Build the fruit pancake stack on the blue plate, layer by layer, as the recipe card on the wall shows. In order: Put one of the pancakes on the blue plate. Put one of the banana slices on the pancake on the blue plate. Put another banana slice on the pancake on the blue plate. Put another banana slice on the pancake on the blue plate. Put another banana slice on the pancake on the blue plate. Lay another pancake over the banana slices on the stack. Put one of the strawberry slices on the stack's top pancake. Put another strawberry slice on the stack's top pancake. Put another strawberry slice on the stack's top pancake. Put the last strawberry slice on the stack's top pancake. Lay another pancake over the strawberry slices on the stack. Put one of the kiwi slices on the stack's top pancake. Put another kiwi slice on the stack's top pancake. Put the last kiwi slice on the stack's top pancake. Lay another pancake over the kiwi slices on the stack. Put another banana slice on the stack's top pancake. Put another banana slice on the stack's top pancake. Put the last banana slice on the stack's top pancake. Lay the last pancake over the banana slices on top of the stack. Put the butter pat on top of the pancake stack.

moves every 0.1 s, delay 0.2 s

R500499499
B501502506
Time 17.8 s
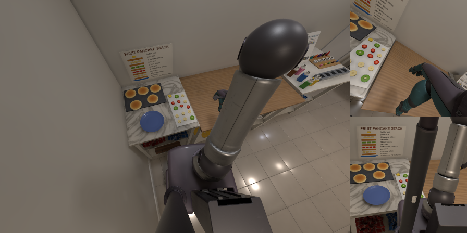C561 R572659363500600500493500600096t515488623i521606624m504606625r487607622l472604602e545533302

B504508520
B508515537
B512521552
R497500500 B513524560
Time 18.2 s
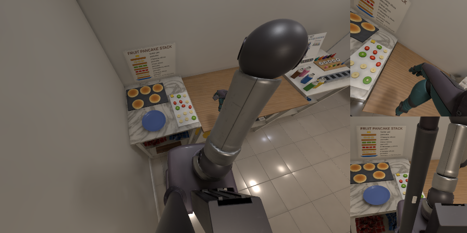C561 R572659363500600500493500600096t515488623i521606624m504606625r487607622l472604602e546533302

B513524560
B511521552
B508515538
B504507519
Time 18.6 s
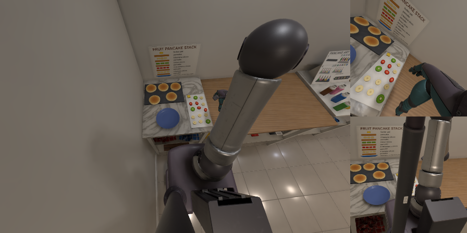C561 R572659363500600500493500600096t515488623i521606624m504606625r487607622l472604602e548532300

hold
hold
hold
hold
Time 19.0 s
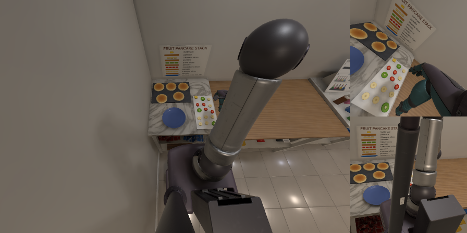C561 R572658363500600500493500600096t515488623i521606624m504606625r487607622l472604602e545532301

hold
hold
hold
hold
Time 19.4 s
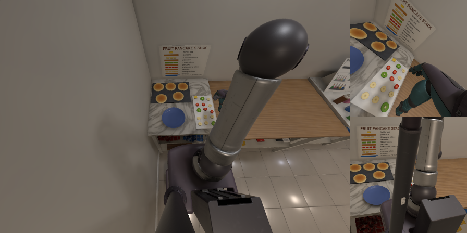C561 R572659363500600500493500600096t515488623i521606624m504606625r487607622l472604602e545533302

R500502499
R500508499e500508500
R500516499e500517500
R500525499e500525501
R500531499e501529504
R500533499e502530505
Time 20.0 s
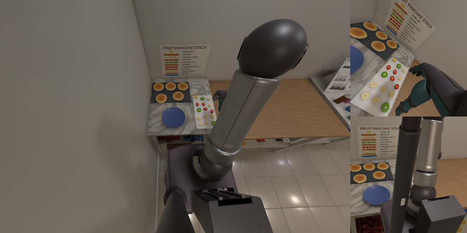C561 R572659363500600500493500600096t515488623i521606624m504606625r487607622l472604602e545533302

R500531499e501529503
R501528498e500528500
R500527498e500528499
R500527498e500528500
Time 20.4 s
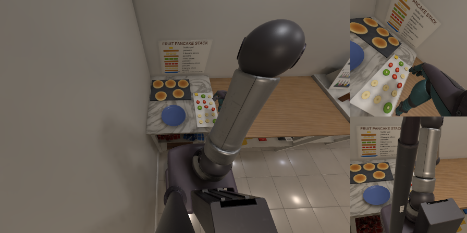C561 R572660363500600500493500600096t515488623i521606624m504606625r487607622l472604602e546533303

R500526499e500527499
R500526499e500527500
R500525499e500527499
R500522499e499525496
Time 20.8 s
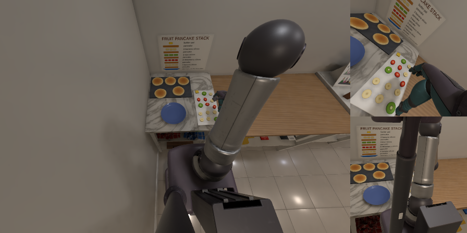C561 R572660363500600500493500600096t515488623i521606624m504606625r487607622l472604602e546533303

R500515499e498519494
Re498511495
hold
hold
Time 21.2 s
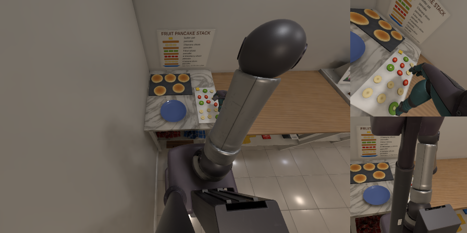C561 R572659363500600500493500600096t515488623i521606624m504606625r487607622l472604602e546533302

R501500499
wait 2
Rm500499500
Ri498500500m500485500r500492501l500499501
Ri496500500m500453485r500462496l502480507
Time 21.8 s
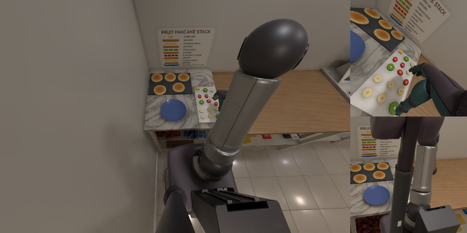C561 R572659363500600500493500600096t515488623i521606624m504606625r487607622l472604602e545533302

Ri495500500m501445465r502437471l505448498
Rm502457453r502446450l507437471
Ri498500500m502481463r502472451l505457452
Rr501495472l502486460
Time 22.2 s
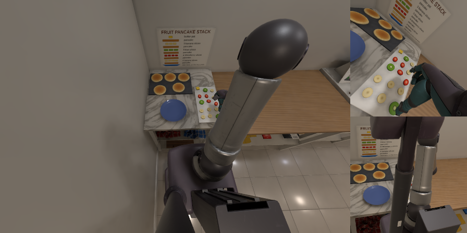C561 R572659363500600500493500600077t515488623i517605624m505554602r488554607l475567607e545533302

Rl501500484
Rr500501497l501500498
R497500503500503500500t500511501i500489501r500500498l500500498
R490500509500508500500
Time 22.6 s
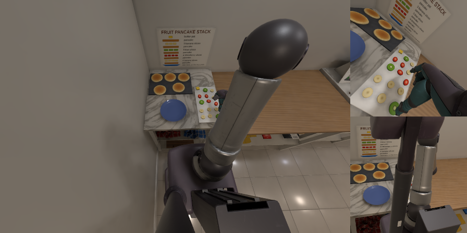C561 R572659363500600500493500600071t515488623i516605624m506543575r490540568l479539562e545533302

R481500517501512500500t500513501i500487500
R473499525501514500500t500510496i499487489
R467499529502513500500t500512490i500486484
R465499531502511500500t501513483i501489484
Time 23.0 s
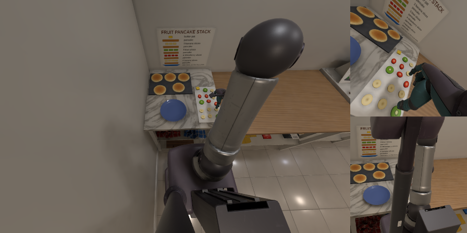C561 R568659367500600500502500600052t515500624i516591625m506543574r490540566l478539560e544533302

R463500531502509500500t501509486i502490492
R463500531502508500500t501511491i501490497
R462499530502506500500t500506498i500499499
R461499529502504500500t500509497i501494497m500500498r500500498l501501498
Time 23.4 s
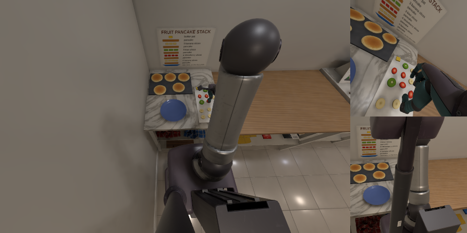C561 R557659377500600502514498599029t516515608i517575608m506543574r490540566l478539560e536534305

R461499528503502500500t500503499i500498500m500501500r500500501l501500500
R460499528503500500500r500500501
R459499527503497500500m500500501r500500501
R458499525503495500500t500503499i500496499m500500499r500500499l500500499
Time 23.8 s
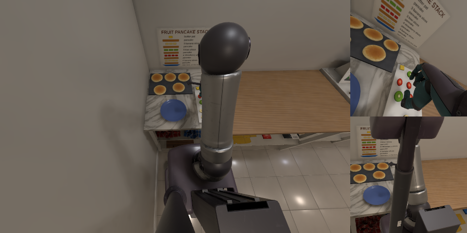C561 R545659387500600504519496598018t517524606i517569607m506544574r490540566l479539559e526536308

R458500523503492500500t501511497i502489496m500500497r500500497l500500497
R457500521503490500500t500502500i500497500m500499500r500501500l500500499
R456499520503488500500t500498501i499504501m500500501r500500501l500500501
R456499519503487500500t500495502m500500502
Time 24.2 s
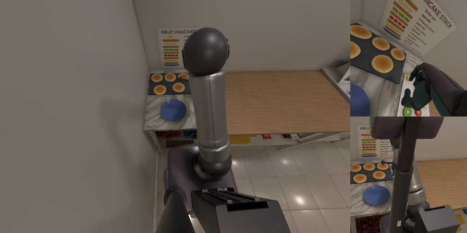C561 R531659396500600507513493599009t517529604i518563605m506544572r490540564l479539558e518540311

R456499518503485500500i499504501
R455499517503483500500
R454499515502480500500e509506512
R454499512502479501500e514506513
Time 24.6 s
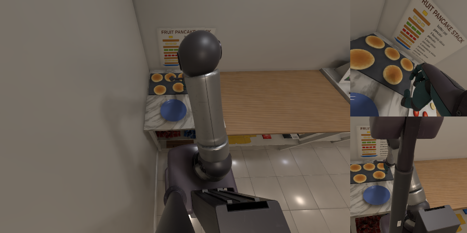C561 R516659402499599510498490599016t517525606i517569607m506544574r490540566l478539560e515542313

R454500510502478501500e520506515
R454500508502477501500e527508518
R455499507502477501500e535510521
R458499506502478501500e543513523
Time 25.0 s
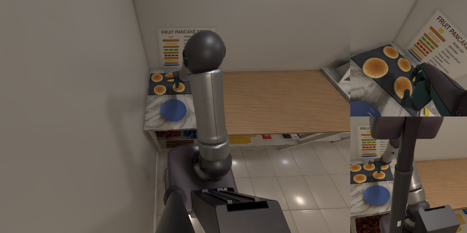C561 R501659407497599511474488596016t517525606i517569608m506544574r490540566l478539560e519544317

R461500504502480501500e557519529
R466500504502481501500e572530532
R470498504501482501500e578541534
R477494504502485502500e569543528
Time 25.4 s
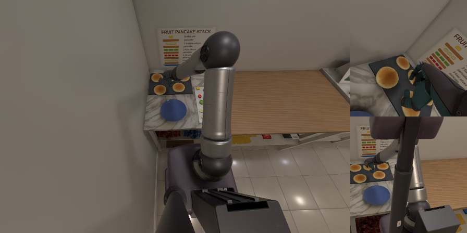C561 R486660408494599511452487587016t517525606i517569608m506544574r490540566l478539560e532548324

R486493503501490502500e546532518
Re523518508
hold
hold
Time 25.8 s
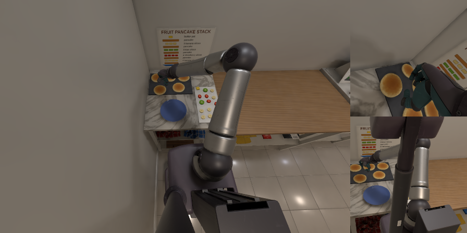C561 R479659410491599512439485578016t517525606i517569608m506544574r490540566l478539560e553560333

hold
hold
Re508508504
R500500498e519517507
Re528526509
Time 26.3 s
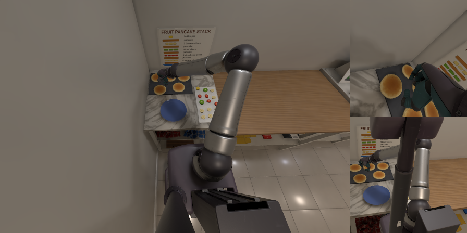C561 R478659410491599511438485577016t517525606i517569608m506544574r490540566l478539560e555561334

R501499499e533534510
Re535540510
Re535546510
Re533552510
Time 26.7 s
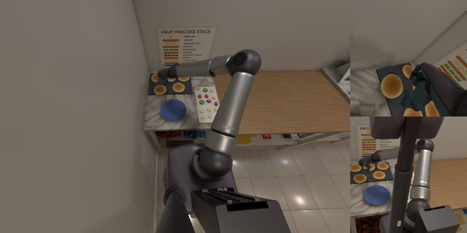C561 R478659410491599511438485577016t517525606i517569608m506544574r490540566l478539560e562568336

Re529555509
Re525559508
Re521561506
Re516565505
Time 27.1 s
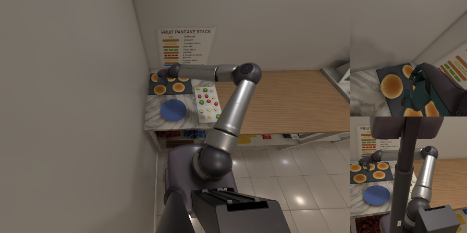C561 R478659410491599511438485577016t517525606i517569608m506544574r490540566l478539560e573583339

Re511565503
hold
hold
hold
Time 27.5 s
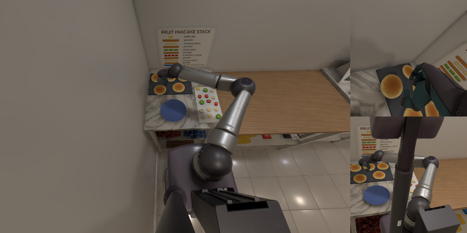C561 R478659410490599511438485577016t517525606i517569608m506544574r490540566l478539560e579604341

hold
hold
R500511499
R501524500
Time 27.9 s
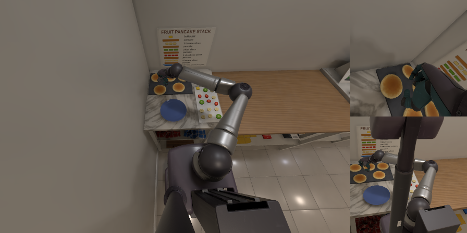C561 R478659410491599511438485577016t517525606i517569608m506544574r490540566l478539560e580609341

R501540500
R501550500e497529501
R500550499501500500500e497532500
R500543499e498528499
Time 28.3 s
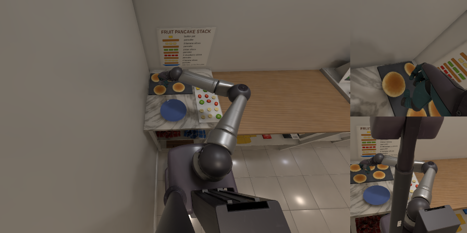C561 R478667410491599511438485577016t517525606i517569608m506544574r490540566l478539560e580611341

R500528498e498519499
hold
hold
R501501499
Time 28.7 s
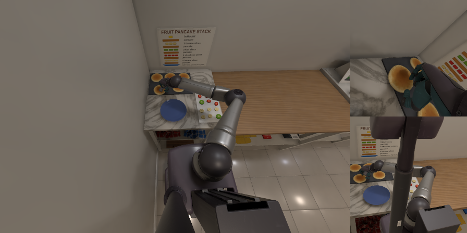C561 R478680410491599512438485577016t517525606i517569608m506544574r490540566l478539560e579620341

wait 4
R501498499
hold
hold
hold
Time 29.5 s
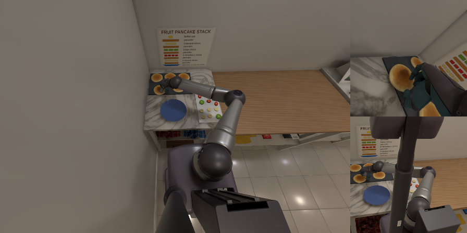C561 R478681410491599512438485577016t517525606i517569608m506544574r490540566l478539560e579622341

hold
R496505498
R493511498
R491517498
R492520499
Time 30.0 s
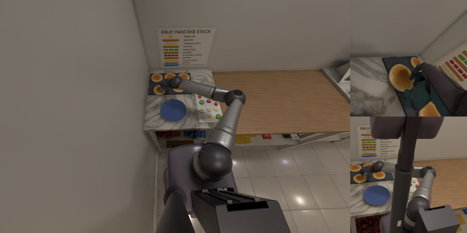C561 R478681410491599512438485577016t517525606i517569608m506544574r490540566l478539560e579622341

R495519499500500500500
R497516499
R499509499
R500504499
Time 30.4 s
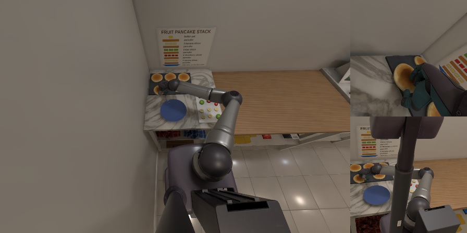C561 R476687410491599512438485577016t517525606i517569608m506544574r490540566l478539560e577625342

hold
hold
R500499499t501504501i501495500
R500497499
hold
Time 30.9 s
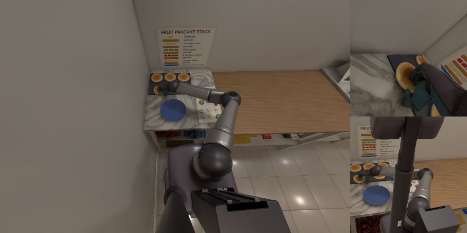C561 R475689410491599512438485577016t517525605i517569608m506544574r490540566l478539560e576626342

R500497499t500503500i500495500
Ri500495500
Rt499498500i500495500
Rt500496500i501495500
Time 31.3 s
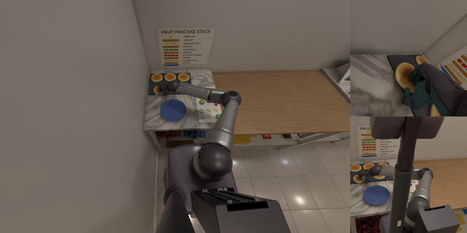C561 R475689410491599512438485577010t518529607i518565608m506544574r490540566l478539560e576625342

Ri501495500
Ri501494500
Ri501494499
Ri501494499
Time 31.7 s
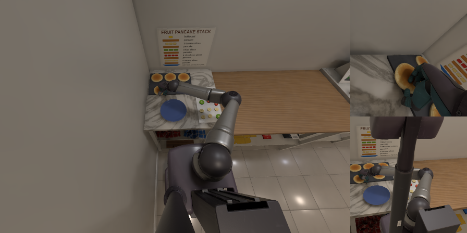C561 R475688410491599512438485577010t517526606i518560608m506544574r490540566l478539560e576625342

Ri501494499
Ri500495499
Ri500495499
Ri501495499
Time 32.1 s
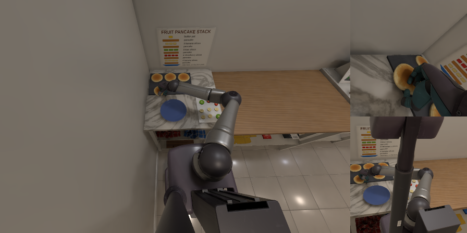C561 R475688410491599512438485577008t517526607i519554608m506544574r490540566l478539560e576625342

Rt500503499i501498499
Rt500506498i501496497m500500498r500500498l501501498
R501498499t500508498i500495496m500500497r500500497
R501493499t501507498i501494496m500500497l501500497
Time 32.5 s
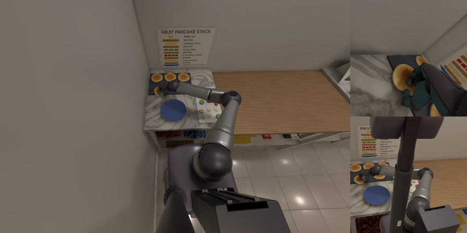C561 R475688410491599512438485577006t518526606i520550608m506544574r490540566l478539560e576625342

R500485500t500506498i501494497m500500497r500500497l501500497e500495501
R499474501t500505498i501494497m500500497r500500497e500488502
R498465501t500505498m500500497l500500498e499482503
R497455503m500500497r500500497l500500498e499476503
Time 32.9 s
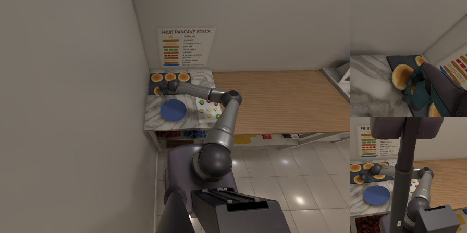C561 R475687410491599512438485577000t518533605i520548606m506544571r490540563l479539557e576624342

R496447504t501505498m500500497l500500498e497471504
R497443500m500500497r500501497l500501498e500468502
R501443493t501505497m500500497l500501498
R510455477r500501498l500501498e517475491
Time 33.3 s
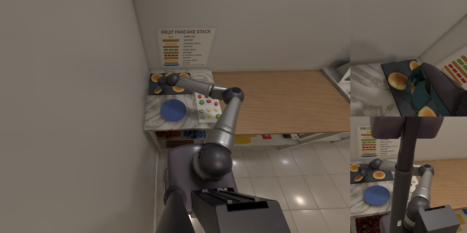C561 R474674411491599512438485577000t518535606i520548607m506544567r490540559l479540554e576617343

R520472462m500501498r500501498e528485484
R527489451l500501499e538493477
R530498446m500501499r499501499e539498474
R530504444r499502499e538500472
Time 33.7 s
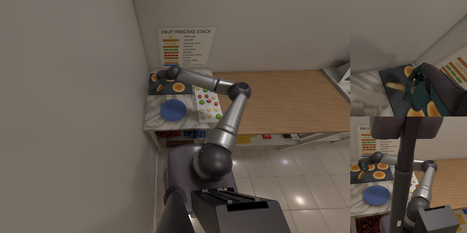C561 R477659405491599512438485577000t518535606i520548607m506544564r490541557l478541552e581609341

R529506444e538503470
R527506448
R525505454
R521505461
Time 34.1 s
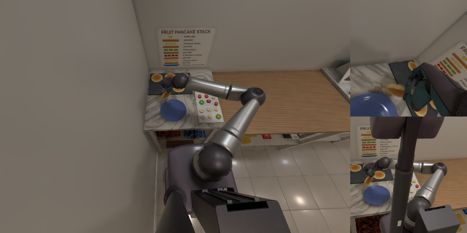C561 R486659388491599513438484577000t518535606i520548607m506545563r490543556l478542551e593608332

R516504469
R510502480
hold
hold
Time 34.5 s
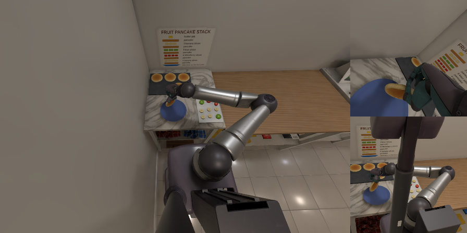C561 R493661375491599512438484577000t518535606i520548607m506545563r490543556l478542551e602609324

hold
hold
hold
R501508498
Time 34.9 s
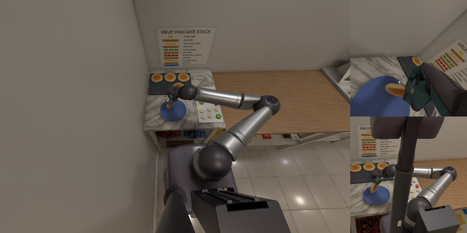C561 R494661373491599512438485577000t518535606i520548607m506545563r490543556l478542551e603609322

R502517497e502515499
R504525493
R508528489
R512526484
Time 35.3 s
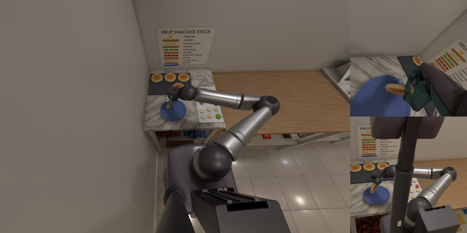C561 R495663372491599512438485577000t518535606i520548607m506545563r490543556l478542551e604610322

R516525480
R517525479
R515526480
R512529482
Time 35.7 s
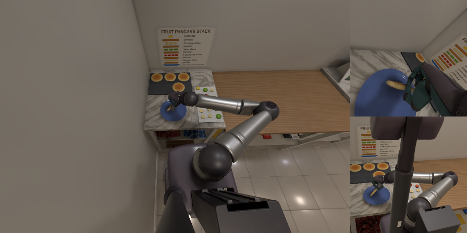C561 R498671368491599512438485577000t518535606i520548607m506545563r490543556l478542551e607616318

R510530485e508524482
R508529489e505523485
R505524492e504520488
R503516495e501514493
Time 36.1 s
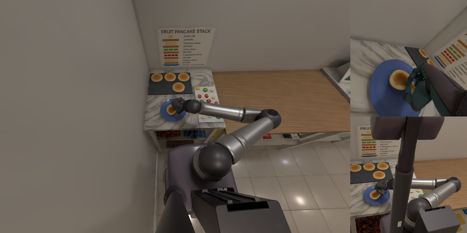C561 R502681363491599512438485577000t518535606i520548607m506545563r490543556l478542551e611623311

hold
hold
hold
hold
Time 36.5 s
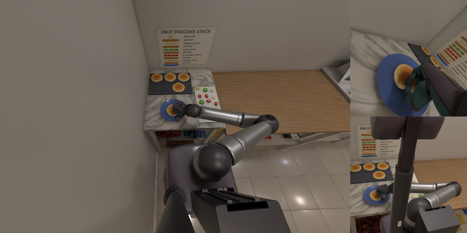C561 R504687361491599512438485577000t518535606i520548607m506545563r490543556l478542551e611628308

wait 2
R500499499t500501500i500501498m500500502r500499502l500500501
R500498499t499493501i497515501m500499506r500498507l501498505
R500496499t499487501i496524501m500497509r500498506
R502490499t499486500i497522501m500499508r500499508l501498506
R506483500i498513500m500500506
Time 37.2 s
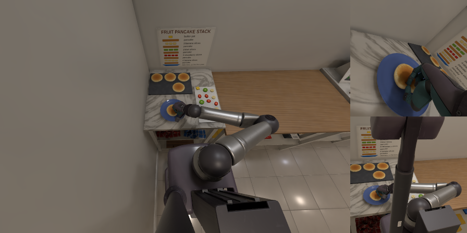C561 R504687361491599512438485577000t518534607i520552606m506544565r490542558l478541553e611628308

R516476506499501499500r500499503
R527473513498503499500r500500501l500500502
R540477524495506497500
R549485533493510495500e507453490
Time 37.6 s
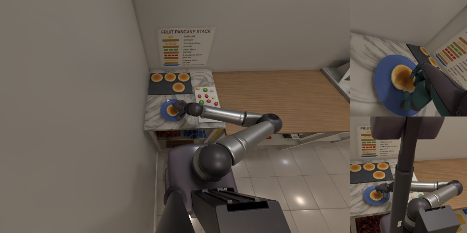C561 R506683361491599512438485577023t517520607i516574608m506543574r490540566l479539558e613624307

R554493539491512494500e503459494
R556498542490513494500e498468499
R557500543490513494500e498475501
R557501543491512495500e497481502
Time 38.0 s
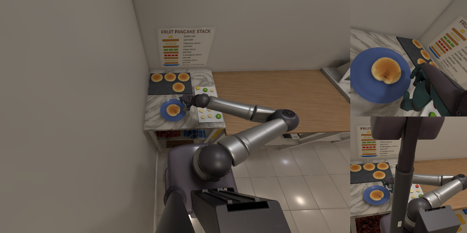C561 R520678371496600506445493583023t517520606i516574608m506543574r490540566l478539560e615608304

R557502543493510496500e498490502
R557502543495508497500e498498503
R558502542497506498500e501506500
R558502542e501512501
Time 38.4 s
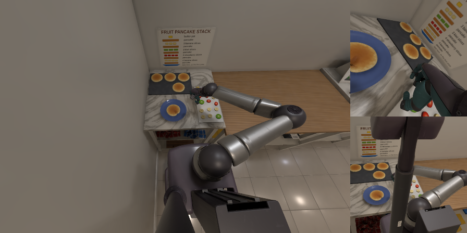C561 R539678384502600495457506590023t517520606i516574608m506543574r490540566l478539560e614601305

R558503541501501500500e501517501
R558502541503499501500e501521501
R557503539505497502500e501528501
R554502537506495502500e499532503
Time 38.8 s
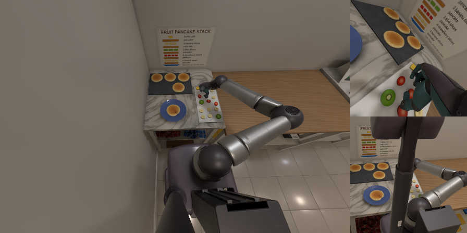C561 R558679399503600492461509592023t517520606i516574608m506543574r490540566l478539560e614605305

R547502531506494502500e498531503
R537502525506495502500
R523501515504496501500
R511500507
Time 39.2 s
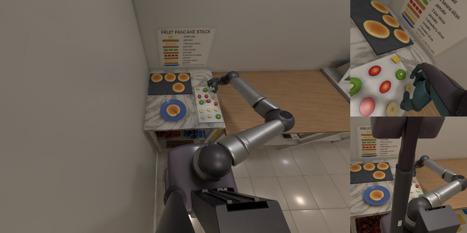C561 R576681411501600497457503590023t517520606i516574608m506543574r490540566l478539560e614615305

hold
hold
hold
hold
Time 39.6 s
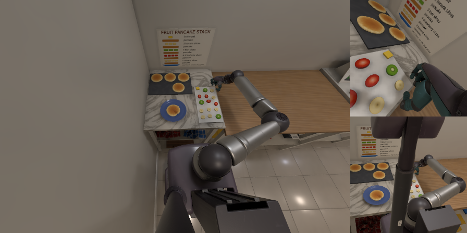C561 R582681415500600500454499589023t517520606i516574608m506543574r490540566l478539560e614618306

hold
hold
R499499499
R498499499
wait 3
R495508497
R491516495
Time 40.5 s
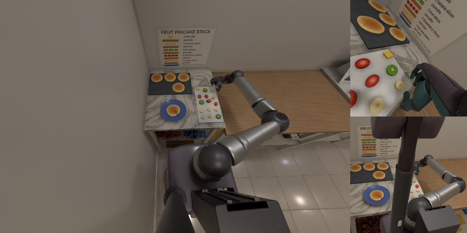C561 R581681415500600500454499589023t517520606i516574608m506543574r490540566l478539560e614618306

R490522494
R493521495
R496515497
R498508498
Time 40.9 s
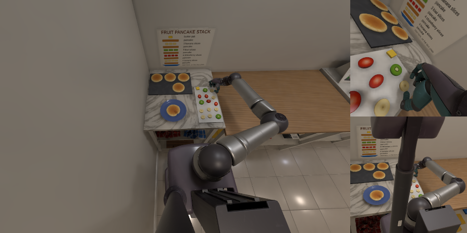C561 R579686414500600500454500589023t517520606i516574608m506543574r490540566l478539560e614620306

hold
hold
hold
Rt501506500i501494500
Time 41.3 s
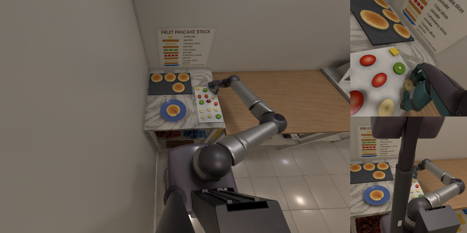C561 R578689414500600500454499589023t517520606i516574608m506543574r490540566l478539560e613621306

R499500499t501512500i502488500
Ri502488500
Rt500508500i500495500
Rt500498500i500499499
R500501499t500495499i500498499m500500499r500500499l501500499
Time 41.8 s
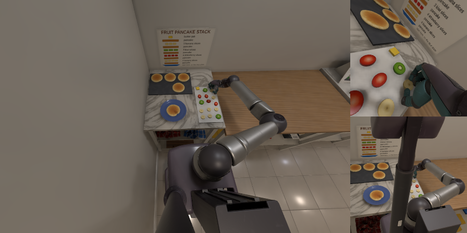C561 R578689414500600501454499589011t517528607i518565609m506543574r490540566l478539560e613621306

Rt500496499
R499499499
R498493498m500500499r500500499l500500499e501500498
R495487496
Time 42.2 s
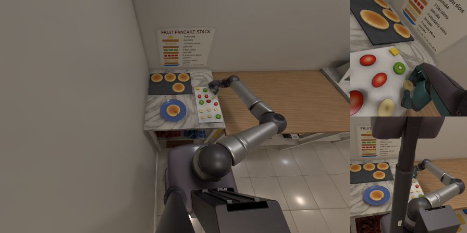C561 R579689414500600500454499589015t517524606i518565608m506543573r490540565l479539559e613621306

R485481491i500498499
R473478485
R460480478e505477493
R449485472e504477495
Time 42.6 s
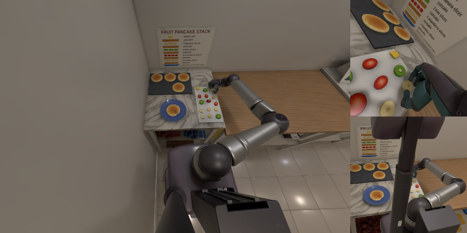C561 R576685413500600500454499589015t517524607i518564608m506543573r490540564l479539558e614620305

R442490468e502478497
R438493466e499479502
R437495465e497480505
R437495465e493483511
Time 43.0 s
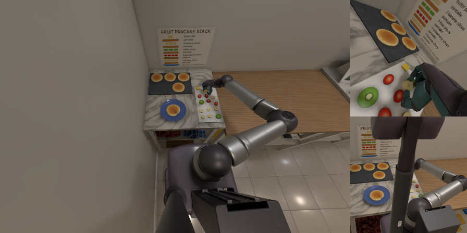C561 R560681404500600501454499589015t517524607i518564608m506543573r490540564l479539558e615612304

R437495465e493487512
R437495465e491492516
R438495466e488498520
R437495466e487501523
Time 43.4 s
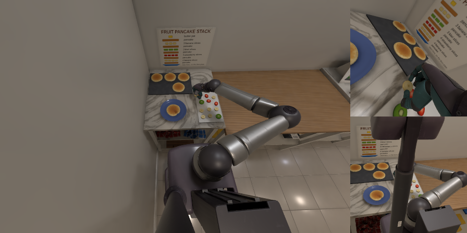C561 R540679393500600501454499589015t517524607i518564608m506543573r490540564l479539558e614606306

R438495466e484506526
R439495466t500505500i500496501m500500502r500500502l500500501
R457497475t500506500i500500501r500500501
R476498486t500501500i500499500m500500501
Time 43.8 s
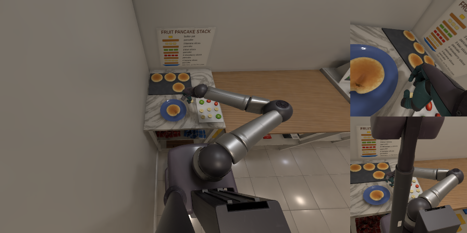C561 R520678382500600501454499589014t517524607i518563607m506543573r490540564l479539558e610606313

Rt500504500i500498500
R498499498t500504500
hold
Rt501501500i500504500
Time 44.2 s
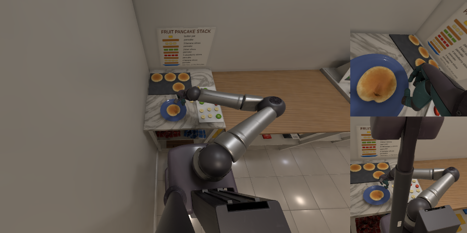C561 R511677378500600501454499589008t517529607i518561608m507543574r490540566l478539559e606607319

R506501502t499489499i498515499
R515503506
R528506512t499490500
R539508517
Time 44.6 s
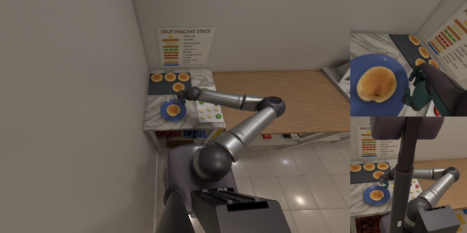C561 R512677378500600501454499589014t517527607i517568608m507543574r490540566l478539559e606607319

R548510521e516500476
R551511523t500499500
R548510521
R540508518
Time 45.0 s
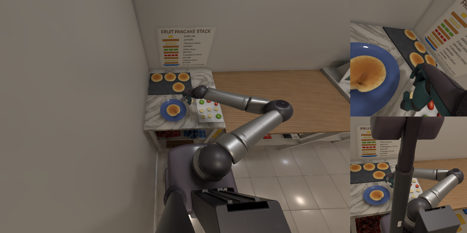C561 R524680384500600500454500589024t517520607i516575607m507543574r490540566l478539559e610605313

R528505512
hold
hold
hold
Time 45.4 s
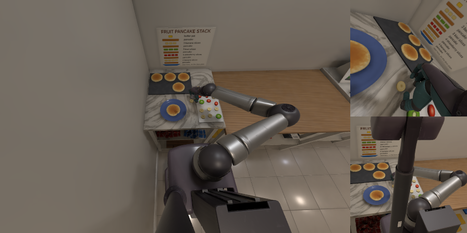C561 R537682390500600500454500589024t516520606i516575607m507543574r490540566l478539559e613605308

hold
R495508497
R491517495e499517504
R490523494
R493522496
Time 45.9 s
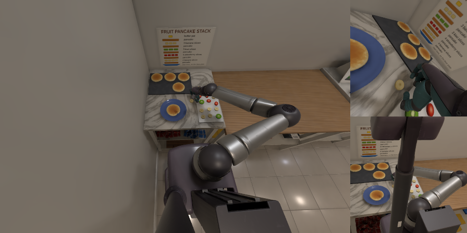C561 R537683390500600500454499589024t516520606i516575607m507543574r490540566l478539559e613605307

R496515497
hold
hold
hold
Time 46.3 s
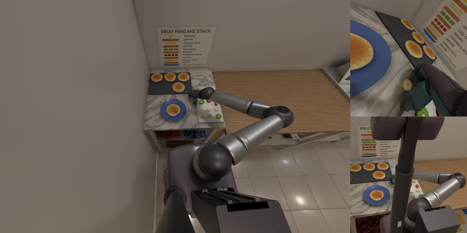C561 R535690389500600500454500589024t516520606i516575607m507543574r490540566l478539559e613611309

hold
R500500500t501511500i501488500
R500501500
Ri502488500
Rt501506500i501495500
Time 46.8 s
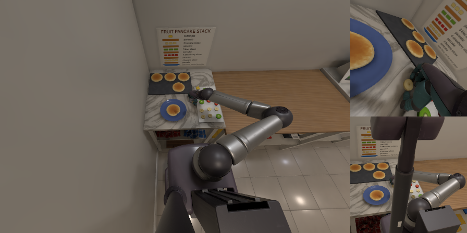C561 R535691388500600500454499589022t517521607i517573608m507543574r490540566l478539559e613611309

Rt499495499i500499499
Rt500496499i500498499m500500499
Rt500498499i500497499r500500499l501500499
R499499499
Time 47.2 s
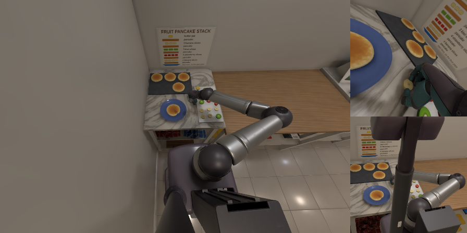C561 R535691389500600501454499589012t517527607i518565608m507543574r490540566l478539559e613611309

R499493498
R497487497
R490479494
R480473490
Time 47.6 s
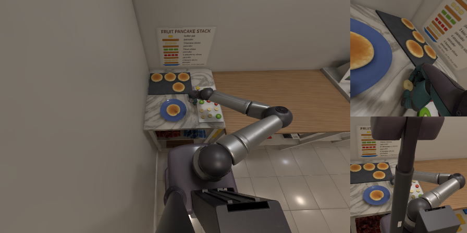C561 R535691389500600500454500589014t517524607i518564608m507543573r490540565l479539558e613611309

R466474483e494491510
R454477477e488497518
R445482472e486503523
R442485471
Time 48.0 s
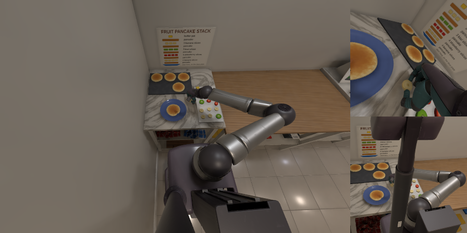C561 R529683386500600501454499589014t517524607i518564608m507543573r490540565l479539558e612607310

R443488471
R447490473
R455492477
R464493481e479506523
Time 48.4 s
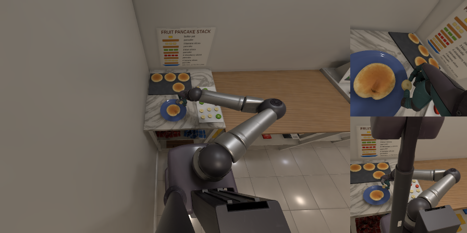C561 R512679377500600500454499589014t517524607i518564608m507543573r490540565l479539558e606609319

R477495488e486504515
R488497493
hold
hold
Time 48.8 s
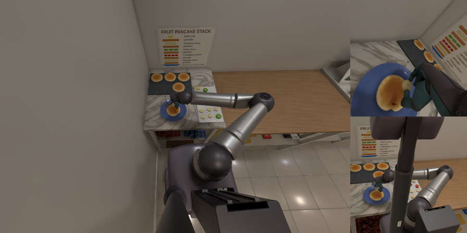C561 R499676371500600501454499589014t517524607i518564608m507543573r490540565l479539558e599609327

hold
hold
hold
R501500499
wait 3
R493504496
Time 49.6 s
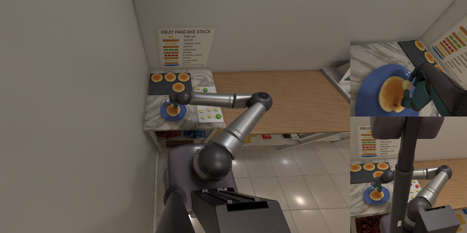C561 R498677370500600501454499589014t517524607i518564608m507543573r490540565l479539558e598610327

R487510493
R481518491
R482523491
R486523493
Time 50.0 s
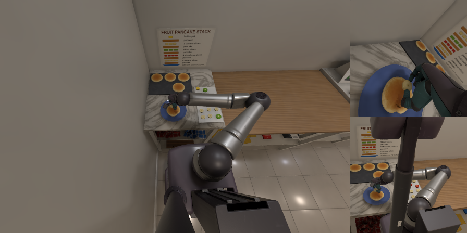C561 R495679369500600500454500589014t517524607i518564608m507543573r490540565l479539558e597611329

R492521495
R496513497
R498507498
hold
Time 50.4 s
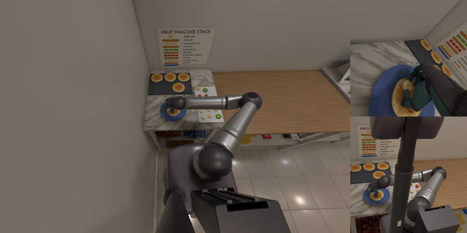C561 R491686367500600500454500589014t517524607i518564608m507543573r490540565l479539558e593616332

hold
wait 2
R501499499t500499500i500501500
R501498499t499497500i499506500m500500501r500500501l500500501
R501497500t499496500i499509500
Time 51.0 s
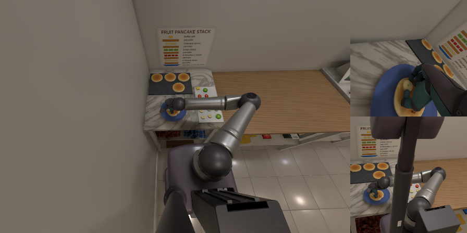C561 R491687367500600500454499589014t517524607i518564608m507543573r490540565l479539558e592617333

R502493500i499509500
R506488501i500505500e507496495
R515482504e514489489
R526478508501499500500
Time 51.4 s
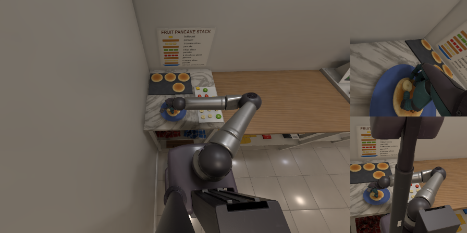C561 R491686367500600500454500589022t516520607i517573608m507543574r490540566l479539559e593617332

R539475512500498500500
R548473515500496500500
R555473518500495500500e535469457
R559475519500494500500e534472453
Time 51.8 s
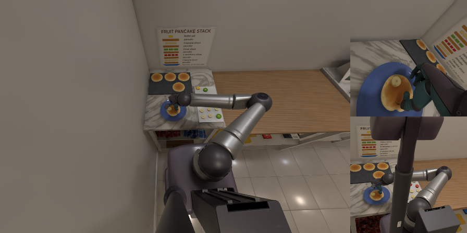C561 R500678370500600501453499588023t516520607i517574608m507543574r490540566l479539559e599611327

R561478520500494501500e531476452
R562482520500493501500e526480454
R562485521501493501500e522489458
R563489521501492500500e519501463
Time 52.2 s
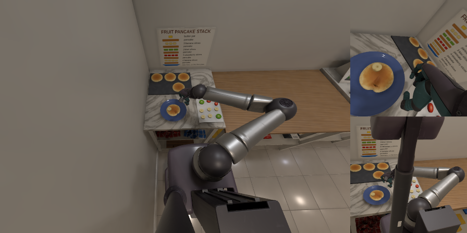C561 R519671377500600500447500585023t516520607i517574608m507543574r490540566l479539559e610601313

R563495521501492500500e516512469
R562500520500492500500e513520475
R562506520500492500500e511527479
R562510520500492500500e508530484
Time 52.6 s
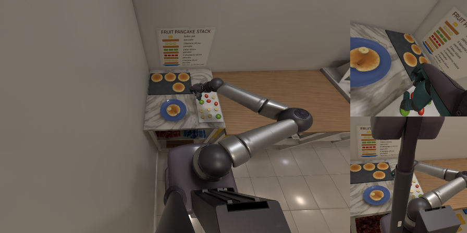C561 R539668384499600501440499580023t516520607i517574608m507543574r490540566l479539559e616600300

R562514520500493500500e506532489
R561518519500494499500e503531493
R558520519501495499500e501530496
R555523517501496499500e499528499
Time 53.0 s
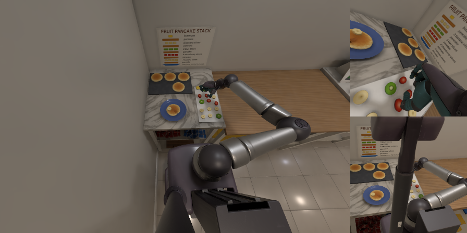C561 R559671391499600500434499575023t516520607i517574608m507543574r490540566l479539559e619609294

R547521515e498523501
R538517511500498500500e497518504
R524511507
hold
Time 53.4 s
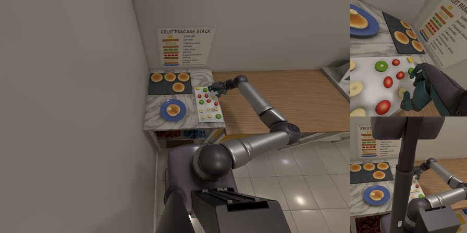C561 R577679397499600501431499572023t516520607i517574608m507543574r490540566l479539559e619619293

hold
hold
R499499499
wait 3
R498498499
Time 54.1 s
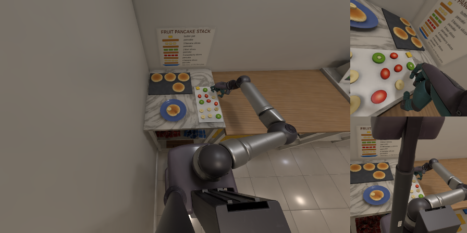C561 R582681398499600501430499571023t516520607i517574608m507543574r490540566l479539559e619621294

hold
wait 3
R496508496t500499500
R493517493
R492523492
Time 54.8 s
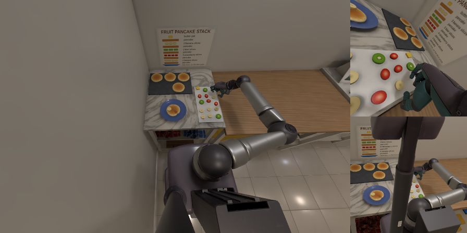C561 R581681398499600501430499571023t516520607i517574608m507543574r490540566l479539559e619621294

R494521494
R497515496
hold
hold
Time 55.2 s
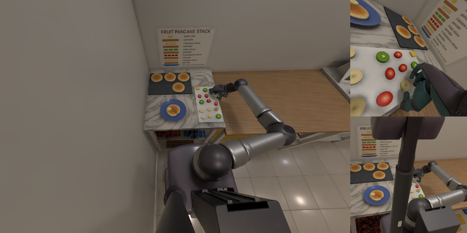C561 R579687397499600501430499571024t516519607i517574608m507543574r490540566l479539559e619624293

hold
hold
Rt501505500i500494500
R499500499t501511500i501488500
Rt501511500i501488500
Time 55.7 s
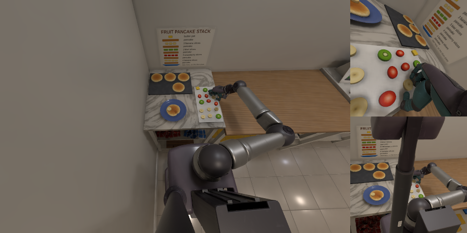C561 R579689396499600501430499571024t516519607i517574608m507543574r490540566l479539559e619625293

Rt501509500i501494500
Rt500502500i500498499
Rt500496499
Rt500496498i501496498m500500499r500500499l500500499
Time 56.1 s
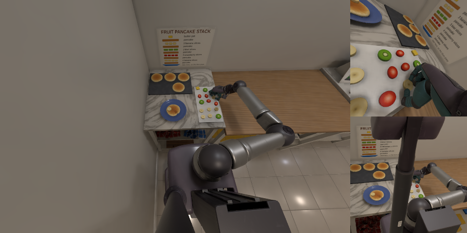C561 R579689396499600501430499571012t517527607i517565609m507543574r490540566l479539559e619624293

R499499499t500498499e500503498
R498493498e501498498
R494486496e502493497
R483480492500498499500i500498500e502490498
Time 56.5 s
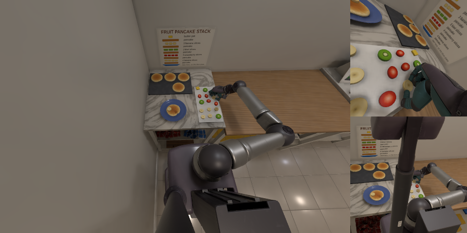C561 R579689396499600501430499571015t517523606i518564608m507543573r490540565l479539559e619625293

R469479486500496500500
R454482479500491500500
R443488474500487500500e500492503
R435493471500483500500e498494508
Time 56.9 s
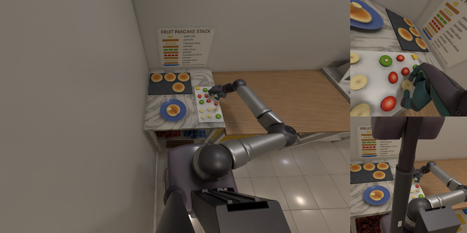C561 R575684394499600501429499570014t517524607i518563608m507543573r490540565l479539558e619622292

R432496470500480500500e496499512
R432496469500478500500e494499517
R433497468500477500500e492502520
R432497468500476500500e489504525
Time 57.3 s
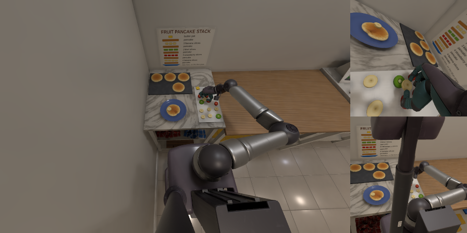C561 R555681386499600501418499557014t517524607i518563608m507543573r490540565l479539558e619620294

R432498469500476500500e487505528
R432498469500477500500e484504532
R432499469500478500500
R432499469500479501500
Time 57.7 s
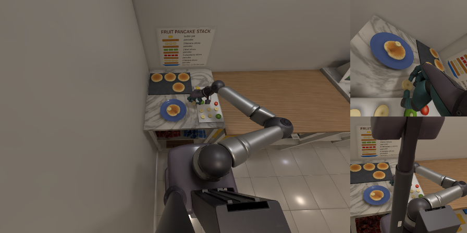C561 R533680376500600501406499534014t517524607i518563608m507543573r490540565l479539558e616620302

R434501469500481501500e474502539
R439506471500485500500e474505536
R447511475500489500500
R461516481
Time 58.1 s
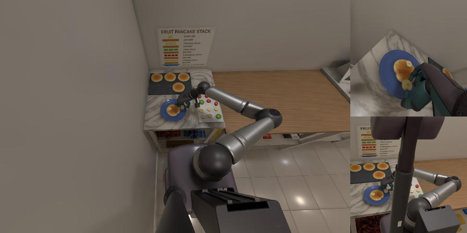C561 R511680366499600501401499510014t517524607i518563608m507543573r490540565l479539558e609620313

R475517488500497501500
R488514493
hold
hold
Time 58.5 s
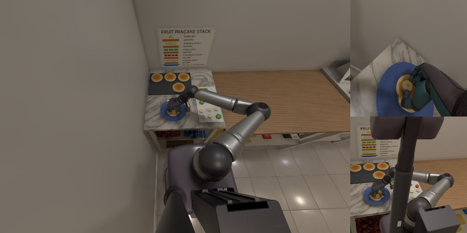C561 R497685360500600500400500500014t517524607i518563608m507543573r490540565l479539558e603622322

hold
hold
hold
hold
R501500500
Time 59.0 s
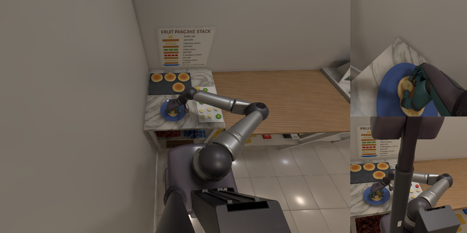C561 R496687359499600500400499500014t517524607i518563608m507543573r490540565l479539558e602623323

hold
hold
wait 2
R500499499i500501500
R500498499t499498500i499507500m500501501r500500501l500500501
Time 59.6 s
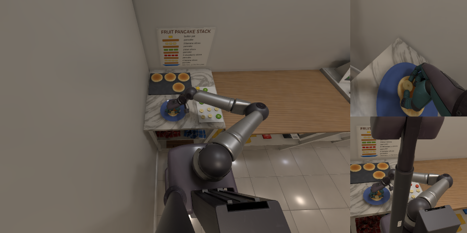C561 R496687359499600500400499500014t517524607i518563608m507543573r490540565l479539558e602623323

R501497499t499497500i498510500
R503492499t500496500i499509499
R507487498t500498500
R518483497500503500500e514492485
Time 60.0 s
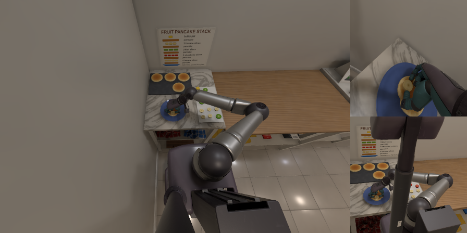C561 R496686359499600500400499500021t516521607i517571608m507544574r490540566l478539559e602623322

R531482496500507500500e522493473
R542486495500513500500e528492462
R547491494500517500500e531491454
R547496494500520500500e529490452
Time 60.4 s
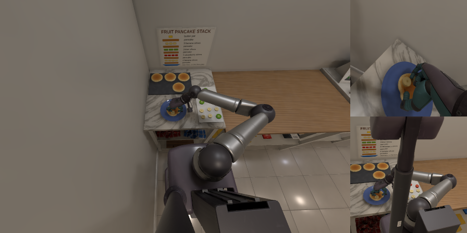C561 R503681359499600501400499505024t516520607i517574607m507544574r490540566l478539559e606621318

R545499494500521500500e526489452
R543500494500522500500e522489453
R541500494500522500500e518489455
R540500495500522500500e516490455
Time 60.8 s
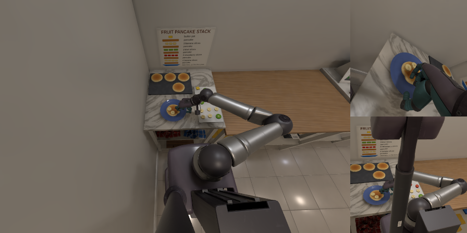C561 R518680357499600501404499527024t516520607i517574607m507544574r490540566l478539559e615618303

R540501494500522500500e513489456
R542501494500522500500e513491455
R544501494500522500500e510490452
R548500494500521500500e508492451
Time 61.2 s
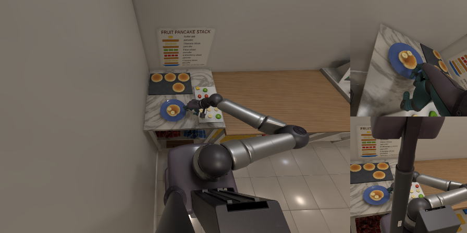C561 R531681356499600501413499550024t516520607i517574607m507544574r490540566l478539559e621615288

R550500494500519500500e504494451
R546501494500513499500e504498457
R538501495500508499500
R524500497
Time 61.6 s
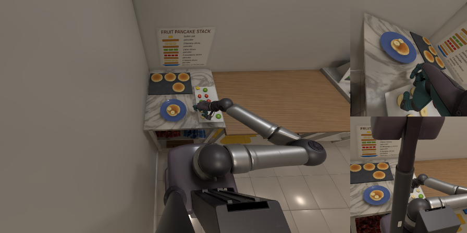C561 R547681354499600501427498568024t516520607i517574607m507544574r490540566l478539559e624612272

R512500498
hold
R501500500
hold
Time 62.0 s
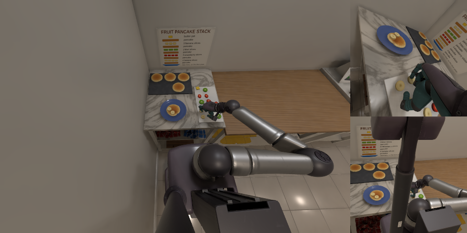C561 R555681353499600501430499572024t516520607i517574607m507544574r490540566l478539559e624612264

hold
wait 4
R495508496
R492516493
R491522493
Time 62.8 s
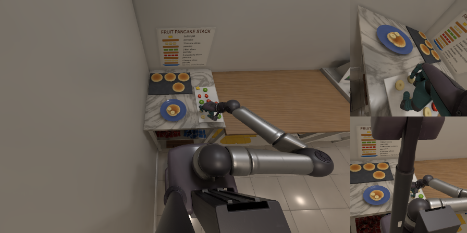C561 R555681354500600501430499572024t516520607i517574607m507544574r490540566l478539559e624611264

R494522495e500513501
R496516497
R498508498
R499502499500500500500
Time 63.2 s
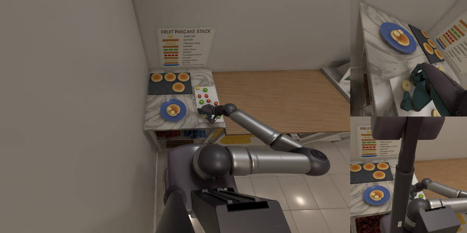C561 R553688352500600501430499572024t516520607i517574607m507544574r490540566l478539559e624614264

hold
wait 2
R500500500t501512500i501488500
R500501500
Ri501488500
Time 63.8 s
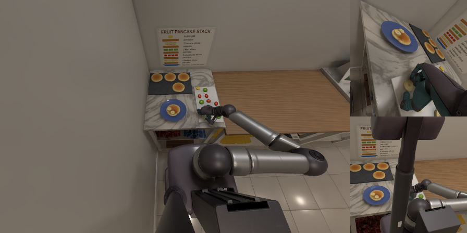C561 R552689351499600501430499572024t516520607i517574607m507544574r490540566l478539559e624615264

Rt500504500i500499500
Rt499495499i500499499
Rt500496499i501498499m500500499r500500499l501500499
hold
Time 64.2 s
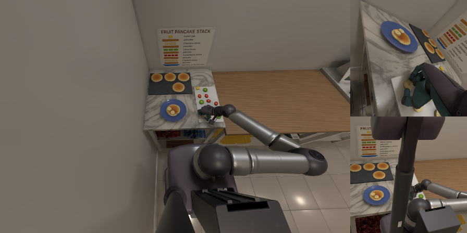C561 R552689352499600501430499572012t517528608i517566609m507544574r490540566l478539559e624615264

R499499499
R498494500
R495488501
R486482505
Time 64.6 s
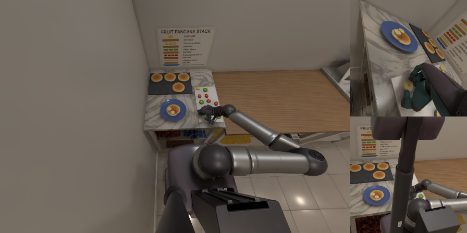C561 R552689352499600501430499572016t517524607i518565608m507544573r490540565l479539558e624615264

R475479509e499492525
R460482515e497496542
R449486520
R442491523
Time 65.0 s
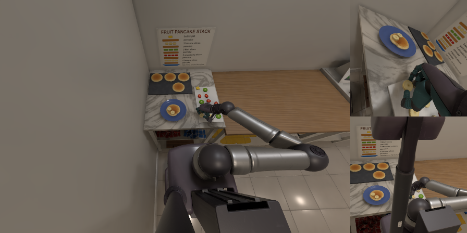C561 R548684354500600501430499572016t517524607i518564608m507544573r490540565l479539558e624613268

R438494524e483509571
R437496524e477512572
R436497524e471516571
R437499524e467515568
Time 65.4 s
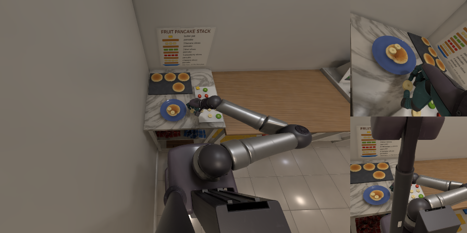C561 R529681361500600500430499572015t517524607i518564608m507544573r490540565l479539558e621613288

R438501524e462514565
R444506521e462514556
R452511517e465516545
R467515511
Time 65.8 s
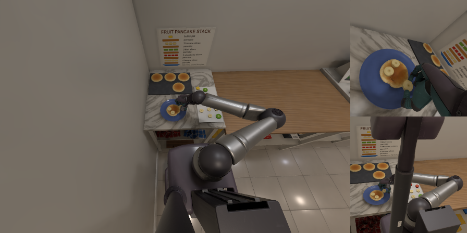C561 R509681369500600500430499572015t517524607i518564608m507544573r490540565l479539558e612618311

R480517507
R491513503
hold
hold
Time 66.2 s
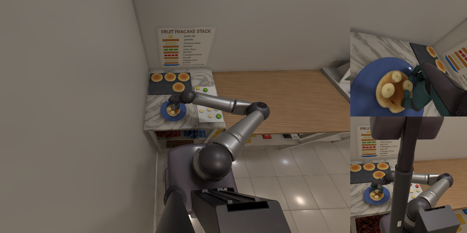C561 R499685373500600501430499572015t517524607i518564608m507544573r490540565l479539558e602622322

hold
hold
hold
hold
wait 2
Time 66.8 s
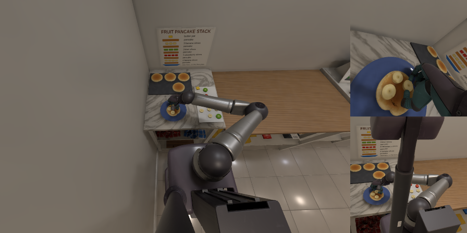C561 R498687374500600501430499572015t517524607i518564608m507544573r490540565l479539558e601623323

R501499499
R501498499t500499500i499503500
Rt500497500i499508500m500500501r500500501l500500501
R500497499i498509500
R502492498
R507485498
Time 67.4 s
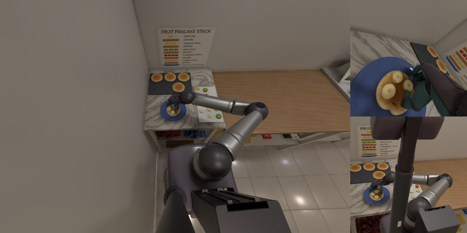C561 R498686373500600501430499572018t517523607i517568608m507544573r490540565l479539559e602623323

R519477496500501500500
R532471495500503500500e522481475
R546468493500506500500e530480462
R557468491500509500500e534478451
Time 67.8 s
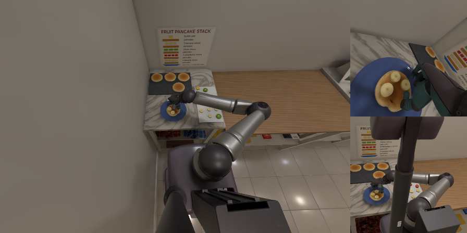C561 R500683373500600501430499572023t517521607i516574608m507544574r490540566l479539559e603620321

R563475490499511500500e534480445
R566484490499513500500e531486441
R566495490499513500500e526493440
R566505490500513500500e522499440
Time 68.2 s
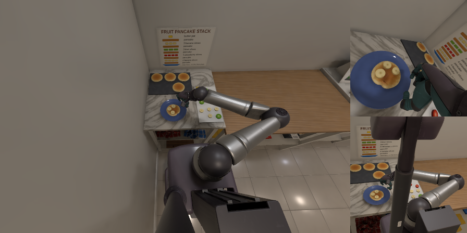C561 R517673371500600501437499578023t517521607i516574608m507544574r490540566l479539559e614613307

R563515490500512500500e517505441
R560521491500510500500e513508446
R551523492500507500500e508508456
R541521494e505506466
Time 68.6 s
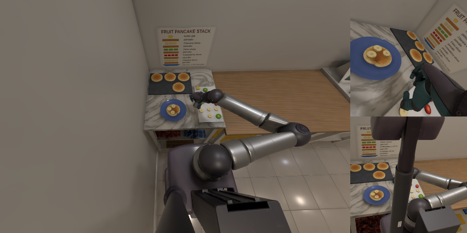C561 R538673368499600501449499586023t517521607i516574608m507544574r490540566l479539559e622612287

R525514495e503504478
R513507497e501503489
R504502499
hold
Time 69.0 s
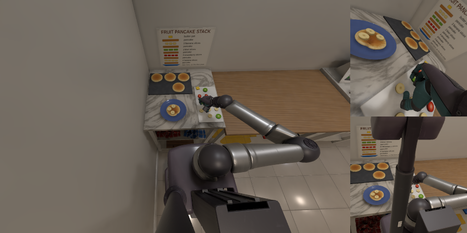C561 R553680366499600501454499589023t517521607i516574608m507544574r490540566l479539559e624615275

hold
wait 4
R498499499
hold
hold
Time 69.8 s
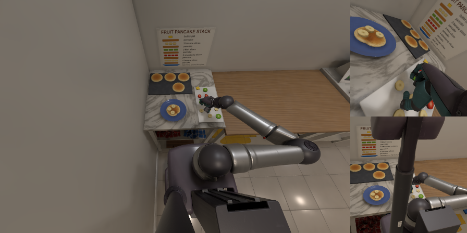C561 R554681366499600501454499589023t517521607i516574608m507544574r490540566l479539559e624615274

hold
hold
R495508497t499499500
R492517496
R491523495
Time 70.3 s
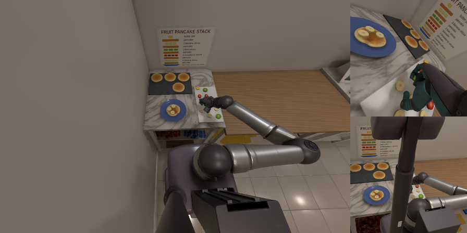C561 R554681366499600501454499589023t517521607i516574608m507544574r490540566l479539559e624615274

R493522496500500499500
R496516497
hold
hold
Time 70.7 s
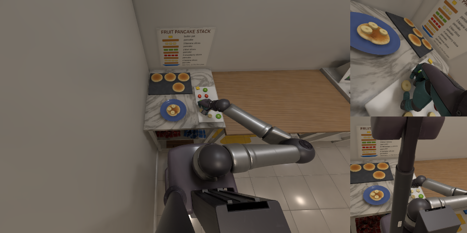C561 R551687365499600501454499589024t516520607i516574608m507544574r490540566l479539559e624619275

hold
hold
R500500500t501507500i501494500
Rt502513500i502488500
Ri501488500
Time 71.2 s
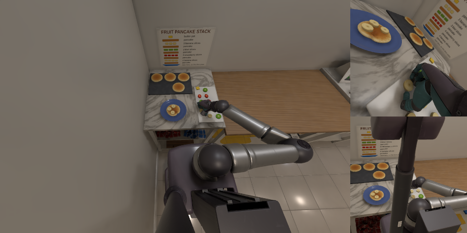C561 R551689365500600501454499589024t516520607i516574608m507544574r490540566l479539559e623620276

Rt501508499i501494499
Rt499496499i500498498
Rm500500499r500500499
Ri500497499l500500499
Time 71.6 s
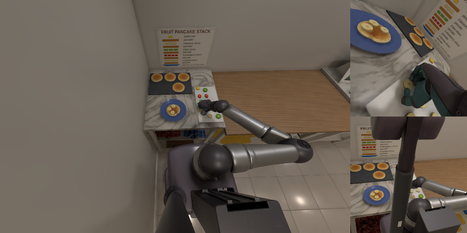C561 R551689365500600501454499589011t518529608i517566609m507544574r490540566l479539559e623620276

hold
R498494499e500502499
R494487499500501500500e500498502
R483480500500503500500e499497511
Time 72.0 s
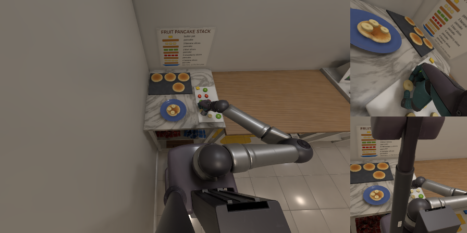C561 R551689365500600501454499589016t516523607i517565608m507544573r490540565l479539559e623620276

R471478500500506500500e497499522
R456481500500511500500e492511537
R446486501500517500500e484523553
R440491501500521500500e477529565
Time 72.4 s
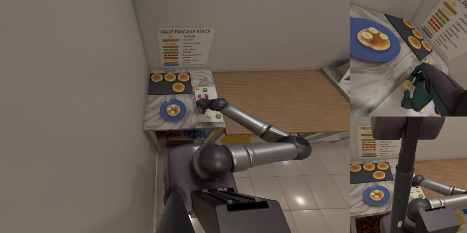C561 R546683365500600501458499591016t516523607i518564608m507544573r490540565l479539558e623620279

R440494501501523500500e468529572
R439497501501524500500e458526578
R439499501501523500500e448524579
R441505501500520500500e445523572
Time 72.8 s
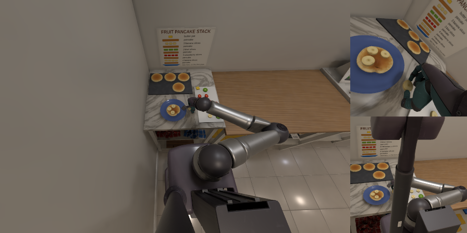C561 R527680365500600500479500598016t516523607i518564608m507544573r490540565l479539558e617628297

R448510500500515500500e447520558
R462516499500509500500e460516538
R477518499e476514519
R490514499e489509507
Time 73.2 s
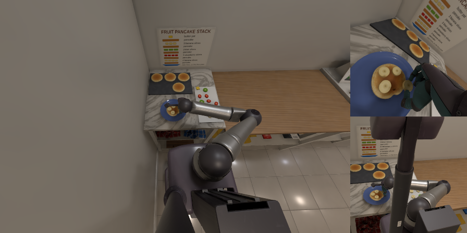C561 R509682366500600500500500600016t516523607i518564608m507544573r490540565l479539558e601635320

R496508499
hold
hold
hold
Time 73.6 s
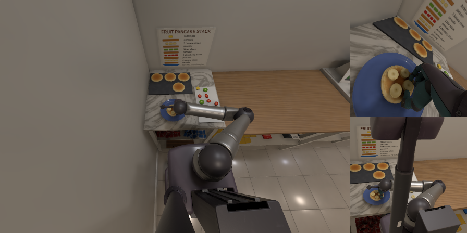C561 R505687366500600500503500600016t516523607i518564608m507544573r490540565l479539558e594639325

hold
hold
R501500499
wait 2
R501499499
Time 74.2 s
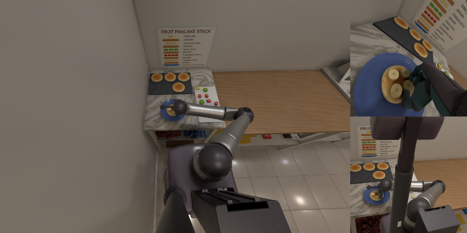C561 R505687366500600500503500600016t516523607i518564608m507544573r490540565l479539558e594639325

hold
hold
Ri500500499
R500498499t500499500i499504500
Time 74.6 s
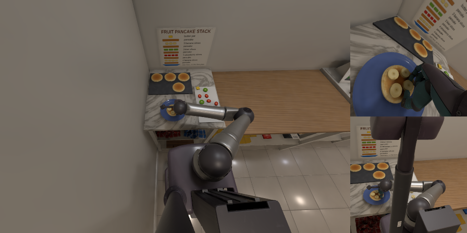C561 R505687366500600500503500600016t516523607i518564608m507544573r490540565l479539558e595639325

Rt500497500i499508500m500500501r500500501l500500501
R500497500i499508500
R501492502
R502486506t500499500
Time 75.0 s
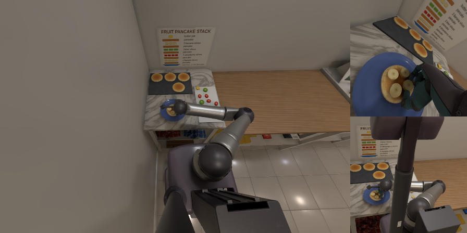C561 R505686366500600500503500600018t516522607i517568608m507544573r490540565l479539559e595639325

R505482518501496500500
R508482530502492500500e510486496
R511486540503487501500e515487490
R513491544504483501500e517488487
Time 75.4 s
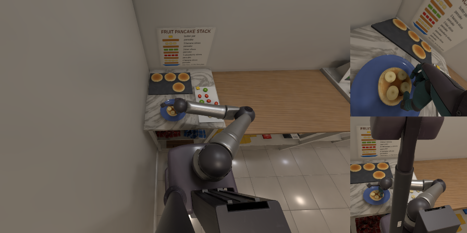C561 R505683368500600501502499600023t516520607i516573608m507544574r490540566l478539559e595636326

R512495543505479502500e517490485
R512497542505478502500e516491486
R511499540505478502500e512492489
R511500540505478502500e510490492
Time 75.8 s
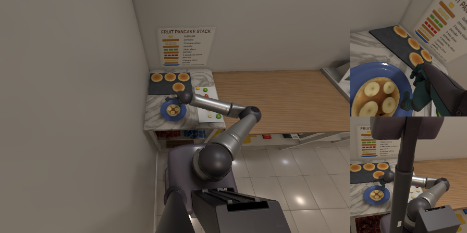C561 R509680382499600504484496599023t516520607i516574608m507544574r490540566l478539559e600632323

R512500540505478502500e507490495
R512500541505478502500e504488499
R513499545505478502500e499490504
R513499548505480502500e494493509
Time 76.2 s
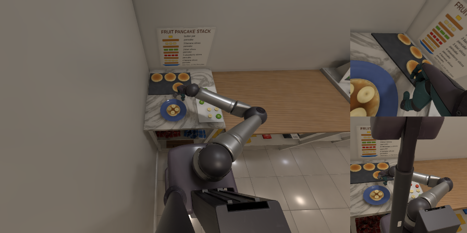C561 R512680395496600507460492591023t516520607i516574608m507544574r490540566l478539559e603628320

R512499545504485502500
R510499538503491502500
R506498525
hold
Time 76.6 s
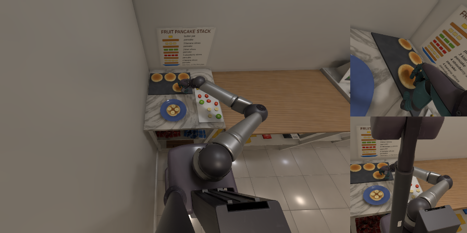C561 R516680410492599510441487580023t516520607i516574608m507544574r490540566l478539559e602626322

hold
hold
R500500499
hold
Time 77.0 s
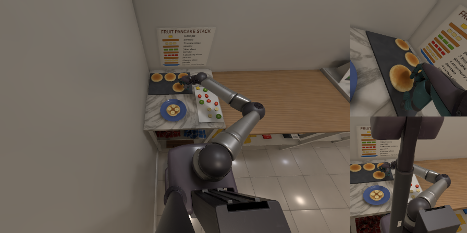C561 R518680417491599512438485577023t516520607i516574608m507544574r490540566l478539559e600625324

hold
R497504497t501505500i501496500
R494509495t501505499i501495499r500500499
R492515493t500504500i500496500r500500501
R492518494t500505498i501494498m500500499r500500499l501500499e497511500
R495518495t500501500i500500501m500500501r500500501l501500500e497512500
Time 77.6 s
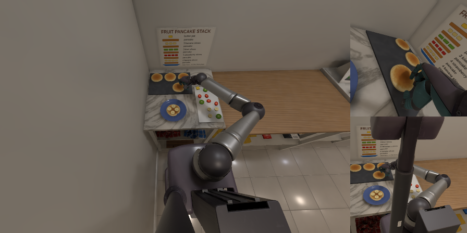C561 R517681416491599512438485577019t517523606i517571607m507544574r490540566l478539559e599626324

R497515497t500503499i501495499m500500499r500500499l500500499e497510500
R499509498t500498501i499502501m500500501r500500501l500500501e498506500
hold
Ri499504501
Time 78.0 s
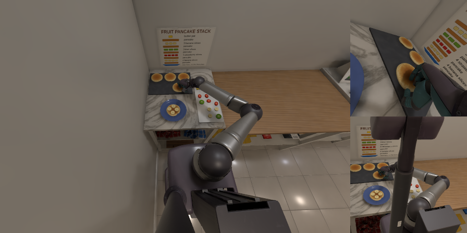C561 R515687415491599512438485577014t517527606i518567607m507544574r490540566l479539559e599629324

hold
hold
R500500499t500505500i500496500
hold
R500501500i501495500
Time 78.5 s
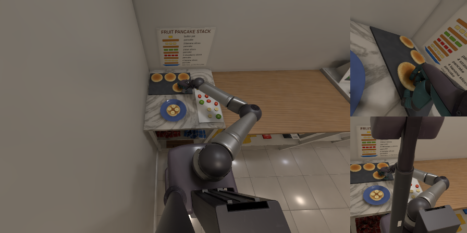C561 R515688415491599512438485577016t517525606i517569608m507544574r490540566l479539560e598630324

Ri501495500
R500500499
Rt500497500i500495500
Rt500496500i500495500
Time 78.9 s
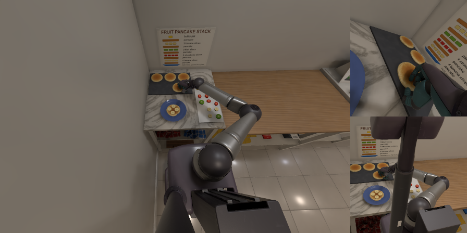C561 R515689415491599512438485577009t517530606i518564608m507544574r490540566l479539560e598630324

Ri500495500
Ri501495500
Ri501495500
Ri501495500
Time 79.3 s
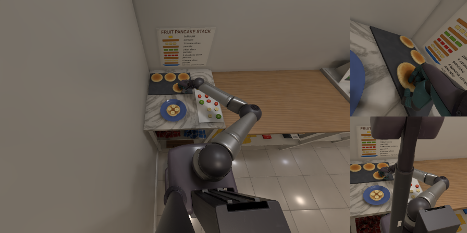C561 R515689415491599512438485577010t517527606i518559608m507544574r490540566l479539560e598630324

Ri500495500
Ri500495499
Ri500495499
Ri501495498
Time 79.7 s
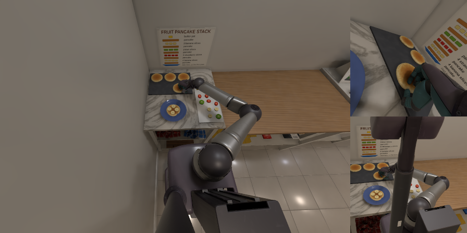C561 R515689415491599512438485577008t517526606i519555608m507544574r490540566l479539560e598630324

Ri501495499
Rt500502499i500499499
R500499499t501505499i501497498m500500498r500501498l500500498
R500494499t501508498i501495497m500500497r500500497l501500497
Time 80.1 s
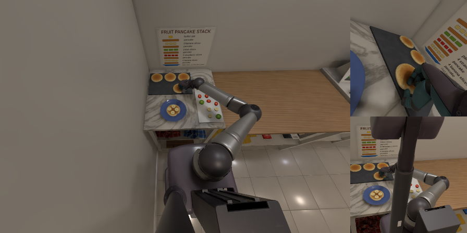C561 R515689415491599512438485577006t517526606i519550608m507544574r490540566l479539560e598630324

R499487500
R499477500t500506498i501494497m500500497r500500497l501501497
R498468501t500505498i501494496m500500497r500500497e501485503
R497460503i501493496m500500497r500500497l500500498e500480505
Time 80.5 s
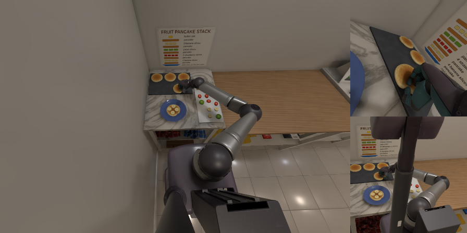C561 R515687415491599512438485577000t518532605i520549607m507544572r490540564l479539557e599629324

R495453504t500504498m500500497r500500497l500500498e498477507
R493447503t500505498m500500497l500500498e497475507
R490445499m500500497r500501497l500501498e497473506
R486451487m500500497l500501498e500473503
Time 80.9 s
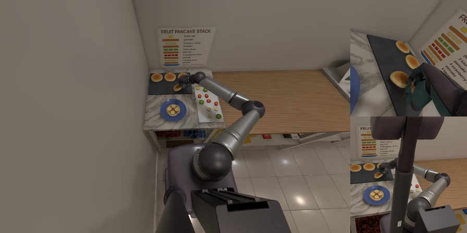C561 R514675416491599512438485577000t518535606i520549608m507544568r490540561l479539555e599623326

R482461472m500500497r500501498e504475498
R480476458m500501498l500501498e508482493
R479487450m500501498r499501499e510487490
R479497446r499501499l500501499e510493490
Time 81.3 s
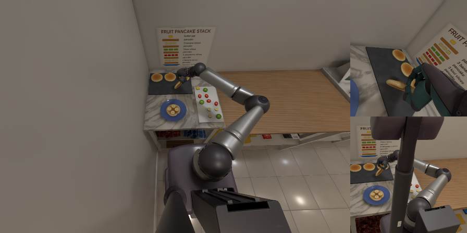C561 R510659413491599512438485577000t518535606i520549608m507544564r490541558l479541552e599613326

R479501444e508497491
R479502444r500501499
R480502445
R481501450r500501499e503500497
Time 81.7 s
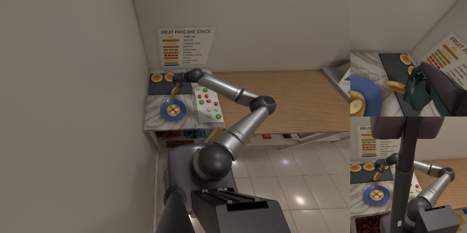C561 R503657397491599512438485577000t518535606i520549608m507545562r490542557l478542551e602611323

R484501455
R487501463
R489501470
R493501481
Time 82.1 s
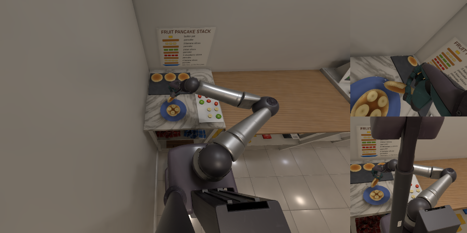C561 R497658380491599512438485577000t518535606i520549608m507545562r490543556l478542551e604611322

hold
hold
R500499498
hold
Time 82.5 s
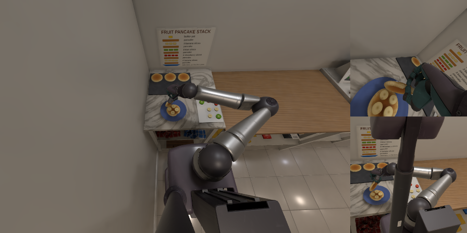C561 R494658373491599512438485577000t518535606i520549608m507545562r490543556l478542551e604611322

hold
hold
R500501499
R500508499
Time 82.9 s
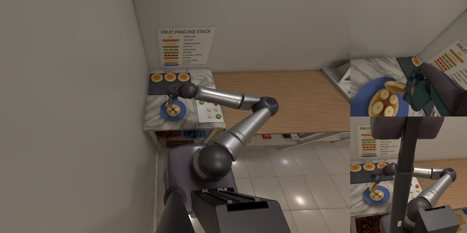C561 R494658372491599512438485577000t518535606i520549608m507545562r490543556l478542551e604611322

R500516498
R503523495e501518497
R506526491
R511525485
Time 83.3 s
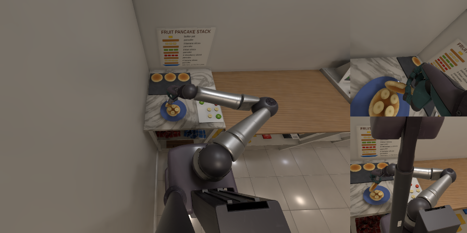C561 R494661372491599512438485577000t518535606i520549608m507545562r490543556l478542551e604612322

R514523481
R516523479
R516525480
R513527482
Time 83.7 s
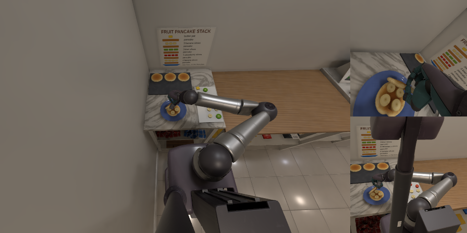C561 R497668369491599512438485577000t518535606i520549608m507545562r490543556l478542551e606618318

R511528485
R508526488
R506523491
R503515494
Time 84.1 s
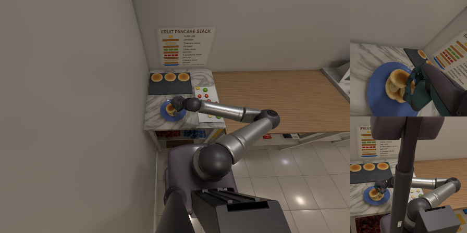C561 R502677363490599512438485577000t518535606i520549608m507545562r490543556l478542551e610624311

hold
hold
hold
hold
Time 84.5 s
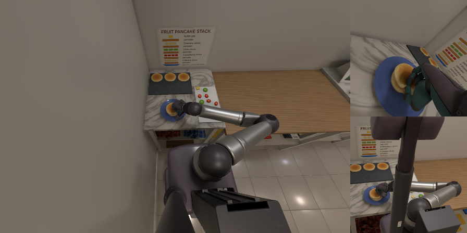C561 R503683361490599512438485577000t518535606i520549608m507545562r490543556l478542551e611628308

R500499499
R500498499t500500499i500500497m500499503r500499502l500499501
Rt499493500i498513500m500498507r500498507l501498505
R500496499t499488501i497521500m499500508r500498506l500499506
R502491499t499488501i497521501m499501507l501498507
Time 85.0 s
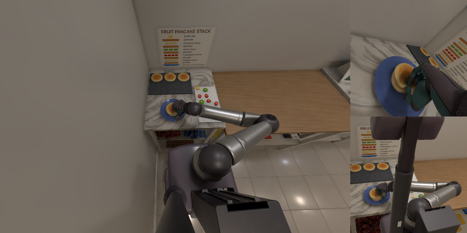C561 R503683361491599512438485577000t518534606i520550607m507544564r490542557l478541551e611628308

R507483499m500500506r500500502e504488495
R519477502500503500500m500499504r500500502
R532474506499507500500r500500502l500500501
R544481511498513500500r500500502
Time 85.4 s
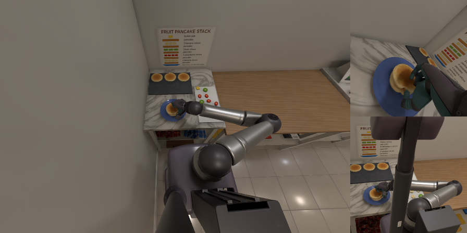C561 R504680361491599512438485577021t517522607i517572608m506544573r490541563l479539559e612626308

R550489516497518499500r500500502
R550498518497522499500
R547502518497523499500e507503480
R544504517497524499500e506506484
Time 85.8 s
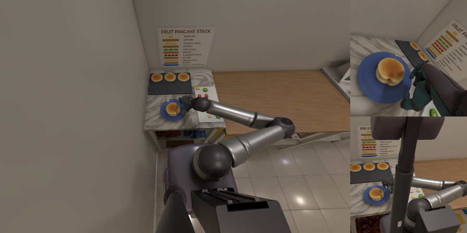C561 R518674365493599511450487586021t517521607i517573608m506543574r490540565l478539559e617619300

R541504516497524499500e504509488
R540504515497524499500
R539504515497524499500
R540505515496524499500
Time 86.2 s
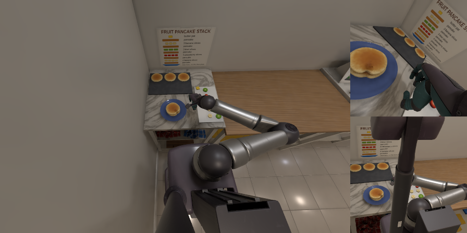C561 R533676371496600508475491596021t517521607i517573608m506543574r490540566l479539559e619620294

R541505516496524499500
R542505517496524499500e500503500
R545505518497524499500e500504499
R549506519497523499500e500504498
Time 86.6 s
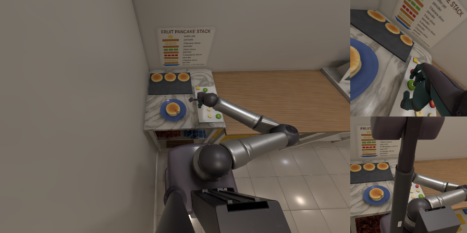C561 R546677376498600505502495600021t517521607i517573608m506543574r490540566l479539559e620621292

R552506520497522499500e501499498
R549505518498515499500e502500494
R541504515499509499500
R527502509
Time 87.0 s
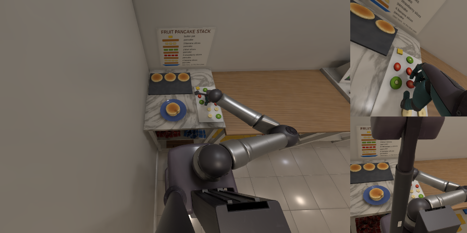C561 R562680383500600501527499596021t517521607i517573608m506543574r490540566l479539559e620622292

R514501504
hold
hold
hold
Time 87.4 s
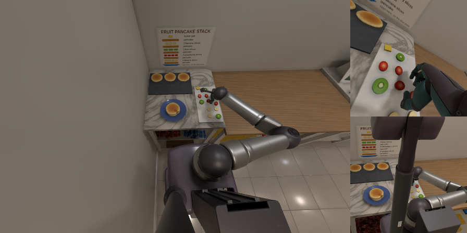C561 R571680386500600500532499595021t517521607i517573608m506543574r490540566l479539559e620622290

hold
hold
R498499499
hold
R498499499
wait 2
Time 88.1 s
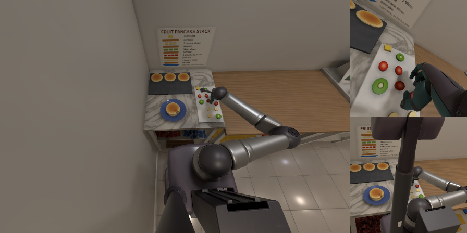C561 R571680386500600501532499595021t517521607i517573608m506543574r490540566l479539559e620622290

R494508501i500499500
R490516502
R489522502
R492521501
R496515500
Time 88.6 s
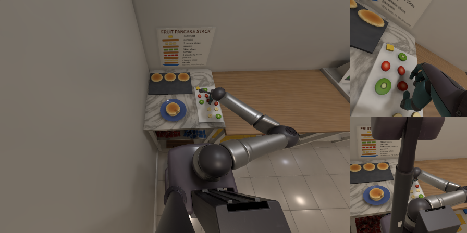C561 R569684386500600501532499595021t517521607i517572608m506543574r490540566l479539559e620623291

R498508499
hold
hold
hold
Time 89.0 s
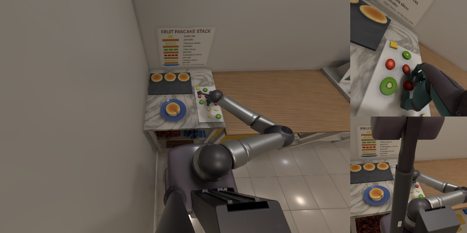C561 R568688387500600501532499595021t517521607i517572608m506543574r490540566l479539559e619625293

R500500499t501506500i501494500
Rt501512499i501488500
Ri501488500
Rt500508500i500495500
R499500499t499497500i500499499
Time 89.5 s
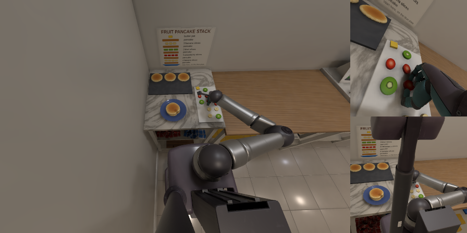C561 R568689387500600501532499595011t517528607i518565608m506543574r490540566l479539559e619626293

Rt500496499i501498499m500500499r500500499
Ri501497499l500500499
R499499499t500500499m500500498
R498493499e500500500
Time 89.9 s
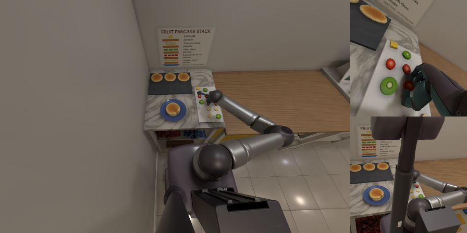C561 R568689387500600501532499595013t517525607i518564608m506543574r490540565l478539559e619626293

R494486497e500497501
R483479494e499494506
R470475490500498500500i500498499e497492512
R453477486500497500500e493493522
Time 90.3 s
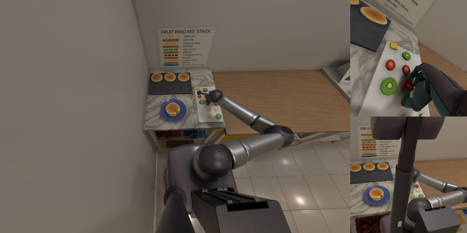C561 R567687386500600501532499595012t517526606i518563608m506543572r490540565l478539559e619626293

R441481482500495500500e488496530
R433485480500494500500e484497537
R431487478500493500500e479499541
R430488478500492500500e476498544
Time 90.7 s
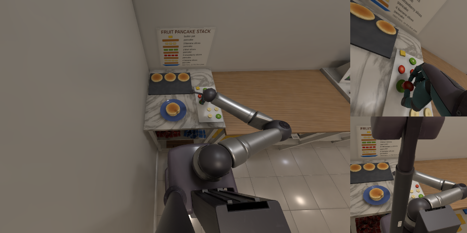C561 R552680382500600501529499596012t517526606i518563608m506543572r490540565l478539559e617624298

R430489478500492500500e472500546
R430489478500492500500e465500549
R430489478500493500500e459500551
R432489478500494500500e455501550
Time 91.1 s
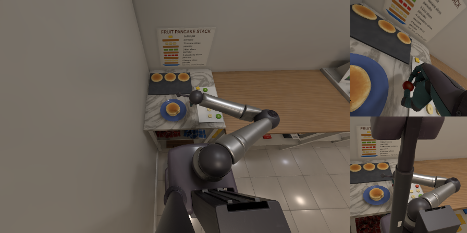C561 R529676376500600501520499598012t517526606i518563608m506543572r490540565l478539559e610623312

R436490480500495500500e452501547
R445491482e455501540
R457493486e461501531
R473495491500499500500
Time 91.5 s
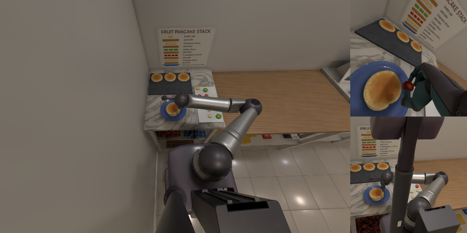C561 R508673369500600501514499599012t517526606i518563608m506543572r490540565l478539559e596623328

R486497495
hold
hold
hold
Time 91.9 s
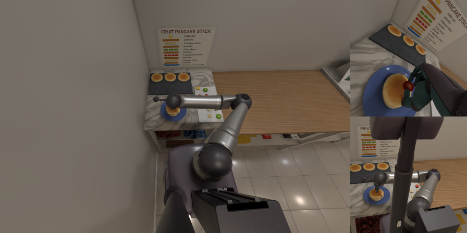C561 R499671366500600501513499599012t517526606i518563608m506543572r490540565l478539559e586623336

hold
hold
R502500499
hold
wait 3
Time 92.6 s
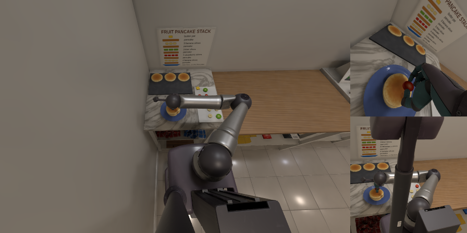C561 R499671366500600501513499599012t517526606i518562608m506543572r490540565l478539559e586623336

R493504500
R486509501
R481518502
R481523502
R485524501e485515506
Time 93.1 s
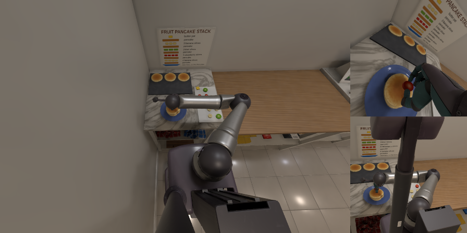C561 R497672366500600501512499599012t517526606i518562608m506543572r490540565l478539559e584624338

R491520500
R496514499
hold
hold
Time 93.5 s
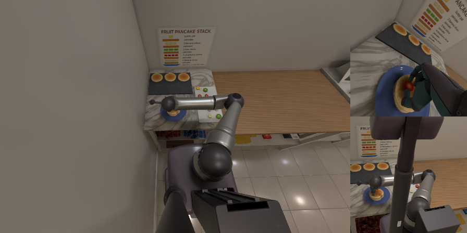C561 R492680367500600501512499599012t517526606i518562608m506543572r490540565l478539559e579627340

R501500499
hold
hold
Ri500499500
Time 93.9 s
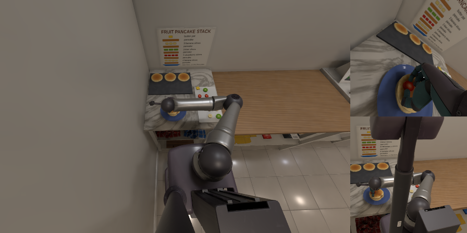C561 R491682367500600501513499599012t517526606i518562608m506543572r490540565l478539559e579629340

R500498499t500499500i499503500m500500501
Rt500497500i499507500m500500502r500500501l501500501
R501496500i499508499
R504491500
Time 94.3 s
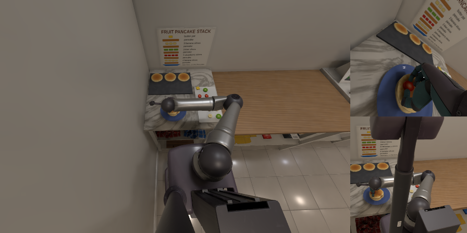C561 R491682367500600501513499599013t517525606i518563608m506543572r490540565l478539559e579628340

R509485501r500500501
R522478503500496500500i500501500
R536474506500491500500e544483474
R548472507500485500500e559482459
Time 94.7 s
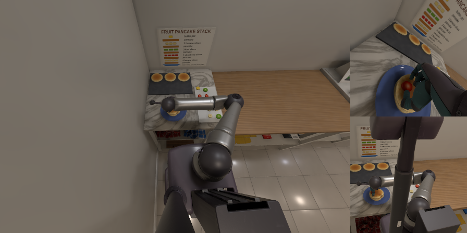C561 R492679367500600501512499599019t517523606i517571607m506543574r490540566l479539560e580627340

R553473508500481500500e564483448
R553476508500478500500e562485441
R550480508500476500500
R547484508500476501500
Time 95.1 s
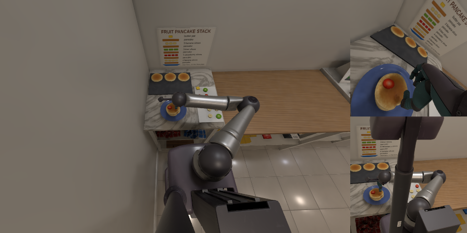C561 R505671370501600501499499600019t517523606i517571607m506543574r490540566l479539560e596621329

R544487507500476501500
R542490507501476501500e529496448
R541492507501476500500e524498453
R540495507501476500500e518502459
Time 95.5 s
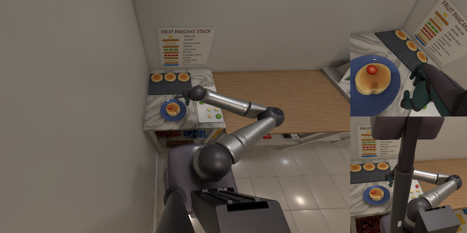C561 R521666373500600500472500596019t517523606i517571607m506543574r490540566l479539560e612617310

R539497507501476500500e514503465
R539500506500476500500e511508470
R539502506500476500500e507511477
R539504506500476500500e504515483
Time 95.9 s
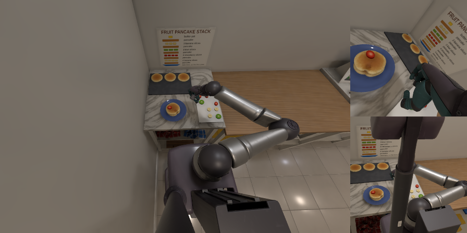C561 R534664375500600501448500585019t517523606i517571607m506543574r490540566l479539560e619617296

R540506507500476501500e502519487
R542510507500476501500e500522491
R543512507501476500500e498521496
R546516508501476500500e496520502
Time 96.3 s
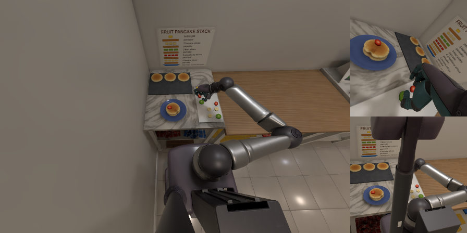C561 R547665377500600500427500568019t517523606i517571607m506543574r490540566l479539560e620621289

R549519508501476500500e495518506
R554524509500477500500e494517509
R556528509500480500500e494513511
R552527508500486499500e495510509
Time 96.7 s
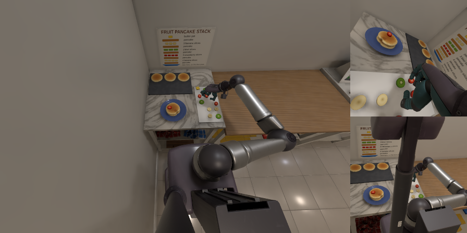C561 R562670380499600500411499546019t517523606i517571607m506543574r490540566l479539560e620628289

R543522506e496507507
R527514504
hold
R504502500
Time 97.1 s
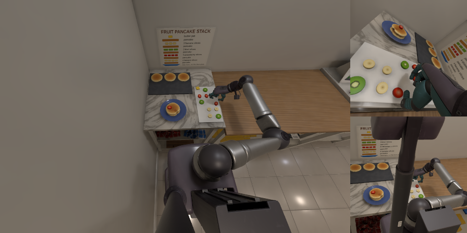C561 R579679383499600500405499530019t517523606i517571607m506543574r490540566l479539560e618632291

hold
hold
hold
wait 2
R498499499
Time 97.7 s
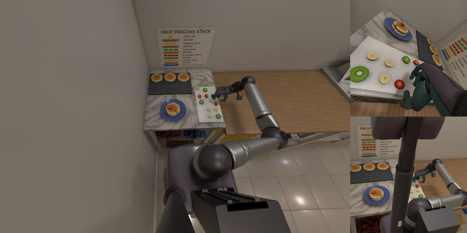C561 R583681384500600500404500529019t517523606i517571607m506543574r490540566l479539560e617632292

hold
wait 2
R497508495t500499500i500501500
R495516490
R495522490
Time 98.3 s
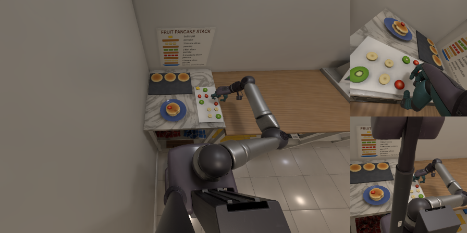C561 R582681384500600500404500529019t517523606i517571607m506543574r490540566l479539560e617632292

R497521492
R498515496
hold
hold
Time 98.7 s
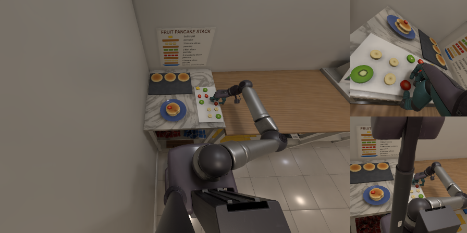C561 R581687381500600500404500529021t517522606i517572607m506543574r490540566l479539560e618635289

hold
hold
R500500499t500512500i501489501
hold
Ri501488500
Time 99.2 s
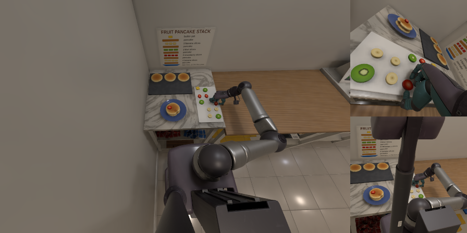C561 R581689381500600500404500529021t517522606i517572607m506543574r490540566l479539560e617636289

R499500499t500503500i500499499
Rt500495499i500498498m500500499r500500499
Rt500496499i500497499l500500499
Ri501496499
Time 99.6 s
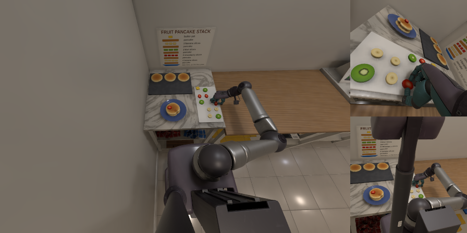C561 R581689381500600500404499529010t517529608i517565609m506543574r490540566l479539560e617636289

R499499499m500500499r500500499
R498493498e500501499
R494486497
R483479494500499500500
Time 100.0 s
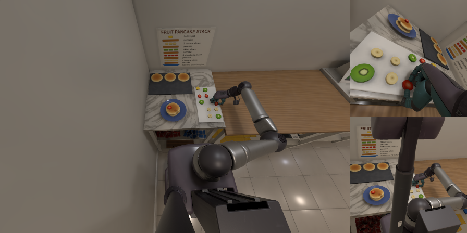C561 R581689381500600500404500529013t517525607i518563608m506543573r490540565l479539559e617636289

R470476491500498500500
R454478487500496500500e501494502
R442483484500494501500e499498505
R434487482500491501500e497500510
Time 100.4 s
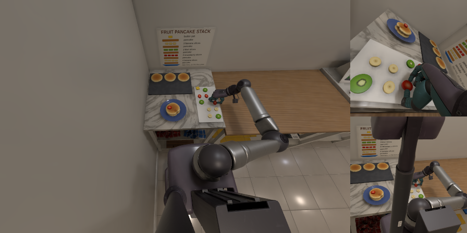C561 R575683380500600500404500528012t517525607i518563608m506543572r490540565l479539559e618634289

R431489481500490500500e496498515
R430490481500489500500e494498520
R430491481500488500500e492498524
R430492481500488501500e489499528
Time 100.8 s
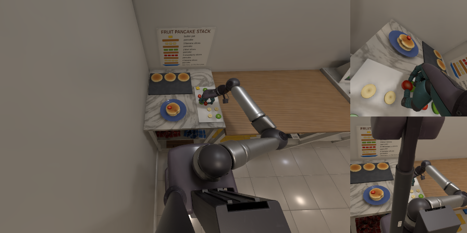C561 R554678374500600500402500519012t517525607i518563608m506543572r490540565l479539559e617633291

R430492481500488501500e486499532
R430493481500488501500e484497535
R430495480500488500500e480497539
R430497480500489500500e477498540
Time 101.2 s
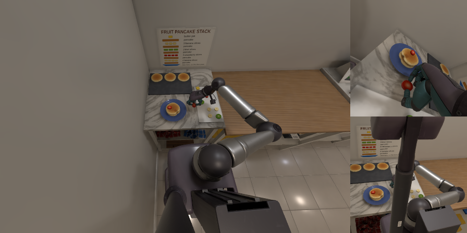C561 R532676369499600500400499505012t517525607i518563608m506543572r490540565l479539559e614632300

R431500480500491500500e474500540
R437505482500493501500e474501536
R445511484500495501500e474505531
R460516489e480508521
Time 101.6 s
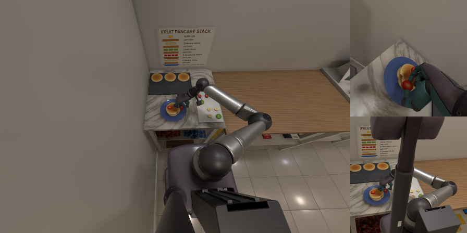C561 R509675363500600500400500493012t517525607i518563608m506543572r490540565l479539559e607631313

R475517493e486510512
R488513496
hold
hold
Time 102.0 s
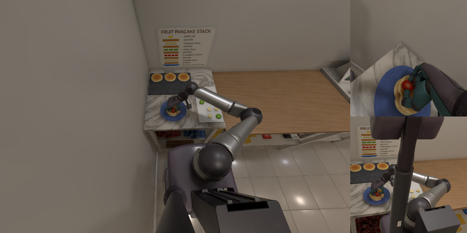C561 R497680359499600499401499490012t517525607i518563608m506543572r490540565l479539559e601633321

R500501499
hold
hold
hold
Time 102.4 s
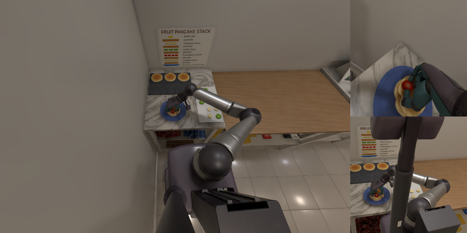C561 R496682359499600500400499490012t517525607i518563608m506543572r490540565l479539559e600634322

hold
R501500499
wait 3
Rl500500499
R500499499i499501500
R500498499t500498500i499506500m500500501r500500501l500500501
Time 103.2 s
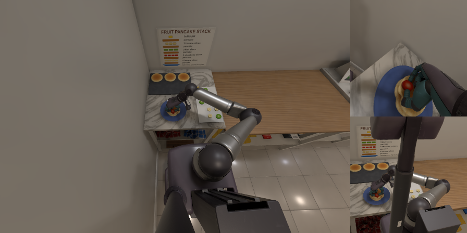C561 R496682359499600500400499490012t517525607i518563608m506543572r490540565l479539559e600634321

R501497499t500497500i499508500m500500502
R503491501i499507500
R508485503r500500501
R520481511501503500500e510491492
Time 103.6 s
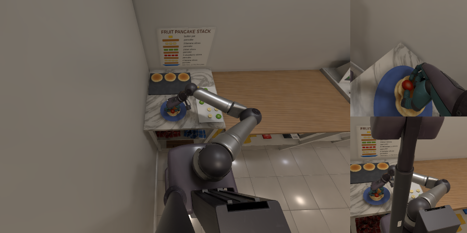C561 R496681359499600499400499490018t517523607i517569608m506543574r490540565l479539559e600634321

R533482519501508500500e515492485
R545487526500514500500e520495477
R552493529500519500500e522496472
R553498530500522500500e521499470
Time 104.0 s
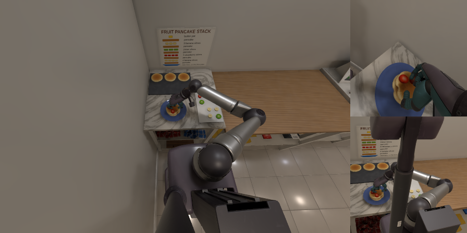C561 R503676363499600500400499495020t517522607i517571608m506543574r490540566l479539559e603631319

R551501529500524500500e519499471
R548502527500524500500e516498474
R545503526500524499500e514497477
R544504525500525499500e512497479
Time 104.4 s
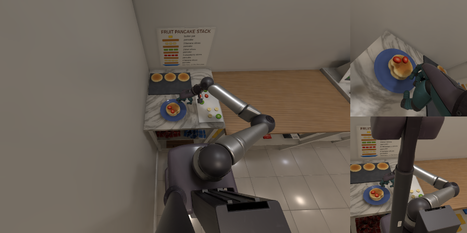C561 R520675373499600500402499519020t517522607i517571608m506543574r490540566l479539559e610631310

R544504525500525499500e511497480
R544504525500524500500e510498481
R545505525501524500500e508497484
R548505527501524500500e507499485
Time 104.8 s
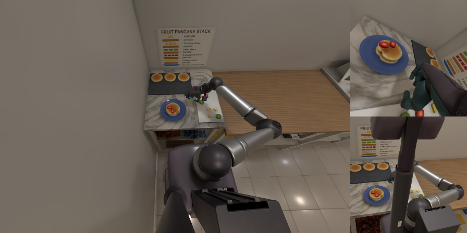C561 R534677382499600500411499546020t517522607i517571608m506543574r490540566l479539559e614630303

R551506529501524500500e505498489
R553506531500522500500e503498494
R554507531500520499500e501499498
R549506527500514499500e500500500
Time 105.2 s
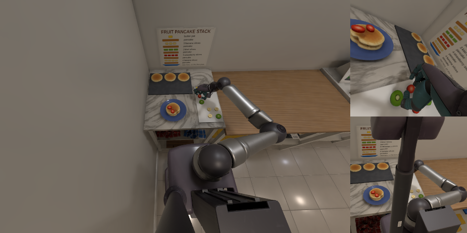C561 R550678391499600500426499568020t517522607i517571608m506543574r490540566l479539559e616629298

R540504522e499502501
R525502514
hold
hold
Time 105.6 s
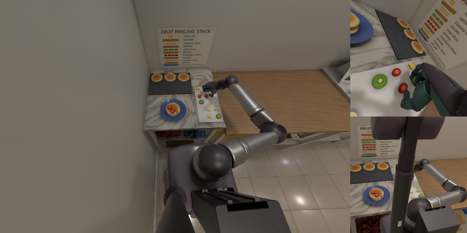C561 R566680400499600500438499578020t517522607i517571608m506543574r490540566l479539559e616629297

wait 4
R499499499
hold
hold
R495508496t500496500i500504500
R492516494
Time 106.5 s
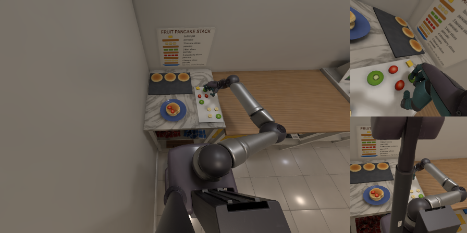C561 R568681401500600500438499578020t517522607i517571608m506543574r490540566l479539559e616630298

R492522494
R494521495
R496515497
Re498508499
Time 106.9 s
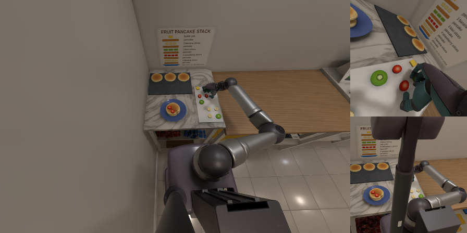C561 R566686400500600500438500578026t517518607i517575608m506543574r490540566l479539559e616631297

hold
hold
hold
R500499499
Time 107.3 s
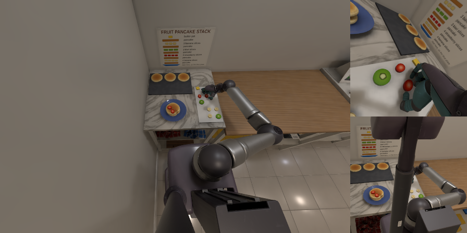C561 R565689400500600500438499578026t517518607i517575608m506543574r490540566l479539559e615634297

Rt501512500i501488500
R500500499
Ri501487500
Rt500504499i500499499
Rt499494499i500498498m500500499r500500499
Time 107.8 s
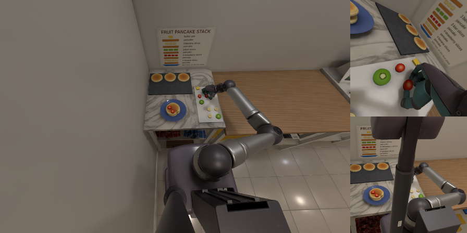C561 R565689400500600500438499578015t517525607i517568609m506543574r490540566l479539559e615634297

R499501499t499496499i501497498l500500499
Rm500500498
Rr500500499
R498496499
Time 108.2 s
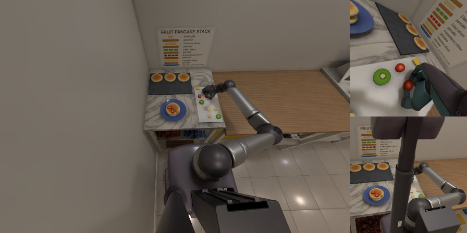C561 R565689400500600500438499578017t517522607i517566608m506543574r490540566l479539559e615634297

R497490498
R490483495
R481477491i500498500
R467476486e502489502
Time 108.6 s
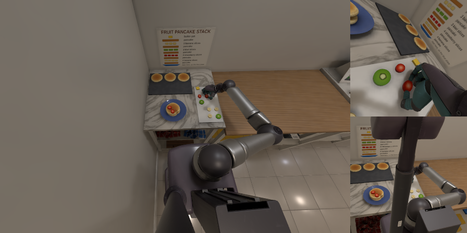C561 R565688400500600500438500578017t517522607i518565608m506543572r490540565l478539559e615633297

R453479481
R443483478
R438487475e497488513
R436489474e494492517
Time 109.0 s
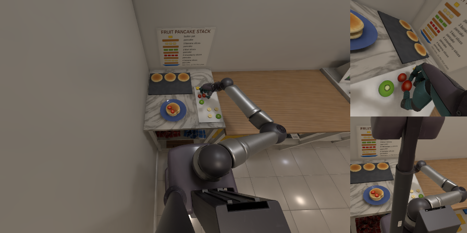C561 R556681396500600501438499578016t517522607i518564608m506543572r490540565l478539559e616629298

R435490473500500501500e491496520
R435491473e489494524
R435492473e484497529
R435494473e482497532
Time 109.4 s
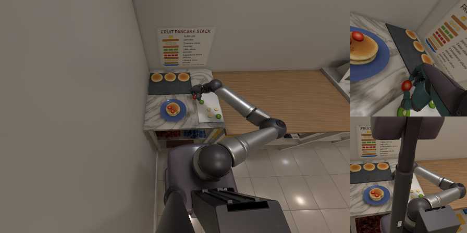C561 R536677388500600501438500578016t517522607i518564608m506543572r490540565l478539559e615626303

R435496474e478501535
R439500475e474503536
R445507478e473510533
R458513482
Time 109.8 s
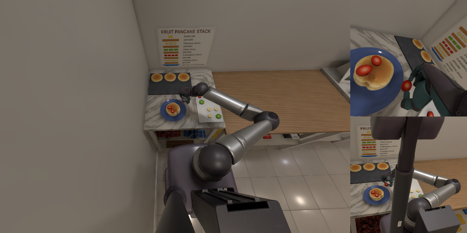C561 R515675380499600501438499578016t517522607i518564608m506543572r490540565l478539559e609625312

R472518488
R485516493
R494510496
hold
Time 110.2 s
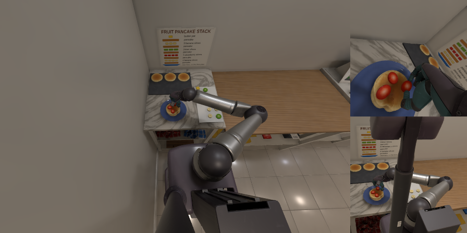C561 R500679374499600501438499578016t517522607i518564608m506543572r490540565l478539559e602628321

hold
hold
hold
hold
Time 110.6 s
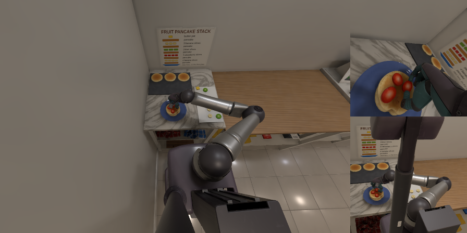C561 R498681373499600501438499578016t517522607i518564608m506543572r490540565l478539559e601629322

R500500499
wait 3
R500499499t500499500i499504500m500500501
Rt500497500i499509500m500500502r500500501l501500501
R501497500i499510500
R502493500t500497500
R504488501500499500500t500499500
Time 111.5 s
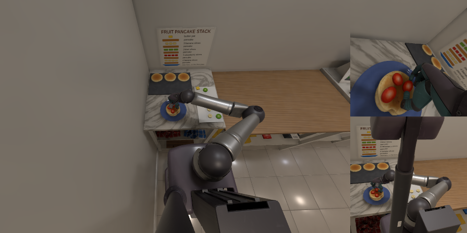C561 R498681373499600501438499578021t517520607i517570608m506543574r490540565l479539559e601629322

R511485505500498500500e508491494
R519483510500495500500e511488490
R528486515500491500500e516488484
R535490518500487500500e518489480
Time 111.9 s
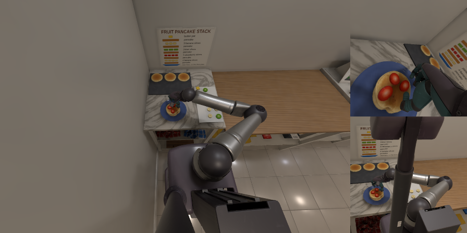C561 R500678374499600500437499577025t517519607i517575608m506543574r490540566l479539559e602627322

R539495520500484500500e516494480
R540498521501482500500e514499481
R538501520501481500500e510504485
R537502519501480500500e506508489
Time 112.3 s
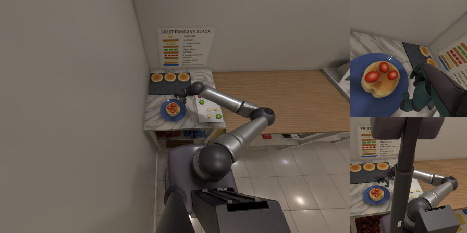C561 R511675380500600500426500567025t517519607i517575608m506543574r490540566l479539559e607624316

R535503518500479500500e502513493
R535504518500479500500
R534504518500479500500
R535505518500479500500
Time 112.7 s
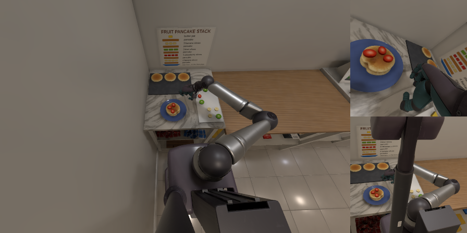C561 R523676387499600501413499549025t517519607i517575608m506543574r490540566l479539559e610626312

R536505519500480500500e492510508
R538506520500480500500e490509511
R540506521500481500500e489507513
R541506521500483500500
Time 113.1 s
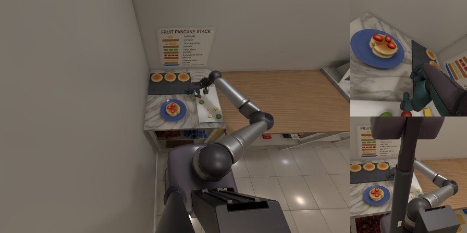C561 R535678393499600500404499528025t517519607i517575608m506543574r490540566l479539559e608629313

R538505519500488500500
R531504516
R520503510
hold
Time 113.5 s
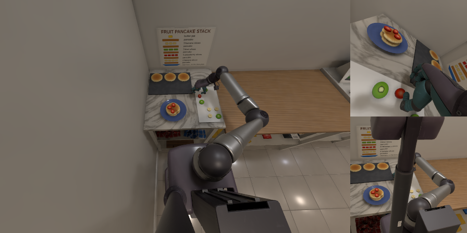C561 R548680400499600500401499511025t517519607i517575608m506543574r490540566l479539559e605631317

R503500501
hold
hold
hold
R499508494t500502499i500497499
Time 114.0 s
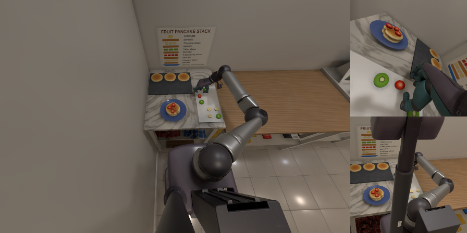C561 R551680402499600500400499510025t517519607i517575608m506543574r490540566l479539559e604630318

R499517490t500508498i501492497m500500498r500500498l500500498
R499523490t500503500i500496499m500501500r499500500l500501500e502514491
R499522492t500509498i501492497m500500498r500500498l500501498e500515493
R499515495t500498501i499503502m500500501r500500501l500500501
Rm500500501r500500501
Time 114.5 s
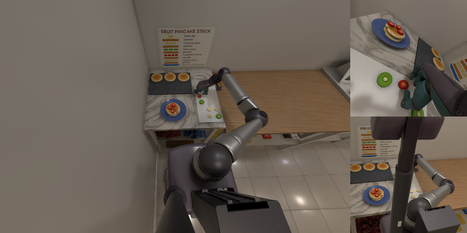C561 R551685400499600500400499510017t517524605i517569606m506543573r490540565l479539558e604632317

Ri499505502
Ri500502500
hold
hold
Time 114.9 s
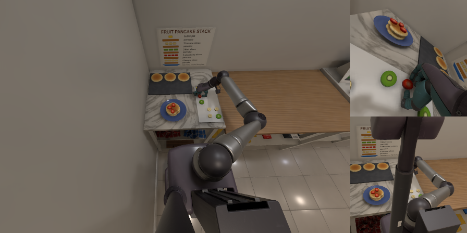C561 R551689399499600500400499510020t517522606i517571608m506543574r490540566l479539559e604635316

R499500500t501512500i501488500
hold
Ri501488500
R500500499t500502500i500499500
Rt500495499i500499499m500500499
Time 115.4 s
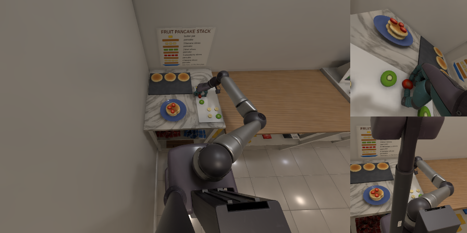C561 R551689399499600500400499510010t517529607i517565608m506544574r490540566l479539559e604635316

Rt500497499i500498499r500500499l500500499
hold
R499499499m500500499
R498494498
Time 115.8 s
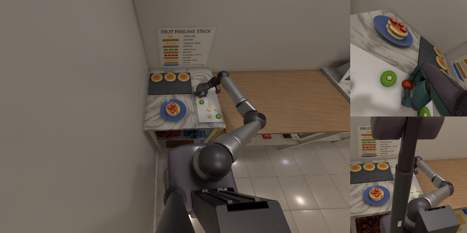C561 R551689399499600500400499510013t517526607i518564608m506544574r490540566l479539559e604635316

R496488496
R488480491i500498499
R479475484
R467475476e508492492
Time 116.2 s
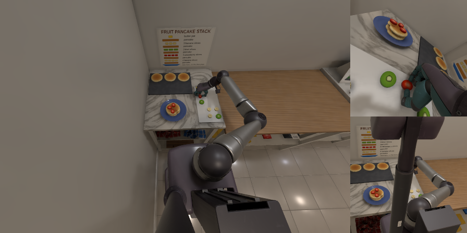C561 R551688399499600500400499510012t517526607i518563608m506543573r490540565l478539558e604634316

R457479468e507496492
R450483463e506498492
R447485461e504498495
R445488460e502497498
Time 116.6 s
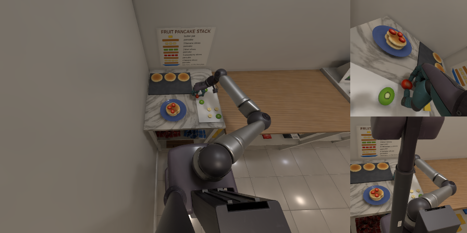C561 R542680393499600500400499510012t517526607i518563608m506543573r490540565l478539558e607631314

R445490459e500498501
R445494459e497498505
R446497460e495498508
R450504464e493500510
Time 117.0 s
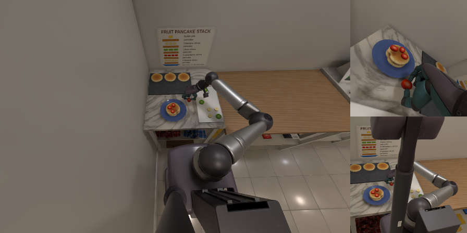C561 R525676380500600500400500510012t517526607i518563608m506543573r490540565l478539558e608630313

R458510469e492502510
R471516478e494506506
R483518486e495509503
R492513493
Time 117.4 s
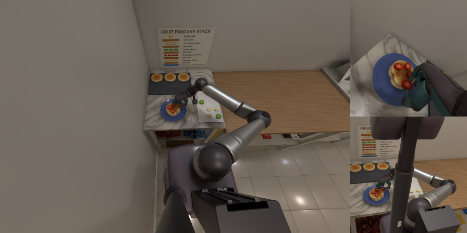C561 R508677369500600500400500510012t517526607i518563608m506543573r490540565l478539558e606630316

R497507497
hold
hold
hold
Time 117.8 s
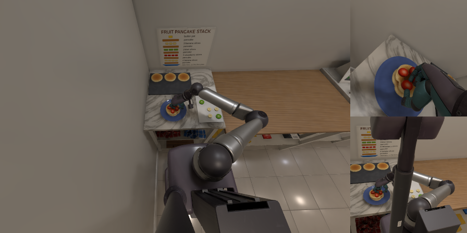C561 R504682365499600500400499510012t517526607i518563608m506543573r490540565l478539558e605632316

hold
R500499499t500499500i500503500m500500501
R500498499t500497500i499507500r500500501l501500501
R500496500t500497500i499508500m500500502
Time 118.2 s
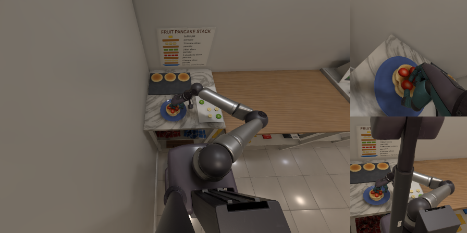C561 R504682365499600500400499510012t517526607i518563608m506543573r490540565l478539558e605632316

R500491502t499497500i499507500
R499485507i500503500
R498482520501503500500e494491511
R498482536501507501500e489492516
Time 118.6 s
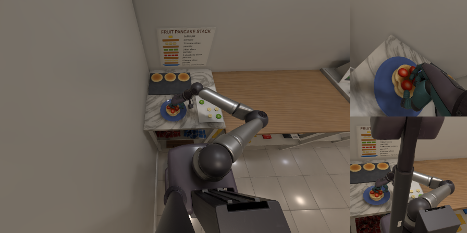C561 R504681366499600500400499510019t517523607i517571608m506543574r490540566l479539559e605632317

R497487551502512502500e485495519
R497494561502517503500e483497520
R496499564502521503500e482498520
R497502564502523504500e482499519
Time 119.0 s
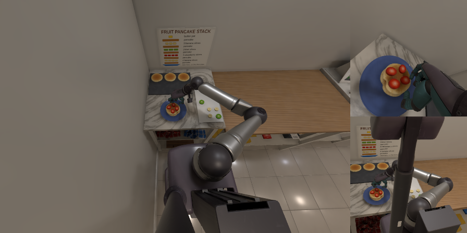C561 R503675375498600501401498516021t516522607i517572608m506543575r490540566l479539559e602629321

R497502561503523504500e482499518
R497503559503523504500e482498517
R497504559503524504500e479500518
R497505559503524504500e477499519
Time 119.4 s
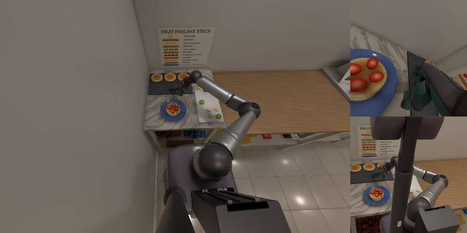C561 R502675396495600503408494539021t516522607i517572608m506543575r490540566l479539559e596628327

R496505562503524504500e473499521
R496505564503523503500e468498523
R496505566503521503500e463500524
R496505564503518502500e459500524
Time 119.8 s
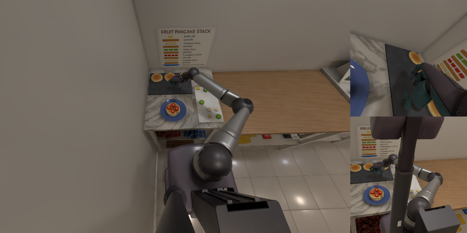C561 R501677416492599507422489561021t516522607i517572608m506543575r490540566l479539559e589628333

R497505556502512502500
R498504545502507501500
R499502528
hold
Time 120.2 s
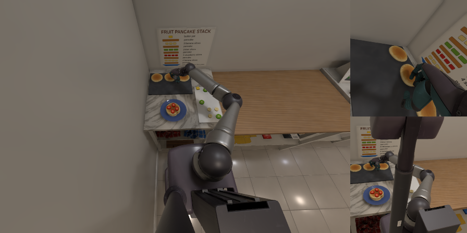C561 R500679437491599510436486576021t516522607i517572608m506543575r490540566l479539559e576628341

hold
hold
hold
R497505501t501501499i500499499
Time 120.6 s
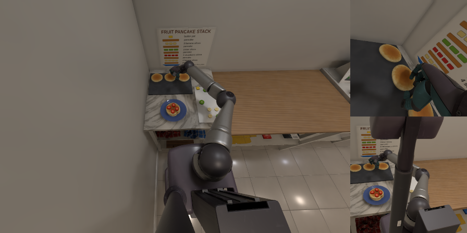C561 R499680444491599512438485577021t516522607i517572608m506543575r490540566l479539559e570628344

R494510503t501505498i501495498m500500499r500500499l500500499
R492516503t501502500i500499500r500501500l500500501
R493518503t501506499i501494499m500500498r500500499l500500499
R495517501t500499501i500501501m500500501r500500501l500500501
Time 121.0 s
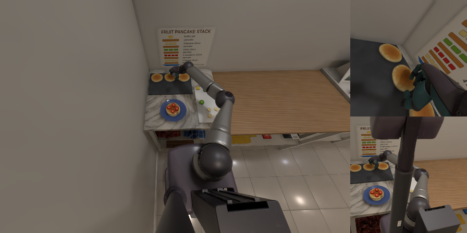C561 R498682445491599512438485577017t517524606i517569607m506543574r490540565l479539559e569628344

R498514501t500504499i501495499m500500499r500500499l500500499
R499509499t499498501i499502501m500500501r500500501l500500501
R500504499t500499500
Rt500497501
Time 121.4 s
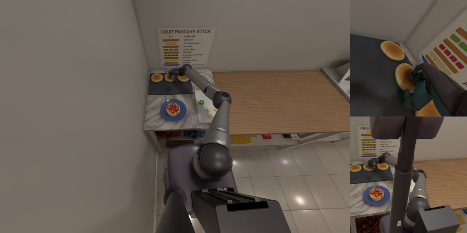C561 R497687446491599512438485577013t517527606i518566607m506543573r490540565l479539559e566631345

Ri500502500
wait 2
R500500499t500505500i500496501
Re497505501
R500501499i500495500
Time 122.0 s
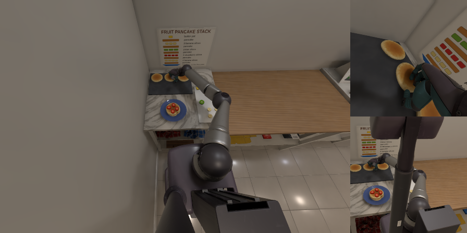C561 R496688446491599512438485577016t517525606i517569607m506543574r490540566l478539560e566631345

Ri501495500
Ri501495500
Rt500498500i501495500
Rt500497500i500495500
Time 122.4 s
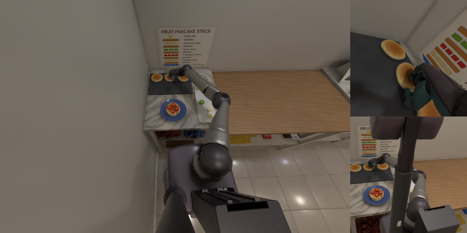C561 R496688446491599512438485577009t517529607i518563608m506543574r490540566l478539560e566632345

Ri500494500
Ri500494500
Ri501494499
Ri501494499
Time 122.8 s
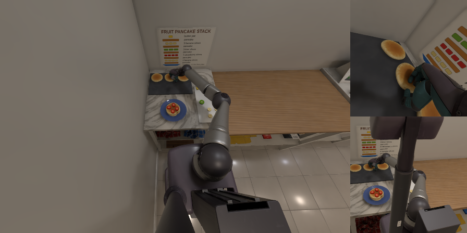C561 R496688446491599512438485577009t517526606i518558609m506543574r490540566l478539560e566632345

Ri501494499
Ri501495499
Ri501495499
Ri500497499
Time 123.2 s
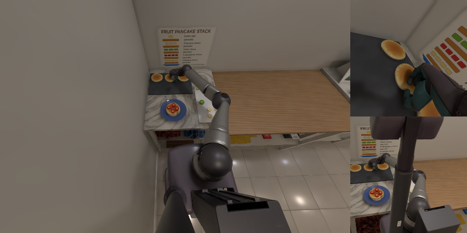C561 R496688446491599512438485577007t517526607i519553608m506543574r490540566l478539560e566632345

Rt500503499i500497498r500500499l500500499
Rt501506498i501496497m500500497r500500497l501500497
R500498499t501508497i501494496
R500492499m500500497r500500497
R500484499t500505499i501494497m500500497r500500497l501500497
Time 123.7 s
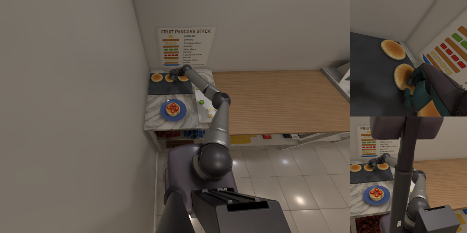C561 R496688446491599512438485577003t517528606i519550607m506543574r490540565l478539559e566632345

R499474500t500505499i501494497m500500497
R499464501m500500497r500500497
R497454504t500505498i501493496m500500497r500500497l500500498e497478505
R495447504m500500497l500500498e495475506
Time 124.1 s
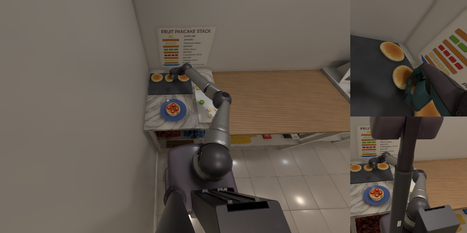C561 R496685446491599512438485577000t518534606i520549607m507544569r490540561l479539555e566630345

R494442500m500500497r500501497l500501498e497473505
R493442492t500505497m500500497l500501498e504472501
R495451475m500501498e518475496
R497465458m500501498r499501499l500501499e532480488
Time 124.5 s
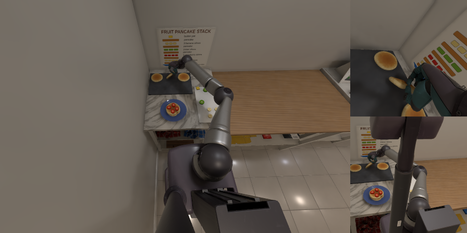C561 R495669447491599512438485577000t518535606i520549608m507544566r490540559l479539553e566622346

R500480444e542484482
R501489438m500501499r500501499l500501499e544487478
R502496435r500502499e541490478
R501497435e537493478
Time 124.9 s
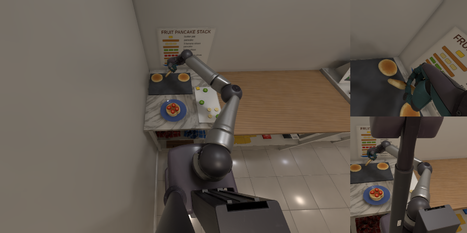C561 R493657437491599512439485577000t518535606i520549608m507545563r490541557l478541551e575615343

R501498434e534492477
R501498434e530494478
R501498434e528495478
R501498435e526494478
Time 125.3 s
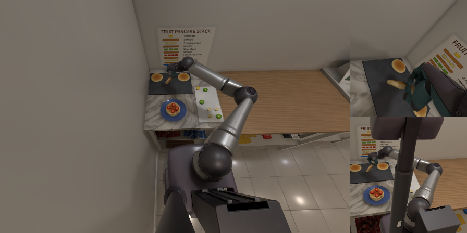C561 R494654416491599513439484577000t518535606i520549608m507545563r490543556l478541551e588611336

R501498435e523495479
R501499436e521497480
R501498441e518497482
R501498447e516497484
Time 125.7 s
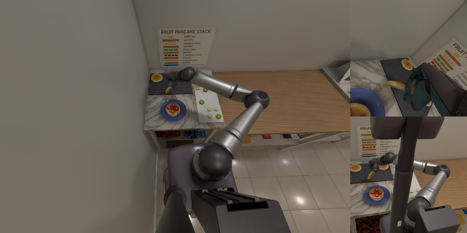C561 R494654395491599513439484577000t518535606i520549608m507545563r490543556l478541551e597609329

R501498456e510496488
R500498465e508498491
R500499477
hold
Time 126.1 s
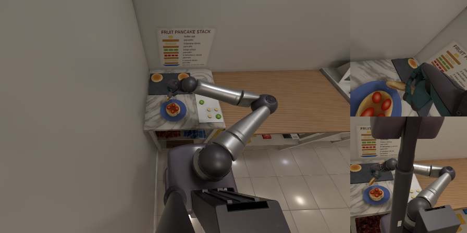C561 R494654378490599512439484577000t518535606i520549608m507545563r490543556l478541551e602609323

hold
hold
hold
hold
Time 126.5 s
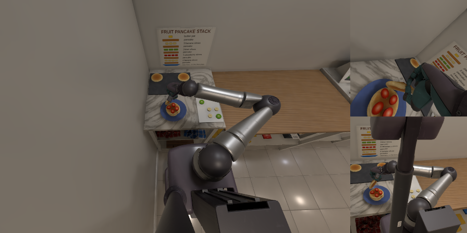C561 R494653372491599512439485577000t518535606i520549608m507545563r490543556l478541551e604608322

hold
R501508499
R501516498
R503524495
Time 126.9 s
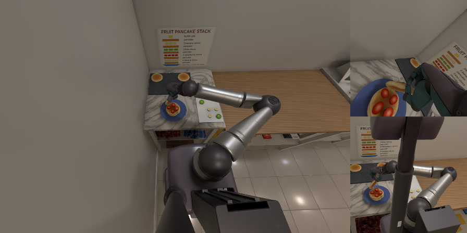C561 R494653372491599512438485577000t518535606i520549608m507545563r490543556l478541551e604608322

R506526491
R510525486e511518487
R514523481e513519482
R515522480e516518479
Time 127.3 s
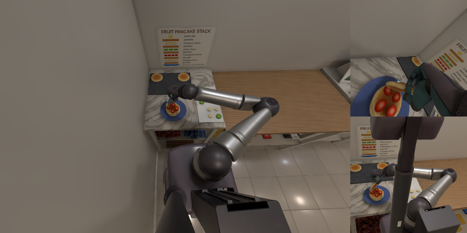C561 R495660371491599512438485577000t518535606i520549608m507545563r490543556l478541551e604612321

R515523480e513518479
R513527483e513518480
R511528485e509521482
R508526489
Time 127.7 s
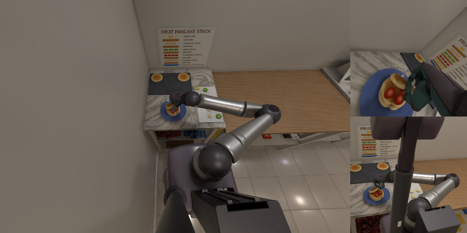C561 R500668366491599512439485577000t518535606i520549608m507545563r490543556l478541551e609618315

R506522491
R503514495
hold
hold
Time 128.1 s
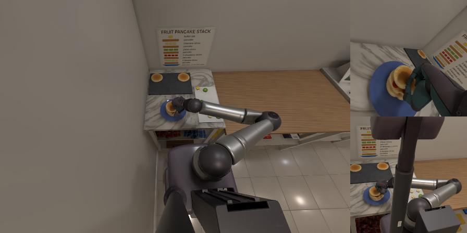C561 R503677362491599512438485577000t518535606i520549608m507545563r490543556l478541551e611624310

hold
hold
hold
R500498499t500499501i500501498m500499503r500499502l500499501
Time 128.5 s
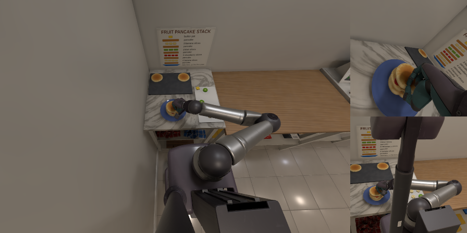C561 R503678361491599512438485577000t518535606i520549608m507545563r490543556l478541551e611626309

Rt499490502i497517501m500498507r500499504l501499503
R501496498t497482501i496526500m500499507r500497507l501498507
R502491498t498484501m500499508r500498508l500499505
R505484498t498490500i498516499m500500506l500499503
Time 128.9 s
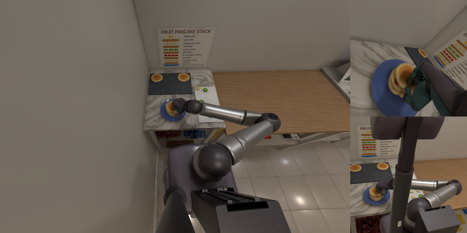C561 R503678361491599512438485577006t517530608i518557608m507544567r490542559l479540553e611625309

R513477501500501500500t500496500r500500502l500500502
R523473506499503500500r500500501
R537479514498508499500i500501500e515475476
R547489521497513499500l500500502
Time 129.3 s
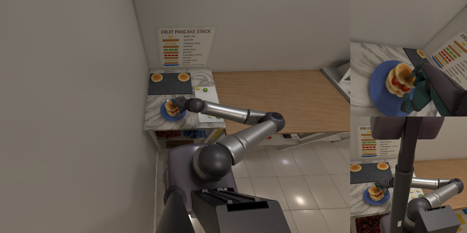C561 R506673361491599512439485578030t515516608i516578608m507543574r490540565l478539558e613622308

R552500525496518498500
R552507525495521498500
R550510524495522498500e505502486
R549512523495522498500
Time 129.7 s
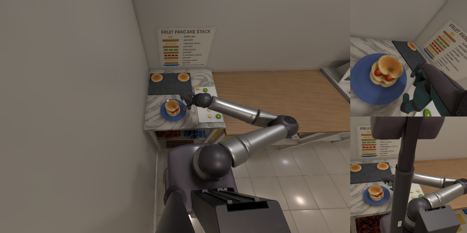C561 R520670368494599509451489586030t515516608i516579608m507543574r490540566l478539560e617615300

R549514522496522498500
R551515523496521497500
R552516523496520498500e503503492
R551516522496517498500e502505493
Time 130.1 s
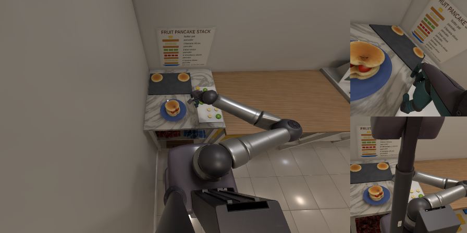C561 R537674376497600505474495596030t515516608i516579608m507543574r490540566l478539560e619615295

R545515519497512499500
R536511515
R523507509500503499500
R511503504
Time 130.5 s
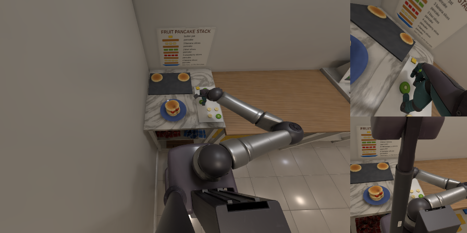C561 R553679383499600501491499600030t515516608i516579608m507543574r490540566l478539560e620616293

hold
hold
hold
hold
hold
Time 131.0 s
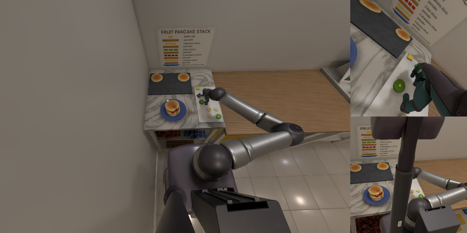C561 R557681385500600501493499600030t515516608i516579608m507543574r490540566l478539560e620616292

hold
R498499499
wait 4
R495508498
R491516498
R490522498
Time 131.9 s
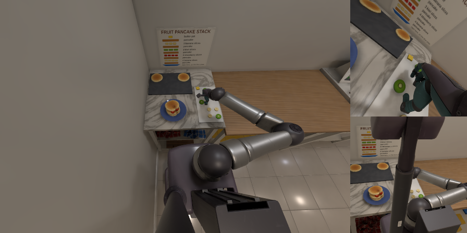C561 R557681385500600501493499600030t515516608i516579608m507543574r490540566l478539560e620616292

R492522498e497518504
R496515498
hold
R499502499
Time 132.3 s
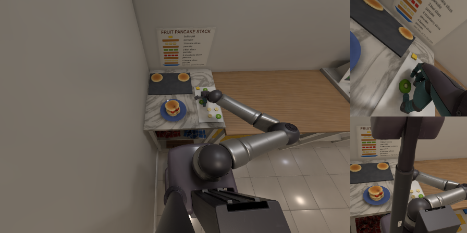C561 R554687385500600501493499600030t515516608i516579608m507543574r490540566l478539560e619620293

hold
hold
hold
R500500499t502510499i502488500
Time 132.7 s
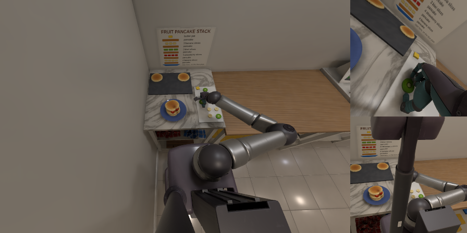C561 R554689385500600501493499600030t515516608i516579608m507543574r490540566l478539560e619622293

Rt502511499
Ri501488500
Rt501506500i500497500
Rt500497499i500499499m500500499l501500499
Rt499497499i500499499r500501499
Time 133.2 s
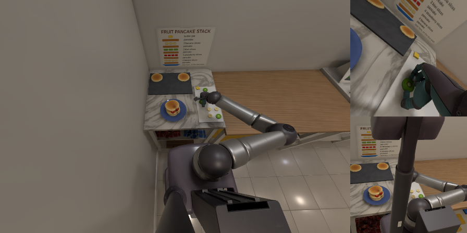C561 R554689385500600501493499600019t517523607i517570608m507543574r490540566l478539560e619622294

Rt499498499i500497499
Rm500500499l500500499
R498494499r500500499
R496488498
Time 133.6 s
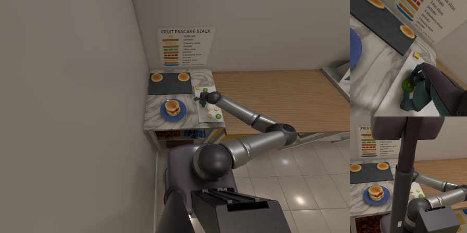C561 R554689385500600501493499600022t516520607i517570608m507543573r490540565l479539559e619622293

R489479496
R481474493
R468471488e495490515
R457471485
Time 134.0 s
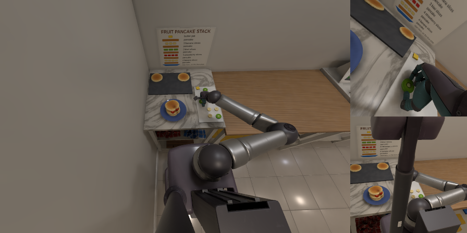C561 R553686384500600501493499600021t516520607i517569608m507544573r490540564l479539558e619620294

R449473482
R444475480e484492536
R442478479e479493541
R441481478e475495544
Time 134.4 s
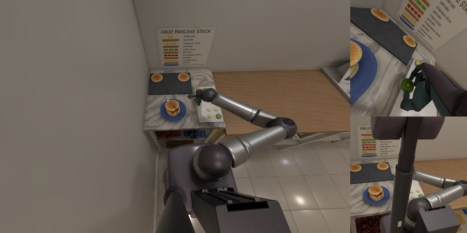C561 R541677380500600501493499600021t516520607i517569608m507544573r490540564l479539558e617617300

R440483479e469495548
R440485479e465497549
R442488479
R447490480
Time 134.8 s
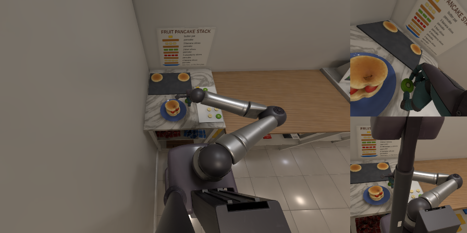C561 R522670374500600501493499600021t516520607i517569608m507544573r490540564l479539558e609615314

R455493483
R464494487e469498529
R477496492e480502518
Re490501509
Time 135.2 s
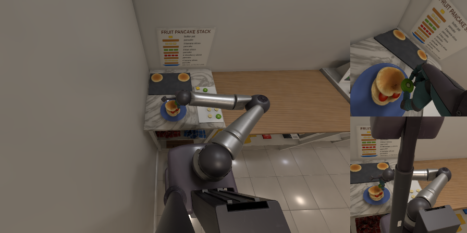C561 R504667368500600501493499600021t516520607i517569608m507544573r490540564l479539558e597614329

hold
hold
hold
hold
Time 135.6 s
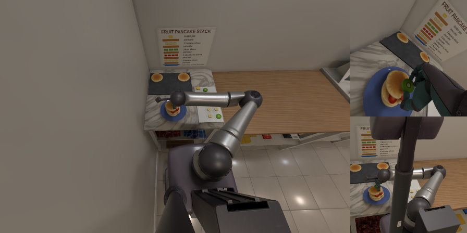C561 R499666366500600501493499600021t516520607i517569608m507544573r490540564l479539558e592613333

hold
R501500499
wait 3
R493504499
R486510499
R480518499
R480523499e481516513
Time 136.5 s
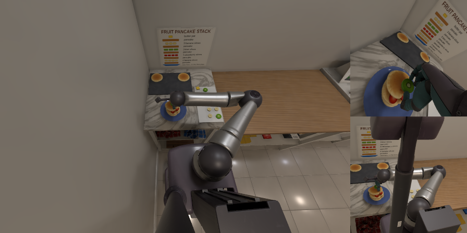C561 R498667366500600501493499600021t516520607i517569608m507544573r490540564l479539558e591613334

R485523499
R491521498
R496514498
hold
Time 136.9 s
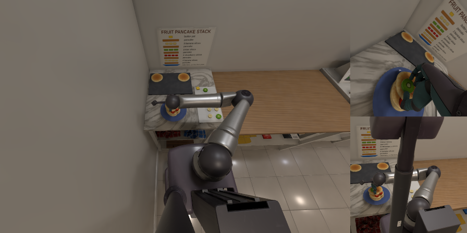C561 R492674366500600501493499600021t516520607i517569608m507544573r490540564l479539558e586618338

hold
hold
hold
R501499499i500499500
R501498500t500498500i500503500r500500501
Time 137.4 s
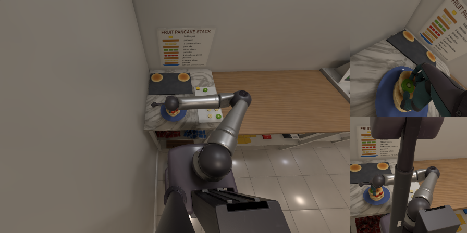C561 R491677366500600501493499600021t516520607i517569608m507544573r490540564l479539558e584620338

Rt500496500i499508500m500500501l500500501
R501496500t499496500i499508499r500500502
R503491500i499506499
R506485503t500499500m500500501
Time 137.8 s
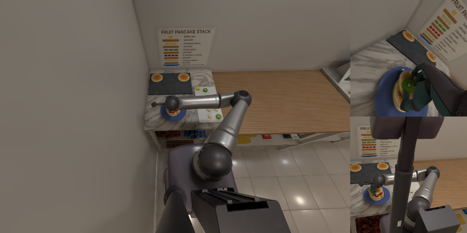C561 R491677366500600501493499600026t516518607i516574608m507543573r490540565l479539559e584619338

R517479510i500501500
R529475517e528487481
R542472526e538485472
R551471531e541487466
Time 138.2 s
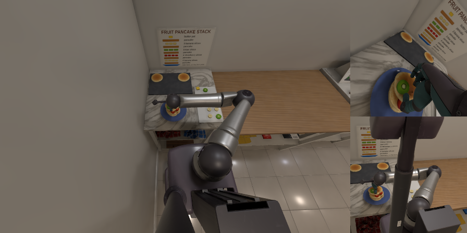C561 R494672368500600501493499600030t516516607i516578607m507543574r490540566l478539559e586617337

R555473534e541488463
R557477536
R558484536
R558490537e527498467
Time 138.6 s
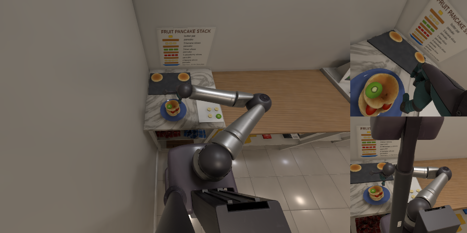C561 R510663378500600501493499600030t516516607i516578607m507543574r490540566l478539559e599612327

R558498536e523506471
R558505536e520509473
R558513535e515513477
R558519535e511514482
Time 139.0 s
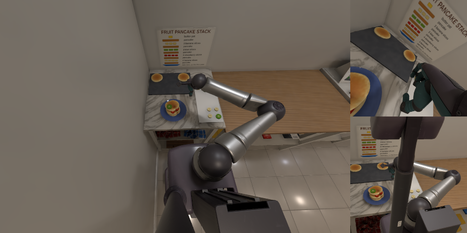C561 R529660390500600501493499600030t516516607i516578607m507543574r490540566l478539559e608611316

R557525535e509518484
R557530535e506520488
R555532535e503520492
R552535532e500519497
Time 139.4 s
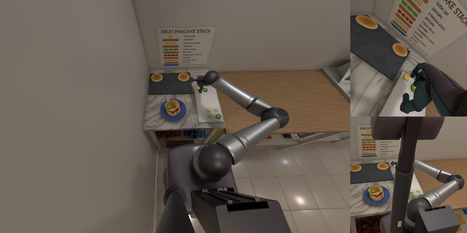C561 R547667402500600500493500600030t516516607i516578607m507543574r490540566l478539559e612615310

R545531527e499516499
R536525522e498515500
R522516513e498510501
hold
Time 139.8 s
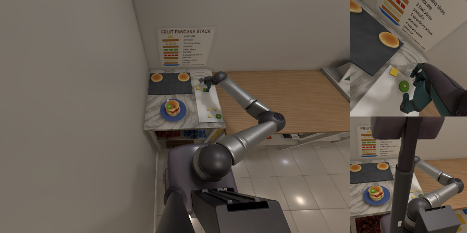C561 R564677413500600500493500600030t516516607i516578607m507543574r490540566l478539559e612621308

hold
hold
hold
R495508499t500499500
R490516499
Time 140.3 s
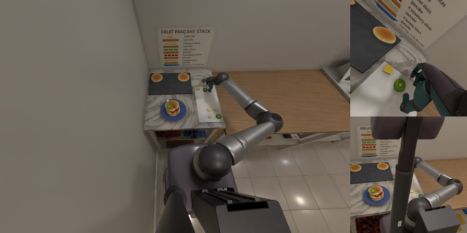C561 R568681415500600501493499600030t516516607i516578607m507543574r490540566l478539559e612623308

R489522499
R492522499
R496515499
hold
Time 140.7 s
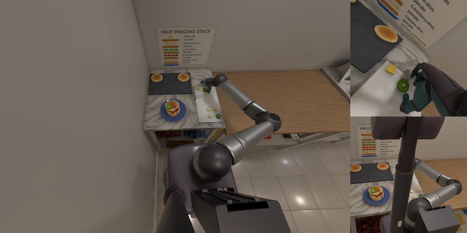C561 R566685415500600501493499600030t516515607i516578607m507543574r490540566l478539559e611625309

hold
hold
hold
hold
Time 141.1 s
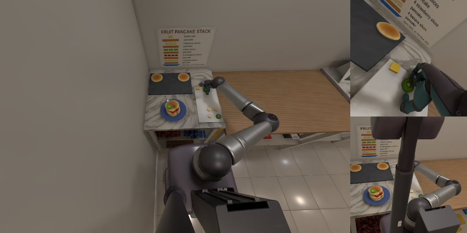C561 R565689415500600501493499600030t516515607i516578607m507543574r490540566l478539559e611627309

hold
R499499499
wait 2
R499500499t501512499i501488500
hold
Ri501488500
Ri500499500
Rt499496499i500499499m500500499r500500499
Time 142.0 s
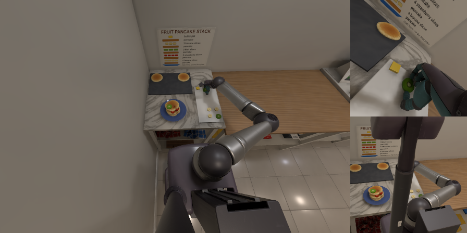C561 R565689415500600501493499600020t517522607i517571608m507543574r490540566l478539559e611627309

Rt499496499l500500499
Rt500498499i501497499m500500498
R499499499r500500499
R498493498i500498500e500500500
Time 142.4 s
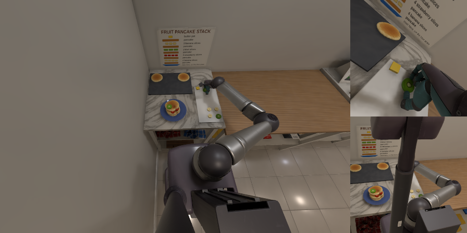C561 R565689415500600501493499600022t516520606i517570608m507543574r490540566l478539559e611627309

R494485496t500501500e501498499
R485477490
R474473482
R461474474
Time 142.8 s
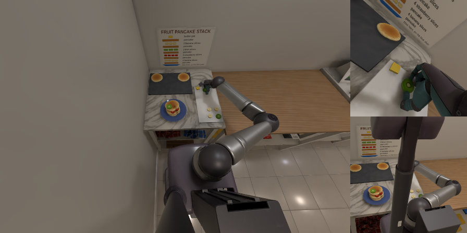C561 R564687415500600501493499600021t517520606i517569608m507543572r490540565l478539558e611627309

R450477467e500490503
R443481462e497492507
R440482460e494495511
R439483460e492494515
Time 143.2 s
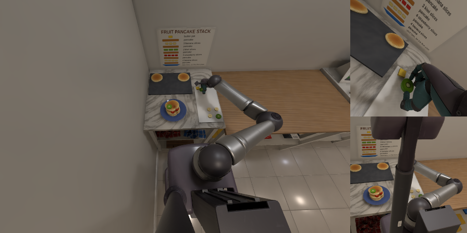C561 R554679408500600501493499600021t517520606i517569608m507543572r490540565l478539558e612623309

R439484460e489494519
R439485460e484495524
R439487459e480495528
R438490459e475498532
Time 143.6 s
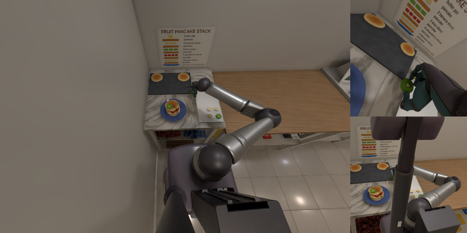C561 R534674395500600501493499600021t517520606i517569608m507543572r490540565l478539558e609620313

R439494459e470499535
R444501463e468503534
R452509467e469507530
R466516476e476511521
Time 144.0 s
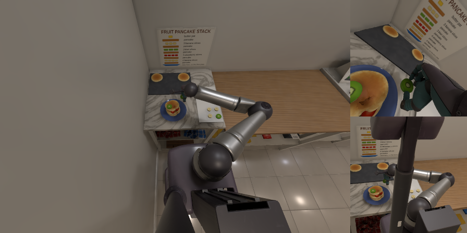C561 R514670382500600501493499600021t517520606i517569608m507543572r490540565l478539558e602620323

R479518485
R490514492
R496508496
hold
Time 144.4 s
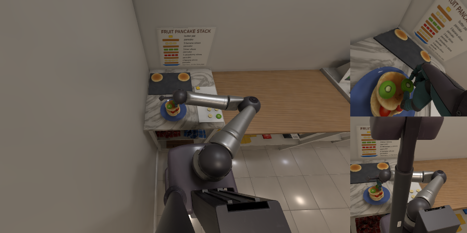C561 R501674374500600501493499600021t517520606i517569608m507543572r490540565l478539558e594622331

hold
hold
hold
hold
R501500499
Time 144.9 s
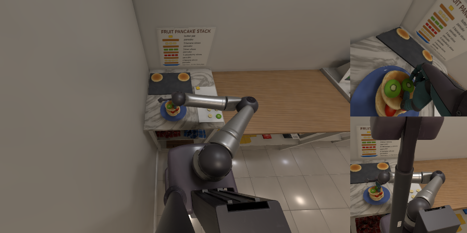C561 R500676373500600501493499600021t516520606i517569608m507543572r490540565l478539558e593623332

hold
hold
Ri500499500
R500499499t500498500i500503500m500500501
R500498499t499496501i499508500m500500502r500500501l501500501
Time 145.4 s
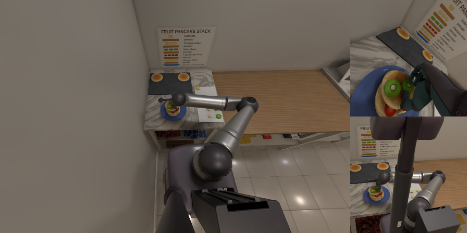C561 R500676373500600501493499600021t517520606i517569608m507543572r490540565l478539558e593623332

R501497499t499496501i499508500
R502492499i499506500
R506487498500499500500
R516483496500497500500
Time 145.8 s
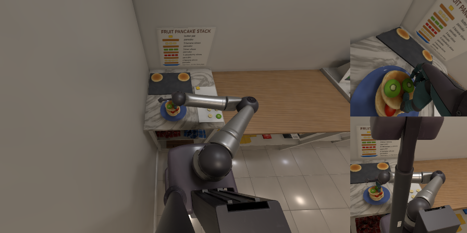C561 R500676373500600501493499600028t516517607i516577608m507543574r490540566l479539559e593623332

R528482494500495500500e529492474
R542487490500491500500e544493456
R552492488500487500500e552496440
R558497487500483500500
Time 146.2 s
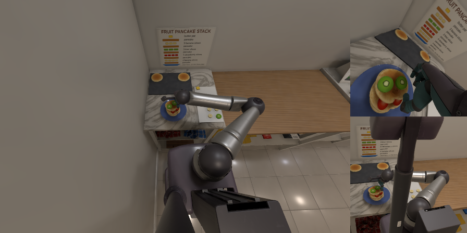C561 R506671372500600501489499599029t516516607i516578608m507543574r490540566l479539559e597620328

R559501486500480500500
R557504486500479500500e541492421
R555506487500478501500e532493423
R551506488500479501500e523491432
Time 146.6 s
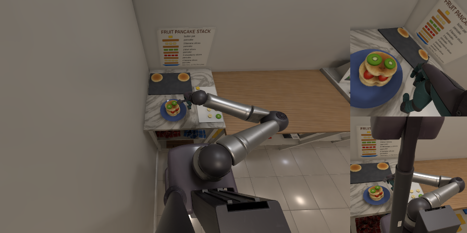C561 R524671368500600501470500595029t516516607i516578608m507543574r490540566l479539559e613618307

R549506489501479501500e516490439
R547507489501480500500e511493447
R547507490501480500500e507499453
R547508490500481500500e504507459
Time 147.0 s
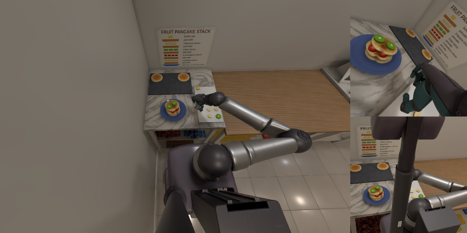C561 R541673364500600500448499586029t516516607i516578608m507543574r490540566l479539559e622615284

R548509489500481500500e502513462
R551510488500481500500e500518465
R554510487500481500500e498521470
R556510487500482500500e497521474
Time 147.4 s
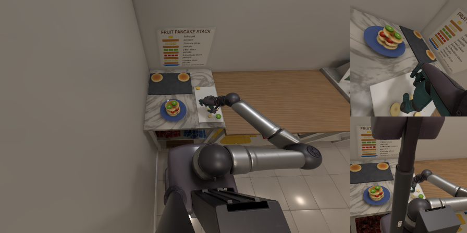C561 R557676361499600500431499573029t516516607i516578608m507543574r490540566l479539559e624617270

R555510487500485500500e497518476
R548508489500490500500e497513482
R539507491
R524504494
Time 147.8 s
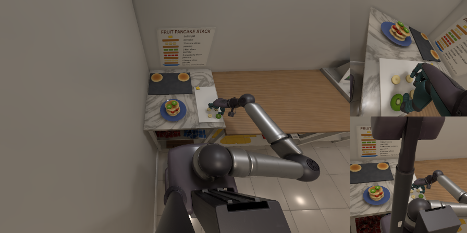C561 R575679357499600500419499559029t516516607i516578608m507543574r490540566l479539559e623623260

R512502497500499499500
hold
R500500499
hold
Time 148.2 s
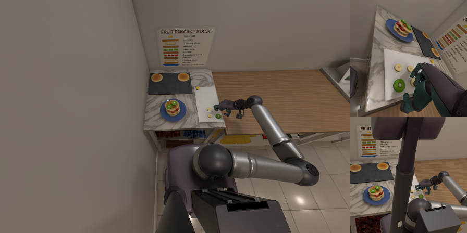C561 R583681356499600501417499556029t516516607i516578608m507543574r490540566l479539559e623625256

hold
hold
hold
R498499500
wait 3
R496508496t500499500
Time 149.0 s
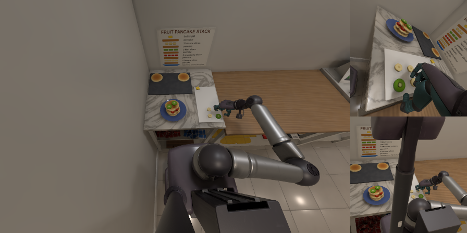C561 R583681356500600500417499556029t516516607i516578608m507543574r490540566l479539559e623625256

R494517493
R494523492
R495522494e497513495
R497516497
hold
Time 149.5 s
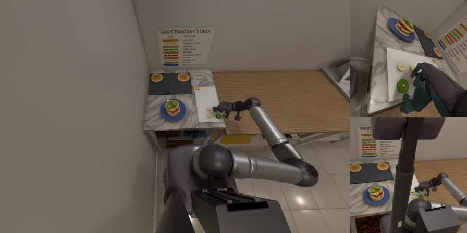C561 R582685354500600500417499556030t516515607i516578608m507543574r490540566l479539559e622626255

hold
hold
hold
R499500499t501504499i501495500
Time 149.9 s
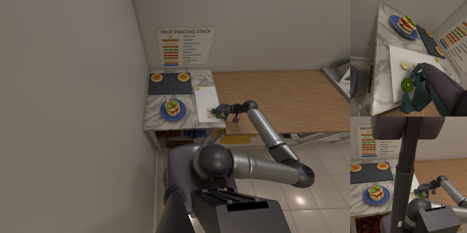C561 R581689353500600500417499556030t516515607i516578608m507543574r490540566l479539559e622629255

Rt502512499i502489500
Ri502488500
R499500500t501510500i500495500
Rt500502500i500499499
Rt499496500i500498499m500500499
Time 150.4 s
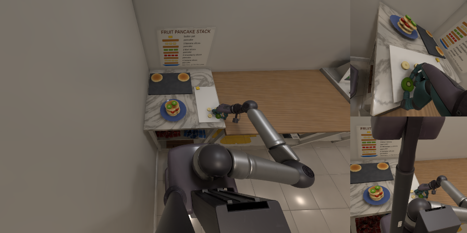C561 R581689353500600500417499556019t517523607i517570608m507543574r490540566l479539559e622629254

Rt499496499r500500499l500500499
R499499500
R497493499m500500499
R494486500
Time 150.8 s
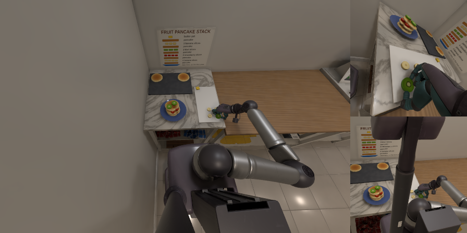C561 R581689353500600500417499556022t516520607i517570608m507543574r490540566l479539559e622629255

R482478501500497500500
R469474502500493500500e504488514
R455475504500486500500e504491527
R445479504500481500500e503494537
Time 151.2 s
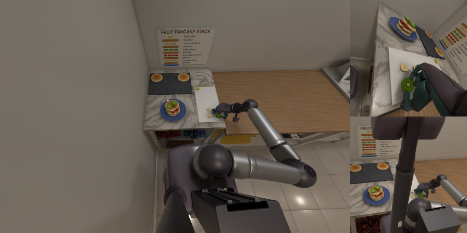C561 R579686354499600500417499556022t516520607i517569608m507544573r490540565l479539558e622627255

R442482505500478500500e501494546
R443486505500476500500e499497549
R446488504500476500500e496497551
R448489504500475501500e494498551
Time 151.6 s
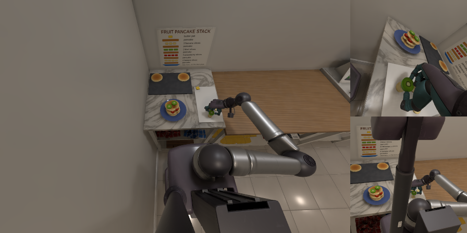C561 R563678355500600500408499540022t516520607i517569608m507544573r490540565l479539558e623624266

R450489503500475500500e491499552
R451489504500476500500
R452490504500476500500
R451490504500476501500
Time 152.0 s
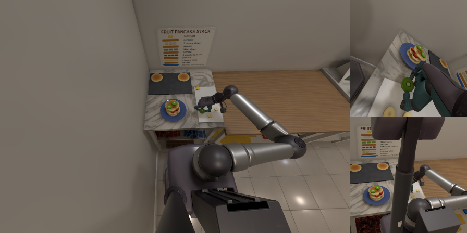C561 R546675356499600500401499513022t516520607i517569608m507544573r490540565l479539558e622623282

R450491504500475501500e477498556
R447492504500475501500e472501557
R443495504500476500500e465502560
R439497504500477500500e460502560
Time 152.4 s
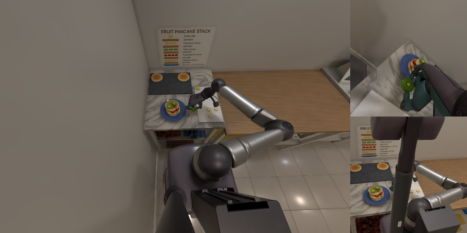C561 R531671358499600500401499485022t516520607i517569608m507544573r490540565l479539558e616622300

R440503504501480500500e457503556
R445509503501484500500
R459516502501490500500
R474519501
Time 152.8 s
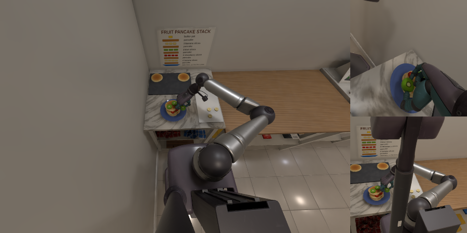C561 R512671360499600499408499460022t516520607i517569608m507544573r490540565l479539558e605623319

R488515500
hold
hold
hold
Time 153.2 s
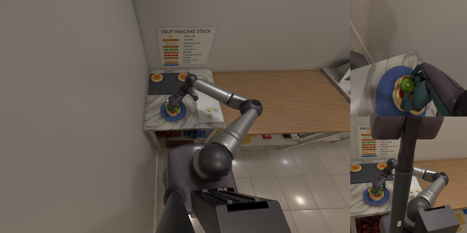C561 R501676361500600500412500452022t516520607i517569608m507544573r490540565l479539558e597624328

hold
hold
hold
R501499498
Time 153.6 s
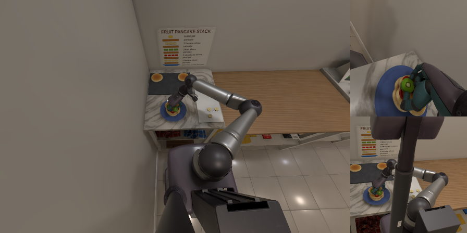C561 R501677361499600500412499452022t516520607i517569608m507544573r490540565l479539558e597624328

hold
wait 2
R500493500
R498487502
R494482507500499500500e493493508
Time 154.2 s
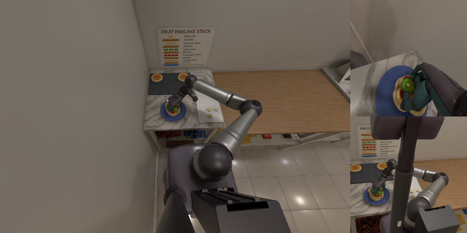C561 R501677360499600500412499452022t516520607i517569608m507544573r490540565l479539558e597624328

R489482512e487493513
R484486518500498500500e480495518
R481492521500498500500e476497520
R479496523500498500500e473498521
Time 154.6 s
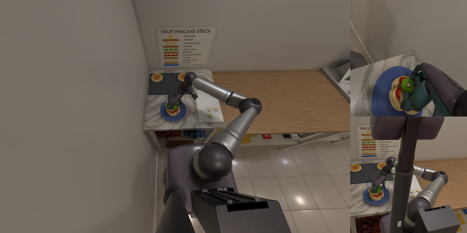C561 R500672362499600500413499451022t516520607i517569608m507544573r490540565l479539558e595622330

R479498523500498500500e471499521
R481499521500498500500
R484499517
R490499511
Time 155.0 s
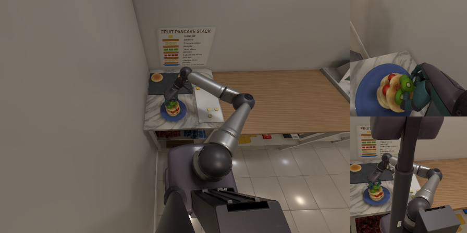C561 R493670370499600500414499449022t516520607i517569608m507544573r490540565l479539558e587621336

R495499505
hold
hold
hold
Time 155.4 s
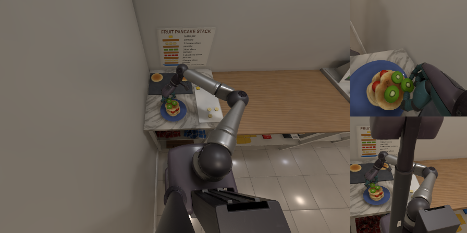C561 R489670374499600499414499448022t516520607i517569608m507544573r490540565l479539558e582621339

R499507501
R498514504
R498519504
R499518502
R500513500
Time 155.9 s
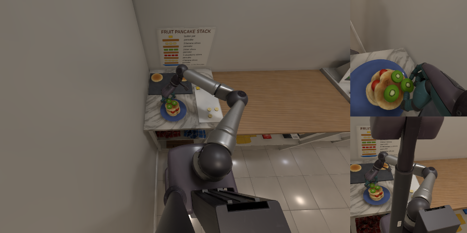C561 R489672375499600500414499448022t516520607i517569608m507544573r490540565l479539558e581622340

hold
hold
hold
hold
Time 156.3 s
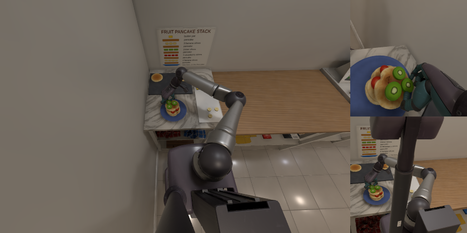C561 R488677376499600500414499448022t516520607i517569608m507544573r490540565l479539558e580624340

R501499499r500500499
R501498499t500499500i500501500r499500500
Rt500498500i499505499m500500501r500500501l500500501
R500497499t500496500i499508499m500500502
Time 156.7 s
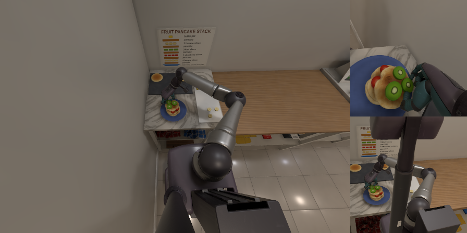C561 R488677376499600500414499448022t516520607i517569608m507544573r490540565l479539558e580624340

R500494501i499508499e498501501
R499492503
R498492508500498500500i500502500
R496493512500496500500
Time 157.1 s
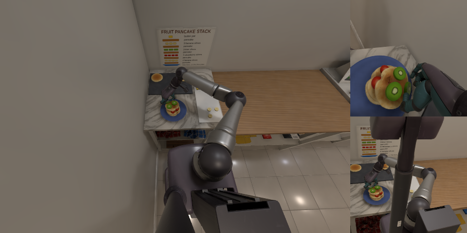C561 R488676376499600500414499448028t516516607i516577607m507543574r490540566l479539559e580623340

R496496514500495500500
R496498513500495500500
R498499508
hold
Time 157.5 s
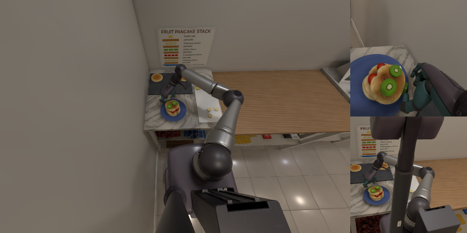C561 R487674380499600500416499446030t516516607i516579607m507543575r490540566l479539559e577623342

hold
hold
R499504498500495500500
R498510498500491500500
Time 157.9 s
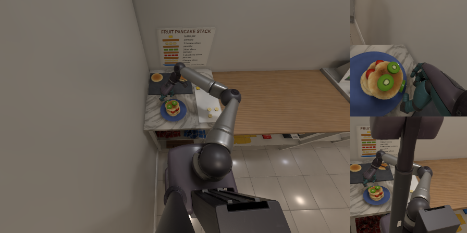C561 R487674382499600499418499443030t516516607i516579607m507543575r490540566l479539559e574622343

R498515497500489500500
R498517497500489500500
R499517497e491511502
R500515498e494510501
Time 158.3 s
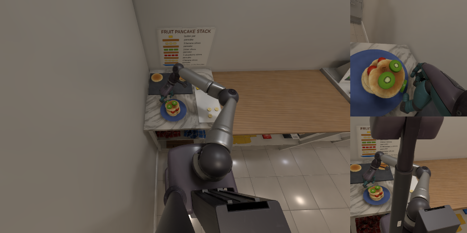C561 R486678381499600499423499436030t516516607i516579607m507543575r490540566l479539559e572623344

R502510497e499509499
R504505495501499500500
R505501493
R506499492
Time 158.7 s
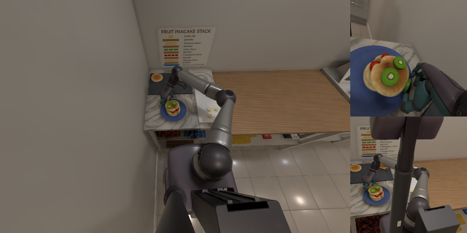C561 R486682381499600499426499432030t516516607i516579607m507543575r490540566l479539559e570626344

R505498492500500500500
R505498492
R504498492
R504498492
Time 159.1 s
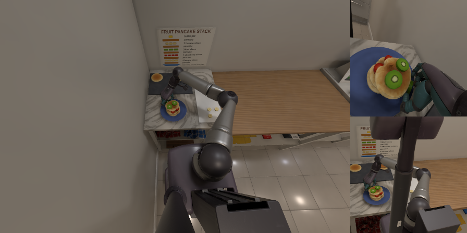C561 R488682379499600500427499432030t516516607i516579607m507543575r490540566l479539559e572626343

R504497491
R504497492
R503498494
R502499496
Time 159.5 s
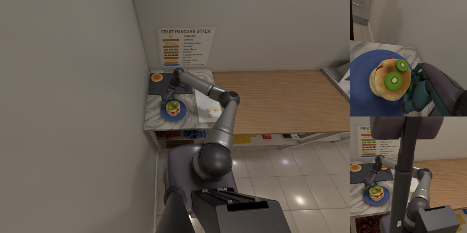C561 R489682376499600500427499432030t516516607i516579607m507543575r490540566l479539559e575626342

hold
hold
hold
hold
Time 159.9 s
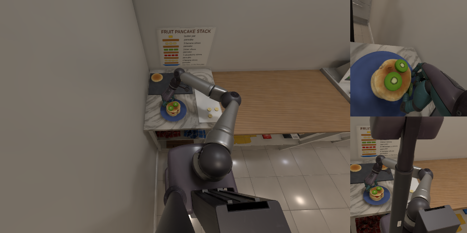C561 R489681375499600500427499432030t516516607i516579607m507543575r490540566l479539559e576626342

R497499503496500496500
R494498507492500492500
R491498510487499488500
R491498509485499486500
R491498509484499484500
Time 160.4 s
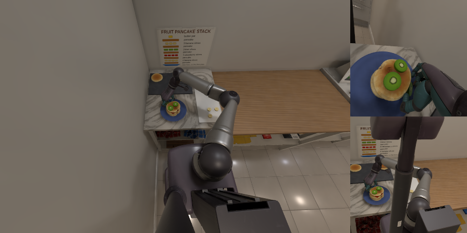C561 R489681376503600496427499432030t516516607i516579607m507543575r490540566l479539559e573625344

R492498508483499484500
R491498509483499484500
R491498508484499485500
R494498506489499489500
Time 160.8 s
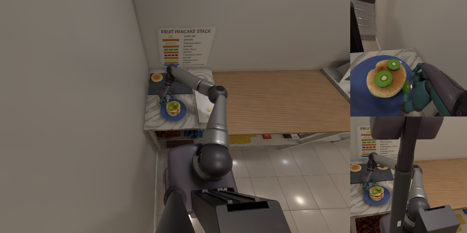C561 R487681379519596478427499431030t516516607i516579607m507543575r490540566l479539559e556622349

R497498502
hold
hold
hold
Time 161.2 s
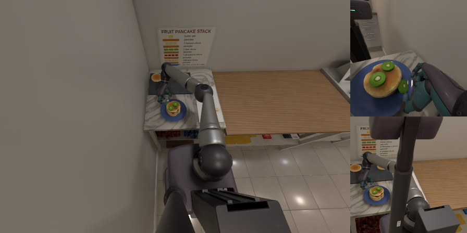C561 R485680380532588465428499431030t516516607i516579607m507543575r490540566l479539559e540622351

hold
R503506495500498500500
R506512491500497500500e505510499
R507516489
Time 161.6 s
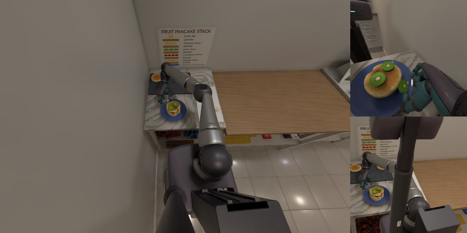C561 R485680381532588465428499431030t516516607i516579607m507543575r490540566l479539559e539622351

R507515490
R505511493
hold
hold
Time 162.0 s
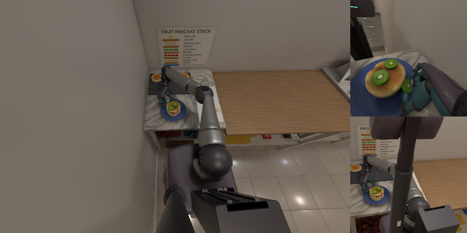C561 R487685378534588466430499429030t516516607i516579607m507543575r490540566l479539559e541625351

hold
hold
R501499499t501512500i501488501
R501498499
Ri501488500
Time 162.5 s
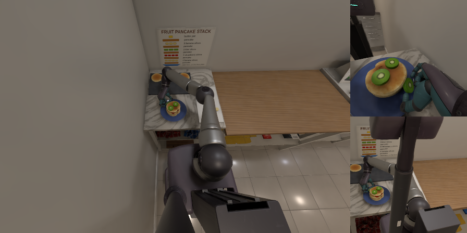C561 R487686377533588466430499429030t516516607i516578607m507543575r490540566l479539559e542626351

R501499499t500503500i500499499
Rt500496499i501498499m500500499
Rr500500499l500500499
Rt500498499i501496499m500500498
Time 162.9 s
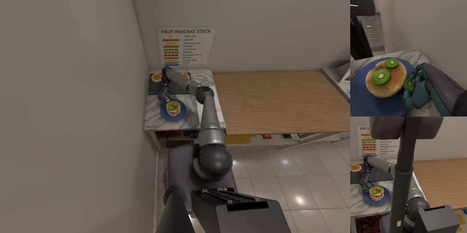C561 R487686377533588466430499429019t517523608i517571609m507543575r490540566l479539559e542626351

Ri500497499
R498496501
R496491504501500500500t500501499
R494482505503500502500
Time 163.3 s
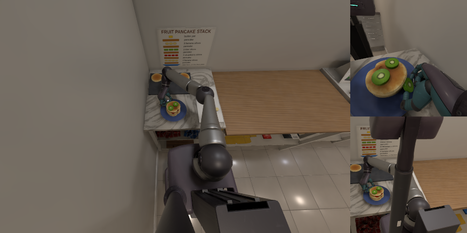C561 R487686377533588466430499429022t517520607i517569608m507544573r490540565l479539558e542626351

R495475505506500505500
R498471502510501510500
R502472499513502513500e544489496
R507474493515502515500e557491491
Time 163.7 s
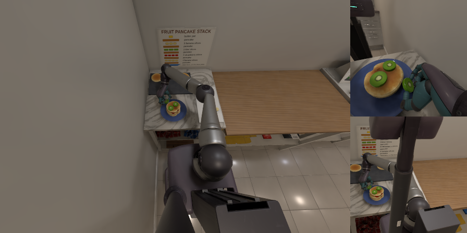C561 R485681379531590469430500429021t517520606i517569608m507544573r490540565l479539558e542623351

R510479489516503516500
R514484483517503517500
R517490479516503516500
R517495478513502513500
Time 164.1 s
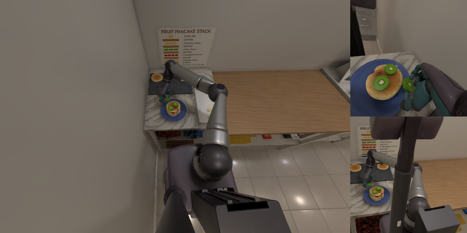C561 R486673378515598485428500431021t517520606i517569608m507544573r490540565l479539558e558619349

R515497480509501510500
R510498486
hold
hold
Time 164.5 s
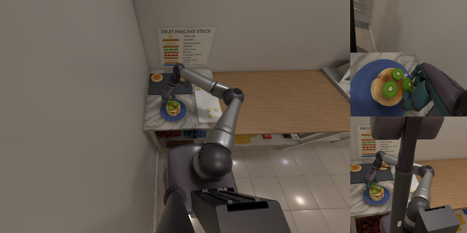C561 R490672372501600499427500432021t517520606i517569608m507544573r490540565l479539558e577620342

hold
hold
R499507500e498507500
R497514501e495512501
R497518501
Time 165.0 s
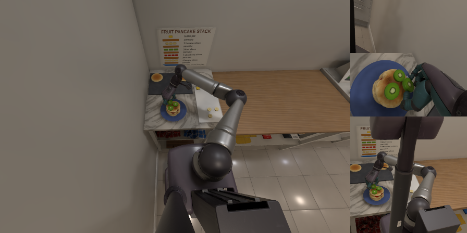C561 R491672371499600500427499432021t517520606i517569608m507544573r490540565l479539558e580621341

R498517501
R499512500
hold
hold
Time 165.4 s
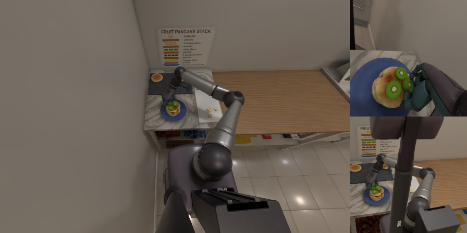C561 R490677372499600499427499432021t517520606i517569608m507544573r490540565l479539558e579624341

hold
hold
R502499498504500504500
R503498498508500507500
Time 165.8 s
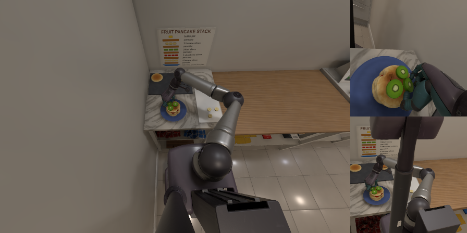C561 R490679372499600499427499432021t517520606i517569608m507544573r490540565l479539558e578625341

R505498497511500510500
R505497497512500510500
R505497496510500509500
R505498496507500507500
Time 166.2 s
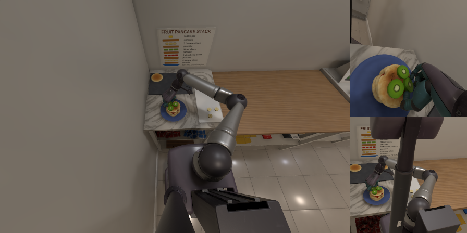C561 R491678372492599508427499432021t517520606i517569608m507544573r490540565l479539558e583626338

R505498497
R505499497
hold
hold
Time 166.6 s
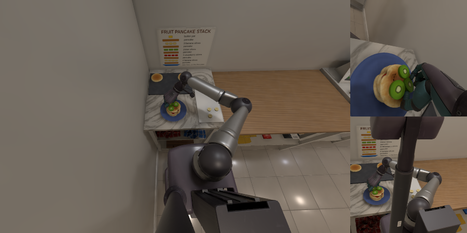C561 R492678371485598515427499432021t517520606i517569608m507544573r490540565l479539558e588628334

hold
hold
R500500499i500499500
R500501499t500499500i500503499m500500501
Rt499497501i499507500r500500501l500500501
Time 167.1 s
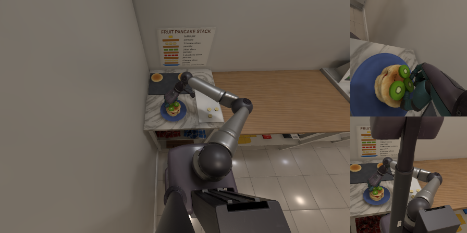C561 R492678371485598515427499432021t517520606i517569608m507544573r490540565l479539558e589628333

Ri499507499m500500502
R501499499t499497500i499506500
R501497499i500504500
R500492499500501499500t500499500
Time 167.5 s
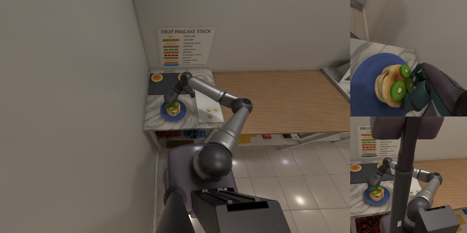C561 R492678371485598515427499432027t516517607i516576607m507543574r490540566l478539559e589628333

R500486499498502498500i500501500e498494503
R499484500494505495500i500499500
R498484501490509493500
R498484501488511490500
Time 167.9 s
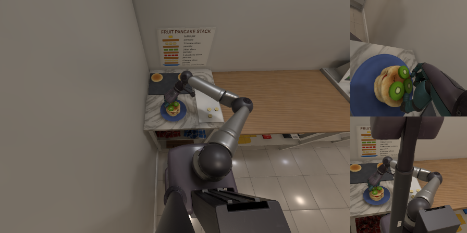C561 R492675371486598514426499433030t516516607i516579608m507543575r490540566l478539559e589627333

R498484501488511490500
R499488500491508493500
hold
hold
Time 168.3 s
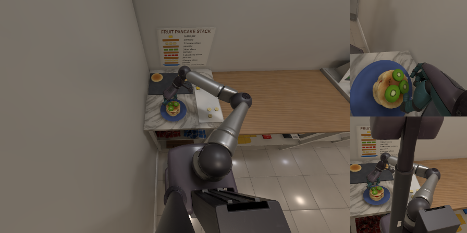C561 R492670371497600503419499442029t516516607i516578608m507543575r490540566l478539559e586622337

hold
hold
R505500508500505500500t501506499i500495500
R510500517500510500500e504503497
R518500525501516501500i501495500
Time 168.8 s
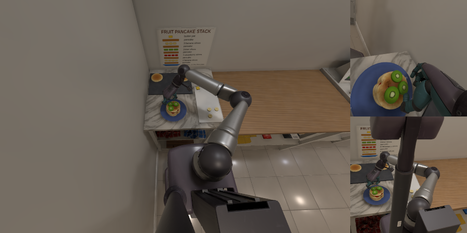C561 R492669371499600500417499444029t516516607i516578608m507543575r490540566l478539559e585620338

R523500526501520502500i501495500
R525500525501522502500t500501500
R524501523501523502500t500499500
R522501522501523502500t500503499i500495498m500500499e518503485
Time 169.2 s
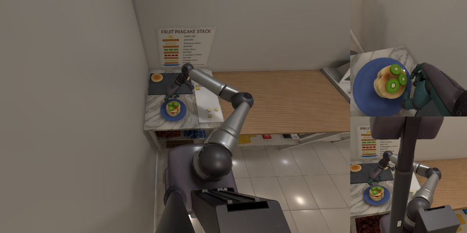C561 R497670378498600500410499457020t517522606i517572608m507543575r490540566l478539559e588621336

R520501521501524502500t501502500i499500500m499500500
R519501519501524502500t501505499i501495498m500500499r500500499
R518502519501523501500t500501501i499502501m500500501r500500501
R517502518501523501500i500502501
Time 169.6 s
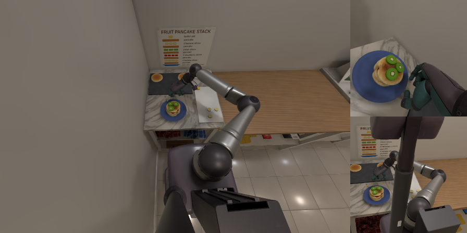C561 R504670386496600502402497482016t517524606i517567607m506543574r490540566l478539559e594621331

R515502518501523502500e512497489
R514502518502523502500t500499500e512499488
R513502518502523502500m500500499e510498490
R513502518502524502500e509494491
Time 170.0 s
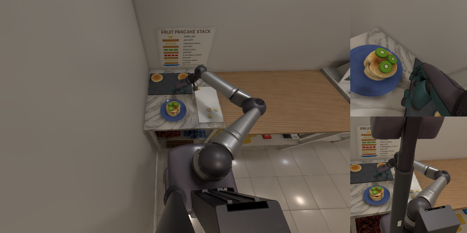C561 R509671392495600503400495508016t517525606i517569608m506543575r490540566l478539559e599620326

R512502518501524502500e508492492
R512502518501523502500e506491494
R511503519501523502500
R510503519501523501500
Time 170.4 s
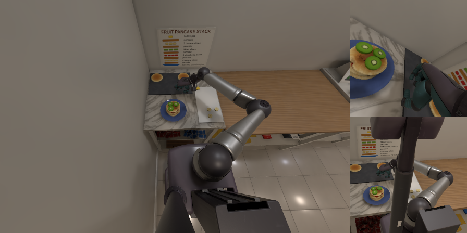C561 R514672399494600506406493534016t517525606i517569608m506543574r490540567l478539559e602618323

R509503519502523501500
R509503519502523501500e498482503
R508504520502523502500e496482504
R508504521501524502500e493484508
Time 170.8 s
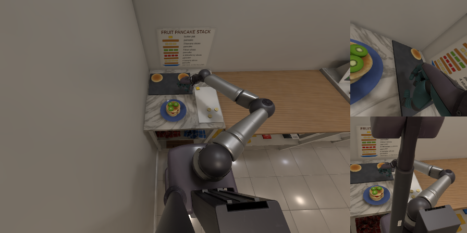C561 R517674405495600508418491557016t517525606i517569608m506543574r490540567l478539559e603614322

R507503522501524502500
R507502522501524502500
R506504523501523502500
R505504524502523502500
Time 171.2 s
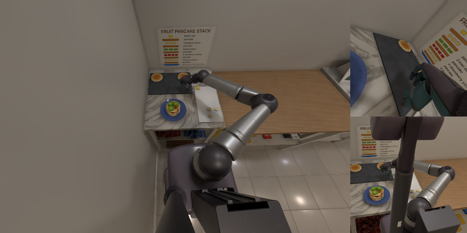C561 R520674412495599511437489577016t517525606i517569608m506543574r490540567l478539559e601608324

R505504527502523502500
R505504529502524501500e483509516
R505505531501524501500e480512518
R504505535501524501500
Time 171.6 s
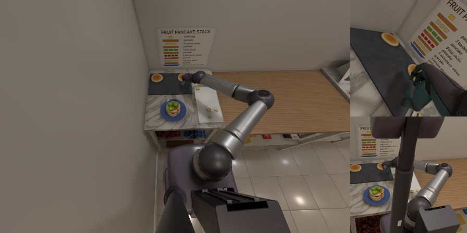C561 R522677421496599513459487590016t517525606i517569608m506543574r490540567l478539559e597607328

R504506539501522502500
R503506540501516501500e471513522
R503506537e474512518
R502504525501504500500
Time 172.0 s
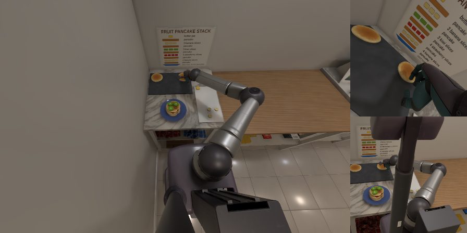C561 R524678432498599514484486598016t517525606i517569608m506543574r490540567l478539559e590609334

R501501513
hold
hold
hold
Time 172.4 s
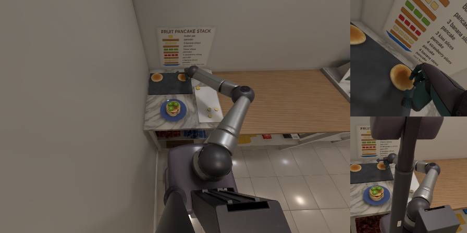C561 R525680442499599515492485599016t517525606i517569608m506543574r490540567l478539559e584612339

R495508501
R492517503
R491523503
R494522502
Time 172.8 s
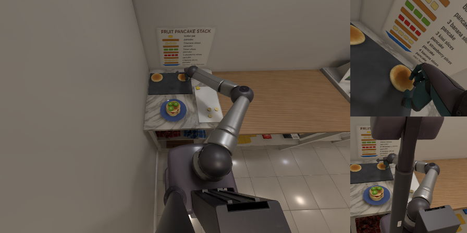C561 R524681442499599515492485599016t517525606i517569608m506543574r490540567l478539559e583613339

R497515500
hold
hold
hold
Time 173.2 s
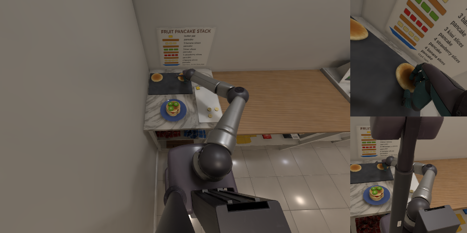C561 R522687443499599515492485599016t517525606i517569608m506543574r490540567l478539559e580616341

hold
R500500499t500505500i500495500
hold
R500500499i500495500
R500500499t501502500i501495500
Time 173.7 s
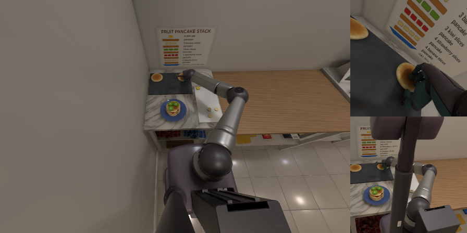C561 R522688443499599515492485599013t517527606i517567608m506543574r490540567l478539559e580617341

Ri501495500
Rt500497500i501495500
Ri501494500
Ri500494500
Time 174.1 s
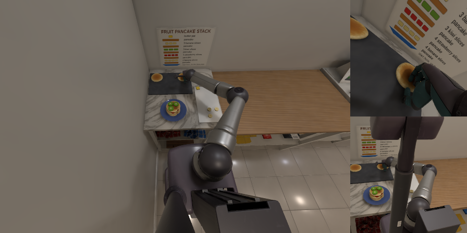C561 R522688443499599515492485599008t518530606i518562608m506543574r490540567l478539559e580617341

Ri500494499
Ri500494499
Ri501494499
hold
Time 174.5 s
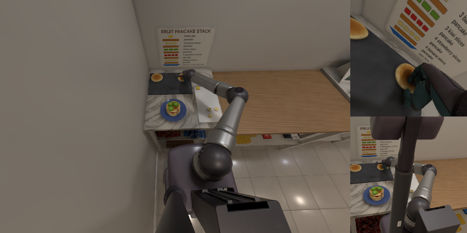C561 R522688443499599515492485599009t517526606i518557608m506543574r490540567l478539559e580617341

Ri501495499
Ri501495499
hold
Rt500501500i500499500
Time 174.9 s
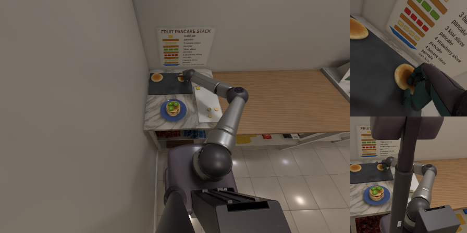C561 R522688443499599515492485599006t517526606i519552608m506543574r490540567l478539559e580617341

Rt500504499i500497498m500500499r500500499
R500499499t501507498i501495497m500500497r500500497l501500497
R500494499t501507498i501494496
R500486499t501506498i501494496m500500497r500500497e500497501
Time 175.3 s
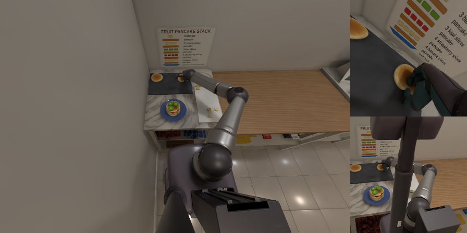C561 R522688443499599515492485599004t517528606i519550608m506543573r490540566l478539559e580617341

R500476500t500505498i501494496m500500497r500500497l501501498e502491499
R500468502t500505498i501493496m500500497l501501498e502487499
R500460504m500500497r500500497l500500498e500481501
R499453505t500505498m500500497r500500497l500500498
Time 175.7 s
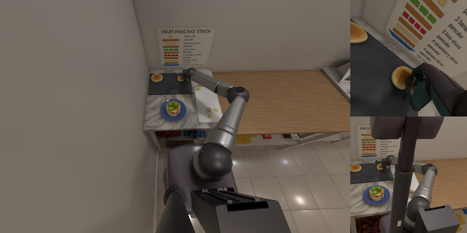C561 R522684443499599515492485599000t518534606i520549607m507543569r491540562l479540556e580616341

R498446505m500500497l500500498
R497444501m500500497r499500497l500501498e498473500
R493448489r499501498l500501498e503473496
R490455474t500505497m500501498e510474491
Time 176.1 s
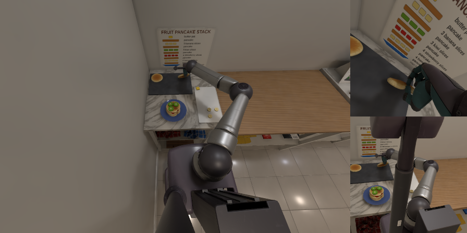C561 R521669445499599515492485599000t518535606i520549608m507543566r491540559l479540553e580609341

R486467460r500501499l500501499e515476487
R484478450m500501499r500501499e517478485
R483486445e517482485
R483489443499499500500r500501499e516483485
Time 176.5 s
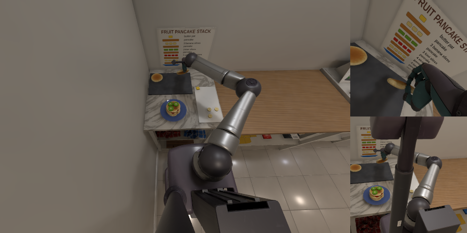C561 R518655437499599516492484598000t518535606i520549608m507544563r490541557l478541551e583599338

R483491443r500502499e514485486
R483491443e512485487
R483492442e510486488
R482491442e508486489
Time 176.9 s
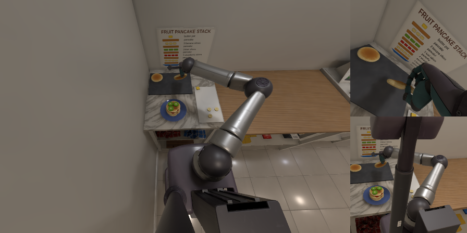C561 R512651419499599515492485598000t518535606i520549608m507545563r490542556l478542551e589593333

R483492442500499500500e506487490
R482494442e504488492
R483495443e502489494
R483497444e499490497
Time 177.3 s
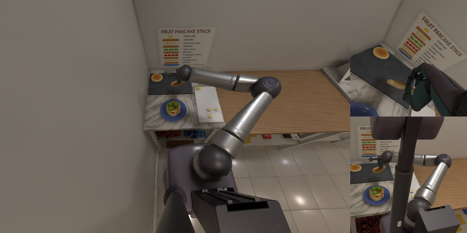C561 R507649401499599515491484598000t518535606i520549608m507545563r490543556l478542551e592589329

R485498449e497491499
R486499454e496492501
R489499462e495494502
R491499469
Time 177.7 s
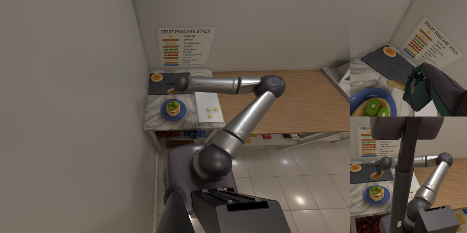C561 R501648384499599516491484598000t518535606i520549608m507545563r490543556l478542551e592585328

R494499480
hold
hold
hold
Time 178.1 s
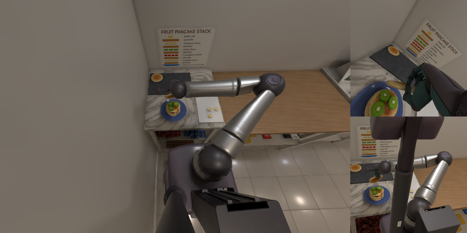C561 R498648374499599515491485598000t518535606i520549608m507545563r490543556l478542551e591583328

hold
R501508499
R501517498
R501525493
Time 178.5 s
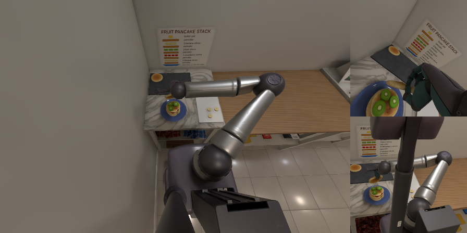C561 R498648374499599515491485598000t518535606i520549608m507545563r490543556l478542551e590583328

R501527488
R501525481e500516506
R502523476e502513504
R503523474e501513504
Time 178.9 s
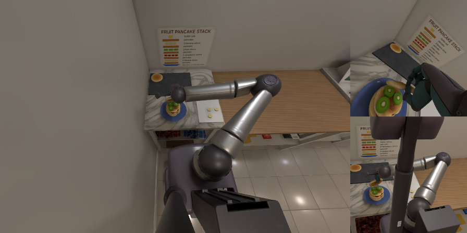C561 R498656372499599515491485598000t518535606i520549608m507545563r490543556l478542551e590586330

R503524474e499514505
R502527477
R502529481
R501527486
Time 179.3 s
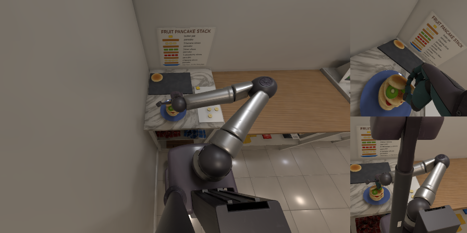C561 R499663364499599515491485598000t518535606i520549608m507545563r490543556l478542551e590590331

R501523490
R501514493
R501507496
hold
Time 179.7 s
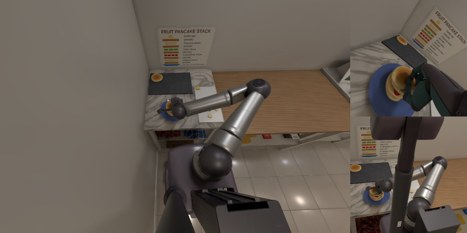C561 R500672360499599515491485598000t518535606i520549608m507545563r490543556l478542551e589596334

hold
hold
hold
R500499500t500500499i500500498m500500502r500499502l500500501
R500498500t499492500i497514500m500499507r500499504l501497503
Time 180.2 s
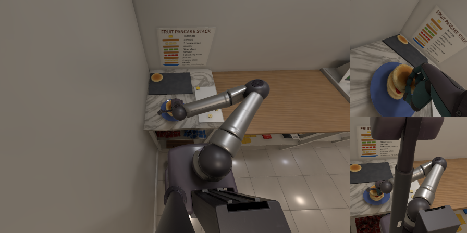C561 R500673359499599515491485598000t518535606i520549608m507545563r490543556l478542551e589597334

R500497499t499487501i497522500m500499507r500497507l501498507
R501492498t499487501i496523500m500500506r500498508
R504485497t499491502i498514500m500500506l500500504
R513477497t500496500r500500502l500500502
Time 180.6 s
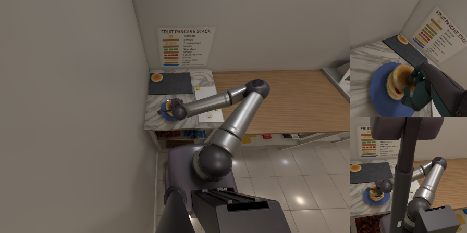C561 R500672359499599515491485598014t517525607i518565608m507544569r490541561l479539556e589597334

R525471498499501500500t500499499i500501500r500500501e527478470
R539468501499503500500l500500501e538476456
R550469504498506500500e543476445
R558474506497508500500e546478436
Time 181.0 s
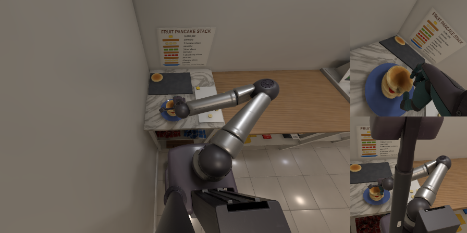C561 R505665359499599515491485599024t517520607i516574607m507544574r490540565l479539559e593592330

R563480508497510501500e541483432
R565487508496511501500e536488433
R566494508496512501500e530493437
R567502507496513500500e524498443
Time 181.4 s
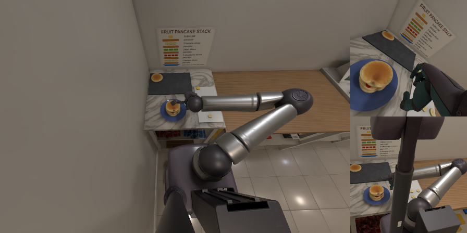C561 R523657361500599512500488599024t517520606i516574607m507544575r490540566l479539559e607585311

R567510506496513500500e520503448
R566517506496513500500e517508455
R565523506496512500500e514511461
R563529505496511500500e512515467
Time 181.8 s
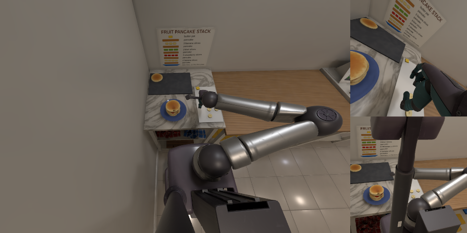C561 R545658364500600507515493599024t517520606i516574607m507544575r490540566l479539559e616584291

R561533505497510500500
R559536505497509500500
R557537505498507500500
R550535503
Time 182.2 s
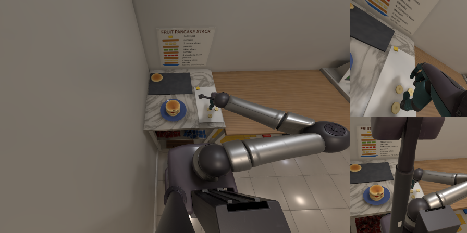C561 R565668366500600502527498596024t517520606i516574607m507544575r490540566l479539559e620588279

R541529502
R526519501
hold
hold
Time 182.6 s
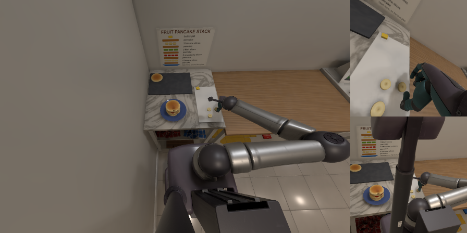C561 R581679367500600501531499595024t517520606i516574607m507544575r490540566l479539559e622594273

hold
R500500499500501500500
hold
hold
R499499500500494500500e500500496
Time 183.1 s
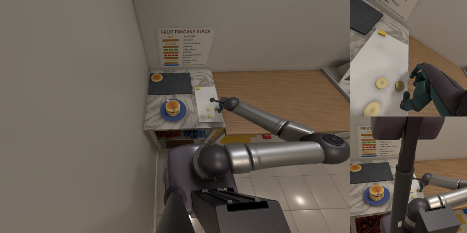C561 R583681367500600501531499595024t517520606i516574607m507544575r490540566l479539559e622595272

R499499501500489500500
R499499501500485500500
R499499501501484500500
R499499501501488500500
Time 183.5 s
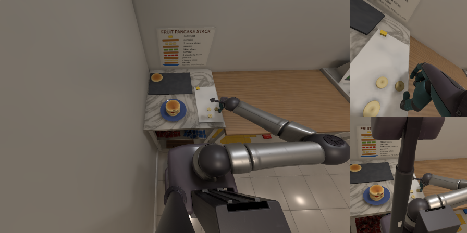C561 R583681367500600500527500596024t517520606i516574607m507544575r490540566l479539559e622595271

hold
R500499500
hold
hold
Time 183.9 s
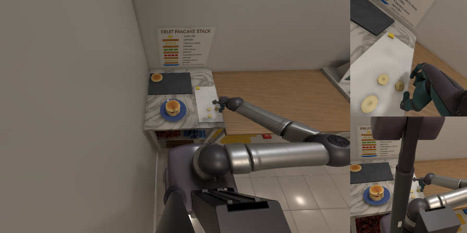C561 R583680368500600501513499599024t517520606i516574607m507544575r490540566l479539559e622592270

hold
hold
hold
R498500499
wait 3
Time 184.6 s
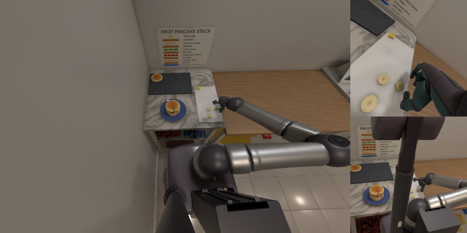C561 R583680368500600501513499599024t517520606i516574607m507544575r490540566l479539559e622592270

R494508500
R490517500
R489523501
R492522500
R496515500
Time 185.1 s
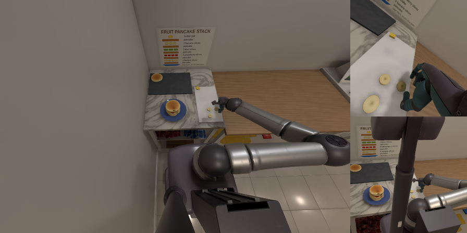C561 R582683368500600501513499599024t517520606i516574607m507544575r490540566l479539559e622594271

hold
hold
hold
hold
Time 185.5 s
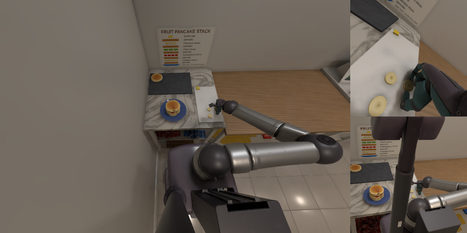C561 R580689368500600501513499599024t517520606i516574607m507544575r490540566l479539559e623600272

hold
hold
hold
R500499500
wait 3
Rt501511500i501488500
R499500499
Ri502488500
Rt500506500i501495500
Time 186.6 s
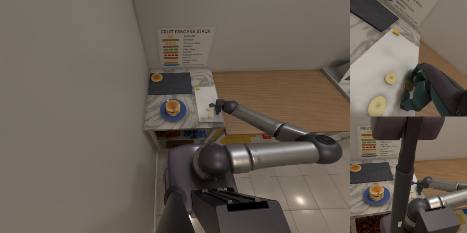C561 R580689368500600501513499599021t517522606i517572608m507544575r490540566l479539559e623600273

Rt499495499i500499499m500500499
R499501499499500500500t500496499i500498499r500500499l500500499
Rt500498499i500497499m500500498
R499499500
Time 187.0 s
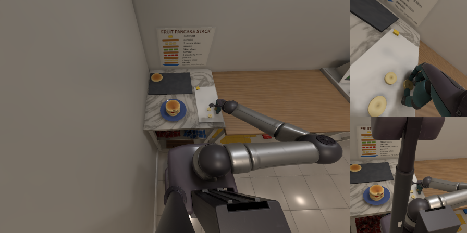C561 R580688368500600501513499599012t517527607i518565609m507544574r490540566l479539559e623600273

R498493500
R494486500
R484478500r500501499
R472472500
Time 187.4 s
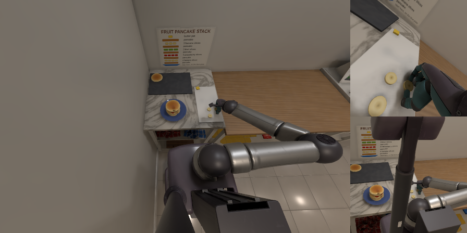C561 R580688368500600500513500599014t517524607i518564608m507544573r490540565l478539559e623599273

R456471501
R444472501e494493532
R435475501e491497543
R431477501e488500551
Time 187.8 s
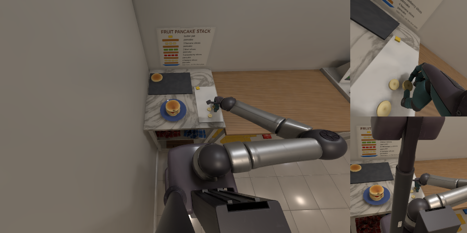C561 R573680369500600500513500599014t517525607i518564608m507544573r490541564l478539558e622594276

R430478501
R430478501
R430479501
R429480501e464494565
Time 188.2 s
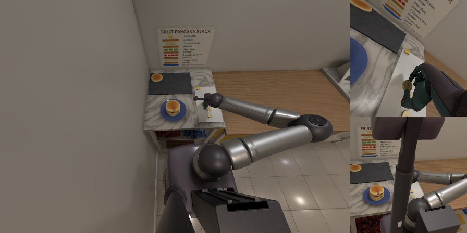C561 R551673369500600500513500599014t517525607i518564608m507544573r490541564l478539558e618594291

R429481501e459495564
R429483501e453497563
R431485500e449498559
R435487500e449498552
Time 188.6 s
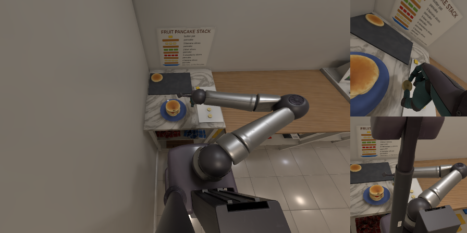C561 R529666370500600500513500599014t517525607i518564608m507544573r490541564l478539558e608592312

R444490500e454498542
R456492500e460500532
R472495499
R486497499
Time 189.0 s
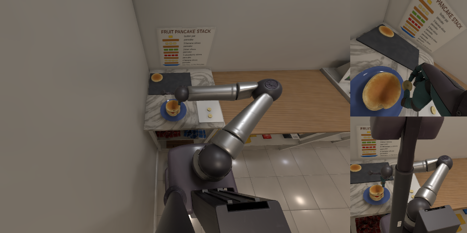C561 R507662370500600500513500599014t517525607i518564608m507544573r490541564l478539558e592591330

hold
hold
hold
hold
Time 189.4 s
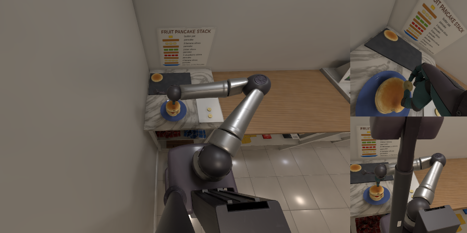C561 R500661370500600500513500599014t517525607i518564608m507544573r490541564l478539558e586591335

hold
R501500499
R502500500
hold
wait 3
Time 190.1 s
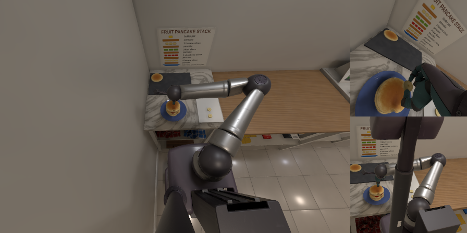C561 R501661371500600500513500599014t517525607i518564608m507544573r490541564l478539558e586591335

R493504499
R485510500
R480518501
R480523501
R486524500
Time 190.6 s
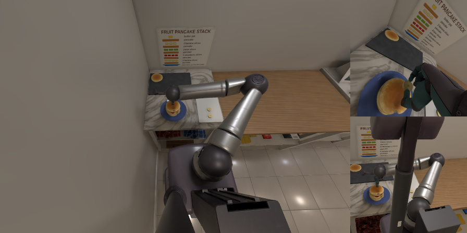C561 R498663371500600500513500599014t517525607i518564608m507544573r490541564l478539558e584591336

R491520500e490513509
R496513499e495511505
hold
R500502499
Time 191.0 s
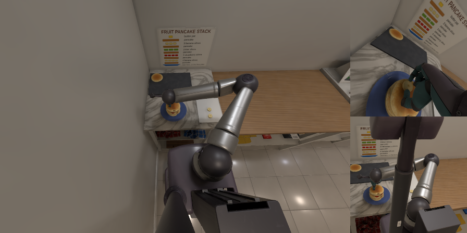C561 R493671371500600500513500599014t517525607i518564608m507544573r490541564l478539558e578595340

hold
hold
hold
R501499499
R501498499t500498500i500504500m500500501r500500501
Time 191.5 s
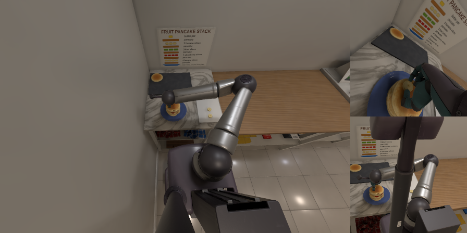C561 R493672371500600500513500599014t517525607i518564608m507544572r490541564l478539558e578597341

Rt500496500i499508500r500500502l500500501
R501496499i499509499m500500502
R503492499t499497500i499507499
R507485499
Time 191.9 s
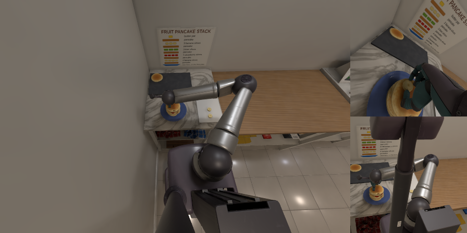C561 R493671371500600500513500599019t517522606i517569608m507544573r490541565l478539559e578597341

R519479498i500501500
R532474496e532484476
R547472495500502500500e545483465
R558473494500503500500e551484455
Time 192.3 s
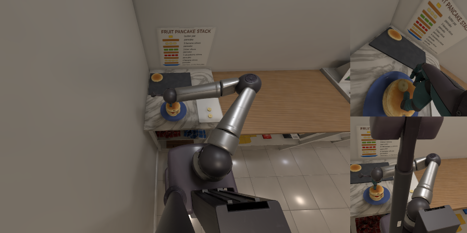C561 R497667371500600500513500599024t516520606i517574607m507544574r490541566l478539559e580594339

R564478494500506500500e552486449
R566484494500508500500e547489447
R566493494500512500500e542494449
R566501494500515499500e536499453
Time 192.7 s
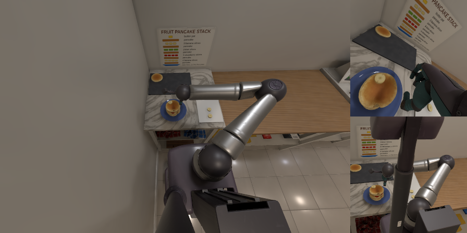C561 R514659370500600501517499599023t516520606i517574607m507544575r490541566l478539559e595589326

R565512494500519499500e530504459
R564520493500521500500e526509462
R564529493500523500500e522513467
R563535493500523500500e520518470
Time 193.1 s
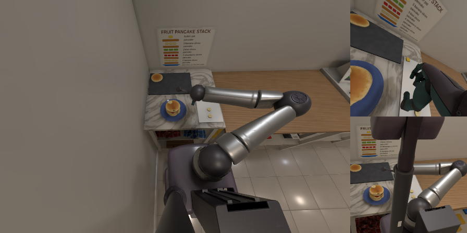C561 R536659368500600501533499594023t516520606i517574607m507544575r490541566l478539559e608588310

R561539494500522499500e516519475
R557540494500520499500e514521477
R548536495500516499500
R538530495500511499500
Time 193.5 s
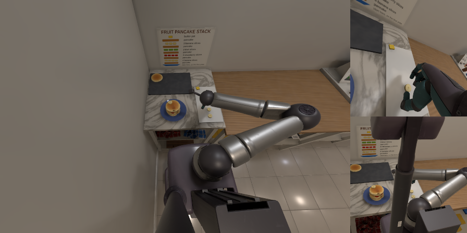C561 R556671367500600500556500583023t516520606i517574607m507544575r490541566l478539559e615593300

R524519497
R512509498501503500500
hold
hold
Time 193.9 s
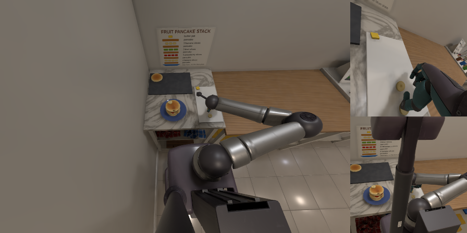C561 R568680366501600500566499575023t516520606i517574607m507544575r490541566l478539559e618598294

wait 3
R499499499
hold
hold
R495508502i500501500
R492517505
R491523505
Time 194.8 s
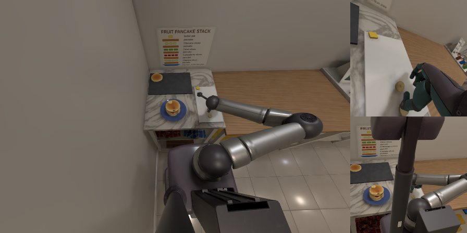C561 R569680366500600501566499575023t516520606i517574607m507544575r490541566l478539559e619598293

R494522504
R497515501e497514508
hold
hold
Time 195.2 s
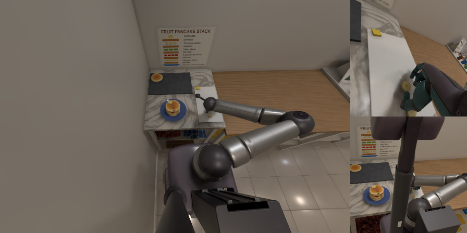C561 R567686367500600501566499575024t516520606i517574607m507544575r490541566l478539559e618602298

hold
hold
R499500499t501512500i501488500
hold
Rt501511500i501488500
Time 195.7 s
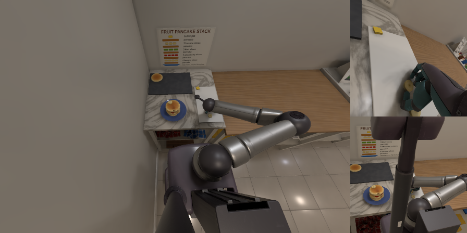C561 R566688367501600501566499575024t516520606i517574607m507544575r490541566l478539559e618604298

R500500499t501504500i500497500
Rt500495499i500499499m500500499
Rt500495499i500498499r500500499l501500499
Rt500497499i501497499m500500498
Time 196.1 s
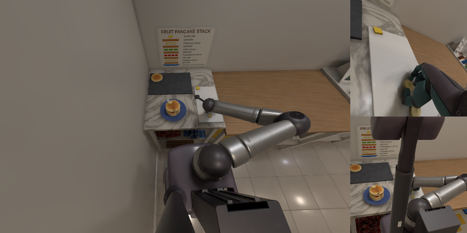C561 R566688367500600501566499575011t517529608i517566609m507544574r490541566l478539559e618604298

R499499499
R497493499r500500499
R494485499
R485476500500498500500
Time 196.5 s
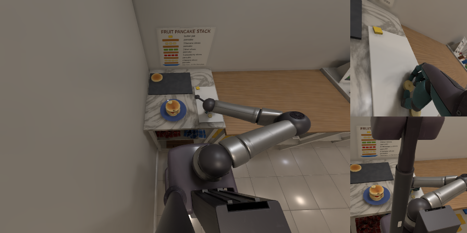C561 R566689367500600501566499575015t517524606i518565608m507544573r490541565l479539559e618604298

R473469500500495500500e492485513
R457467501499491500500e486486524
R445467501499487499500e482487532
R437469502500484500500e477489537
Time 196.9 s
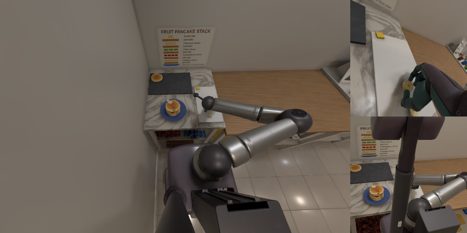C561 R562683368500600501565499576015t517524607i518564608m507544573r490541564l479539558e616601300

R433471501500481500500e473489539
R431473501500480500500e471489540
R430476501500480500500e468491541
R428481501500481500500e464493543
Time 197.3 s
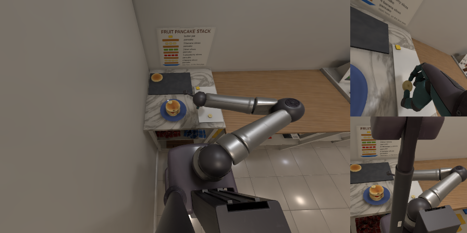C561 R544672368501600501552499586015t517524607i518564608m507544572r490541564l479539558e610597311

R429487501500482500500e460497543
R433497501500485500500e458503542
R442507501500489501500e460509537
R458515500e467514529
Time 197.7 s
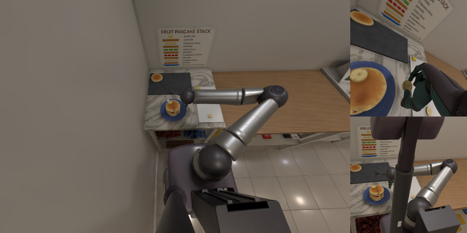C561 R521666369501600501532499595015t517524607i518564608m507544572r490541564l479539558e598594325

R475519500
R488514499
R496508499
hold
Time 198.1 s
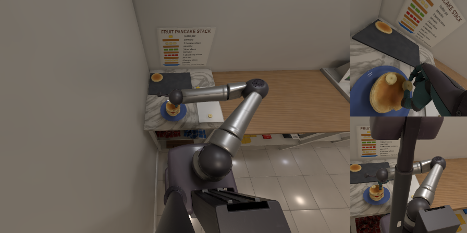C561 R505669370501600500523499597015t517524607i518564608m507544572r490541564l479539558e587597335

hold
hold
hold
hold
R501500499
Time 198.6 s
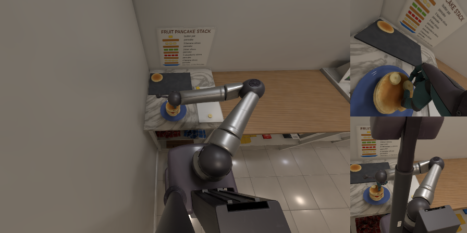C561 R504671370500600501523499597015t517524607i518564608m507544572r490541564l479539558e586599336

hold
hold
hold
R501499499t500499500i499504500m500500501r500500501
Rt500497500i499508500l500500501
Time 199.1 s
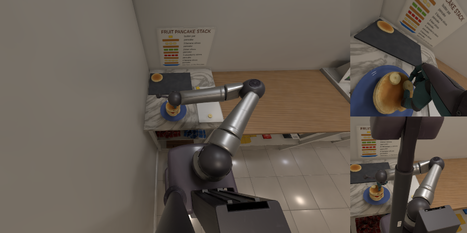C561 R504671370500600501523499597015t517524607i518564608m507544572r490541564l479539558e586599336

R501497499t500496500i499509500m500500502
R502491498i499506500r500500501
R506484498500499500500
R516477496500494500500
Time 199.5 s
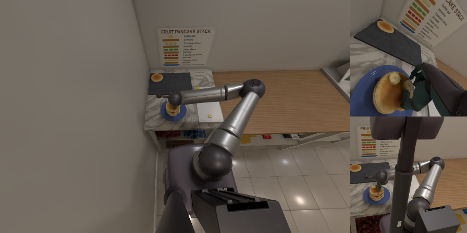C561 R504671370500600500523500597022t517521607i517572608m507543574r490541565l479539559e586599336

R526473494500489500500e536484467
R533475492500483500500e545486455
R534478492500480500500e547490449
R532483492500478500500
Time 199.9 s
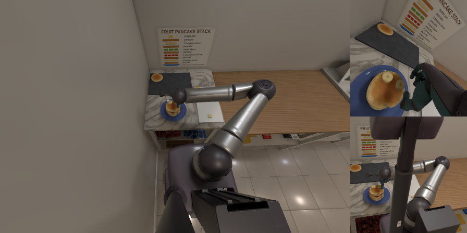C561 R510664369500600500515500599023t517520607i516574608m507544574r490541566l479539559e592594331

R529487493500477500500
R527490493500476500500
R525493494500476500500
R524495494501477501500
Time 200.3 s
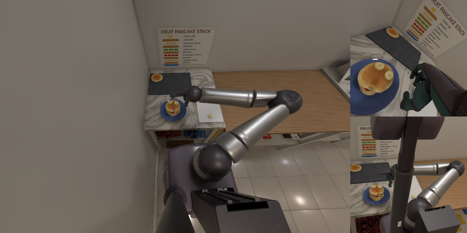C561 R520659366500600500491500600023t517520607i516574608m507544574r490541566l479539559e606591315

R523497494501477501500e523507454
R523498494500477501500e519509458
R522500495500476500500
R522501495500476500500
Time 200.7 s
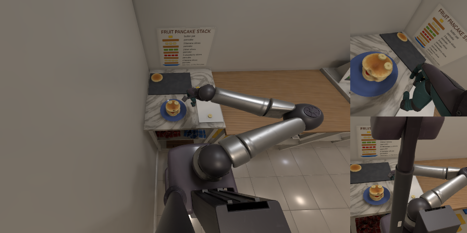C561 R527658365500600500465500594023t517520607i516574608m507544574r490541566l479539559e615591299

R521503496501477500500
R521505495501477500500
R521506495500477500500e510526478
R521508495500476500500
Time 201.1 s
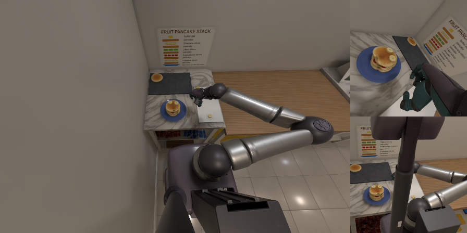C561 R534658363500600500442500581023t517520607i516574608m507544574r490541566l479539559e620595287

R521509495500476500500
R521510495500476500500
R521512495500476500500
R522514495500477500500e502533493
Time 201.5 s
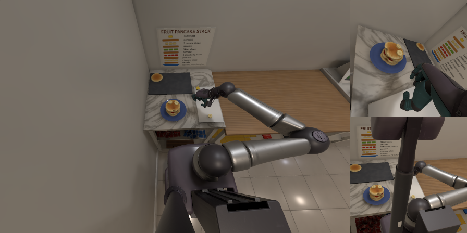C561 R541661362500600500422500563023t517520607i516574608m507544574r490541566l479539559e623603281

R523516494500476501500
R524518493500476501500
R526521493500476500500
R530525493500477499500
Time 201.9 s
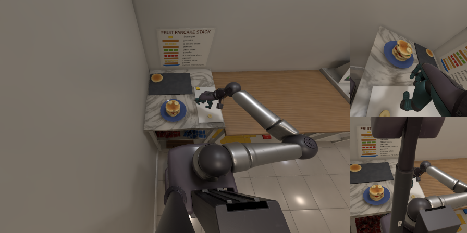C561 R549667360499600500409499541023t517520607i516574608m507544574r490541566l479539559e623615278

R533528493500478499500e498523499
R534530492500483500500e499520494
R531529492e499519491
R522520494500495500500
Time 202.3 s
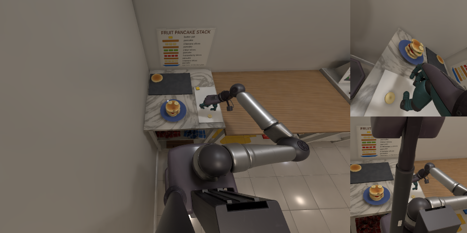C561 R559675358499600500401499516023t517520607i516574608m507544574r490541566l479539559e623622277

hold
hold
hold
hold
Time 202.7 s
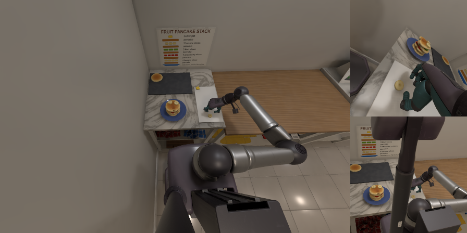C561 R566680357499600500400499509023t517520607i516574608m507544574r490541566l479539559e623626275

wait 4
R498499500
hold
hold
R499500499
hold
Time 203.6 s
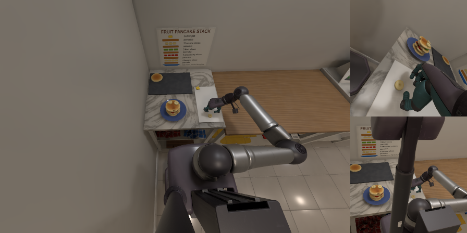C561 R566680357499600500400499509023t517520607i516574608m507544574r490541566l479539559e623626275

hold
R499508494
R499517490
R499522489
R499522492e498512493
R498515496e498510497
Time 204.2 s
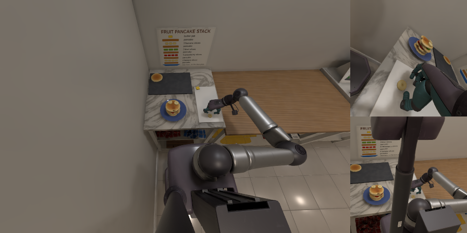C561 R566683355499600500400499509023t517520607i516574608m507544574r490541566l479539559e623626274

R499508498
hold
hold
hold
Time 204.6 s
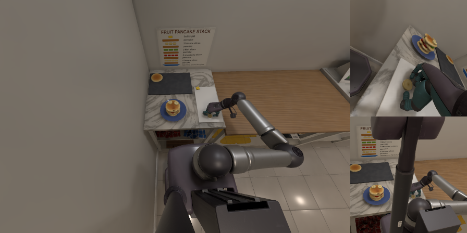C561 R565689354499600500400499509023t517520607i516574608m507544574r490541566l479539559e622630272

R499500499t500506500i501494500
Rt501512500i502488500
R499501499i502488500
Rt500508500i500495500
Rt500498500i500498499
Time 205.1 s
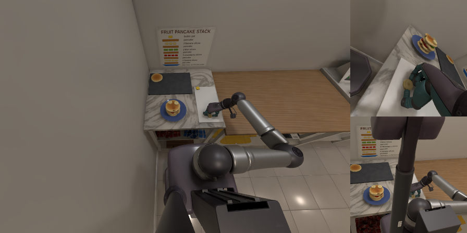C561 R565689354499600500400499509013t517527607i518566608m507544574r490541566l479539559e622630272

Rt500496499m500500499r500500499l500500499
Ri501497499m500500498
R499499500t500499499
R498493500
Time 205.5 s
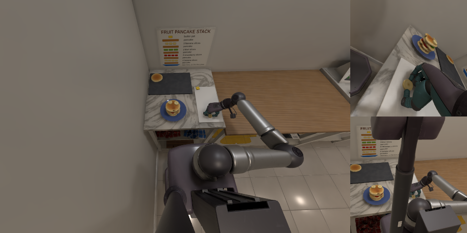C561 R565689354499600500400499509015t517525607i518565608m507544574r490541566l479539559e622630272

R495486500r500500499
R486477500
R474470501e501487512
R460467503e500486520
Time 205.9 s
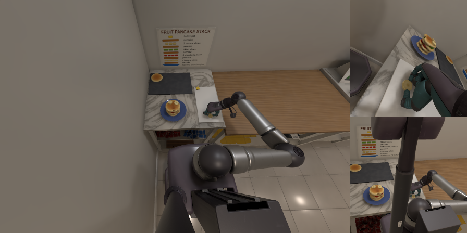C561 R565687354499600500400499509015t517524606i518564608m507544573r491541565l479539558e622629272

R447468504e498486529
R439470505e496484536
R435472505e493483542
R433474505e490483546
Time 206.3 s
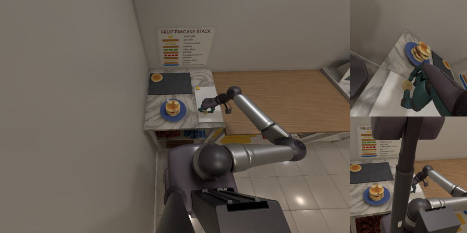C561 R552676355499600500400499509015t517524606i518564608m507544573r491541564l479539558e622625278

R432476505t500501500e486483550
R430480505e482484553
R430485505e476485556
R429491505i500498500e473487556
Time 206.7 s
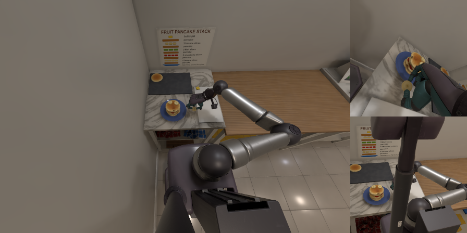C561 R530668357500600500400500509014t517524606i518563608m507544573r491541564l479539558e620619293

R430497505
R435504504
R444510503
R460515502t500501499
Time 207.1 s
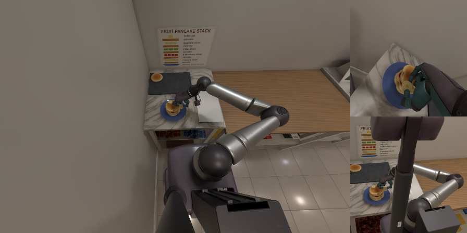C561 R508665359500600500400500509013t517525607i518562608m507544573r491541564l479539558e611613311

R475517501
R488513500t500501500
hold
hold
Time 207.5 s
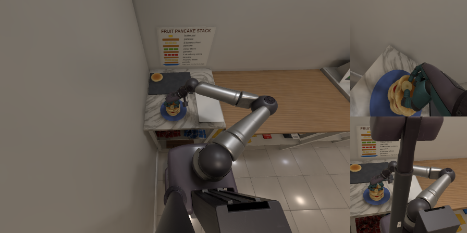C561 R495669360500600500400500509013t517525606i518562608m507544573r491541564l479539558e603611323

R500501499i500498499
Re499508500
hold
hold
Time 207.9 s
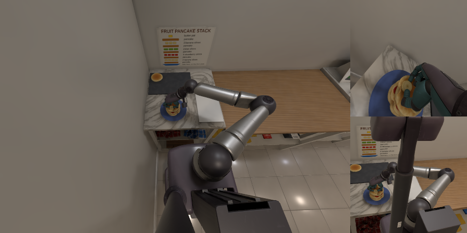C561 R494670360499600500400499509012t517525607i518562608m507543573r491541564l479539558e602611324

hold
hold
Ri500501500
R500499499t499498500i499505500m500500501r500500501
R500498499t499496500i498510500l500500501
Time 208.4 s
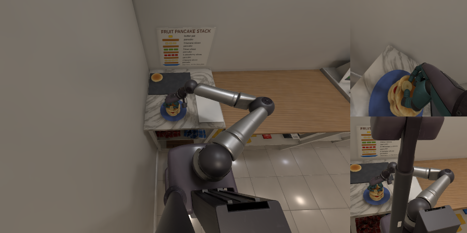C561 R494671360499600500400499509012t517525607i518561608m507543573r491541564l479539558e602614324

R500497500t499495500i498511500m500500502r500500502
R499491502i499507500
R498486506
R494482517500503500500e492493509
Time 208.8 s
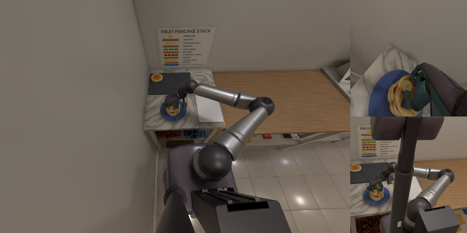C561 R494671360499600500400499509020t516522607i517570608m507543574r491540565l479539559e602613324

R490483530500506501500e486495515
R486487544501511501500e481495519
R483493553502516502500e476494522
R482498556502520502500e475493522
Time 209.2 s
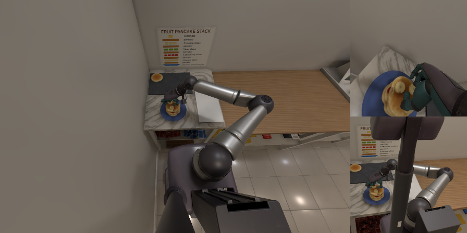C561 R492666365499600500401499512023t516520607i516573608m507543575r491540566l479539559e600612326

R482502555502521503500e476494520
R483505552503522503500e477493518
R484507549503522503500e475494518
R485508547503523503500e475493517
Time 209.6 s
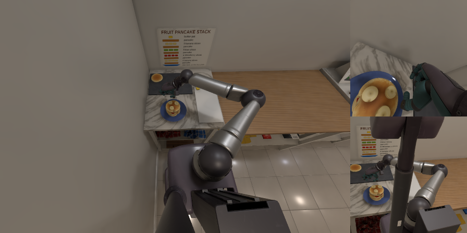C561 R487666383497600501405497531023t516520607i516573608m507543575r491540566l479539559e592610333

R486509546503523503500e474496517
R486510546503523503500
R486512545503523503500
R485513546503522503500e466502518
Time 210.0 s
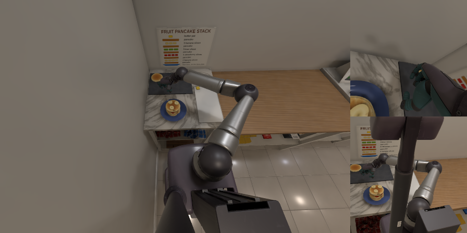C561 R482668399495600505416493554023t516520607i516573608m507543575r491540566l479539559e584608338

R484513548503522503500e463507518
R484515552503522502500e458509518
R483515555503522502500e453512518
R482516556503520502500
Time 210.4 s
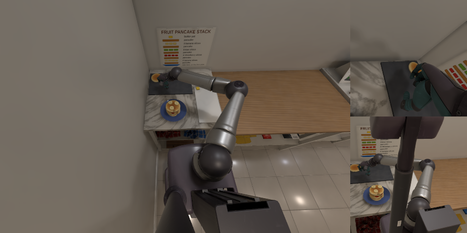C561 R477672415493599508432490573023t516520607i516573608m507543575r491540566l479539559e574608344

R482515554503516502500
R485514547502511501500
R489510538e459519507
R494507524e472513504
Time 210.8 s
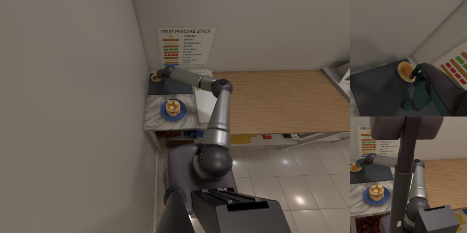C561 R471677433493599512450487586023t516520607i516573608m507543575r491540566l479539559e558612350

Re485509502
hold
hold
hold
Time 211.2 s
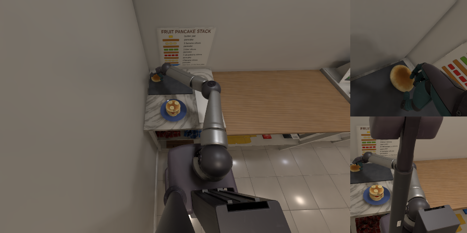C561 R468680443494599513455486588023t516520607i516573608m507543575r491540566l479539559e548616351

hold
hold
hold
R502498498
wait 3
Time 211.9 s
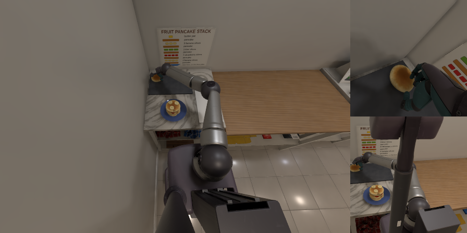C561 R468680443494599513455486588023t516520607i516573608m507543575r491540566l479539559e548616351

R501499499
hold
R500501499t501505500i501496500
R497508497500500501500t501506499i501495499m500500499r500500499
R493516496t501504500i501496500m499500500r499500500
R493521496t500505498i500494498m500500499r500500499l500500499
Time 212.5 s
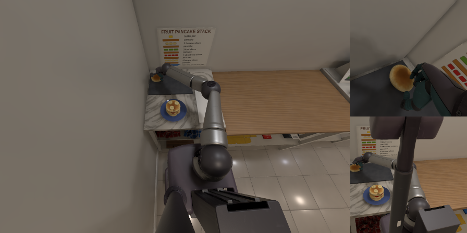C561 R468680443494599513455485588020t517522607i517571608m507543575r491540566l479539559e548616351

R495521497t500500501i499500500m499500500r499500500l501500500
R498515498t500503499i501495498m500500499r500500499l500500499
Rt500498501i500502501m500500501r500500501l500500501
Ri500502501
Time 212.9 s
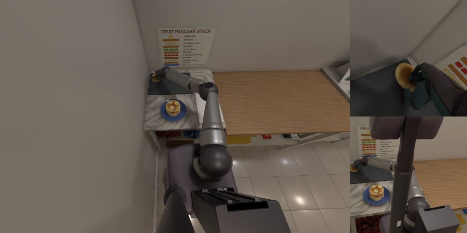C561 R466687442493599513455485588013t517527606i517567607m506543574r490540566l479539559e546619351

Ri499504502m500500501
Ri499503501
hold
Rt500502500i500499500
Rt501505500i501495500
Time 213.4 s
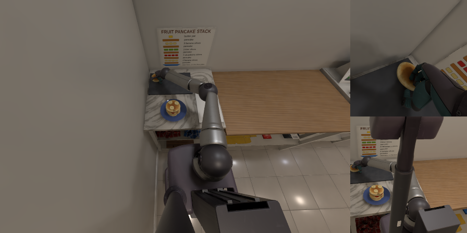C561 R466688442493599513455485588016t517525606i517570608m506543575r490540567l478539560e545620351

R501500499
Ri500495500
Ri500495500
Ri501495500
Rt499496500i500495500
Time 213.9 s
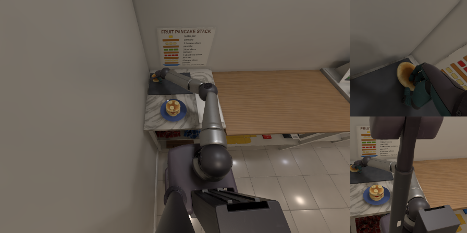C561 R466688442493599513455485588009t518530607i517565608m506543574r490540567l478539560e545620351

Ri500495500
Ri500495500
Rt500499500i501494500
Ri501494500
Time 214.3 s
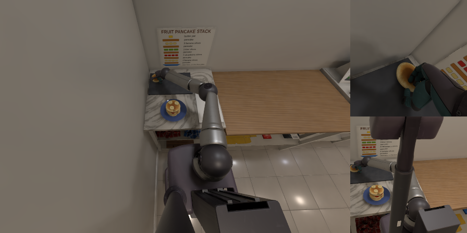C561 R466688442493599513455485588009t517527607i518560608m506543574r490540567l478539560e545620351

Ri501494499
Ri501494499
Ri501494499
Ri501495499
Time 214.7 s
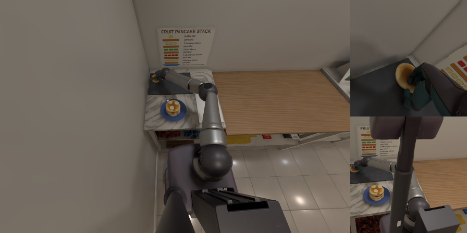C561 R466688442493599513455485588007t517526607i519554609m506543574r490540567l478539560e545620351

Ri500497499
Rt500504499i500498498m500500499r500500499l501500499
Rt500506498i500496497m500500497r500500497l501500497
Rt501508497i501494496
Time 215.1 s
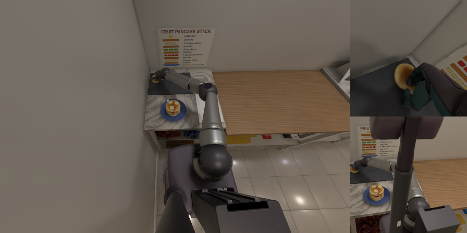C561 R466688442493599513455485588005t517526607i520550608m506543574r490540566l478539560e545620351

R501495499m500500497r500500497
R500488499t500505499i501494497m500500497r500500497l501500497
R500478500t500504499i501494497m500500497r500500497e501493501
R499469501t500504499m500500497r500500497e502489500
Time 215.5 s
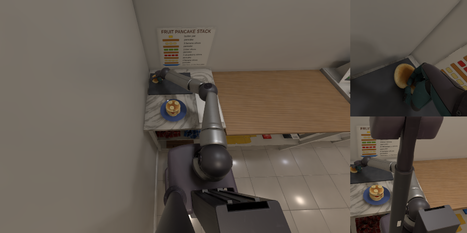C561 R466688442493599513455485588000t518533605i520549606m506543571r490540563l479539557e545620351

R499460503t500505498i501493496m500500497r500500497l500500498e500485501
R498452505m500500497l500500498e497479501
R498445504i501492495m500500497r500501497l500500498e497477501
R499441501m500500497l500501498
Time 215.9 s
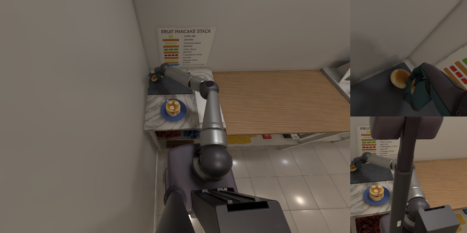C561 R465678443493599513455485588000t518535606i519549608m506543567r490540560l479539554e546616351

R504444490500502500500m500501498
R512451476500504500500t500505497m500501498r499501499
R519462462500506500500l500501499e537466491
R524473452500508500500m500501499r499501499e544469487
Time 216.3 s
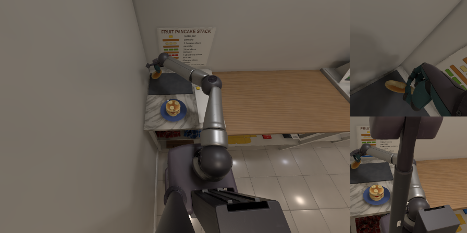C561 R465660443493599513456485588000t518535606i520549608m506544564r491541557l479540552e547608351

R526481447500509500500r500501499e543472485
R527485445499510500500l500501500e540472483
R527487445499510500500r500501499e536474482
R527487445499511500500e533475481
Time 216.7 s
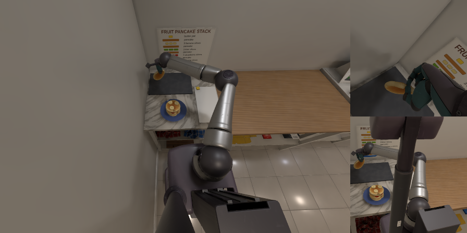C561 R472651428494599515464484592000t518535606i520549608m506545563r490542556l478541551e560596348

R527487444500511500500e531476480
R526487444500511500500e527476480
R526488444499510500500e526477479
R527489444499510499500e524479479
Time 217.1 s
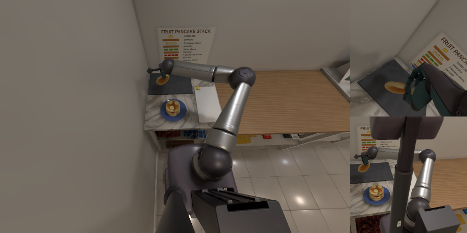C561 R481647410496599515475484596000t518535606i520549608m506545563r490543556l478542551e572588342

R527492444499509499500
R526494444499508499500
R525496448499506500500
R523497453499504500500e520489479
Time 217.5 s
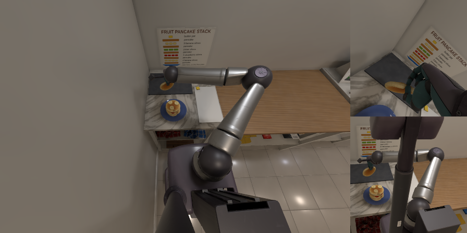C561 R489644393498599515486485598000t518535606i520549608m506545563r490543556l478542551e580581335

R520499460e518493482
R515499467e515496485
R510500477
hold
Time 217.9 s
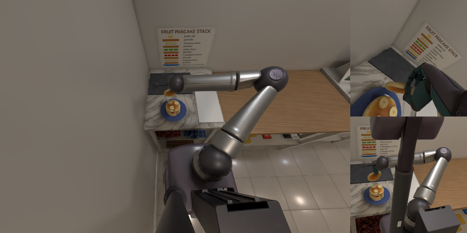C561 R496643378498599515490485598000t518535606i520549608m506545563r490543556l478542551e587576328

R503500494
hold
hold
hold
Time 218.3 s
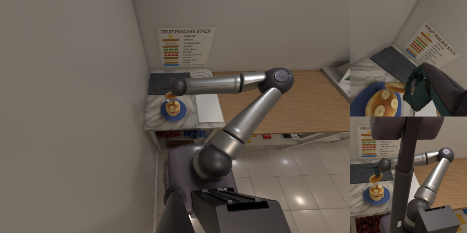C561 R498643374499599514490485598000t518535606i520549608m506545563r490543556l478542551e589575325

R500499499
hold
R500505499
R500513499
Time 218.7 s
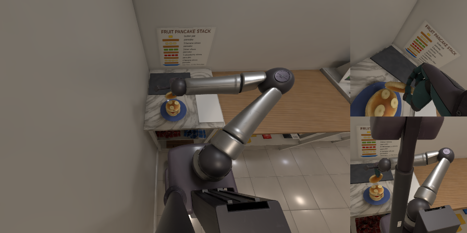C561 R498643374499599514490486598000t518535606i520549608m506545563r490543556l478542551e590575325

R500521495
R501526491
R502526484
R502523478e500511506
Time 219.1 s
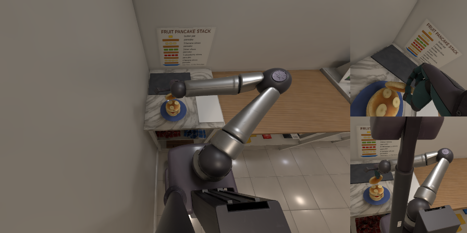C561 R498648373499599514490486598000t518535606i520549608m506545563r490543556l478542551e589576326

R502522474e500511506
R503523474e499514507
R502526477
R502528480
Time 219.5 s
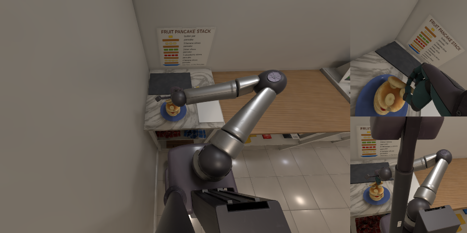C561 R499656367499599514490485598000t518535606i520549608m506545563r490543556l478542551e589580328

R501527485
R501524489
R501516493
R501509495
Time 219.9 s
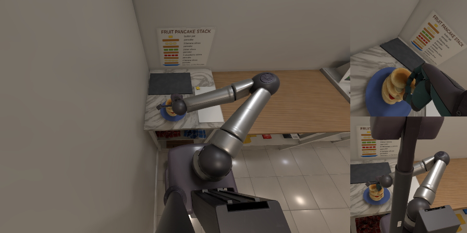C561 R499665361498599514490486598000t518535606i520549608m506545563r490543556l478542551e588585331

hold
hold
hold
R500499499
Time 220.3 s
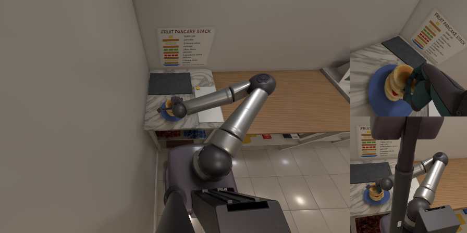C561 R500668359499599514490486598000t518535606i520549608m506545563r490543556l478542551e588588332

R500498500t500503498i500497496m500500502r500500501l501499501
Rt499495500i498510499m500499505r500499504l500500503
R500497500t499490499i497520500m500498510r500498508l501498507
R501492499t499487502i497523501m500499505r500499505l501498507
R503485500t499490502m500500502
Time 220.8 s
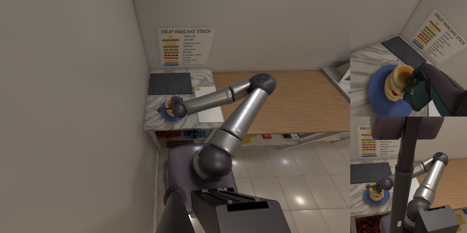C561 R500668360499599514490486598000t518534606i519551607m506545565r490542557l478541552e588588332

R510477506t499494501m500500504r500500502l500499503
R517471514t500498499
R526468526499499500500r500500502e529480464
R533468536498498500500r500500502e532483459
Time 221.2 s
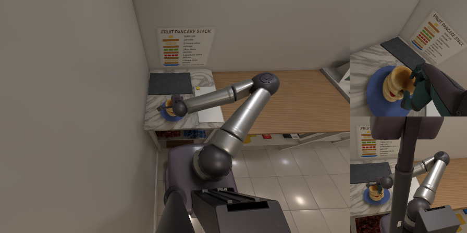C561 R501664360499599514490486598022t516521607i516573608m506544571r490541563l479539559e589585330

R538472544498497500500e531488459
R541477548498496500500r500499501e526492464
R542486550497495500500e520498472
R543495551496494499500e516504481
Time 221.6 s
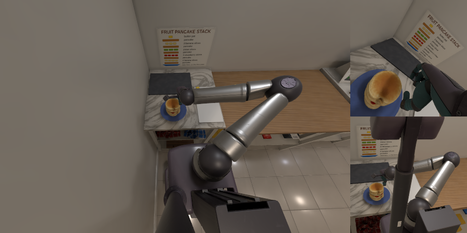C561 R510654371499599512488488599023t517521606i516574608m506543575r490541566l478539560e598578318

R543505550496494499500
R542514549497494499500
R541523548497495500500
R541530546497495500500e506529509
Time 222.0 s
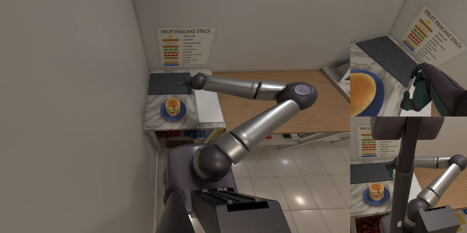C561 R523652387499600508482492598023t517521606i516574608m506543575r490540566l479539560e604578311

R540536545497496499500e504533513
R538540543497496499500e502536515
R536543541498497499500e499539517
R535544539499497499500
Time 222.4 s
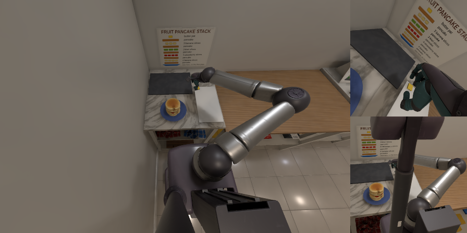C561 R537661403499600503477497597023t517521606i516574608m506543575r490540566l479539560e606587313

R531540534
R525534528500499500500
R516522517
R508511508
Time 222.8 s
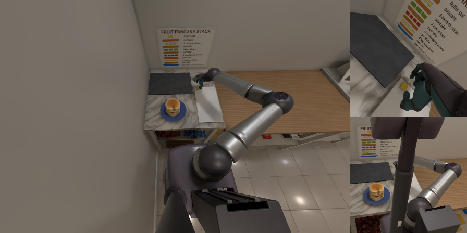C561 R548675416500600501473499596023t517521606i516574608m506543575r490540566l479539560e605599318

hold
hold
hold
hold
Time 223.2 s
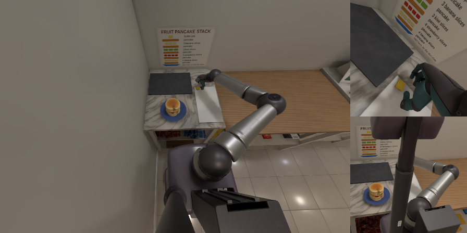C561 R552681420499600500473499596023t517521606i516574608m506543575r490540566l479539560e604604320

hold
R499499499
R498499499
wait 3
R495507498
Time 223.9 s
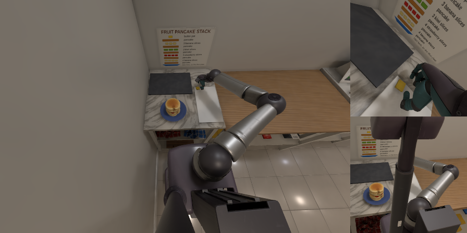C561 R552681420500600501473499596023t517521606i516574608m506543575r490540566l479539560e604603320

R490516497e496509506
R489522497e496512506
R492522498e496513506
R496515498e498509503
hold
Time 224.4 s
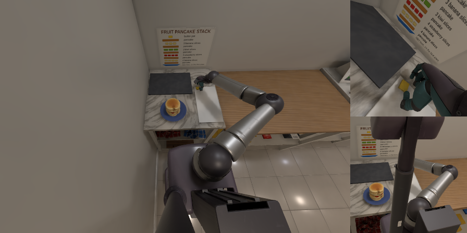C561 R550685420500600501473499596023t517521606i516574608m506543575r490540566l479539560e603605321

hold
hold
R500500499
hold
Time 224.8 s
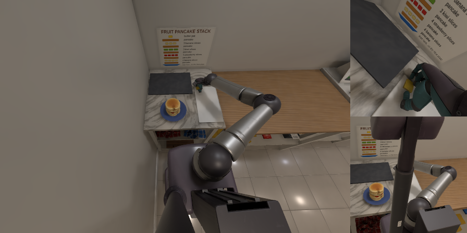C561 R549688420500600501473499596023t517521606i516574608m506543575r490540566l479539560e603607322

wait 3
R500500499
hold
hold
Rt501512500i502488500
R500500499
Ri502488500
Rt500503500i500497499
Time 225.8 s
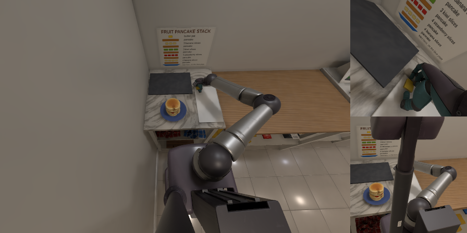C561 R549689420500600501473499596020t517522606i517572608m506543575r490540566l479539560e603607322

Rt500495499m500500499l500500499
Rt500496499i500497498r500500499
Rm500500498
R499499499l501500499
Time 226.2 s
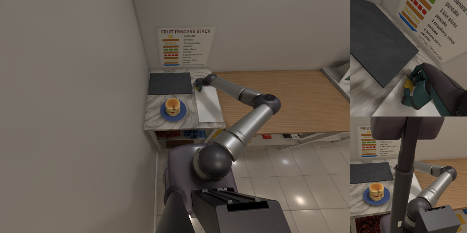C561 R549689420500600501473499596012t517527607i518565608m506543574r490540566l478539560e603607322

R498493498i500498500
R496485495
R490475488r500501499
R483467480e504477492
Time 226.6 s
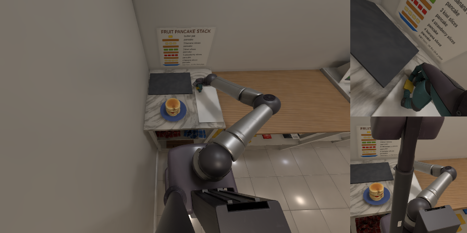C561 R549689420500600501473499596014t517524606i518563608m506543573r490540565l479539559e603607322

R473464468e504472490
R464464459e503469489
R459466453e501469490
R457467450e500472491
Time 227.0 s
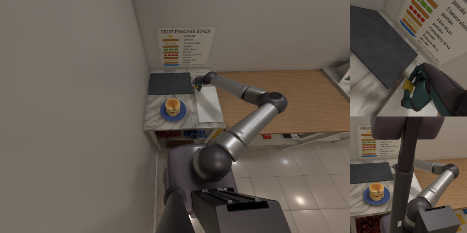C561 R544680414499600501473499596014t517524606i518563608m506543573r490541564l479539558e604600320

R456468449e498474493
R455469448e495474496
R454472447e492475499
R454474447e489476502
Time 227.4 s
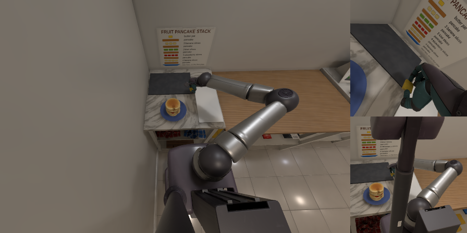C561 R531669399500600501473499596014t517524606i518563608m506543573r490541564l479539558e605591316

R455478448e486480506
R457482450e484482509
R463486457e484486511
R471490465e486489510
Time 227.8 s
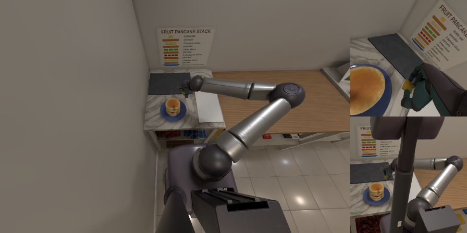C561 R516660382500600501473499596014t517524606i518563608m506543572r490541564l479539558e602583317

R482494477e490494507
hold
hold
hold
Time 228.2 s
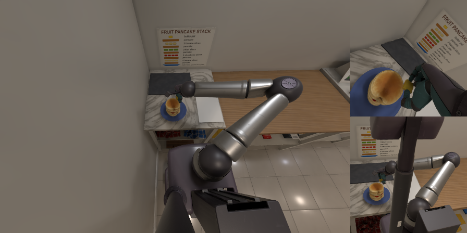C561 R506657370500600501473499596014t517524606i518563608m506543572r490541564l479539558e597579320

hold
R493504497
R486510495
R480518494
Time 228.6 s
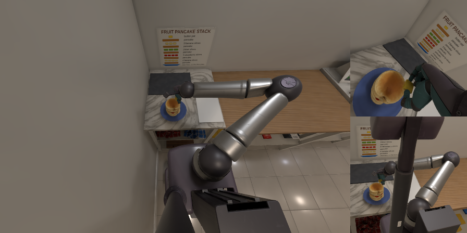C561 R505656369500600501473499596014t517524606i518563608m506543573r490541564l479539558e597579320

R480523494
R485524495
R491521496
R496513497
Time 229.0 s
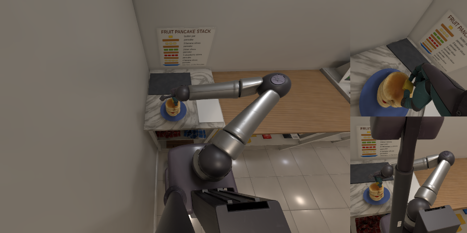C561 R499662368500600501473499596014t517524606i518563608m506543573r490541564l479539558e593581325

hold
hold
hold
hold
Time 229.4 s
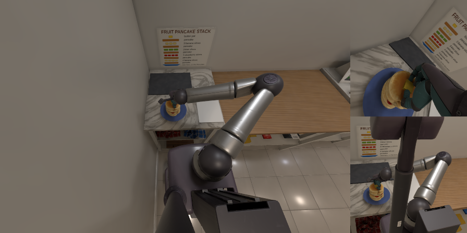C561 R497666367500600501473499596014t517524606i518563608m506543573r490541564l479539558e590584329

R501499500t500499500i500502500r500500501
R501498500t499495501i499509500m500500501l500500501
R501496499t498493500i498513499m500500502r500500502e502501499
R502490498t498494500i498512499e503497496
R504482496t500496500e505490491
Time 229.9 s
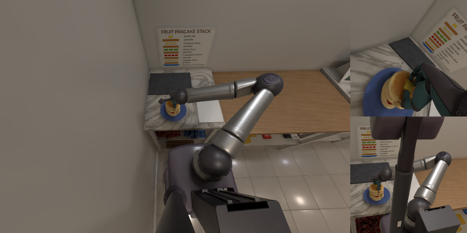C561 R498666367500600501473499596019t517521607i517568608m506543573r490541565l479539559e590584329

R510469490i500502500e511480480
R518460483e518473468
R527452475e527469453
R535449472e532472441
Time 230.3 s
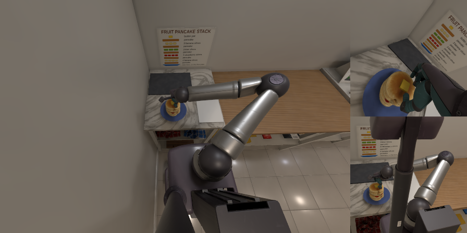C561 R499660366500600501473499596029t516516607i516577607m506543574r490541566l479539559e592582326

R541449473e536478432
R544452478e535488430
R541458485e531496437
R534466491e524502450
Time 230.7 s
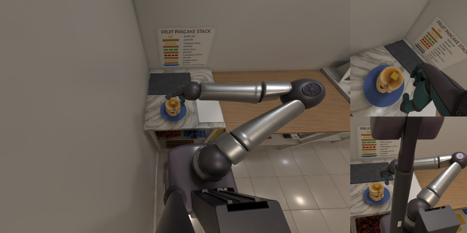C561 R510644358500600501473499596029t516516607i516577608m506543574r490541566l479539559e602572309

R522478495
hold
hold
R501499499
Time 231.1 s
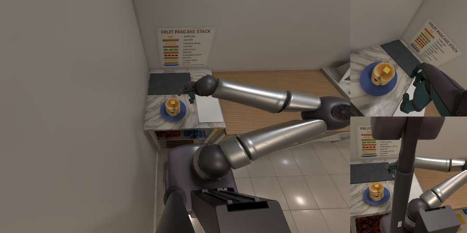C561 R521633355499600501473499596029t516516607i516577608m506543574r490541566l479539559e610572291

hold
hold
hold
hold
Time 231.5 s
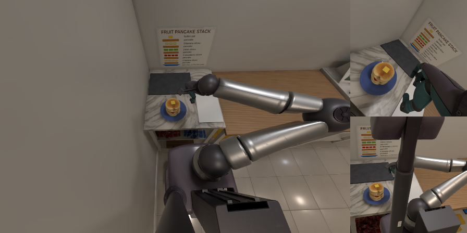C561 R521633355500600501473499596029t516516607i516577608m506543574r490541566l479539559e611572290

hold
hold
hold
hold
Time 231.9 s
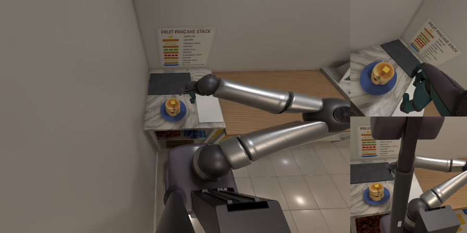C561 R521633355500600501473499596029t516516607i516577608m506543574r490541566l479539559e611572290

done
